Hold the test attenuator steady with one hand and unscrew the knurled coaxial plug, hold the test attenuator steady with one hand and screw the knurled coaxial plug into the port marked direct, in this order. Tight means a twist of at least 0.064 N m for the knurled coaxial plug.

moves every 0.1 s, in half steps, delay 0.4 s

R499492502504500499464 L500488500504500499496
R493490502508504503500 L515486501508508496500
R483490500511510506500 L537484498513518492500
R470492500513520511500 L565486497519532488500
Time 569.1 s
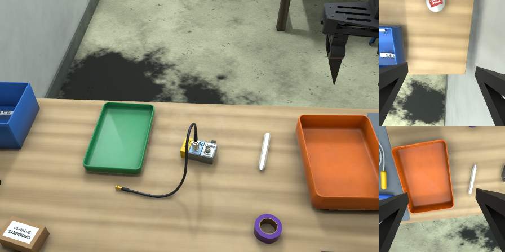C546 R565597364500600498400500506066 L336599397500600498400500506066

R461500501514526515500 L589490493520542484500
R454508505511532518500 L608498493522550480500
R449514508509538522500 L623506494522554478500
R442518509508544526500 L638514493523558476500
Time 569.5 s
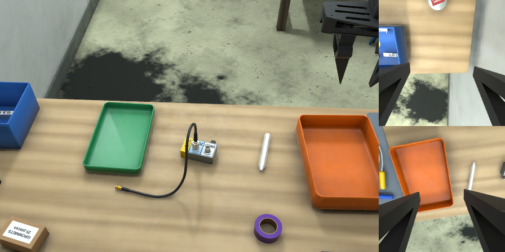C546 R563597365498600501401498512034 L339599398503600501401502513062

R437522510505550529500 L653522494522562474500
R435528511501556532500 L663524493523566470500
R432536514496560535500 L671528494524566468500
R429540516492564535500 L682528495526564467500
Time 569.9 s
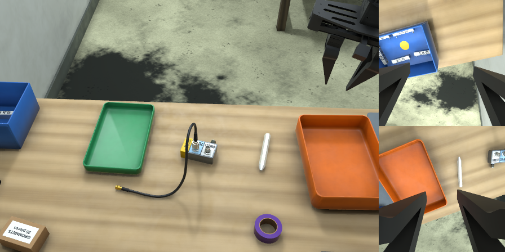C546 R557599366490599505405489529030 L354601397513599507408509537062

R427540515490568535500 L692522497527562465500
R427542515486568535500 L699522495527560465500
R427544515484570535500 L701526494527558465500
R428546517482570534500 L703526494527554465500
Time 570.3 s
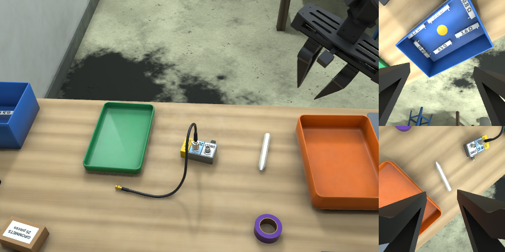C546 R547605368476596510423474558030 L379606396531594511429515569062

R428548517480568533500 L704524492525548464500
R431548516479566531500 L702526492524542468500
R433550517478564528500 L701526489521538469500
R435550516479560524500 L695528487521534471500
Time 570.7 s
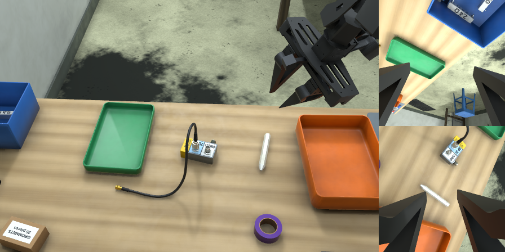C546 R536612371463592515458469586030 L409613395550586508460515590062

R439550517479554523500 L689530485518530472500
R444548516483550519500 L680532486517526474500
R448548516483546518500 L672534488515522476500
R452546515486540516500 L659534487514520479500
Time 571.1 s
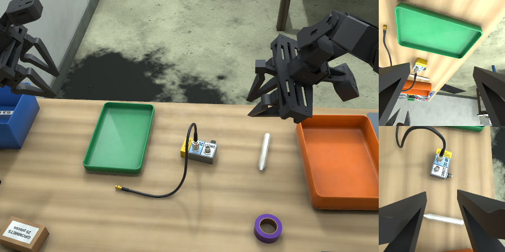C546 R526621374455587519499478598030 L440621393564577503485509599062

R455544514487534514500 L647534485511516481500
R462540512490528511500 L632532485510512482500
R466536512493522508500 L615530485509508486500
R471532509496514505500 L594526484
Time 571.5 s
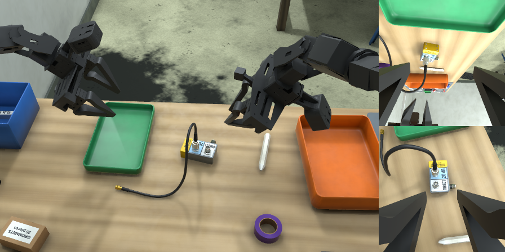C546 R517630376452584523531491595030 L470632391573569498502502600062

R477526507 L577520486
R483518505501502503500 L556506492505502493500
R489508502
R493502502 L522474499
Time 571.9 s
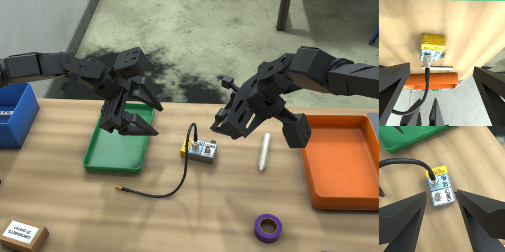C546 R512636378451583525542497590030 L486641388576565496507499600062

hold
L511466500503500492500
R494500500503502499500 L513470500501498492500
R490506499503504499500 L515474499496496492500
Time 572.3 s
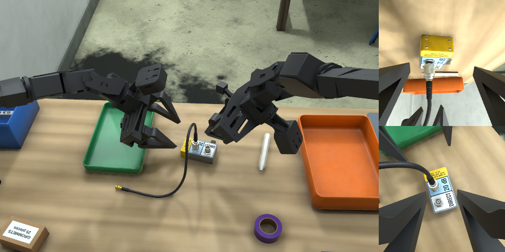C546 R510640379451583526544498590030 L493647387576565495508498600062

R484512499503506497500 L520480498496494492500
R477516498503508497500 L522484499494494494500
R472514503503508497500 L527486495494494494500
R465510509507508498500 L529490491494496494500
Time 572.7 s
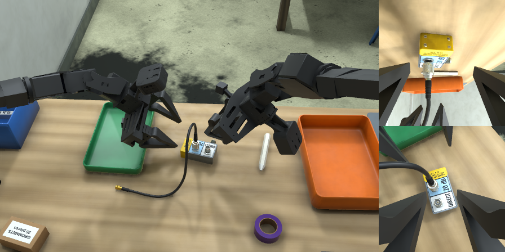C546 R510640379452583527545498589030 L493647387576565495507499600062

R466508513507506498500 L530492487496498494500
R464506517509506499500 L532494486496498494500
R466504518 L532494488
R469502517 L531494490
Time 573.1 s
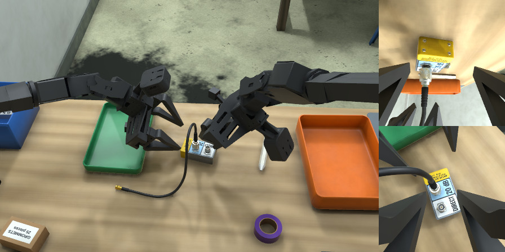C546 R506644379455584529550496587030 L495650387576565495503504600062

R475498517 L527488490
hold
hold
hold
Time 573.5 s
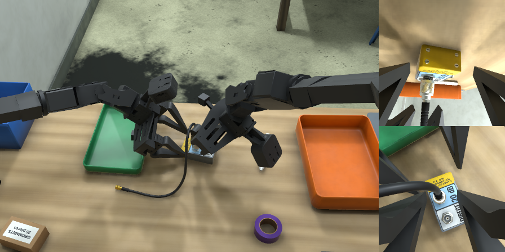C546 R502647380457584532552494585030 L498655386576565494502507600062

R490486511 L513464498503500492460
R497494509503502503500 L513460500503498492460
R504500508501506504500 L512456502503498492460
R507508509 L512456502503498492460
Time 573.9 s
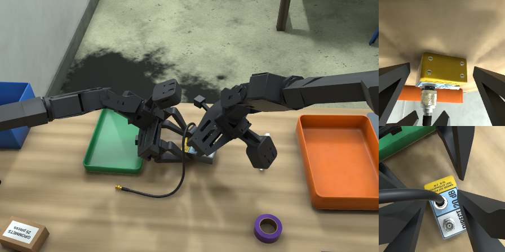C546 R502648380457584532552494585030 L499657385576565494502507600062

R509514510 L510458501503498492490
R507514509 L510468501505500493490
R506510508 L509478499504500495490
R504504506 L509482499502500494490
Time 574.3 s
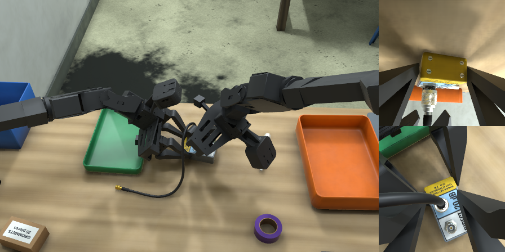C546 R502649381457584533553494585030 L499657385576565494501507600042

L510482497502500494490
hold
hold
hold
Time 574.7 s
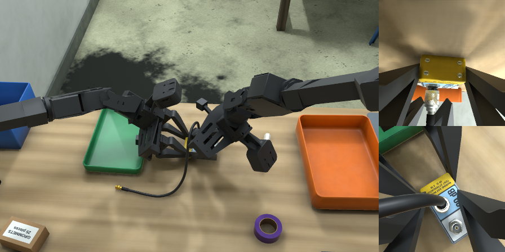C546 R502651381457584533554495584030 L499657385576564495501507600040

hold
R499488504504500501470
R497484503506494502500
R496484505504464501500
R495488509502428501500
R499488515500400500500
R501488515500382500500 L506482496
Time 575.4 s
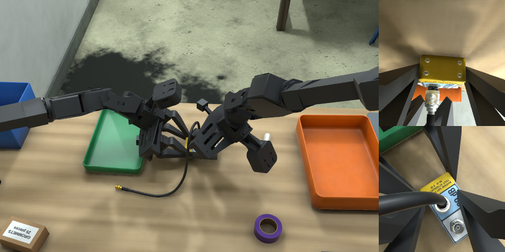C546 R502651381457584533554495584030 L500657386577564495501507600040

R499486508500370500500
R502484505500362500500
R502484505500360500500
R501484503500362500500
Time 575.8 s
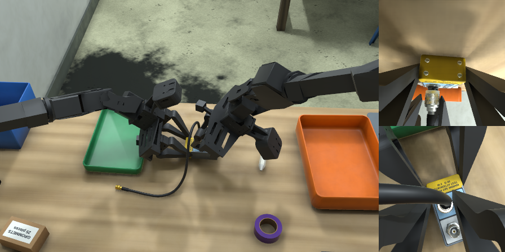C546 R503652381449585513515493599015 L500657386577564495501506600040

R502484505501370498500
R503482510503384499500
R502482513504420499500
R499484515504456501500
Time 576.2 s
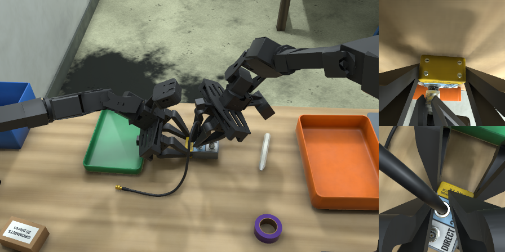C546 R502652379455585472440495580012 L500657386577563496500507600040

R497484514506482502500
hold
hold
R495484513506498502514
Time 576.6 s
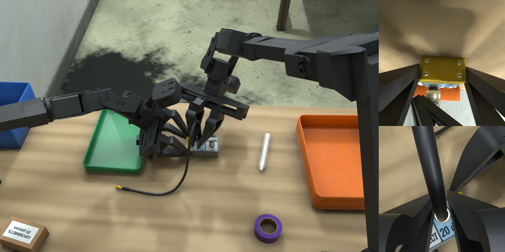C546 R504652378480584450406497533011 L500657386577563496500507600040

hold
hold
hold
hold
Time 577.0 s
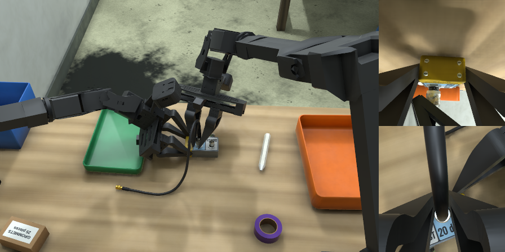C546 R504652378483584449404498529011 L500657386577563496500507600040

R494484513505500504500
R494484511505508504500
R494482513504540506500
R493480514506582506500
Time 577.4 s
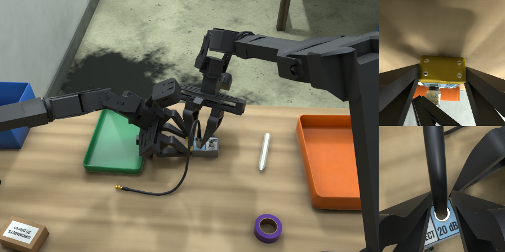C546 R504652379483585450404498529025 L500657386577563496500506600040

R496476518506616506500
R497472522508634507500
R493474519508640507500
R491478514508642507500
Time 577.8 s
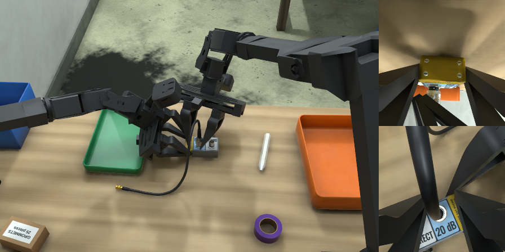C546 R503653379478584451407498538025 L500657386577563496500506600040

R494478511508642507500
R499480508508642507500
R501480504509634505500
R503480503509618503500
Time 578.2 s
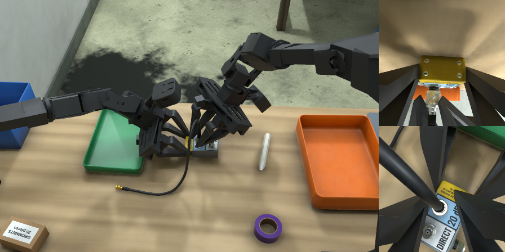C546 R502652381451585480457497590025 L500657386577563496500506600040

R501480504511578504500
R498478506511538504500
hold
hold
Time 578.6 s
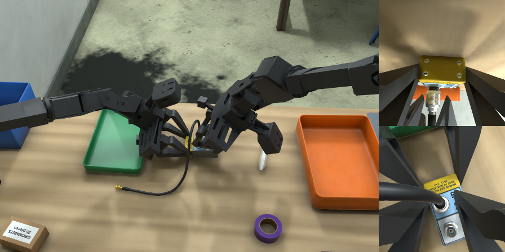C546 R503652382454585525544497590025 L500657386577563496500506600040

R497482503506500502475
R497482503
hold
hold
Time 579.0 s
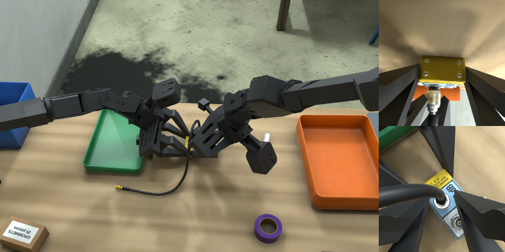C546 R503652382459584535558495582025 L500657386577563496500506600040

R497482503505496504500
R497484508504466501500
R496486511502428501500
R497488514500394500500
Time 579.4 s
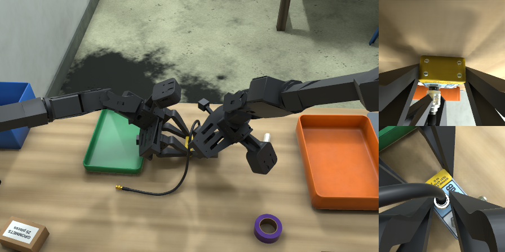C546 R503652382459584535557494582014 L500657386577563496500506600040

R499488515500376500500
R500488513500364500500
R502486511501358498500
R500486511501356498500
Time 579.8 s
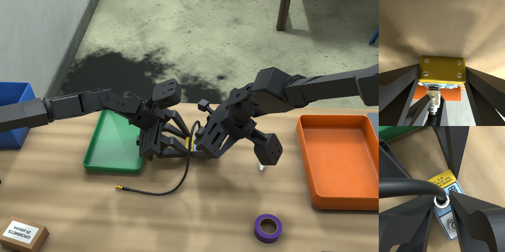C546 R504652381452585520527493596014 L500657386577563496500506600040

R497486508501356498500
R495484507501362498500
R495484509501374498500
R495484509503410499500
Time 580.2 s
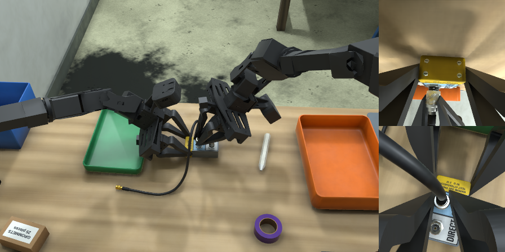C546 R504652381453586478450495587014 L500657386577563496500506600040

hold
R493484508504478501500
hold
hold
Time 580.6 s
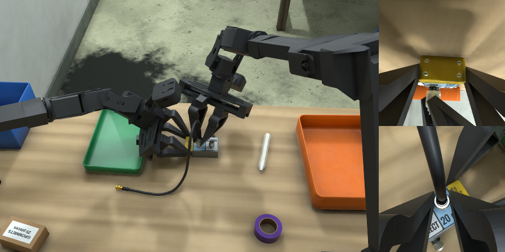C546 R505652381477585453408497539014 L500657386577563496500506600040

hold
R493480508505538504511
R494478511507580505500
R494474511506618506500
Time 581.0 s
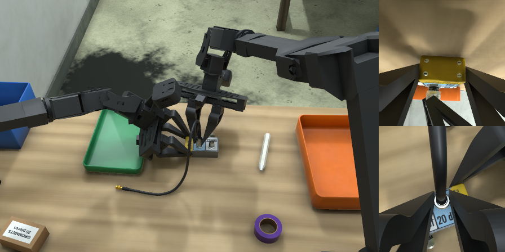C546 R505652381485585450403498526014 L500657386577563496500506600040

R497470514508636507500
R494472511507642509500
R490476505507644509500
R488478504507644509500
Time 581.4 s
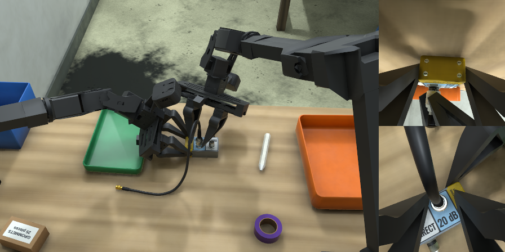C546 R504652381470586458417498555025 L500657386577563496500506600040

R492478506507642509500
R494480504510632508500
R499482504511616504500
R499480504511580504500
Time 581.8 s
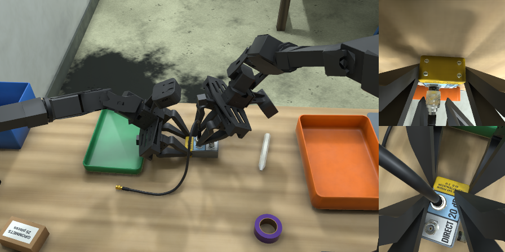C546 R504652382448585494483497599025 L500657386577563496500506600040

hold
hold
hold
R497482503506500502475
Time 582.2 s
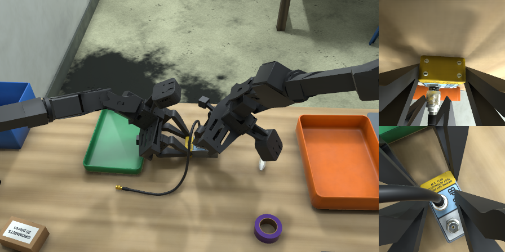C546 R503652382456585529550496586025 L500657386577563496500506600040

R497482503506494502500
R495484507504464501500
R496486511502426501500
R497488516500394500500
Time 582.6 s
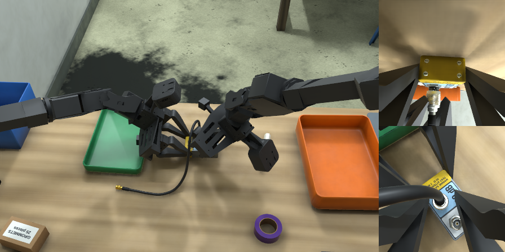C546 R504651382458584534554494584022 L500657386577563496500506600040

R499488516498376499500
R502486513500366500500
R502486511501360498500
R501484509501358498500
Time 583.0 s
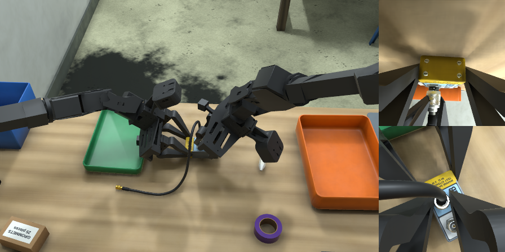C546 R504652381452585522530492595014 L500657386577563496500506600040

R497484508499358497500
R497484508499364497500
R497484508501378496500
R497484509503416499500
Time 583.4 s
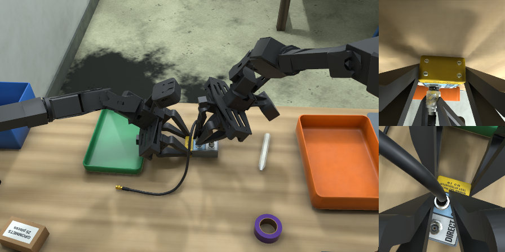C546 R504652381454586477447495585014 L500657386577563496500506600040

hold
hold
R493484508504494501500
hold
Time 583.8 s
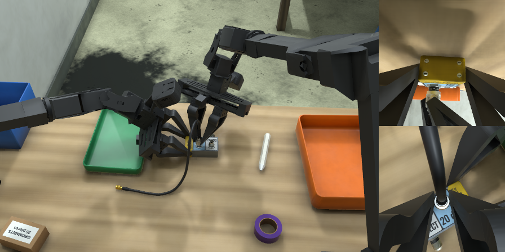C546 R505652381479586453407497536014 L500657386577563496500506600040

R493484508504500501511
R493482508505530504500
R494478511507572505500
R497474509508610507500
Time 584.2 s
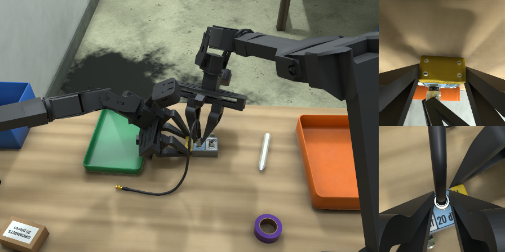C546 R505652381485586450403498525014 L500657386577563496500506600040

R502470513510632508500
R496472511509640510500
R490478505507642509500
R489478502507642511500
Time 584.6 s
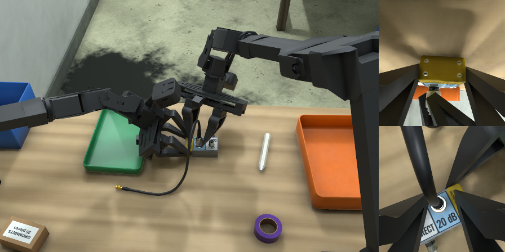C546 R504652381472586457415499552025 L500657386577563496500506600040

R494480504507642509500
R497480503509634510500
R499482504511624506500
R499480504511590506500
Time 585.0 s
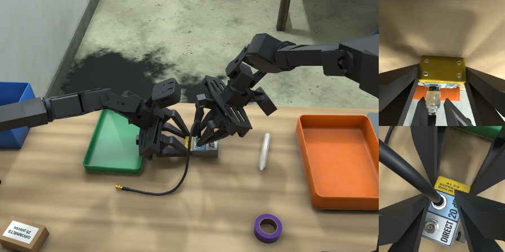C546 R504651382449586492478496598025 L500657386577563496500506600040

R496480505511550504500
hold
hold
R499482504506502502475
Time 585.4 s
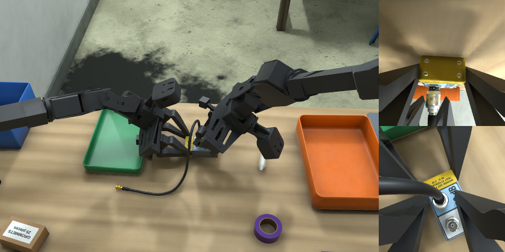C546 R504652382455585529548496587025 L500657386577563496500506600040

R497482503506494502500
R495484507504462501500
R497486514502426501500
R499488516500394500500
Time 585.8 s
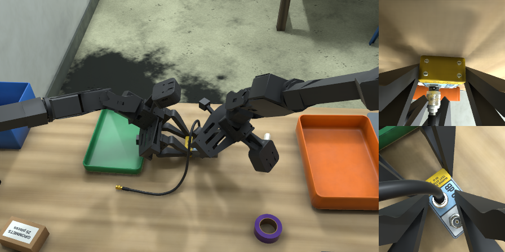C546 R504651382458584534555494583022 L500657386577563496500506600040

R500488517498376499500
R503486516500364500500
R503486516501358498500
R500484513501356498500
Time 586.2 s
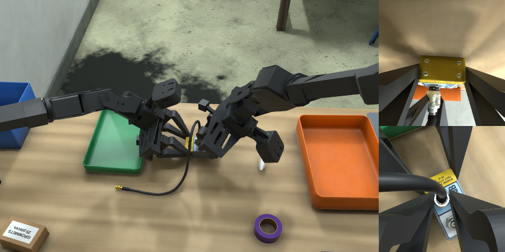C546 R504652381451585518523493597014 L500657386577563496500506600040

R498482512501358498500
R496482511501366498500
R496482511501380496500
R496482511503416499500
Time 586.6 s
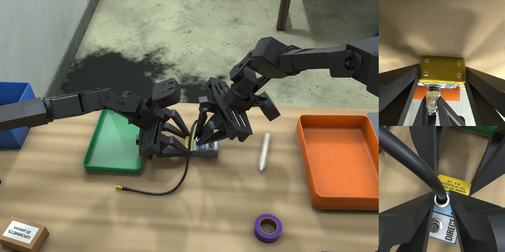C546 R504652381454586476447495584014 L500657386577563496500506600040

R494482511503454499500
hold
hold
R494480511507538505511
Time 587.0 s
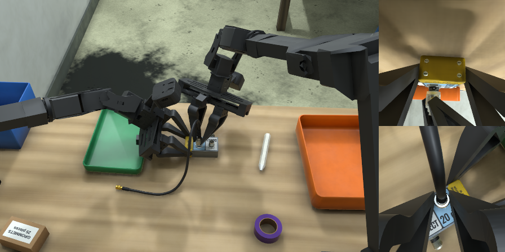C546 R505652381481585452405497532014 L500657386577563496500506600040

R494476511508580507500
R497474509508618507500
R500470511509634510500
R495474507507640509500
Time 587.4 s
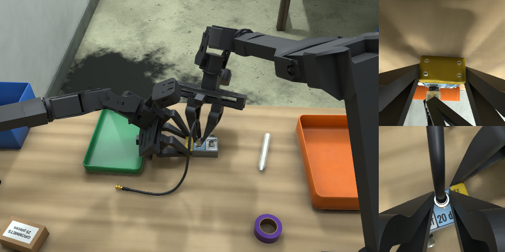C546 R505652382484585450404499528017 L500657386577563496500506600040

R489478502507642509500
R489480502507644509500
R492480504507642509500
R494480504510632508500
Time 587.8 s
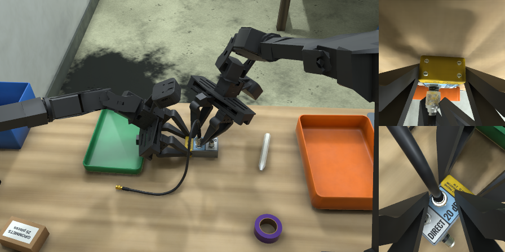C546 R504652382456586473444497583025 L500657386577563496500506600040

R497480503511616506500
R497480503511578504500
hold
hold
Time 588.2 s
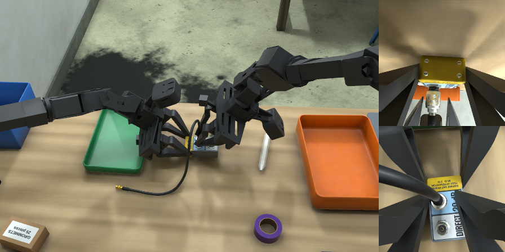C546 R504652382449585514522496598025 L500657386577563496500506600040

R500480506508504503500
hold
R497482503505502504475
R494482500503500503500
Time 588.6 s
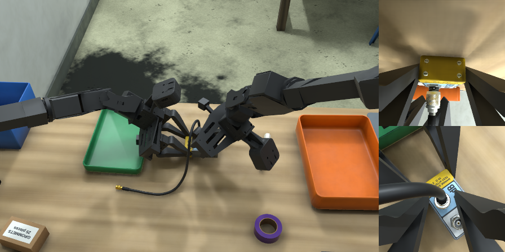C546 R504651382457584533553494585025 L500657386577563496500506600040

R494482500503492503500
R495484507502462501500
R497486514502426501500
R498488518500394500500
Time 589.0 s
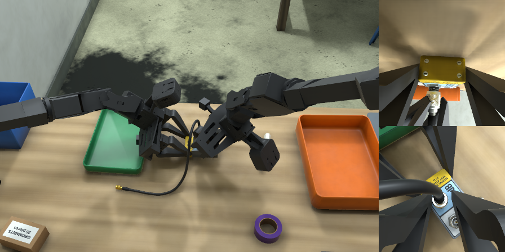C546 R504651382457584533553494584015 L500657386577563496500506600040

R500488519500376500500
R501486515500366500500
R504486514501360498500
R500484513501358498500
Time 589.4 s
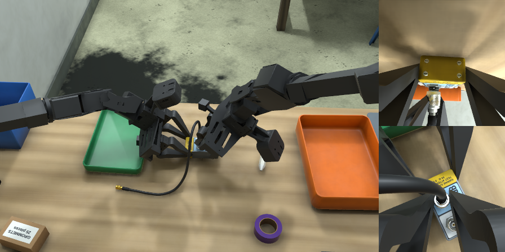C546 R504652381450585516521493598014 L500657386577563496500506600040

R497484509501358498500
R496484511501366498500
R496484511501380496500
R494484511503416499500
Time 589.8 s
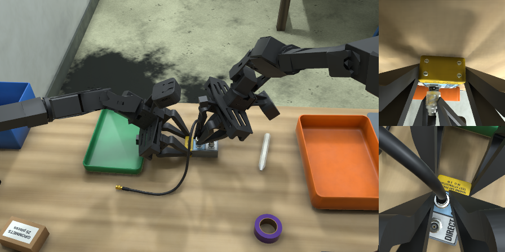C546 R504652381455586475445495584014 L500657386577563496500506600040

R494484511
hold
hold
hold
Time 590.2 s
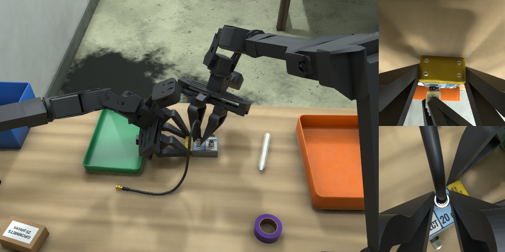C546 R505652381479585452407497536014 L500657386577563496500506600040

hold
R495480509505540504511
R494476511507582505500
R494476511508620507500
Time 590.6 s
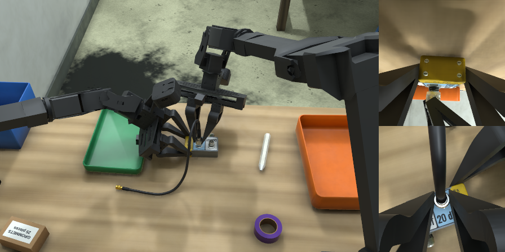C546 R505652382486585450403498524014 L500657386577563496500506600040

R496470511509636510500
R493474508509642510500
R489478502507644509500
R489478502507644509500
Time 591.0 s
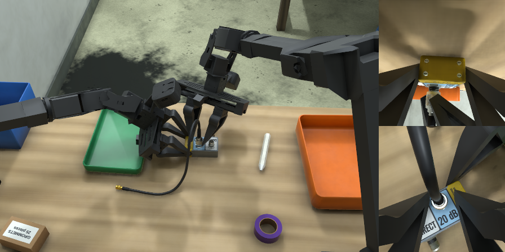C546 R504652382471586458417499555025 L500657386577563496500506600040

R492480504507642509500
R495480502510632508500
R497480501511616506500
R499480504511578504500
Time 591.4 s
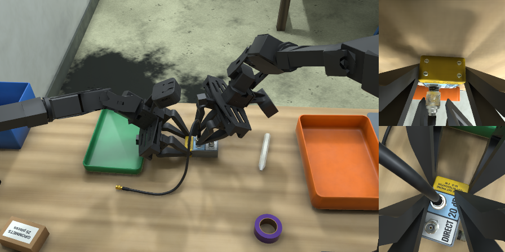C546 R504651382448585494483497598025 L500657386577563496500506600040

R497480503511540504500
R498480506
hold
R497480503506502502475
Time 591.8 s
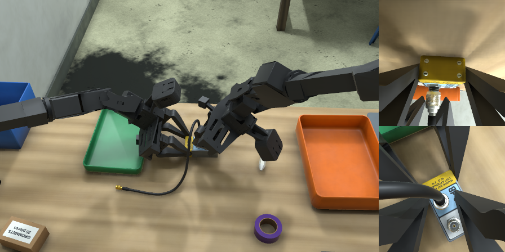C546 R503651382456585529550496587025 L500657386577563496500506600040

hold
R497482503506494502500
R497484509504462501500
R495486513502426501500
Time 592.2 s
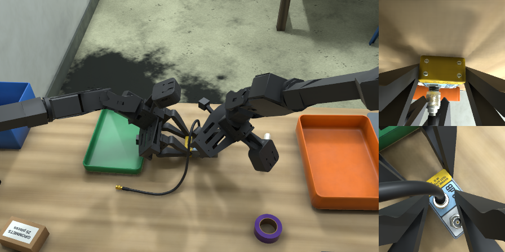C546 R504651382458584534555494584021 L500657386577563496500506600040

R497488516500394500500
R499488516498376499500
R501488515498364499500
R502486513500358500500
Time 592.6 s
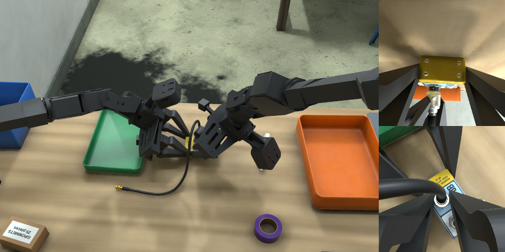C546 R504651381454585526538492592014 L500657386577563496500506600040

R499486510501356498500
R497484509501358498500
R497484509501366496500
R497482509501380496500
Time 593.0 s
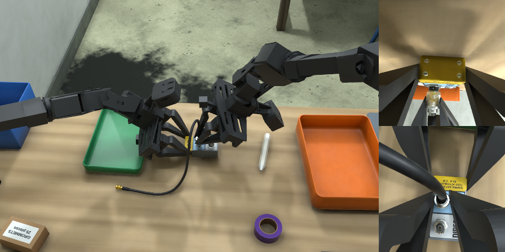C546 R504652381450586486464494593014 L499657386577563496500506600040

R495484509501416498500
R495484509503454499500
hold
hold
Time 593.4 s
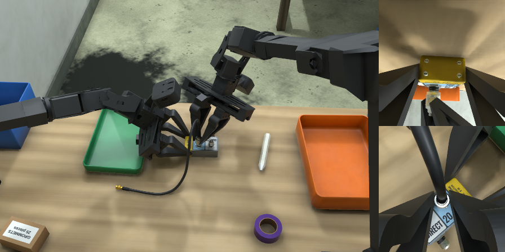C546 R505652381471586457413496550014 L499657386577563496500506600040

hold
R493480508505540504511
R494478511506582506500
R495476509507620509500
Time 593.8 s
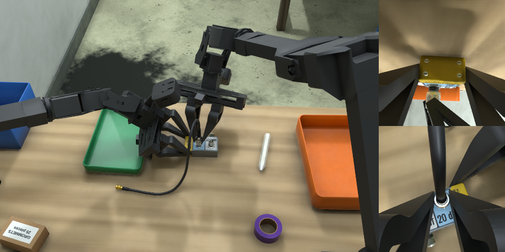C546 R505651382486586450403498525014 L499657386577563496500506600040

R500472513509636510500
R495474509507642509500
R489478502507644509500
R489478502507644509500
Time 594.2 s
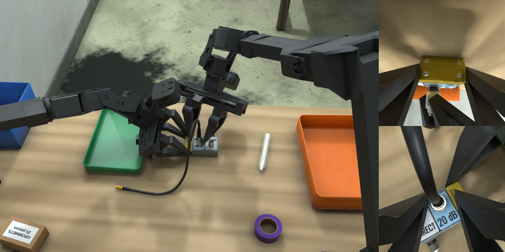C546 R504652382470586458417498556025 L499657386577563496500506600040

R492480504507642509500
R495480502510632508500
R499480504511616506500
R499480504511578504500
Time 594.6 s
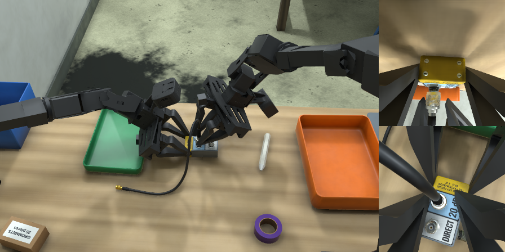C546 R504652382448585494483497599025 L499657386577563496500506600040

hold
hold
R498480506508504503500
R497480503
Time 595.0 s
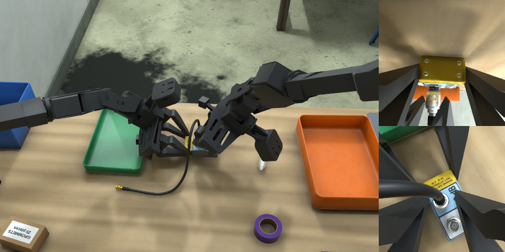C546 R503651382456585530550496587025 L499657386577563496500506600040

hold
R495482502505500504475
R494482500502500505500
R492482497501496504500
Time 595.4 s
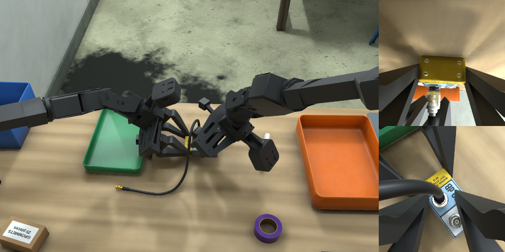C546 R504651382458584534555494584025 L499657386577563496500506600040

R496484505501464503500
R496486511502426501500
R497488516503392499500
R498488518502374501500
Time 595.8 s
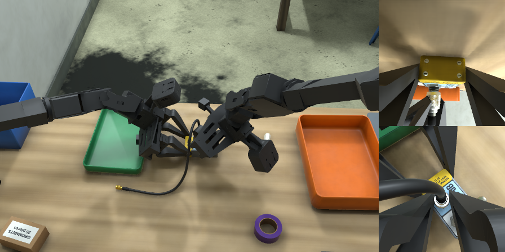C546 R503651382457584534554494584014 L500657386577563496500506600040

R500488517502364501500
R501486515501356498500
R500484513501354498500
R497484509501356496500
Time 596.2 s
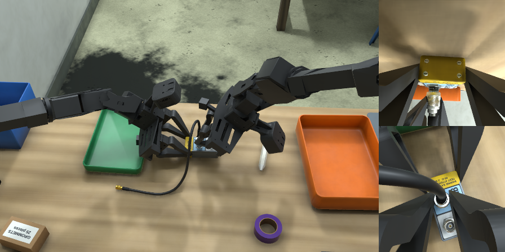C546 R504652381448585508505494600014 L500657386577563496500506600040

R497484509501364496500
R496484511503378497500
R494484511503416499500
hold
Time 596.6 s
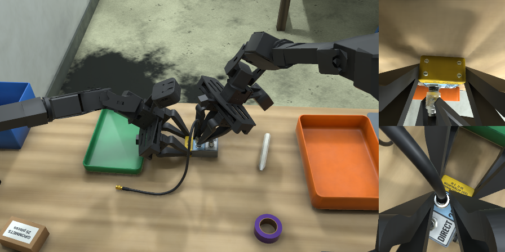C546 R504652381457585471438495579014 L499657386577563496500506600040

R493484508504482501500
hold
R493484508
R493484508503504503511
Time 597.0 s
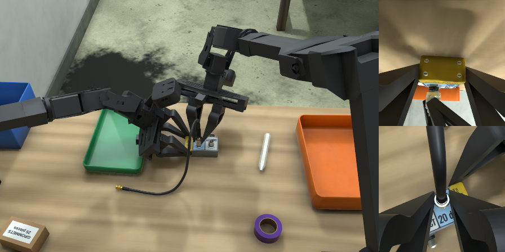C546 R505652382483585451404497528014 L499657386577563496500506600040

R495480509505538504500
R496478511507580505500
R500476511508616507500
R500470513510636508500
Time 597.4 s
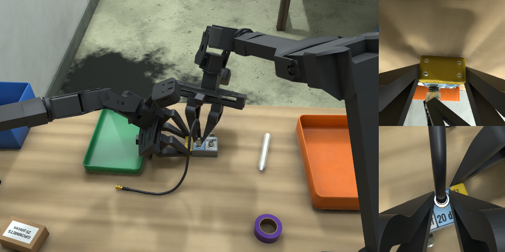C546 R505652382485585450403498524016 L499657386577563496500506600040

R494474506507642509500
R487476502507644509500
R487478500507642509500
R492480504507640509500
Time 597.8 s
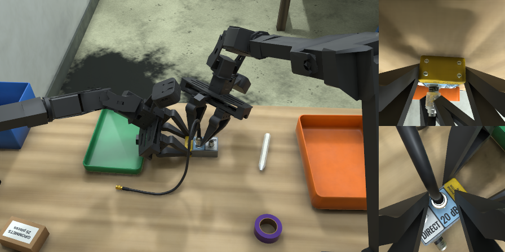C546 R504652382463586465429498570025 L499657386577563496500506600040

R495480502510632508500
R497482503511618506500
R497480503511580506500
hold
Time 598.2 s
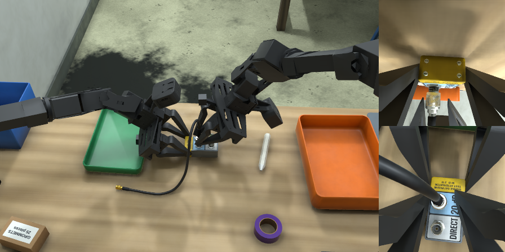C546 R503651382448585504502496600025 L499657386577563496500506600040

hold
hold
R499482504506502502475
R498482506506494502500
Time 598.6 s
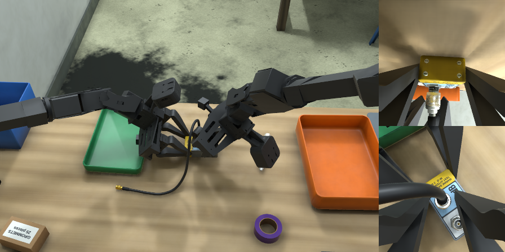C546 R503651382456584532552495585025 L499657386577563496500506600040

R497484508504464501500
R498486512502428501500
R499488516501394498500
R500488517499376497500
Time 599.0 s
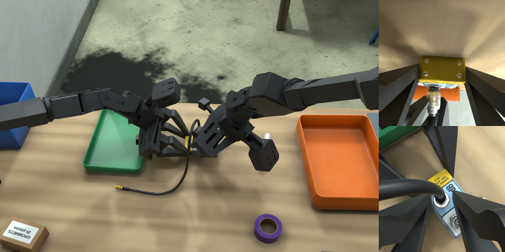C546 R503651382457584533553494585015 L499657386577563496500506600040

R503488516499364497500
R504486514499358497500
R500484511501356498500
R497484509501358498500
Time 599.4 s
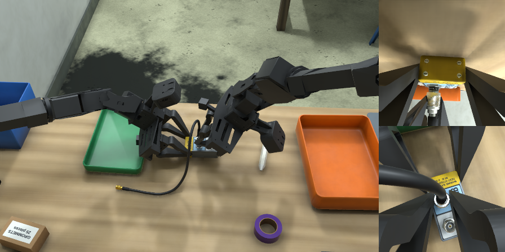C546 R504652381449586507504494600014 L499657386577563496500506600040

R495482509501366498500
R495482509501380498500
R495482509501416498500
R493482508502454501500
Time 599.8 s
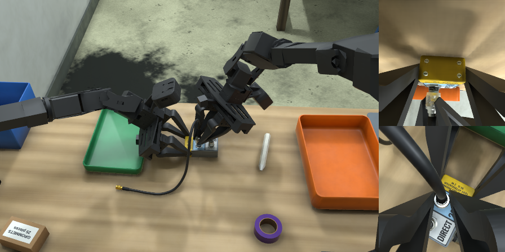C546 R504652381461586467430496571014 L499657386577563496500506600040

R493484508
hold
hold
R493480508505538504511
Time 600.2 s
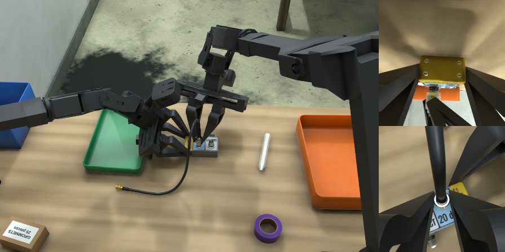C546 R505652382485585450403498526014 L499657386577563496500506600040

R494476511507582505500
R494476511508620507500
R498470512510636508500
R495474507508644507500
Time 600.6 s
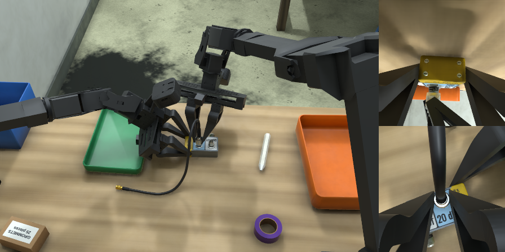C546 R505652382485585450404499527016 L499657386577563496500506600040

R490476503507646509500
R489478502507646509500
R492480504509642510500
R493480502510630508500
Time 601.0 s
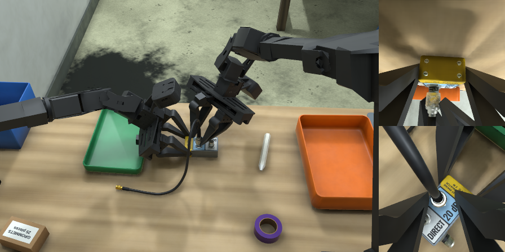C546 R504651382457586473444498583025 L499657386577563496500506600040

R495480502513614506500
R497478503511576506500
R496478505511538504500
hold
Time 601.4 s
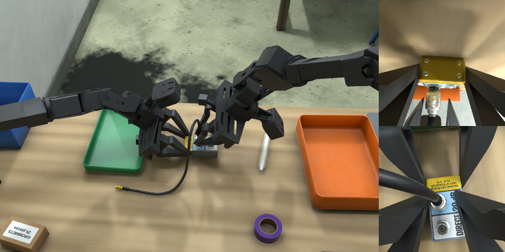C546 R503651382450585515523497597025 L499657386577563496500506600040

hold
R497482503506500502475
R497482503506494502500
R495484507504464501500
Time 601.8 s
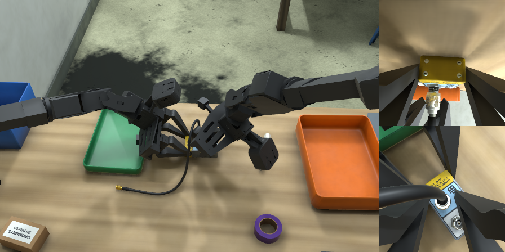C546 R503651382457584533554494584025 L499657386577563496500506600040

R498486512502428501500
R499488515500396500500
R503488516498376499500
R503488516499366497500
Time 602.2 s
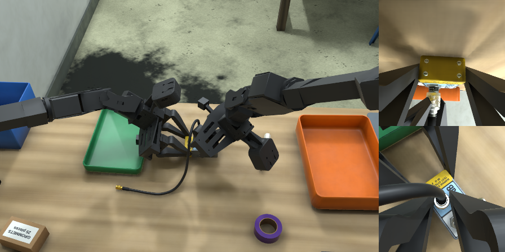C546 R503651382456584531548493587014 L500657386577563496500506600040

R506486515501358498500
R502484511501356498500
R500482511501358498500
R499482510501366498500
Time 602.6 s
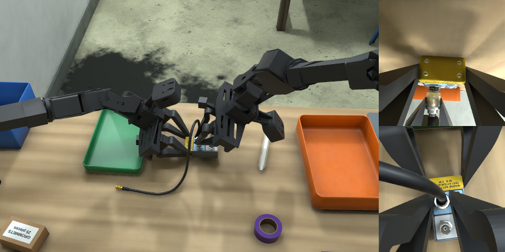C546 R504651381449586497484494599014 L500657386577563496500507600040

R498482512501380498500
R496482511503418499500
R496482511
R494482511504482501500
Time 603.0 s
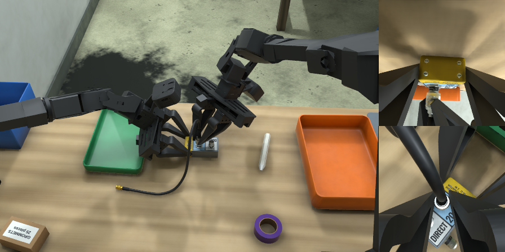C546 R504651381468586459418496557014 L500657386577563496500506600040

hold
hold
R494480511507538505511
R496476511507580505500
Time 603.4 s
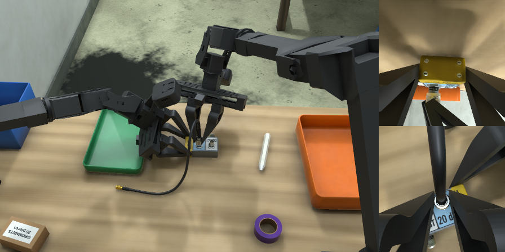C546 R505651381485585450403498525014 L500657386577563496500507600040

R498476512508618507500
R500472513510636508500
R495476509509642510500
R489478502507646509500
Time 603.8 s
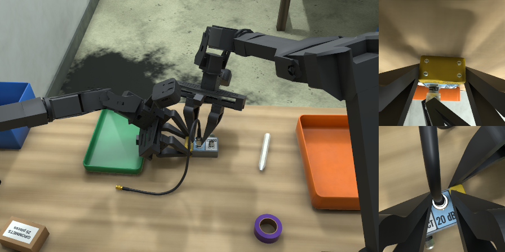C546 R504652381479585452408499539025 L500657386577563496500507600040

R490480503507644509500
R494480504507642509500
R494480504510632508500
R497480503511616506500
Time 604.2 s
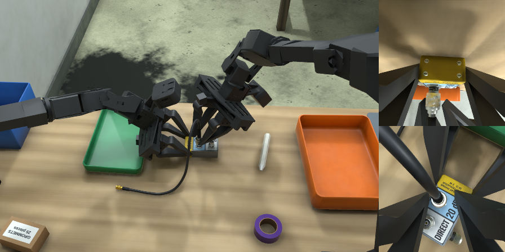C546 R504651382452586483462497592025 L500657386577563496500507600040

R497480503511578504500
R497480503511540504500
hold
hold
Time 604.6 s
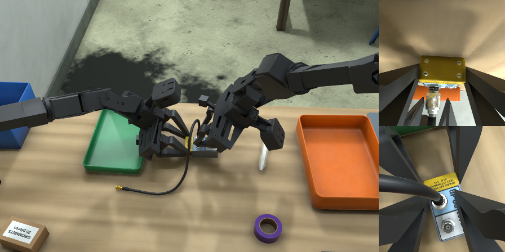C546 R504651382453585523538497592025 L500657386577563496500507600040

R496482505506500502475
R496482505506494502500
R495484507504464501500
R497486514502428501500
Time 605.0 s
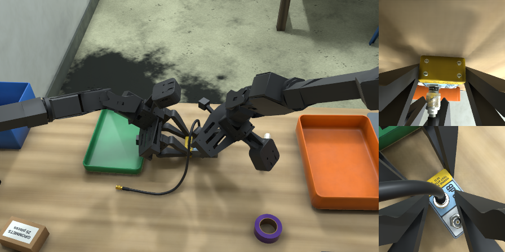C546 R504651382457584533553494584025 L500657386577563496500507600040

R499488516500396500500
R500488517498376499500
R501488515501366498500
R503486516501358498500
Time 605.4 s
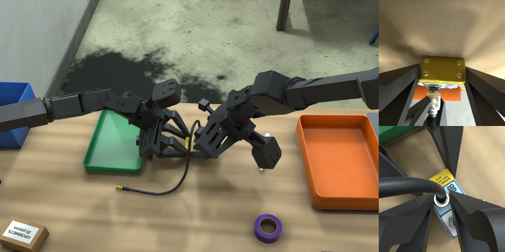C546 R504651381454585525537492593014 L500657386577563496500506600040

R500484513501356498500
R496484511501358498500
R496482511501366498500
R496482511501380498500
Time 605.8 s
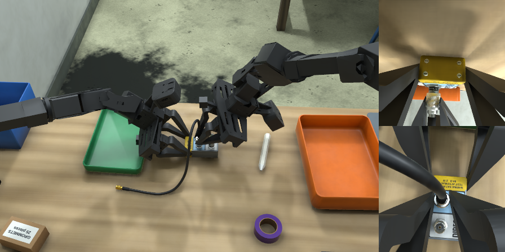C546 R504652381451586486465494593014 L500657386577563496500507600040

R494482511503416499500
R495482509503454499500
hold
hold
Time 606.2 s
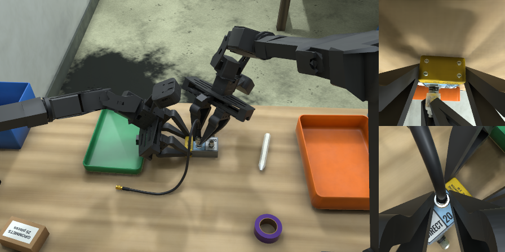C546 R505652381475586455410497543014 L500657386577563496500507600040

hold
hold
R493480508507538505511
R495476509506580506500
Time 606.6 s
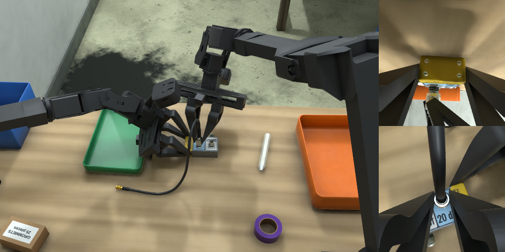C546 R505651381486586450403498525014 L500657386577563496500507600040

R497474509508618507500
R500472513509636510500
R495476509509644510500
R489478502507644509500
R489478502507644509500
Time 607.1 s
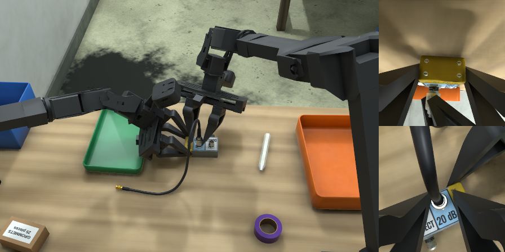C546 R504652381475586455412499547025 L500657386577563496500507600040

R492478504507642509500
R493480502510632508500
R497480503513614506500
R497480503513576506500
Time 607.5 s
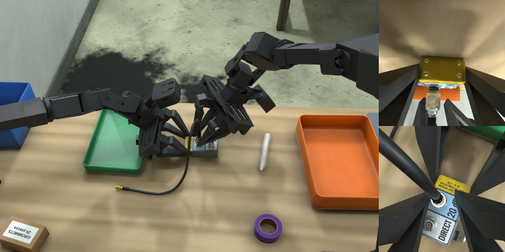C546 R504651382450586489473497596025 L500657386577563496500507600040

R497478503511538504500
hold
hold
R497482503506502502475
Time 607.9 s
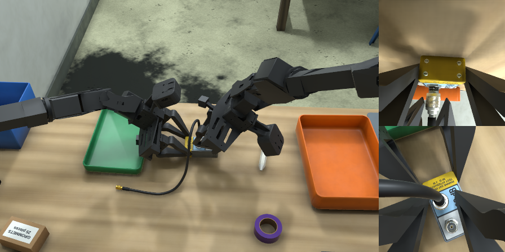C546 R503651382455585527545496589025 L500657386577563496500507600040

R497482503506494502500
R495484507504464501500
R496486511502426501500
R499488516500394500500
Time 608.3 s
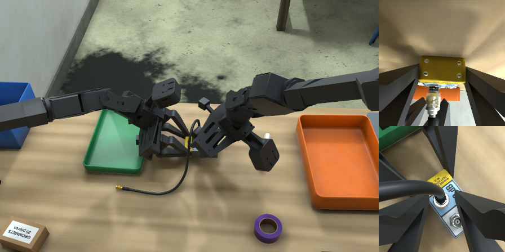C546 R504651382458584533554494584025 L500657386577563496500507600040

R500488517498376499500
R501486515498366499500
R502486513499360497500
R499484510501358498500
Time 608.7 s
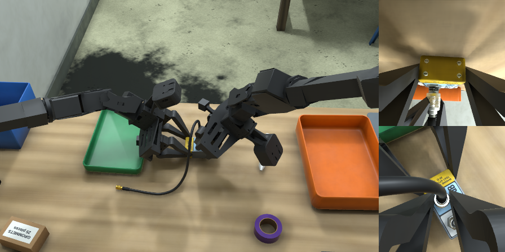C546 R504651381452585522530492595014 L500657386577563496500507600040

R497484509501358498500
R495482509501366498500
R495482509501378498500
R495482509501416498500
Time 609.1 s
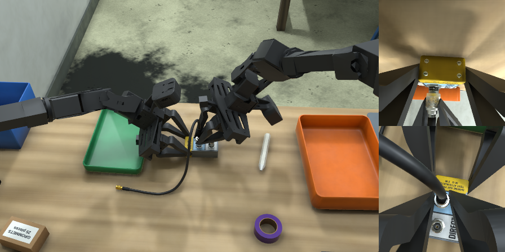C546 R504651381452586481455495589014 L500657386577563496500507600040

R493482508503454499500
hold
hold
hold
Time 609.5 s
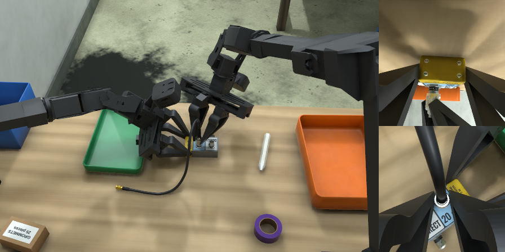C546 R505651381479586453407497536014 L500657386577563496500507600040

hold
R493480508505540504511
R495478509506582506500
R495476509507620509500
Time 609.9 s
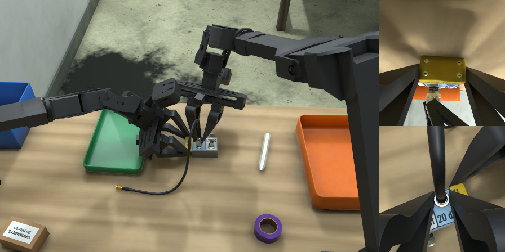C546 R505651381486586450403498525014 L500657386577563496500507600040

R499472510509636510500
R495474507509642510500
R490478503507644509500
R489478502507644509500
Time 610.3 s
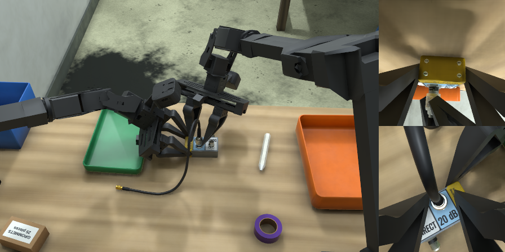C546 R504652381470586458417499556025 L500657386577563496500507600040

R492480504507642509500
R495480502510630508500
R497482503511614506500
R497480503511578506500
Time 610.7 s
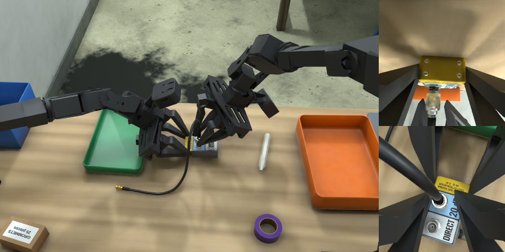C546 R504651382448585494484497599025 L500657386577563496500507600040

hold
hold
hold
R498482506506502502475
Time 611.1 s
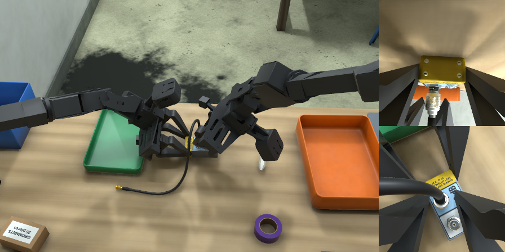C546 R503651382456585529549496587025 L500657386577563496500507600040

R496482505506494502500
R497484508504464501500
R498486512502426501500
R499488516500394500500
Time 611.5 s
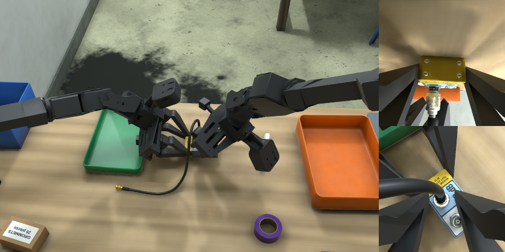C546 R504651382457584533554494584025 L500657386577563496500507600040

R500488517500376500500
R501488515500364500500
R502486513501360498500
R500484513501358498500
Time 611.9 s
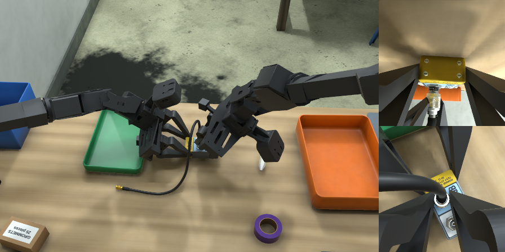C546 R504651381450585517522493597014 L500657386577563496500507600040

R496484511501358498500
R496484511501364496500
R496482511501378496500
R494482511503416499500
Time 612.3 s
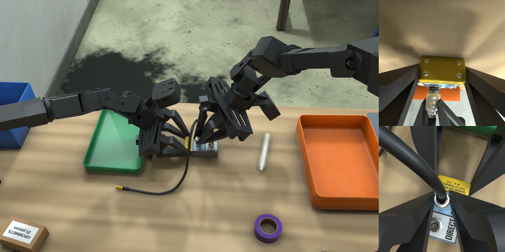C546 R504651381454585476447495584014 L500657386577563496500507600040

R494482511503454499500
hold
R493484508
hold
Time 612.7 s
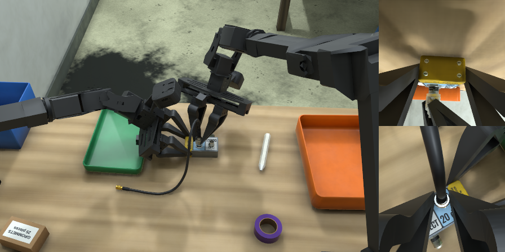C546 R505651381479585452407497536014 L500657386577563496500507600040

R493484508505504504511
R493480508507538505500
R495478509508580507500
R499474510508618507500
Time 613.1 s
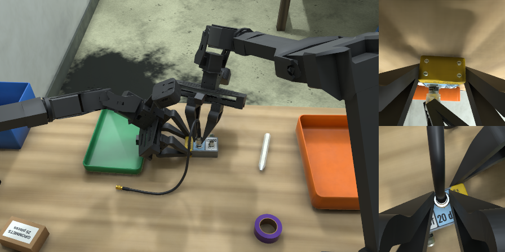C546 R505651381486585450403499525014 L500657386577563496500507600040

R502472513509636510500
R495476509507642509500
R489478502507644509500
R489478500507644509500
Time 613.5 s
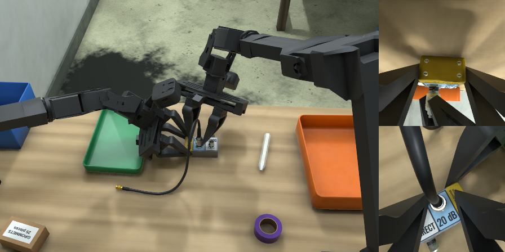C546 R504652381471586458416498555025 L500657386577563496500507600040

R492478504507642509500
R494480504510632508500
R497480503511616506500
R497480503511578504500
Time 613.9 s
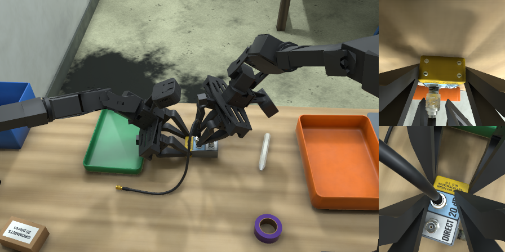C546 R504651382448585494482497598025 L500657386577563496500507600040

R497478503511540504500
hold
hold
R496482505506502502475
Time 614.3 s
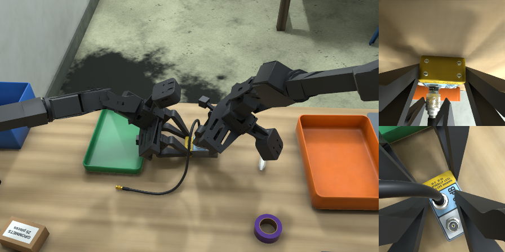C546 R503651382456585529549496587025 L500657386577563496500507600040

R496482505506494502500
R495484507504464501500
R496488511502426501500
R500488517500396500500
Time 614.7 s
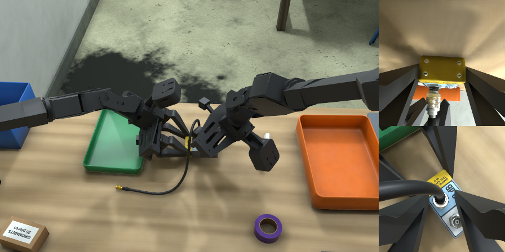C546 R504651382458584534554494584025 L500657386577563496500507600040

R504488518498378499500
R502486513498366499500
R504484514499358497500
R500484511501356498500
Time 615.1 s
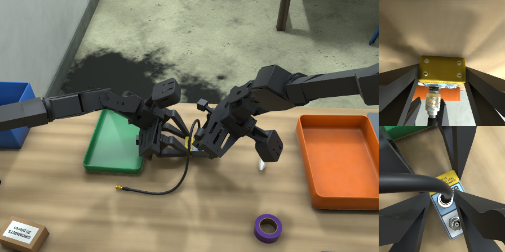C546 R503651381452585522529492595019 L500657386577563496500507600040

R499482510501358498500
R497482509501366498500
R497482509501380498500
R497482509503416499500
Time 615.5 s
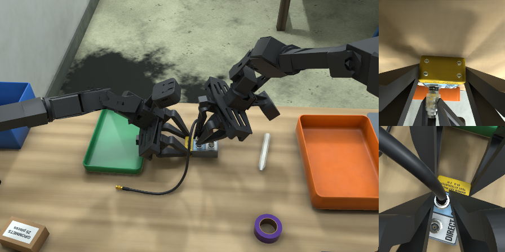C546 R504652381455586476446495584014 L500657386577563496500507600040

R495482509503454499500
R495482509
hold
hold
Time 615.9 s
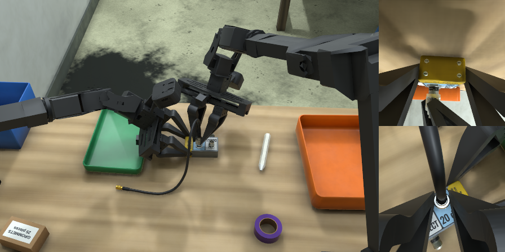C546 R505651381481585451405497531014 L500657386577563496500507600040

R494480511507540505511
R494476511506582506500
R499474510508618507500
R500470513509634510500
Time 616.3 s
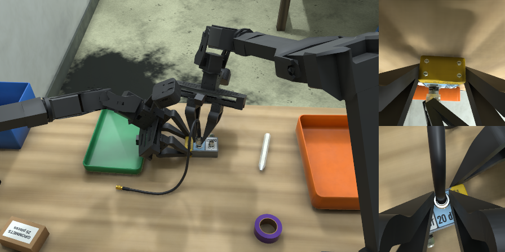C546 R505651381486585450403498524014 L500657386577563496500507600040

R495474509509642510500
R489478502507644509500
R489478502507644509500
R492480504507642509500
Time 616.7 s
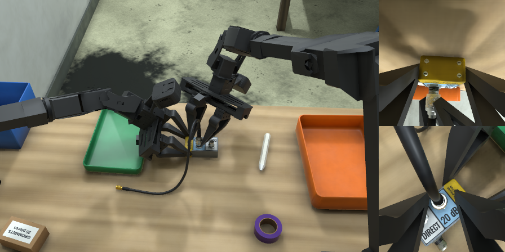C546 R504651382463586465429498570025 L500657386577563496500507600040

R495480502510632508500
R497480503511614506500
R499478504511576506500
R496478505511538504500
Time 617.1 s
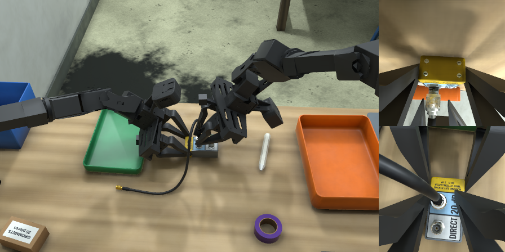C546 R503651382448585505503496600025 L500657386577563496500507600040

R498480506
hold
R497482503506502502475
hold
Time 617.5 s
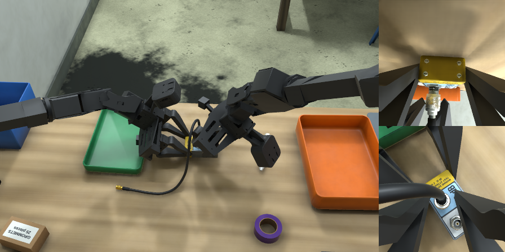C546 R503651382457584532552495585025 L500657386577563496500507600040

R495480502506494502500
R497484508504462501500
R498486512502426501500
R499486516500394500500
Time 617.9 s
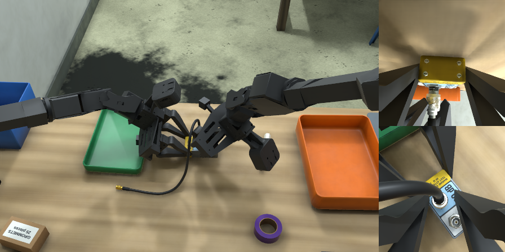C546 R504651382458584533554494584016 L500657386577563496500507600040

R500488517498376499500
R501486515500364500500
R502484513501358498500
R500484513501358498500
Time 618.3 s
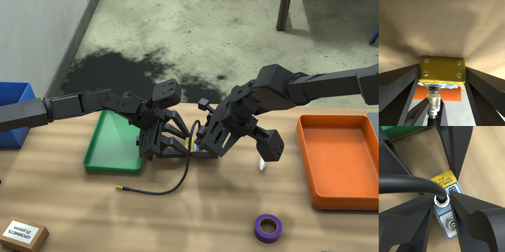C546 R504651381451585517522493597014 L500657386577563496500507600040

R497482509501358498500
R497482509501366498500
R496482511501378498500
R494482511503416499500
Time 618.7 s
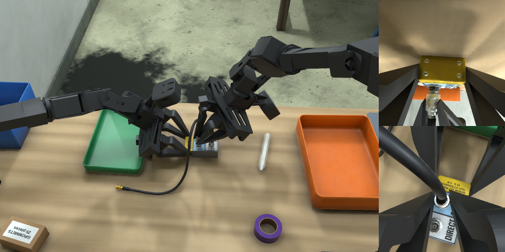C546 R504651381454586476446495584014 L500657386577563496500507600040

R494482511503454499500
hold
R493482508
hold
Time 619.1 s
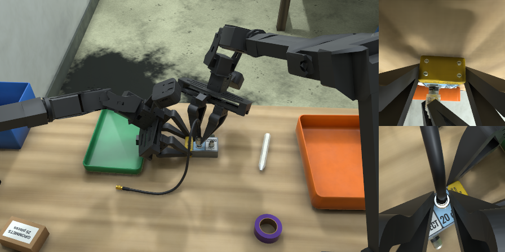C546 R505651381481585451405497531014 L500657386577563496500507600040

R493482508505504504511
R493478508507538505500
R495476509506580506500
R493476508508618507500
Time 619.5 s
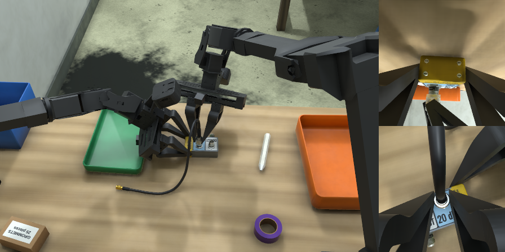C546 R505651381486585450403498524014 L500657386577563496500507600040

R492476510509636510500
R489476507509642510500
R488478504507646509500
R490480503507644509500
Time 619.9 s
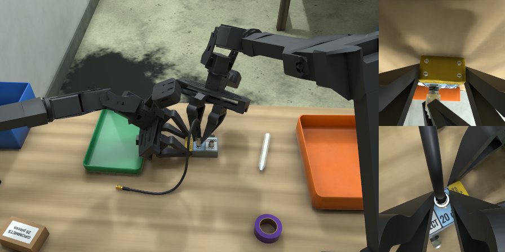C546 R505651381475585455412499547014 L500657386577563496500507600040

R494480504507642509500
R495480502510632508500
R497480503511616506500
R497478503511578504500
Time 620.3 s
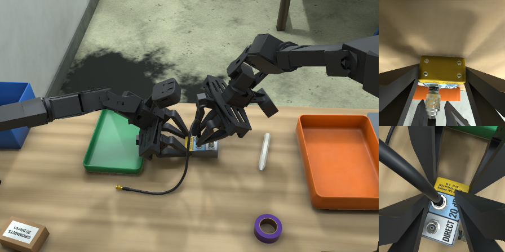C546 R504651382448585494483497598025 L500657386577563496500507600040

R497478503511538504500
R498480506
hold
R498480506506502502475
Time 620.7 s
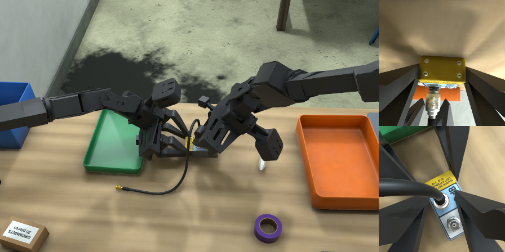C546 R503651382454585527545496589025 L500657386577563496500507600040

R498474512508500503500
R497470520510492501500
R496476518506462502500
R497484516502428501500
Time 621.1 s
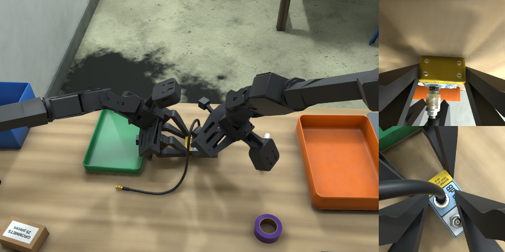C546 R504651382457584533554494584025 L500657386577563496500507600040

R499486516499398502500
R501486515498378499500
R502484513498366499500
R502480513501360498500
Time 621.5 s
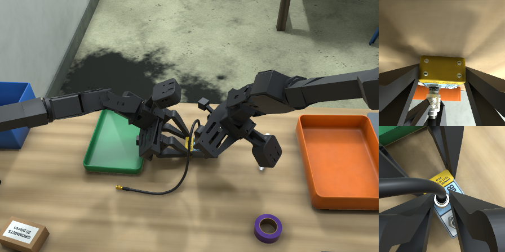C546 R504651381454585525536492593014 L500657386577563496500507600040

R498478512501358498500
R497476509501358498500
R495476509501366498500
R495480509501380498500
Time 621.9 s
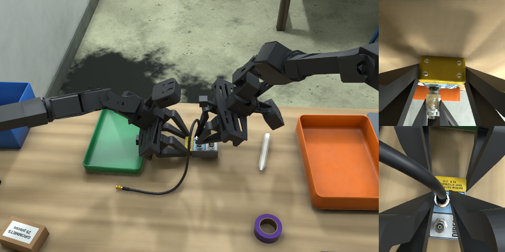C546 R504651381451586486464495593014 L500657386577563496500507600040

R495482509501416498500
hold
hold
R497486509504494501500
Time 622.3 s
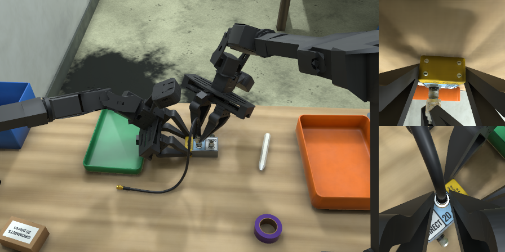C546 R504650381472586457413496549014 L500657386577563496500507600040

R495486509
hold
hold
R492482510504500501500
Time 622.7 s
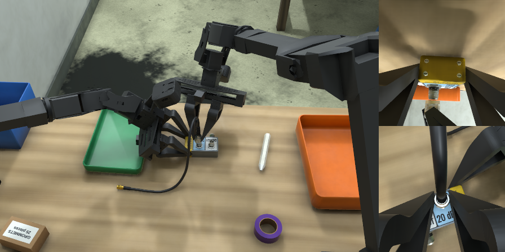C546 R505649381486585450403498524014 L500657386577563496500507600040

R490478509504502499500
R490468511507502498500
R490458509508502501500
R498458506508500503500
R508462501507498505500
R518464498
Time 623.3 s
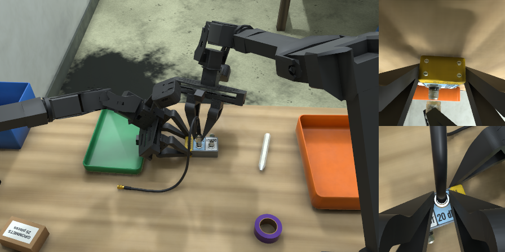C546 R505649382486585450403499524014 L500657386577563496500507600040

R525470494507500505500
R531476496
R532482500
R525486509
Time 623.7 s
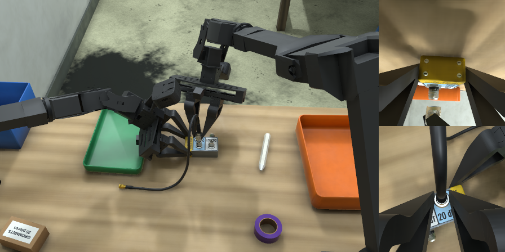C546 R505647382487586450403500524014 L500657386577563496500507600040

R514490515
R505488517
hold
hold
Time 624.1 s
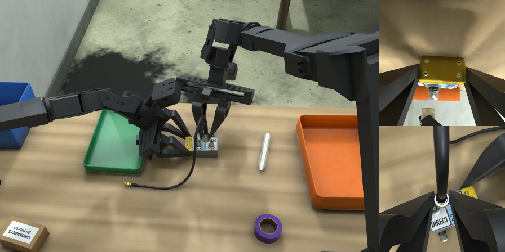C546 R509647380487586450403499524014 L500657386577563496500507600040

R498490512
R500492513
R500492513503500503500
R500494511
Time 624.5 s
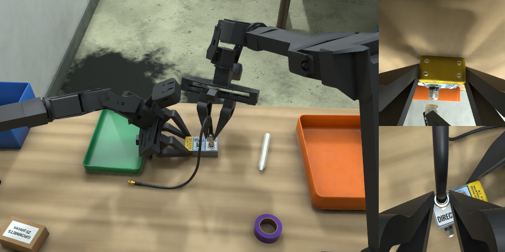C546 R511648381487586451403499525014 L500657386577563496500507600040

R500494511
R500494513
R499496510502502501500
R499498510
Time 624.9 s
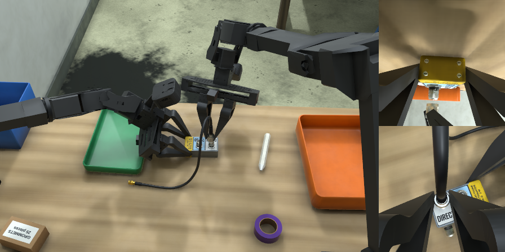C546 R511649381487586451403499525014 L500657386577563496500507600040

R498498512502502501500
R498496512
hold
hold
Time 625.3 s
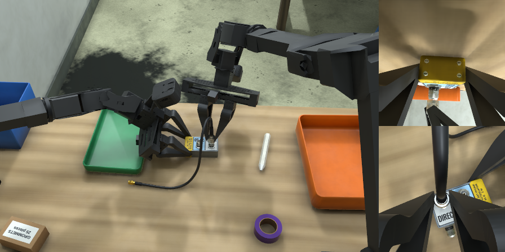C546 R511650381487586450403500525014 L500657386577563496500507600040

hold
R497490509
R497488509
R500480506
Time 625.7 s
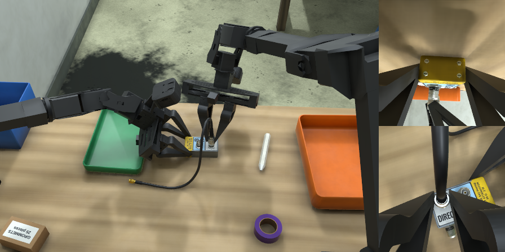C546 R511651381487585450403500525014 L500657386577563496500507600040

R499470502505500504500
R497466497
R495464496507498505500
R496470501
R497478509506500502500
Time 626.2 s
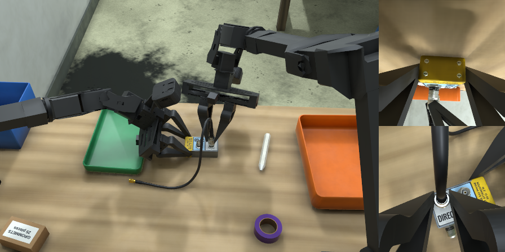C546 R511651381487585450403500525014 L500657386577563496500507600040

R498484512
R497486514
R497490514
R495494513503502503500
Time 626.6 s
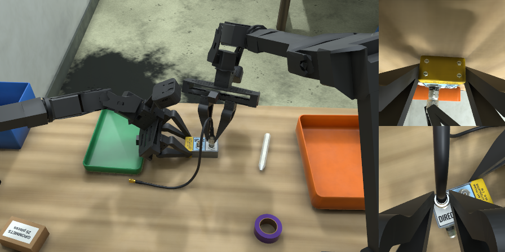C546 R511649381487585450403499525014 L500657386577563496500507600040

R496496511
R496496511501502503500
hold
hold
hold
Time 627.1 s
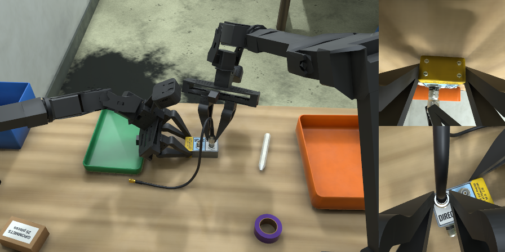C546 R511650381487585450403500525014 L500657386577563496500507600040

R499478508506500502500
R501468504508500503500
R498464499
R495464496508498503500
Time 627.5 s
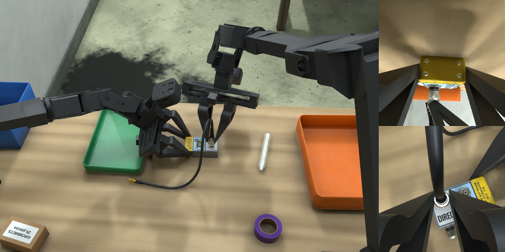C546 R511651381487585449403500525014 L500657386577563496500507600040

R494466504
R495470513509500505500 L505482498503502499500
R496476518507502505500
R496480518
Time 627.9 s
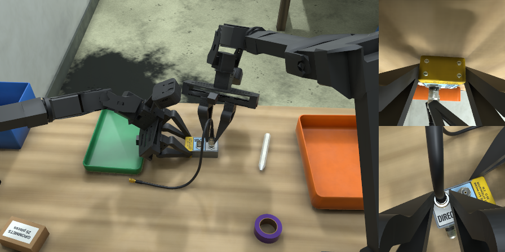C546 R511651381487585449403500525014 L500657386577563495500507600040

R496484518
R498488518 L505480498
R498490518506502502500
R498492518
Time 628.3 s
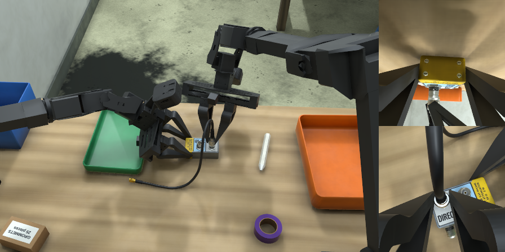C546 R511650380487585449403500524014 L500657385577564495501507600040

hold
hold
hold
R497474516
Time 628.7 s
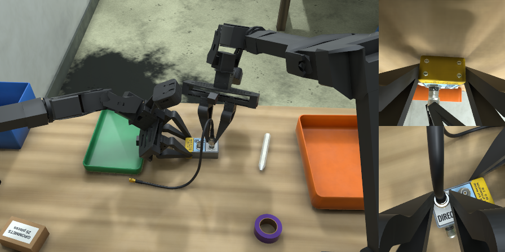C546 R511650380487585449403500524014 L500657385577564495501507600040

R495462515509502503500
R489462507510502508500
R486466497511500510500
R484466490512498513500
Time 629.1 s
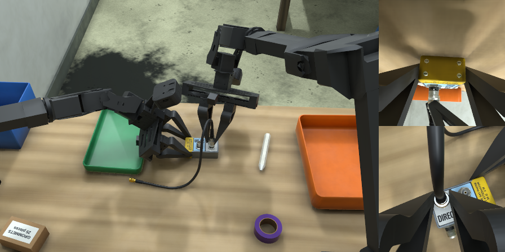C546 R511651381488585449403500524014 L500657386577564495501507600040

R489472490512498513500
R494480500512498508500
R499488515
R500488517
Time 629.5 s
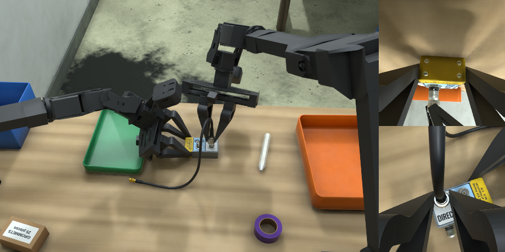C546 R511649380486586450403498525014 L500657386577564495501507600040

hold
hold
R500486513
hold
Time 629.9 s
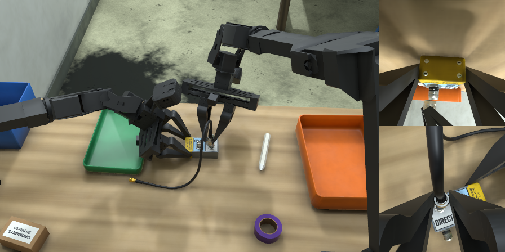C546 R510649380484587453403495524014 L500657386577564495501507600040

R501486515506502502500
hold
R503486516
hold
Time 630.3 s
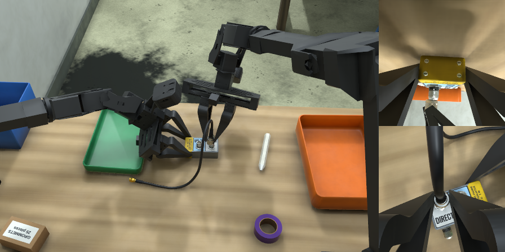C546 R511649380484587453403495524014 L500657386577564495501507600040

R501486515
R499490515
R499492515504502501500
R499496515
R500496513502502501500
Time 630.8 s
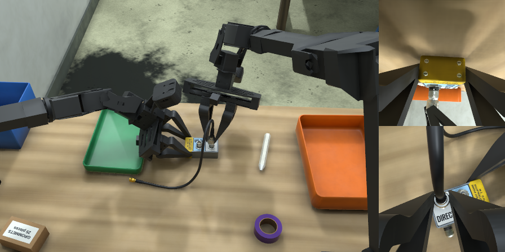C546 R511649380484587453403495524014 L500657386577564495501507600040

R500496513
hold
hold
R500490513
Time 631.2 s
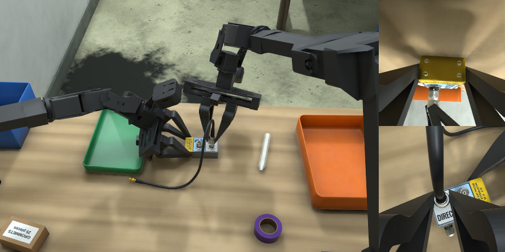C546 R511650381484587453403495524014 L500657386577564495501507600040

hold
R499488515
R497474516506502502500
R495462515508504503500
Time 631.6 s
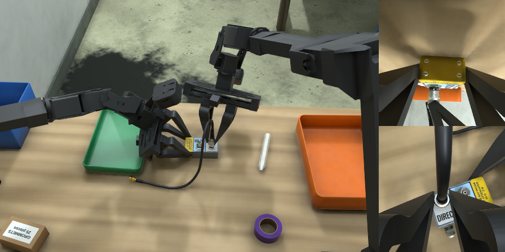C546 R511651381484586452403496524014 L500657386577564495501507600040

R493462508511502504500
R492466499514500503500
R489466494516500503500
R490470492516500503500
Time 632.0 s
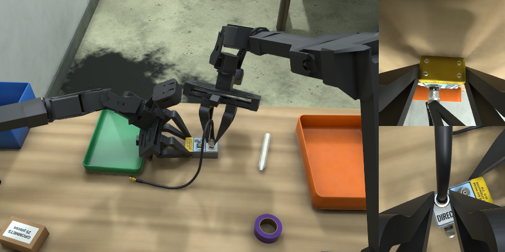C546 R511651381484586452403496524014 L500657386577564495501507600040

R493480502514498503500
R497486514511498504500
R500486517
hold
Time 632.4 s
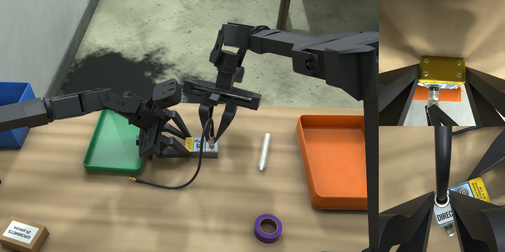C546 R511649380484588455403495525014 L500657386577564495501507600040

hold
R501484515
R503486516
R503486516
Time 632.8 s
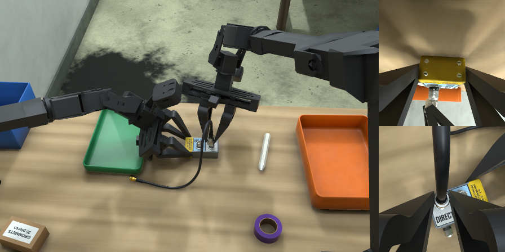C546 R511650380484589457403494524014 L500657386577564495501507600040

R503486516505502504500
hold
R499490515
R498492512504502501500
R498496512
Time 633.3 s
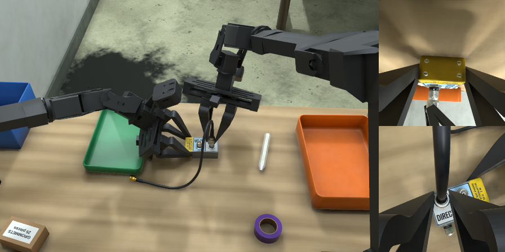C546 R511650381484589457403494524014 L500657386577564495501507600040

R498498512502502501500
R498500512
R498502512
hold
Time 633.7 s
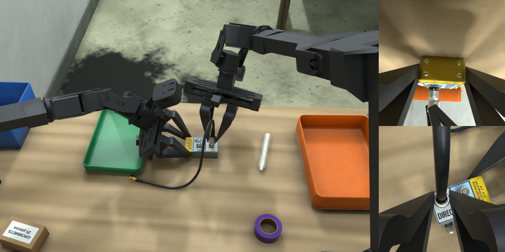C546 R512650381484589457403494524014 L500657386577564495501507600040

hold
R499474516506502502500
R497454516509502503500
R492454510506502500500
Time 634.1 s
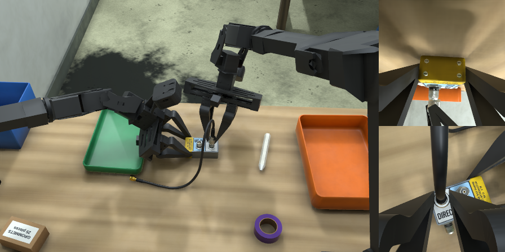C546 R511650381484589457403494524014 L500657386577564495501507600040

R488460504503500499500
R487462502501500498500
R487468500501500496500
R492478506504498499500
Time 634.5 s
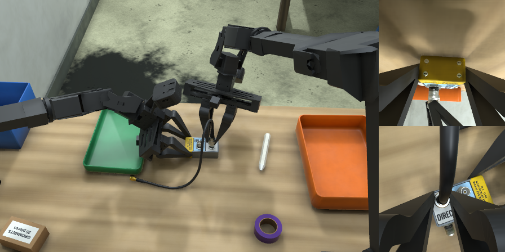C546 R511651381485588456403495525014 L500656385577563495500507600040

R495484515
R496486518507498505500
hold
R497488514
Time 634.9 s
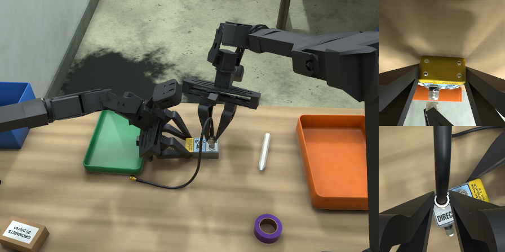C546 R511648380487588454403499526014 L500657385577564495501507600040

hold
hold
R499488515
R501490515
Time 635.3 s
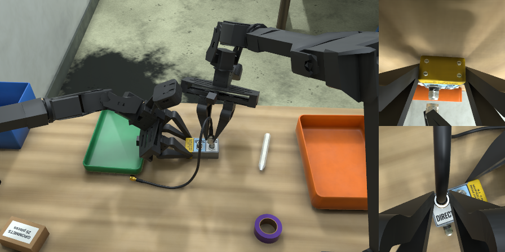C546 R511648380487588454403499524014 L500657385577564495501507600040

R502492513503502503500
R502492513
R502494513
R500494513504502501500
R498496512
R498498512502502501500
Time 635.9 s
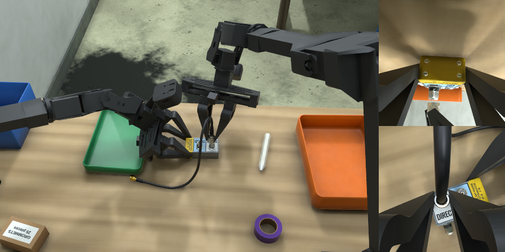C546 R511649380487588454403499525014 L500657385577564495501507600040

R497498509
R497498509
R497500509
hold
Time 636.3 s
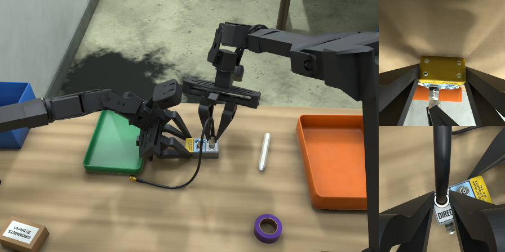C546 R512649381487588454403499525014 L500657385577564495501507600040

hold
R500490506
R499480502506500502500
R497476497
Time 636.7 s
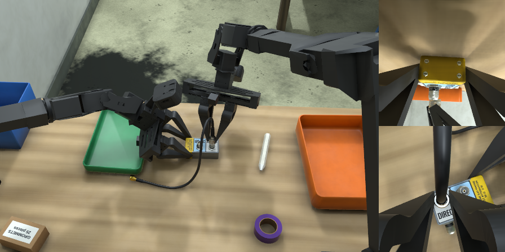C546 R512650381487588453403499525014 L500657385577564495501507600040

R494476494506498502500
R494478500
R495482509505500504500
R498486512
R497488514
R497492514
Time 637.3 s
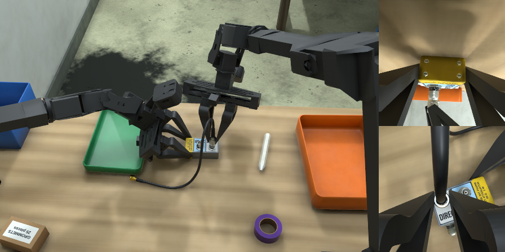C546 R512650380488588453403500525014 L500657385577564495501507600040

R497496514504502501500
R495498513
R496500511502502501500
R498496512
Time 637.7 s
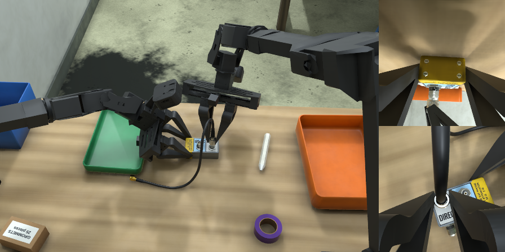C546 R512650380488588453403499525014 L500657385577564495501507600040

hold
hold
R496488511507534505500
R493484508507566509500
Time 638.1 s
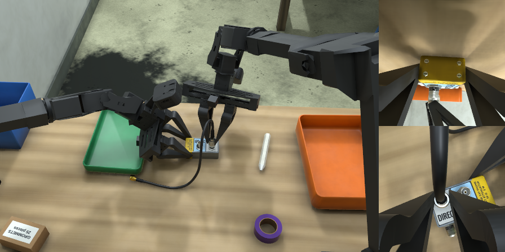C546 R511651380487587453403500525014 L500657385577564495501507600040

R493482508509596510500
R495482509509608510500
R494482511508616507500
R494484511508620507500
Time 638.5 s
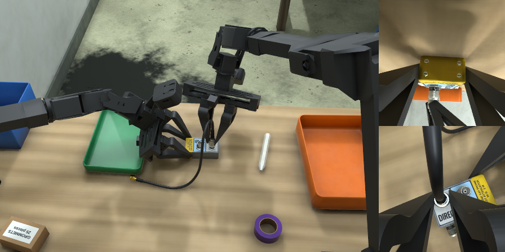C546 R511651380481587455407500538014 L500657385577564495501507600040

R492484510508622507500
R491484507509622505500 L505480498
R492484506509620505500
R494484506509616505500
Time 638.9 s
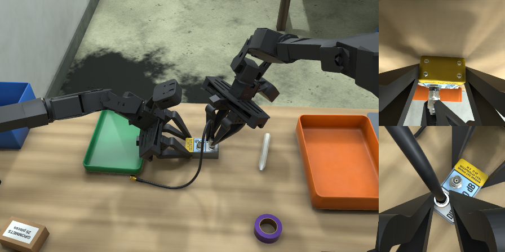C546 R511651380460587472440498580014 L500657385577564495501507600040

R495484507509606505500
R498486506509592505500
R499486504509562503500
hold
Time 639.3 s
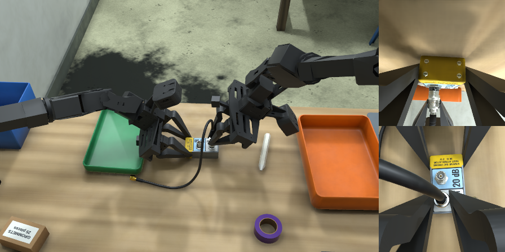C546 R511651381452587509513497599014 L500657385577564495501507600040

R499488504508512501500
hold
hold
R499488502504500501500
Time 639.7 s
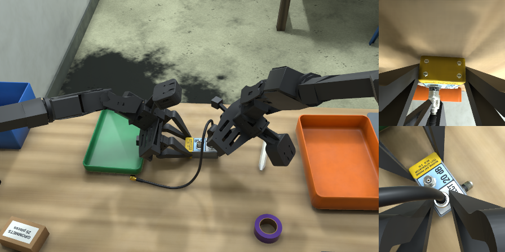C546 R510651381459586530552495585014 L500657385577564495501507600040

R501488504504494501511
R499488508504464501500
R499488515501428503500
R499488521501396503500
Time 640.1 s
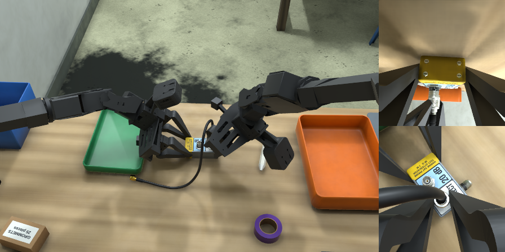C546 R510651381460586531553494584014 L500657385577564495501507600040

R502486520499378504500
R500486513499364504500
R499486508497358503500
R495486507497356501500
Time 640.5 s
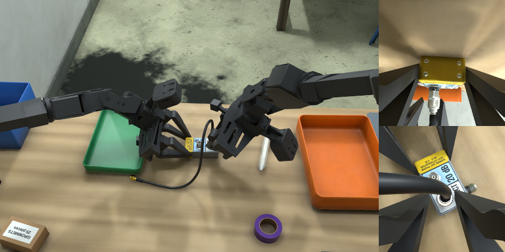C546 R510651380455587520529493595025 L500657385577564495501507600040

R494486504497358501500
R492486504498364499500
R491486501498376499500
R492486504501414498500
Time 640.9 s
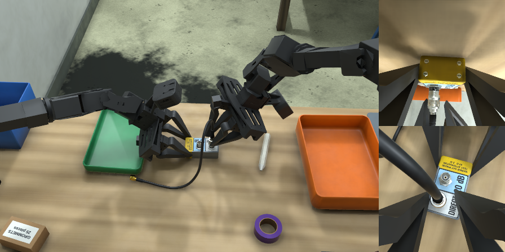C546 R511651381455586477446495584025 L500657385577564495501507600040

R495486507501452498500
hold
R499488510504494501500
R495488509
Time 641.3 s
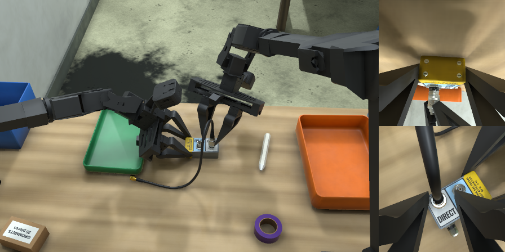C546 R510651380481585451405496531025 L500657385577564495501507600040

hold
R495486509505500504475
R500484506
R506480502503506503500
R500480500505540504500
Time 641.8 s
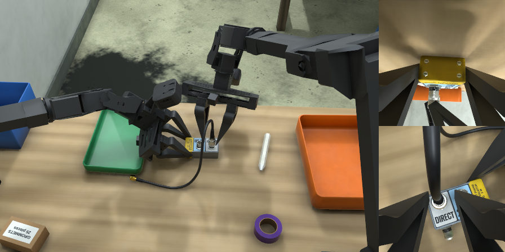C546 R511651380486585449403498523025 L500657385577564495501507600040

R496480501505580504500
R495480502505614504500
R494480506506632506500
R493480508506642506500
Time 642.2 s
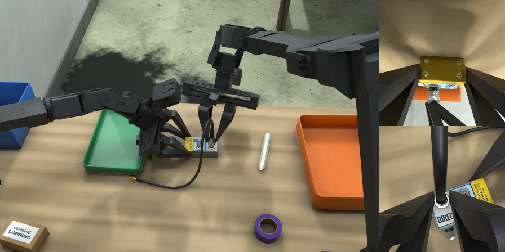C546 R511651381485585449403498525014 L500657386577564495501506600040

R494480511508646507500
R492480510508646507500
R490480509510644508500
R492480510511634506500
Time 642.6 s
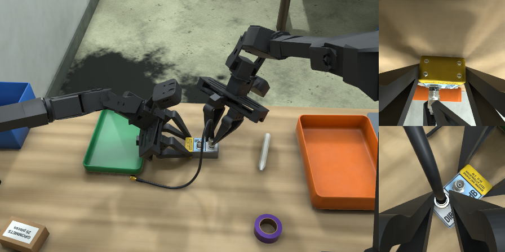C546 R511651380463585463428498569014 L500657386577564495501507600040

R495482509513618505500
R497482508511580504500
R498482506511542504500
hold
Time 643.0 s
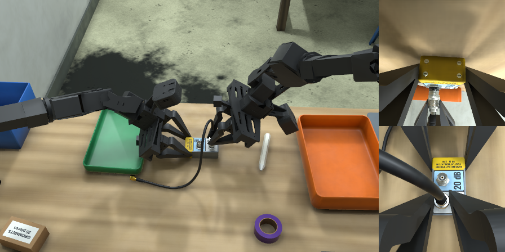C546 R510651381448585508511497599014 L500657386577564495501507600040

hold
hold
R499486510504464501511
R500488513503426499500
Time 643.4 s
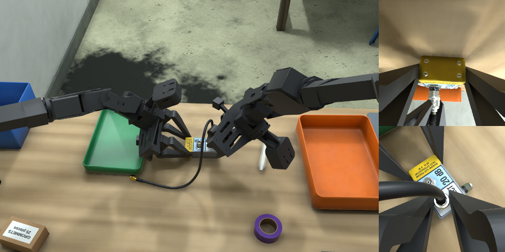C546 R510651381457584532552495585014 L500657386577564495501507600040

R502492518501392498500
R505492517498376499500
R499490508498364499500
R497490503498358499500
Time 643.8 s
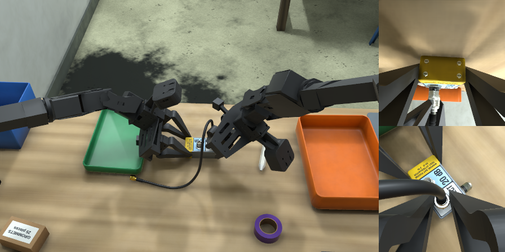C546 R510651380455584528543493590024 L500657386577564495501507600040

R497488501498356499500
R501488504499358497500
R501488504499366497500
R498488506501378498500
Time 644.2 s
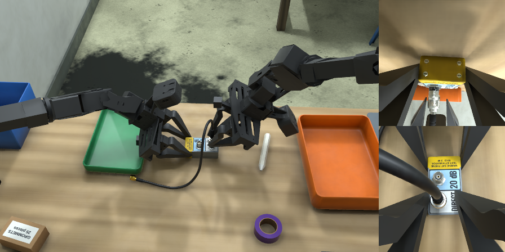C546 R510651381449585492474494596025 L500657386577564495501506600040

R495488507501416498500
R495486509503454499500
hold
hold
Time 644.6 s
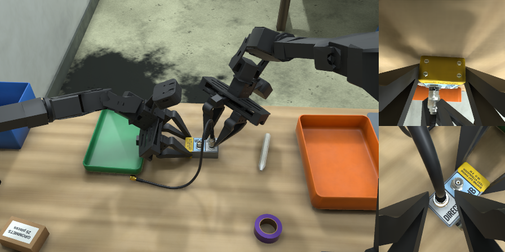C546 R511651380471585457414496550025 L500657386577564495501506600040

R495488509504500501475
R495488507503508499500
R494484506504540501500
R494482504505578504500
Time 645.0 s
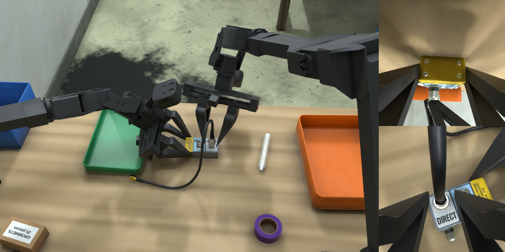C546 R511651380485585449403497525025 L500657386577564495501507600040

R498478506508612507500
R494474511510630508500
R494474511510640508500
R495476513510646508500
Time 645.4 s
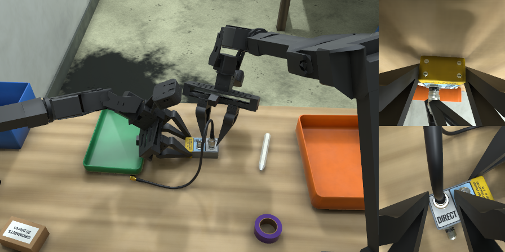C546 R511652380482585450406500534017 L500657386577564495501506600040

R494474513510646508500
R492474510512642508500
R494476511512634508500
R496476511513618506500
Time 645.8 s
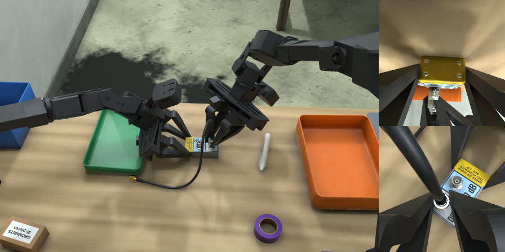C546 R510652380454586476452499588014 L500657386577564495501507600040

R497476509513580506500
R497476508511542504500
hold
hold
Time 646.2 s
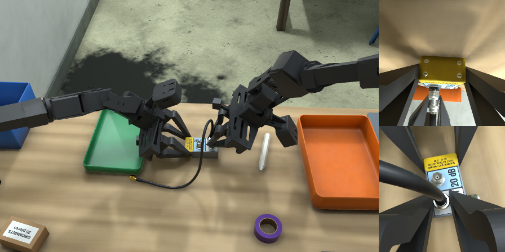C546 R510652381451585518528497596014 L500657386577564495501507600040

hold
R498480512506464502511
R499482515504426499500
R500484517501390498500
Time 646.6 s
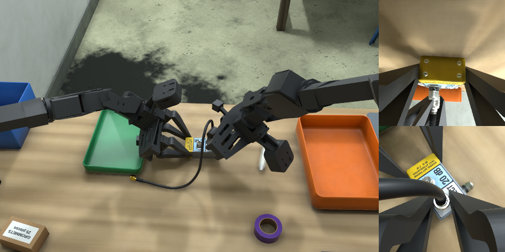C546 R510652381457584532552495585014 L500657385577564495501507600040

R505488517499374497500
R503488510499362497500
R501488503499356497500
R501488504497356497500
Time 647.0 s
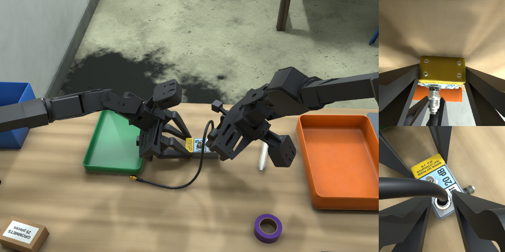C546 R510651381452585521529492595025 L500657385577564495501506600040

R502488505497358497500
R501486504497368497500
R498486506499382497500
R495486507501418498500
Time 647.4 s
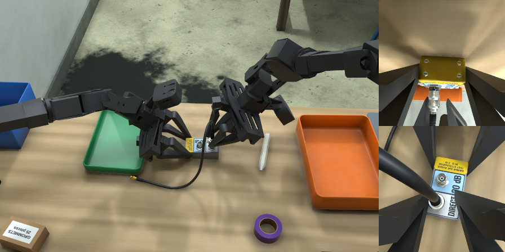C546 R510652381451586486463494593025 L500657385577564495501506600040

hold
R497486509502482501500
hold
hold
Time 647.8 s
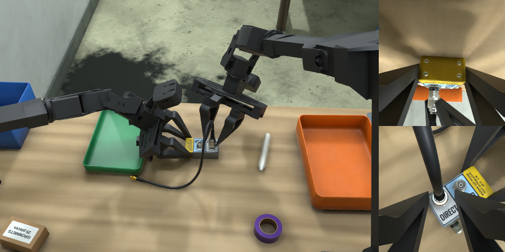C546 R511651381476585454409497542025 L500657385577564495501506600040

R500484506506498502475
R503480503506506502500
R501480504505540504500
R496480505505580504500
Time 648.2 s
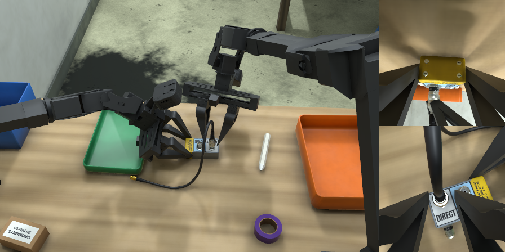C546 R511651380486585449403498524025 L500657385577564495501506600040

R496480505506614506500
R495480507508632507500
R495480507508642507500
R495480509508648507500
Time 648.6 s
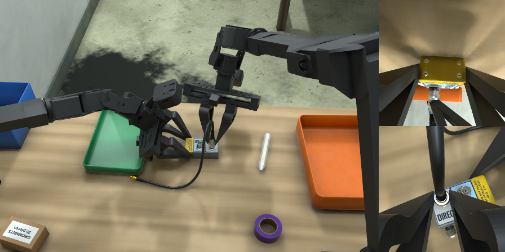C546 R512651380481585451406499533014 L500657385577564495501506600040

R491480507510648508500
R489480507510644508500
R492480506511634506500
R492480504511618506500
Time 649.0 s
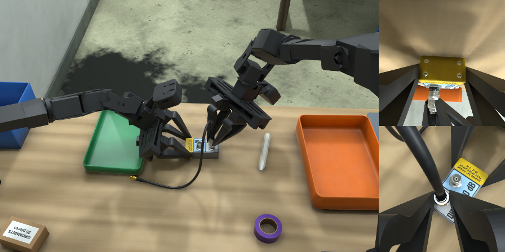C546 R511652380454585476451498587014 L500657385577564495501507600040

R494482504511580504500
hold
hold
hold
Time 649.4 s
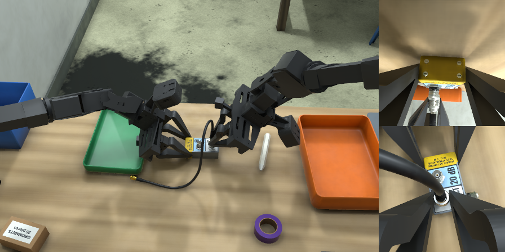C546 R511651380451585518529497596014 L500657385577564495501507600040

hold
R497486508504464501511
R498488512502426501500
R500488517500390500500
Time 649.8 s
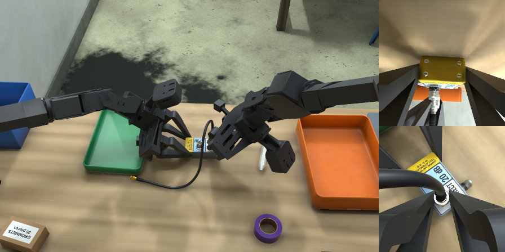C546 R510651380457584533553494585014 L500657385577564495501507600040

R504490518498374499500
R500488511499362497500
R498488506499356497500
R499488504499356497500
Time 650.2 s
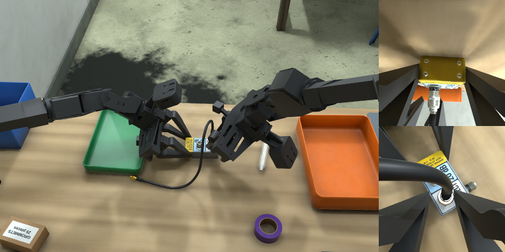C546 R510651380452585521529493595025 L500657385577564495501507600040

R502488507497360497500
R500488506497368497500
R496488505499382497500
R496488505501416498500
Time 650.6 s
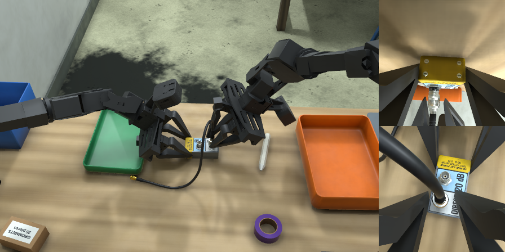C546 R511652380452586480454494588025 L500657385577564495501506600040

hold
hold
hold
R494488511504500501475
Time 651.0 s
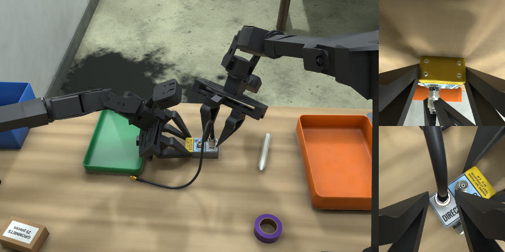C546 R512652380479585452407497536025 L500657385577564495501507600040

R493486508504508501500
R491484507505540504500
R494480506505578504500
R493480508508612507500
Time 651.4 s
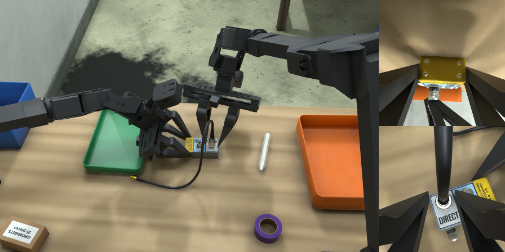C546 R512652380486585449403499524025 L500657385577564495501507600040

R492480510510630508500
R492480512510640508500
R492480512510646508500
R490480511510648508500
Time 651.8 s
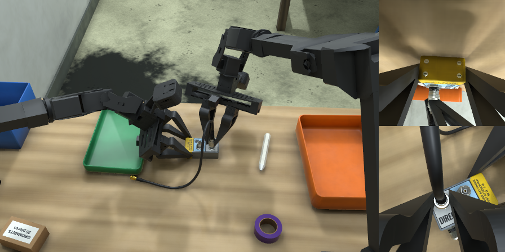C546 R511652380478585452408499540014 L500657385577564495501507600040

R489480509510644508500
R491480507510634508500
R494480506513616506500
R496480505511580506500
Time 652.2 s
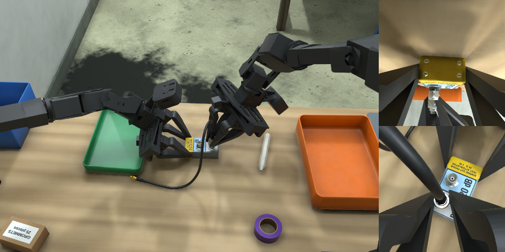C546 R510652380450586487470498595014 L500657385577564495501507600040

hold
R497482503
hold
hold
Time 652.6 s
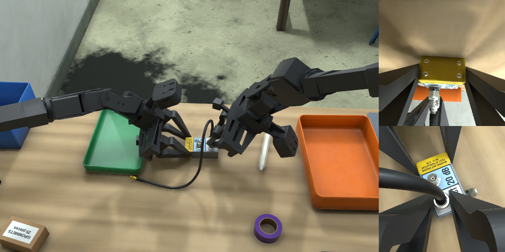C546 R510652381454585526543496590014 L500657386577564495501507600040

R497484509504464501511
R497486514503426499500
R499488516501392498500
R503490516499374497500
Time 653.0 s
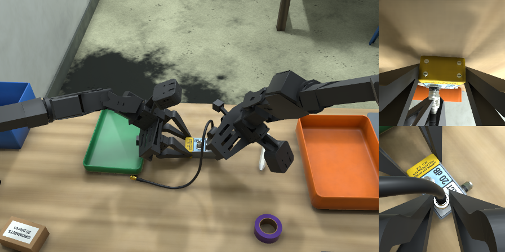C546 R510651381457584533553494585014 L500657386577564495501507600040

R501488509499360497500
R501488504499354497500
R503486503499356497500
R504488506497360497500
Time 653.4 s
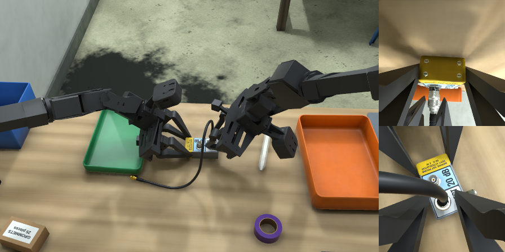C546 R510652381449585512513493599025 L500657385577564495501506600040

R502488505497366497500
R499488504499380497500
R496486505501416498500
hold
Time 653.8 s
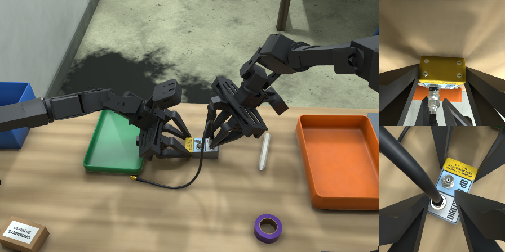C546 R511652381457586471437495577025 L500657385577564495501506600040

hold
R497488509504494501500
R495488509504498501475
R495488509504500501500
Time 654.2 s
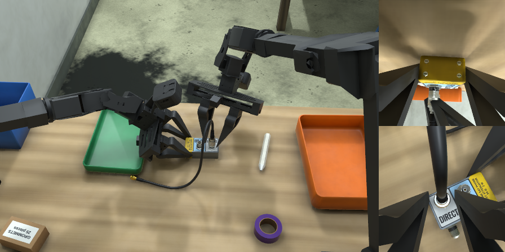C546 R511652380484585450404498527025 L500657385577564495501506600040

R493486508504508501500
R494484506506540502500
R494480506507578505500
R493480508508612507500
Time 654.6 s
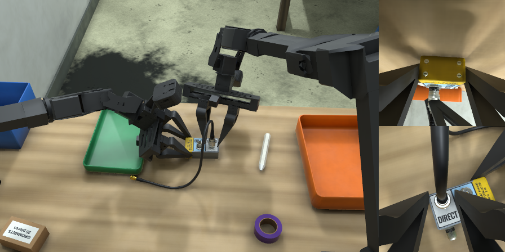C546 R512652380486585449403498524020 L500657385577564495501506600040

R493480508510630508500
R492480510510642508500
R492480510510646508500
R490480509509648510500
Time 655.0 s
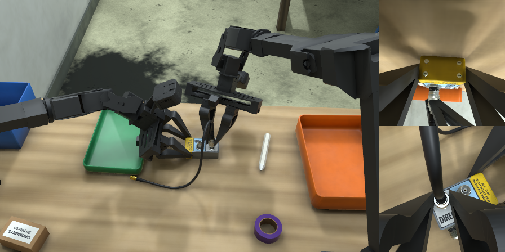C546 R511652380475585454412499547014 L500657385577564495501507600040

R489480509509644510500
R491480507512634508500
R494480506513616506500
R494480504511578504500
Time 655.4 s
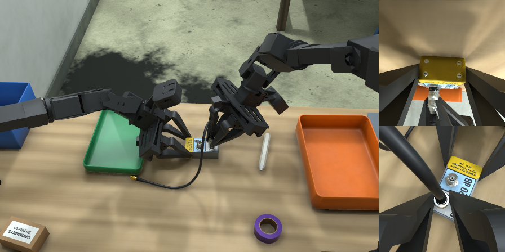C546 R511652380450586487471498596014 L500657385577564495501507600040

R496482505509540503500
hold
hold
R497486509504464501511
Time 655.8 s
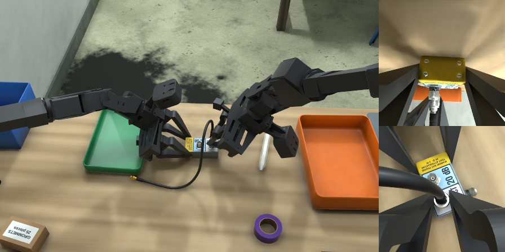C546 R510652381454585526543496590014 L500657386577564495501507600040

R497488514503426499500
R499488516501390498500
R505490517498374499500
R503488510499362497500
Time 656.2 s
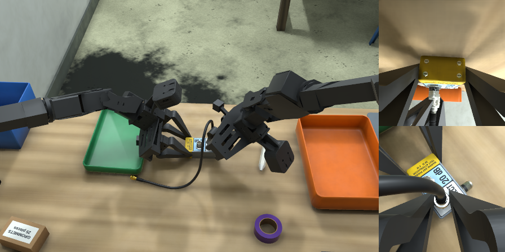C546 R510651381457584533552494585014 L500657386577564495501507600040

R501488504499356497500
R501488504497354497500
R502488505497358497500
R501488504497366497500
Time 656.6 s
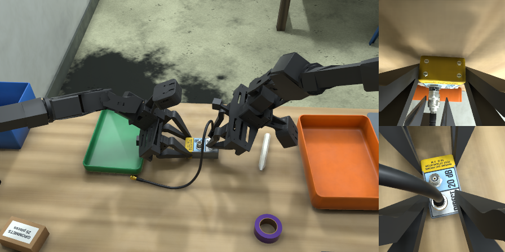C546 R510652381448585502493493600025 L500657385577564495501506600040

R498486506499382497500
R495486507501418498500
hold
hold
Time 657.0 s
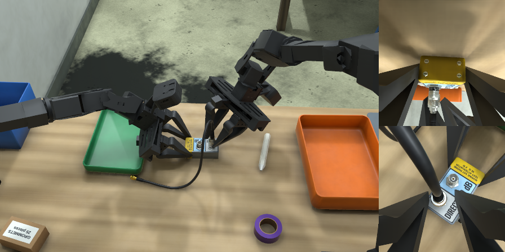C546 R511652381461586466429496571025 L500657385577564495501506600040

R497488509504494501500
R497488508504496501475
R497490503502500501500
R498492499500508500500
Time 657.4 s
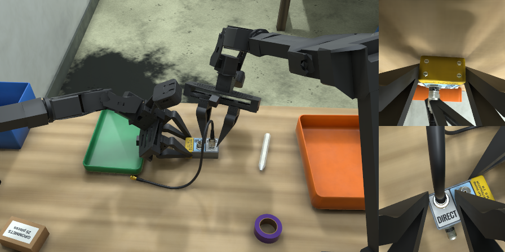C546 R511652380485585449403498525025 L500657385577564495501506600040

R496488501503540503500
R496482505507578505500
R495480507508612507500
R495480509508630507500
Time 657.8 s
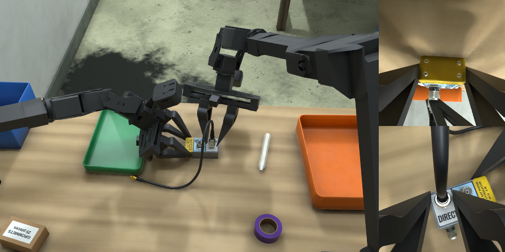C546 R512652380486585449403499524017 L500657385577564495501506600040

R494480511510640508500
R494480511510646508500
R492480510510646508500
R489480507510644508500
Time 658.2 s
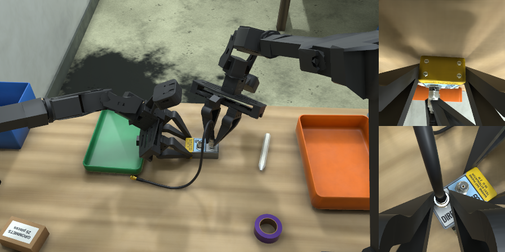C546 R511652380467585460422499562014 L500657385577564495501506600040

R492480506511634506500
R494480504511618506500
R496480505511580506500
R497482503
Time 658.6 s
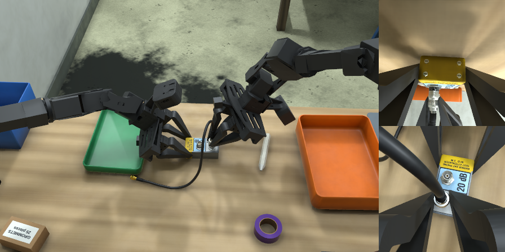C546 R511652380448585498491497600014 L500657385577564495501507600040

hold
hold
R497486509504464501511
R497488514503426499500
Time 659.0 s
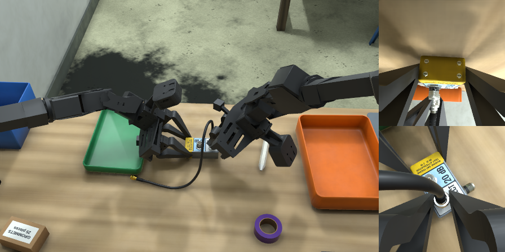C546 R510652381456584531550495586014 L500657385577564495501507600040

R500488517501390498500
R504488518499374497500
R502488511499362497500
R500488506499354497500
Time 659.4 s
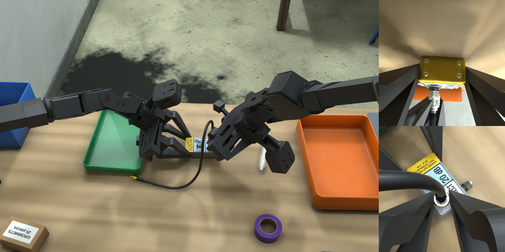C546 R510651380456584531549493587017 L500657385577564495501506600040

R501488504497354497500
R502488505497358497500
R501488504497366497500
R496488505499380497500
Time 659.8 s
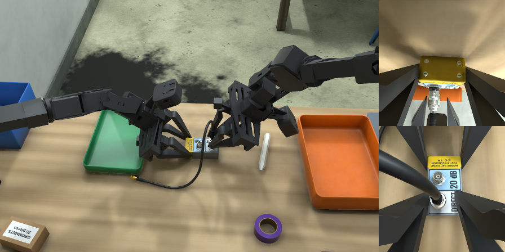C546 R510652381449586491473494596025 L500657385577564495501506600040

R496486505501418498500
R495486507503456499500
hold
hold
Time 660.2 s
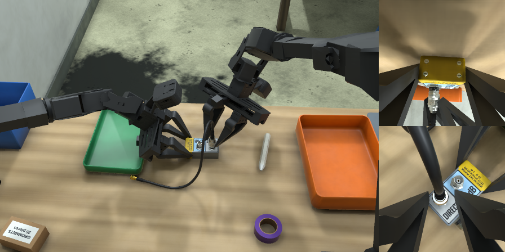C546 R511652381472585456413497548025 L500657385577564495501506600040

R495488509504500501475
R495488509504510501500
R494484506506542502500
R495482507507578505500
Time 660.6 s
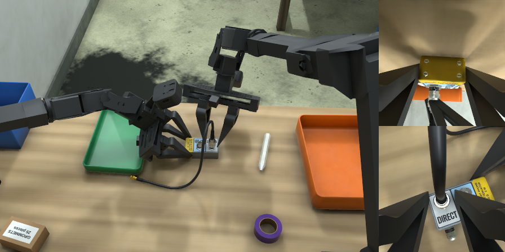C546 R512652380486585449403499524025 L500657385577564495501506600040

R494480506508610507500
R493480508509630510500
R493480508510640508500
R493480508510646508500
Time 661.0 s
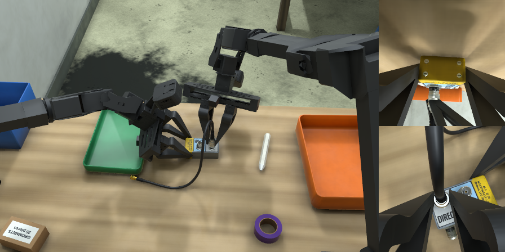C546 R511652380482585451406500534014 L500657385577564495501507600040

R491480507510646508500
R489480507509644510500
R490482505510634508500
R494482504511616506500
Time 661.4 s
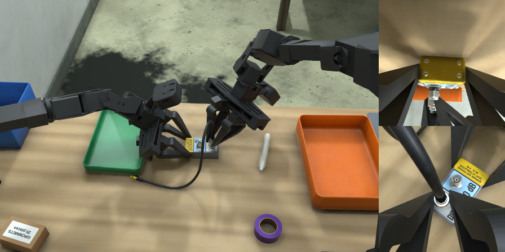C546 R511652380454586476451498587014 L500657385577564495501507600040

R494482504511578506500
R495482502509540503500
hold
hold
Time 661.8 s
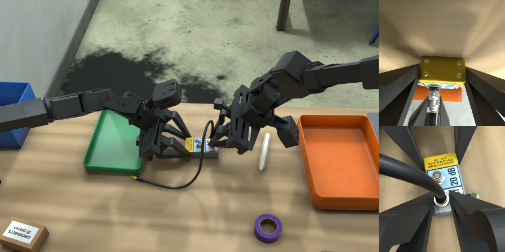C546 R510652380451585518529496596014 L500657385577564495501507600040

R497484501506500502500
R497484503506494502511
R495486507504462501500
R497488514502426501500
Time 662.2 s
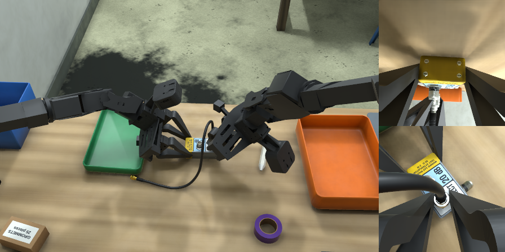C546 R510651381457584532552494585014 L500657385577564495501507600040

R501490522500394500500
R505488521499376497500
R502488511499362497500
R501488504499354496500
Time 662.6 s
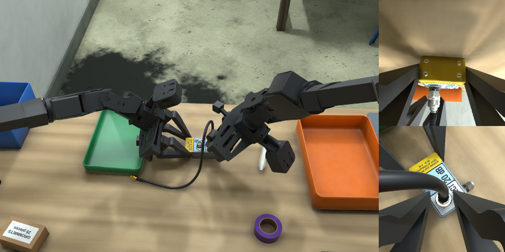C546 R510652379454584528541493591025 L500657385577564495501507600040

R501488504497354497500
R504488506497358497500
R501488504497366497500
R499486504499380497500
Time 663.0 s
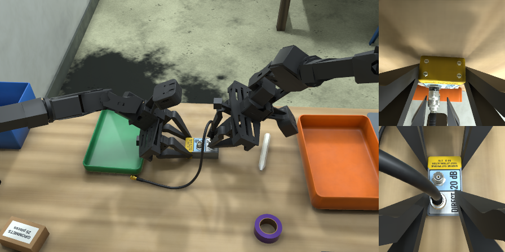C546 R510652381449585491472494596025 L500657385577564495501506600040

R496486505501418498500
R495486507503454499500
hold
hold
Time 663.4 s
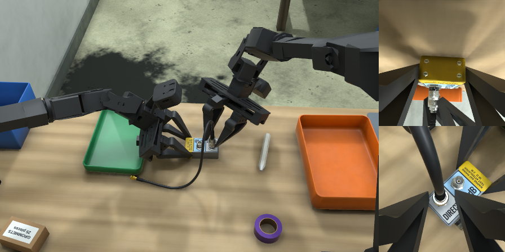C546 R512652380472585455412497548025 L500657385577564495501506600040

R495488509504500501475
R493486508503510499500
R493484508504542501500
R495482509507578505500
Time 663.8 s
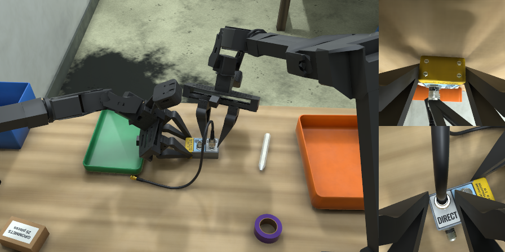C546 R512652380487585449403498523025 L500657385577564495501506600040

R495480509510612508500
R495480509510630508500
R492480510510640508500
R492480510510646508500
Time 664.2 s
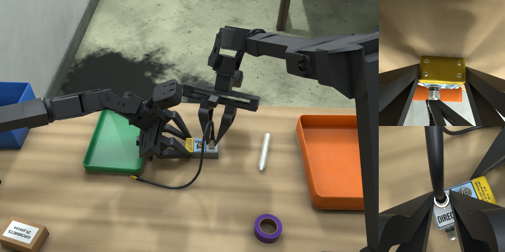C546 R511652380482585450406500533014 L500657385577564495501507600040

R490480509510646508500
R489480507510642508500
R492482506512634508500
R494482504513618506500
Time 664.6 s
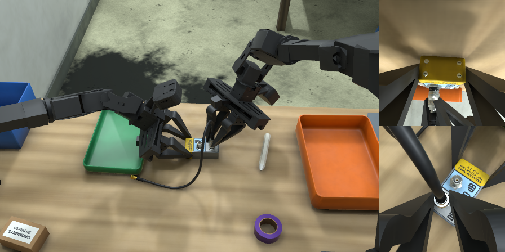C546 R511652380454586475451498587014 L500657385577564495501507600040

R496482505511580506500
R497482503
R497484503508514503500
hold
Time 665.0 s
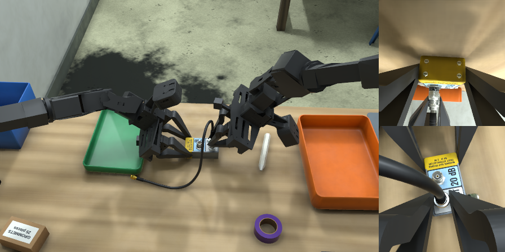C546 R510652380450585518528496596014 L500657385577564495501507600040

hold
R497486509504464501511
R497488514503426499500
R499488516501390498500
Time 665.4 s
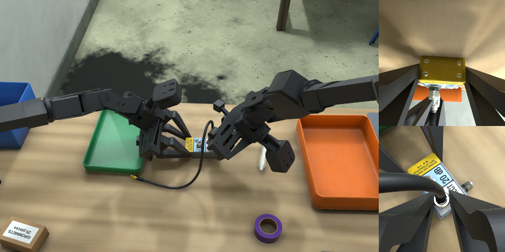C546 R510652381456584532552494585014 L500657385577564495501506600040

R504488518499372497500
R503488510499360497500
R501490504497354497500
R501490503497354497500
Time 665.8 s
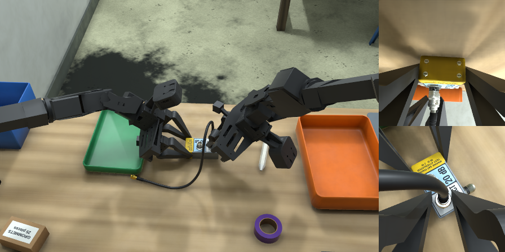C546 R510652380451585521529493595025 L500657385577564495501506600040

R502488505498358495500
R501488504499366496500
R498486506499380497500
R496486505501416498500
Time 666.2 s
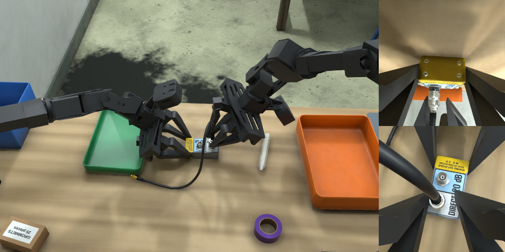C546 R510652381452585479453495588025 L500657385577564495501506600040

R495486507501454498500
R497488509
hold
R497488509504498501475
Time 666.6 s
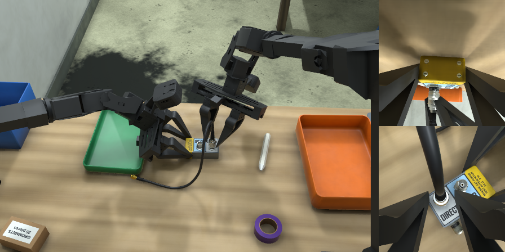C546 R511652380480585451406497534025 L500657385577564495501506600040

R498484506
R501480504505506504500
R498480506507540505500
R495480507507580505500
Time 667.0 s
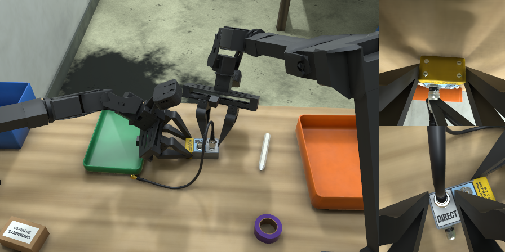C546 R512652380488585449402499522025 L500657385577564495501506600040

R495480509508614507500
R493480508508632507500
R493480508510642508500
R492480510510648508500
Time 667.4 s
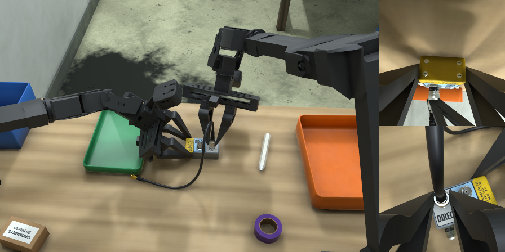C546 R512652380483585450405499532014 L500657385577564495501506600040

R491480507510648508500
R489480507510646508500
R490480505510636508500
R492480504513618506500
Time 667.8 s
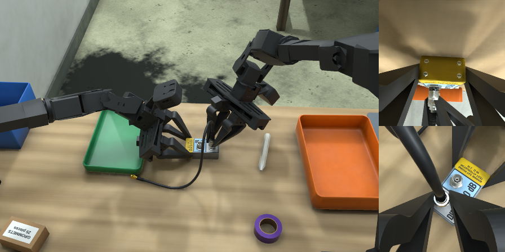C546 R511652380455586475450498587014 L500657385577564495501507600040

R495480502513580506500
R495482502511542504500
hold
hold
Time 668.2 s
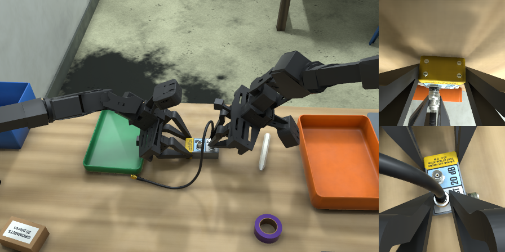C546 R511652380450585513520497598014 L500657385577564495501507600040

hold
R497486509502462501511
R495486513502424501500
R498488518500390500500
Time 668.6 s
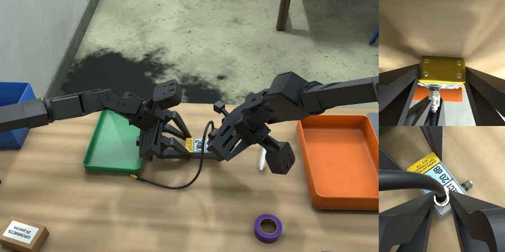C546 R510652380457584533553494585014 L500657385577564495501506600040

R504490518498374499500
R502490511499362497500
R500488506499354497500
R501488504497354497500
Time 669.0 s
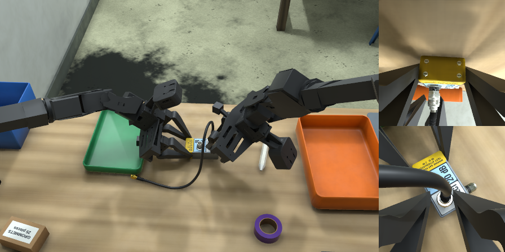C546 R510652380453585525536493593025 L500657385577564495501506600040

R502488505498358495500
R501488504498366495500
R498486506499380497500
R496486505501416498500
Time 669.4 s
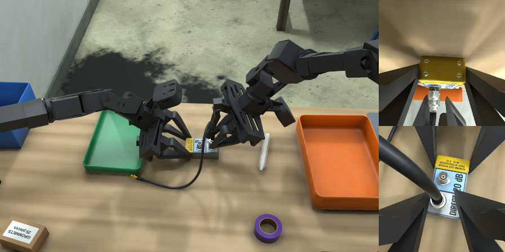C546 R510652380452586480454494588025 L500657385577564495501506600040

hold
hold
R497488509504494501500
R494488511504496501475
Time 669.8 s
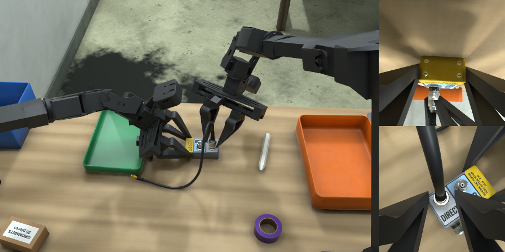C546 R511652380480585452406497535025 L500657385577564495501506600040

R495488509
R495486509505504504500
R495484507505538504500
R495482507507580505500
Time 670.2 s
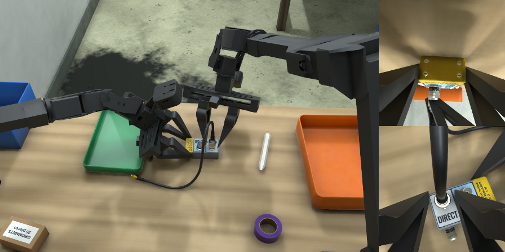C546 R512652380486585449403499524025 L500657385577564495501506600040

R493480508508616507500
R493480508510632508500
R492480510510642508500
R492480510510646508500
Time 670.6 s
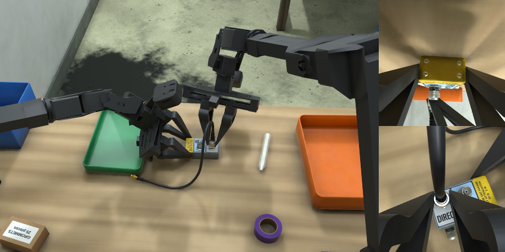C546 R512652380482585450405499532014 L500657385577564495501506600040

R489480507510648508500
R488480504510644508500
R490480505510634508500
R492480504513618506500
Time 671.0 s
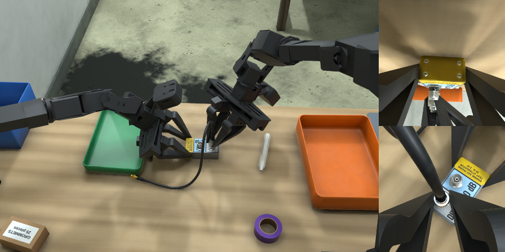C546 R511652380457586471442498582014 L500657385577564495501507600040

R495480502511580506500
R495482502511542504500
hold
hold
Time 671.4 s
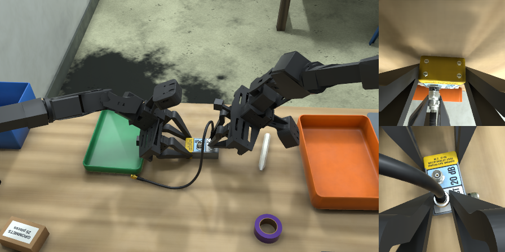C546 R510652380451585518529496596014 L500657385577564495501507600040

hold
R495486509502462501511
R495486515502424501500
R496488518500388500500
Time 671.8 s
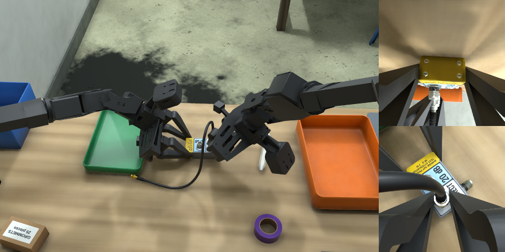C546 R510652380457584533553494585014 L500657385577564495501506600040

R504488518498374499500
R502488511499362497500
R500488506499354497500
R501488504497354497500
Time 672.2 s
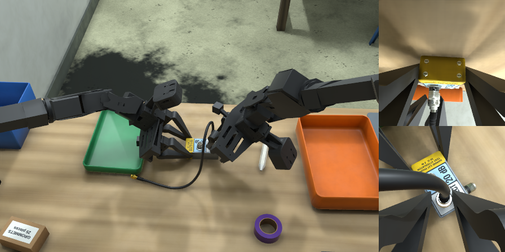C546 R510652380452585521529493595025 L500657385577564495501506600040

R504488506497358497500
R502488505498366495500
R499488504499382497500
R496488505501418498500
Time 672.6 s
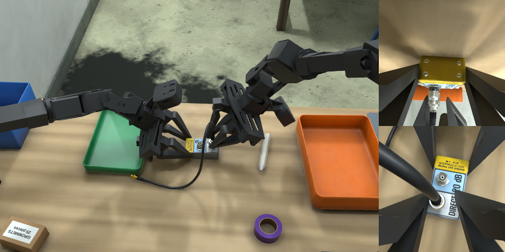C546 R510652381452586480453494588025 L500657385577564495501506600040

R495488507503454499500
hold
R497488509504494501500
R495486509504498501475
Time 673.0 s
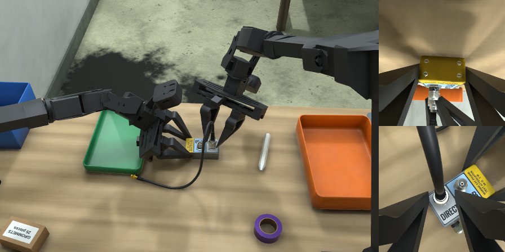C546 R512652380479585452406497535025 L500657385577564495501506600040

R495488509504500501500
R495486509504508501500
R495484509506540502500
R493482508507578505500
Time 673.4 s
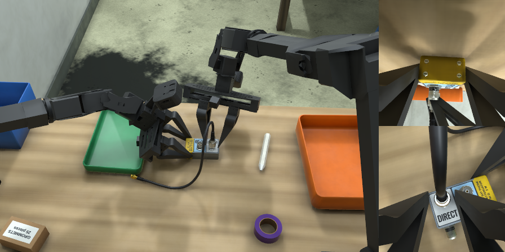C546 R512652380487585449403499523025 L500657385577564495501506600040

R497478508508612507500
R494474511511632510500
R496474511511642510500
R496474511512648508500
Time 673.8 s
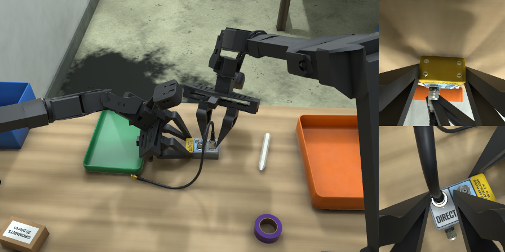C546 R511653380483585450406500533018 L500657385577564495501506600040

R493474508510648508500
R492474506510644508500
R494474504512634508500
R496476505513618506500
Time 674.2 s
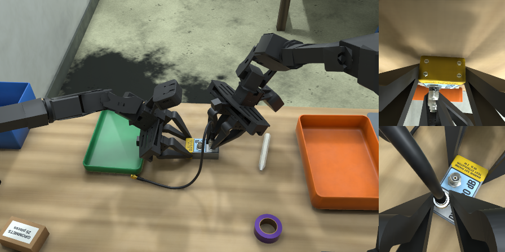C546 R511653380452586481460498592014 L500657385577564495501507600040

R498476506513580506500
R498476506
R498476506509514503500
R498478506
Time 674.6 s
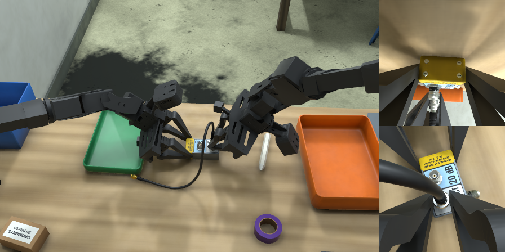C546 R510653380453585522537496593014 L500657385577564495501507600040

hold
R497478508506496502511
R497480514504464501500
R497482520504426501500
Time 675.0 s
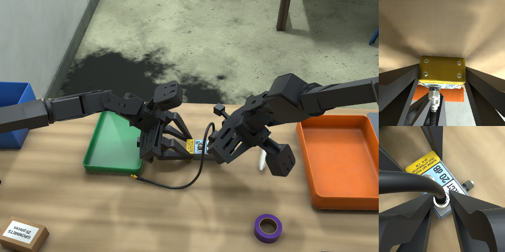C546 R510653379457584532552495585014 L500657384577564495502507600040

R500484525502394501500
R504488520498376499500
R500486511499362497500
R501486509499354497500
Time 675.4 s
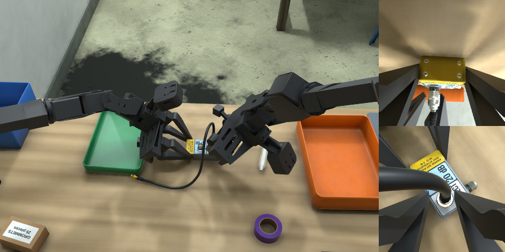C546 R510652379453585524535493593025 L500657384577564495502507600040

R504486508499354497500
R507488511499358497500
R505486510499368496500
R500486506499382496500
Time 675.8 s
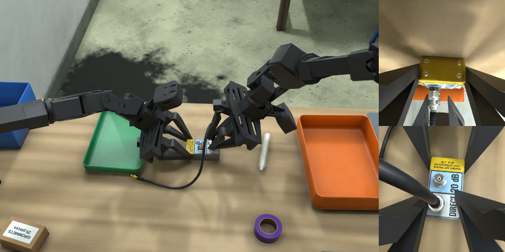C546 R510652380450585485463495593025 L500657384577564495502507600040

R496486505501418498500
R495488507501454498500
R497488509
R496488511504494501500
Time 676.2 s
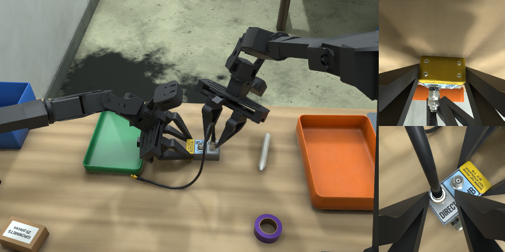C546 R512652380476585454409497542025 L500657384577564495502507600040

R495486509505498504475
R499484508
R504482508507506505500
R500480506507540505500
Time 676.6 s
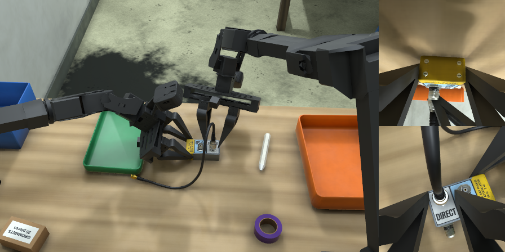C546 R512652380487585449403499524025 L500657384577564495502507600040

R498480506507580505500
R495480507506614506500
R495480507508632507500
R495480509508642507500
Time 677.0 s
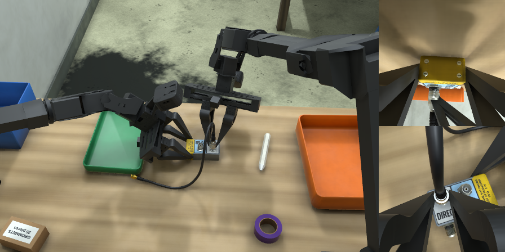C546 R512652380486585449403499525014 L500657384577564495501507600040

R493480508510648508500
R490480505510648508500
R489480502510644508500
R491482501510632508500
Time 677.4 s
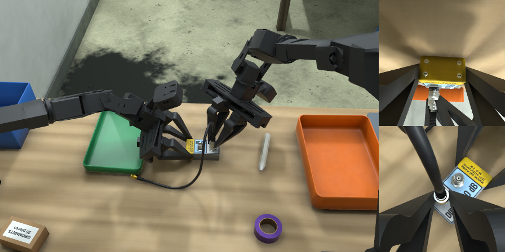C546 R512652380457585471442498582014 L500657384577564495501507600040

R493482502511616506500
R493482502511580506500
hold
hold
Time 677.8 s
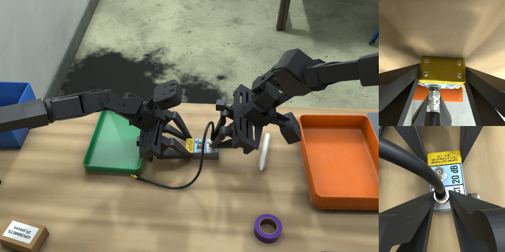C546 R511652380450585514521496598014 L500657385577564495501507600040

hold
hold
R495486507504464501511
R496488511502426501500
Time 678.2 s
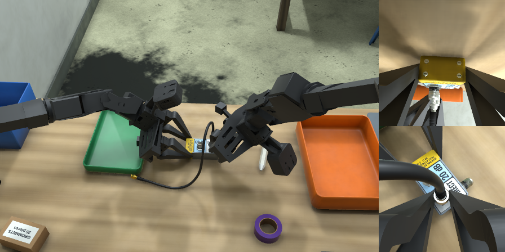C546 R511652380457584533553494585014 L500657385577564495501506600040

R497488516500390500500
R502488518498374499500
R502488513499362497500
R500488506499354496500
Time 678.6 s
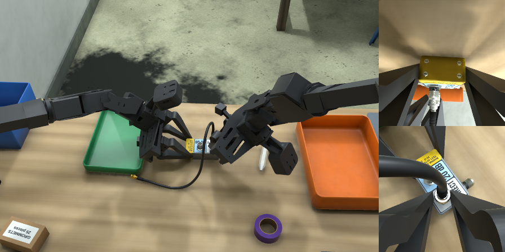C546 R511652379453584525537493593025 L500657385577564495501506600040

R500488506499354496500
R502490507497358497500
R499488504497366497500
R499488504499380497500
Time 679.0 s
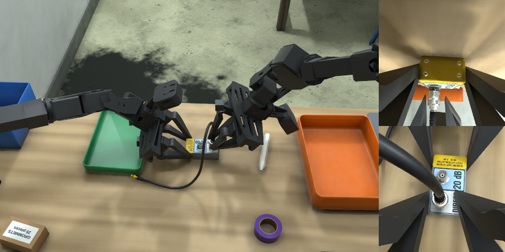C546 R511652380450585486464494593025 L500657385577564495501506600040

R496486505501416498500
hold
hold
R497488509504494501500
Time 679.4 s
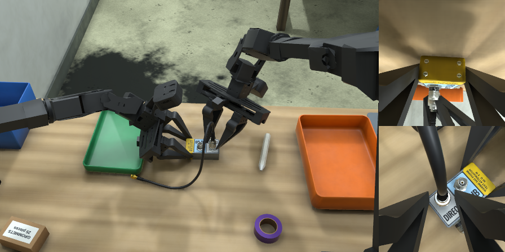C546 R512652379475585453409497542025 L500657385577564495501506600040

R497488509504496501475
hold
hold
hold
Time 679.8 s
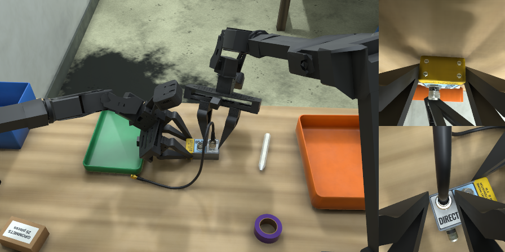C546 R512652379486585449403498524025 L500657385577564495501506600040

R497488509504506501500
R495484509505540504500
R495482509507580505500
R492482510508616507500
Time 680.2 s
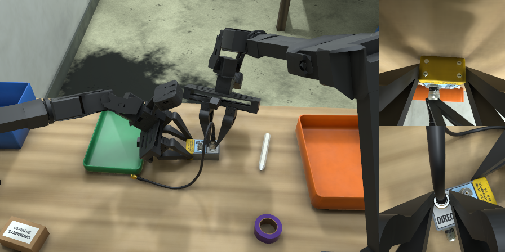C546 R512652379486585449403499523014 L500657384577564495501506600040

R492482510510632508500
R492480512510644508500
R492480512510648508500
R490480511510648508500
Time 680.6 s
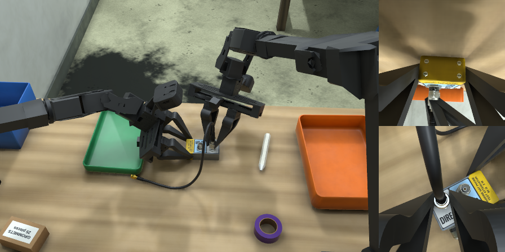C546 R511652379471585456416499554014 L500657384577564495501507600040

R489480509510644508500
R491480507510634508500
R494482506513618506500
R497482503511580506500
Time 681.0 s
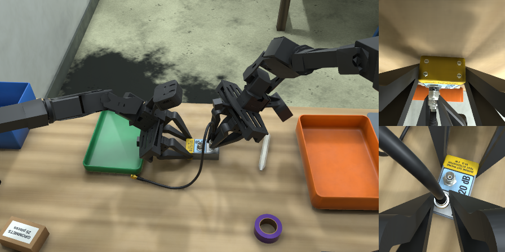C546 R511652379448585493481497598014 L500657385577564495501507600040

hold
hold
R497484501506504502500
hold
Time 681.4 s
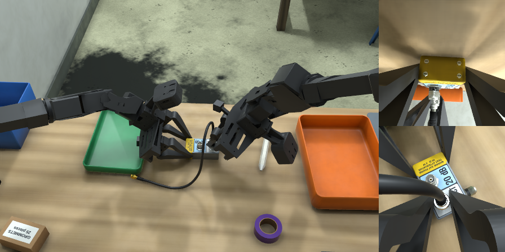C546 R510652380455584530548495588015 L500657385577564495501506600039

hold
R497486508502462501511
R496488511500422500500
R499490515498384499500
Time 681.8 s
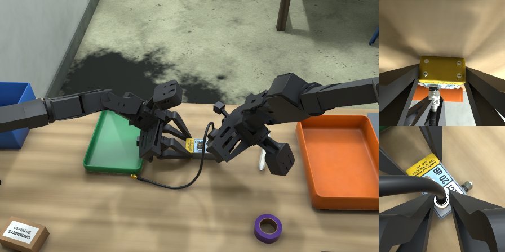C546 R510652380457584534553494585014 L500657385577564495501506600039

R505490517499370497500
R505488510499366497500
R502488505499374497500
R501488504499410497500
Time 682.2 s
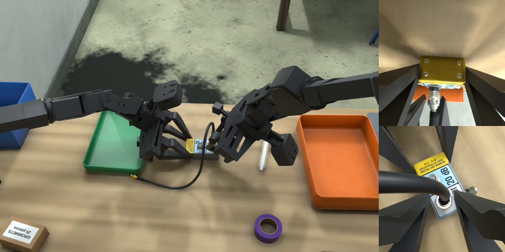C546 R510652380450585516520493598025 L500657385577564495501506600040

hold
hold
hold
R492488510504496501475
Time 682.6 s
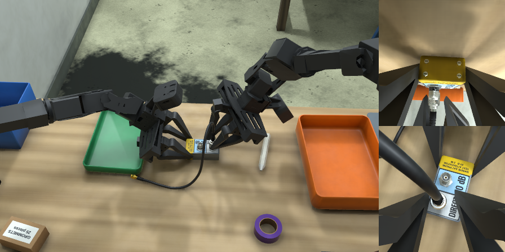C546 R511652380453585479453495588025 L500657385577564495501506600040

hold
hold
hold
R492488510506506502500
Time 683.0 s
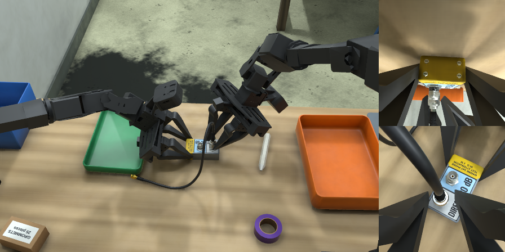C546 R512652380455586475446497584025 L500657385577564495501506600040

R493484508507542505500
R495482507507588505500
R492480504506624506500
R493480502508638507500
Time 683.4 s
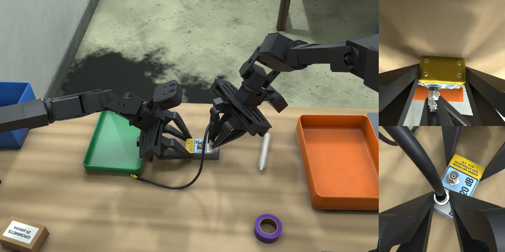C546 R512652380456586474446497584014 L500657385577564495501507600040

R493480502510636508500
R493480502511622506500
R497480501511584504500
R497482501509544503500
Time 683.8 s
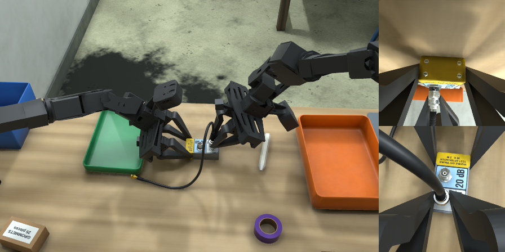C546 R512652379449586502499497600015 L500657385577564495501507600040

hold
hold
R491486507504500501512 L506480500
R490486511 L509478499504500495500
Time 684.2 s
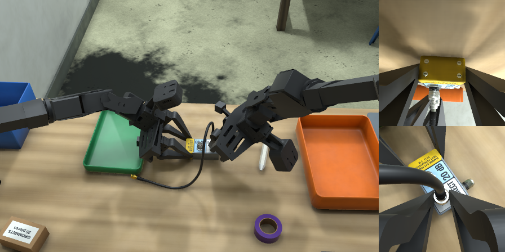C546 R511652379457585532552494585014 L500657385577564495501506600039

R500484506503500503500
R516482497
R534480487503492503500
R553480476503486503500
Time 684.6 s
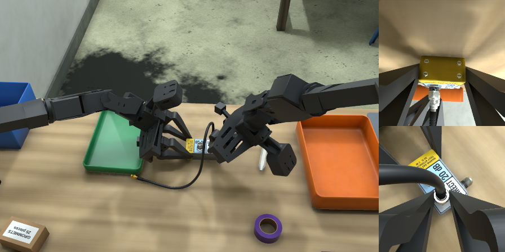C546 R511652379458585532553494584024 L500657385577564495501506600040

R559480472503480503500
R556480473503478503500
R538482482501484503500
hold
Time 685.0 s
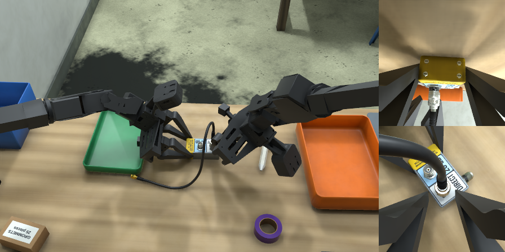C546 R515651377456585530549494587026 L500657385577563495501506600040

L508478496
R502488501504498501500 L508478496501502496500
hold
hold
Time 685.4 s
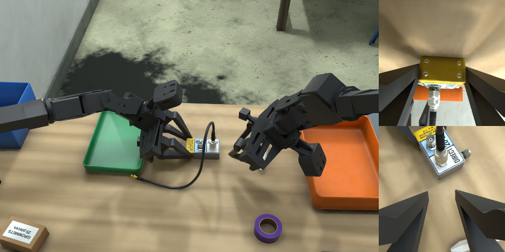C546 R522650373453585526541494591026 L500657385577563495501506600040

R507478511506496500500 L510478497501500496520
R511470517508494501500 L508472501
R517462519508490501500 L501450509502498494500
R521454520508488501500 L492420516
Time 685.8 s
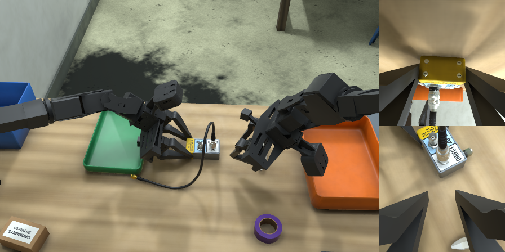C546 R522650373453585525539495592026 L500657385577563495501506600040

R522448516506488500500 L483394518504498495500
R523440514506488500500 L473372518504498495500
R519434511506488500500 L466356518
R518428510506488500500 L459358513504498495500
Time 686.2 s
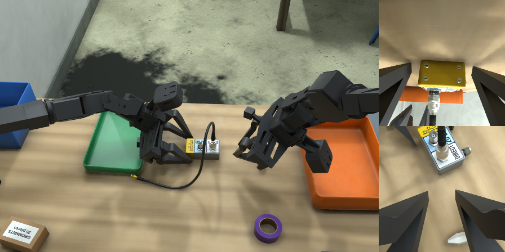C546 R524649373453585523536494593026 L500658385576564495501507600060

R514428509 L459370509506500494500
R511434510506496500500 L463382508506502494500
R507448511 L474404508
R504462512
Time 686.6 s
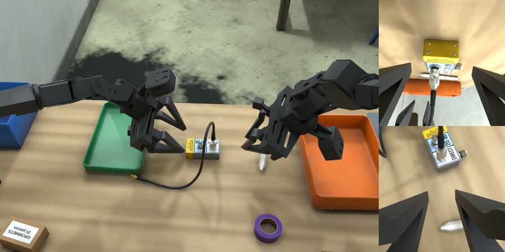C546 R528642373451585519528495596026 L495647385575566494501507600060

hold
hold
hold
hold
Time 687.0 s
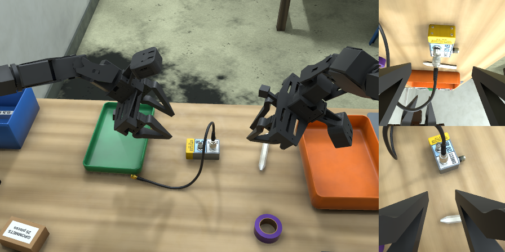C546 R529636372451586517525495597026 L490639385574567494502507600060

hold
hold
hold
hold
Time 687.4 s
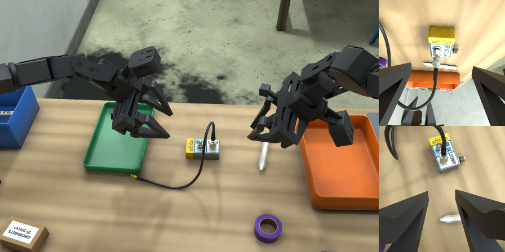C546 R529636372451586517525495597026 L489639385574567494502507600060

hold
hold
hold
hold
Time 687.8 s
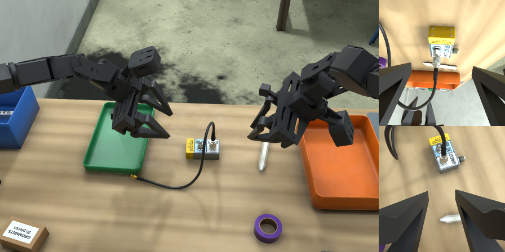C546 R529636372451586517525495597026 L489639385574567494502507600060

hold
hold
hold
hold
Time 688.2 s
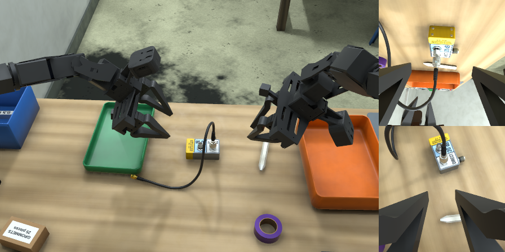C546 R529636372451586517525495597026 L489639385574567494502507600060

done
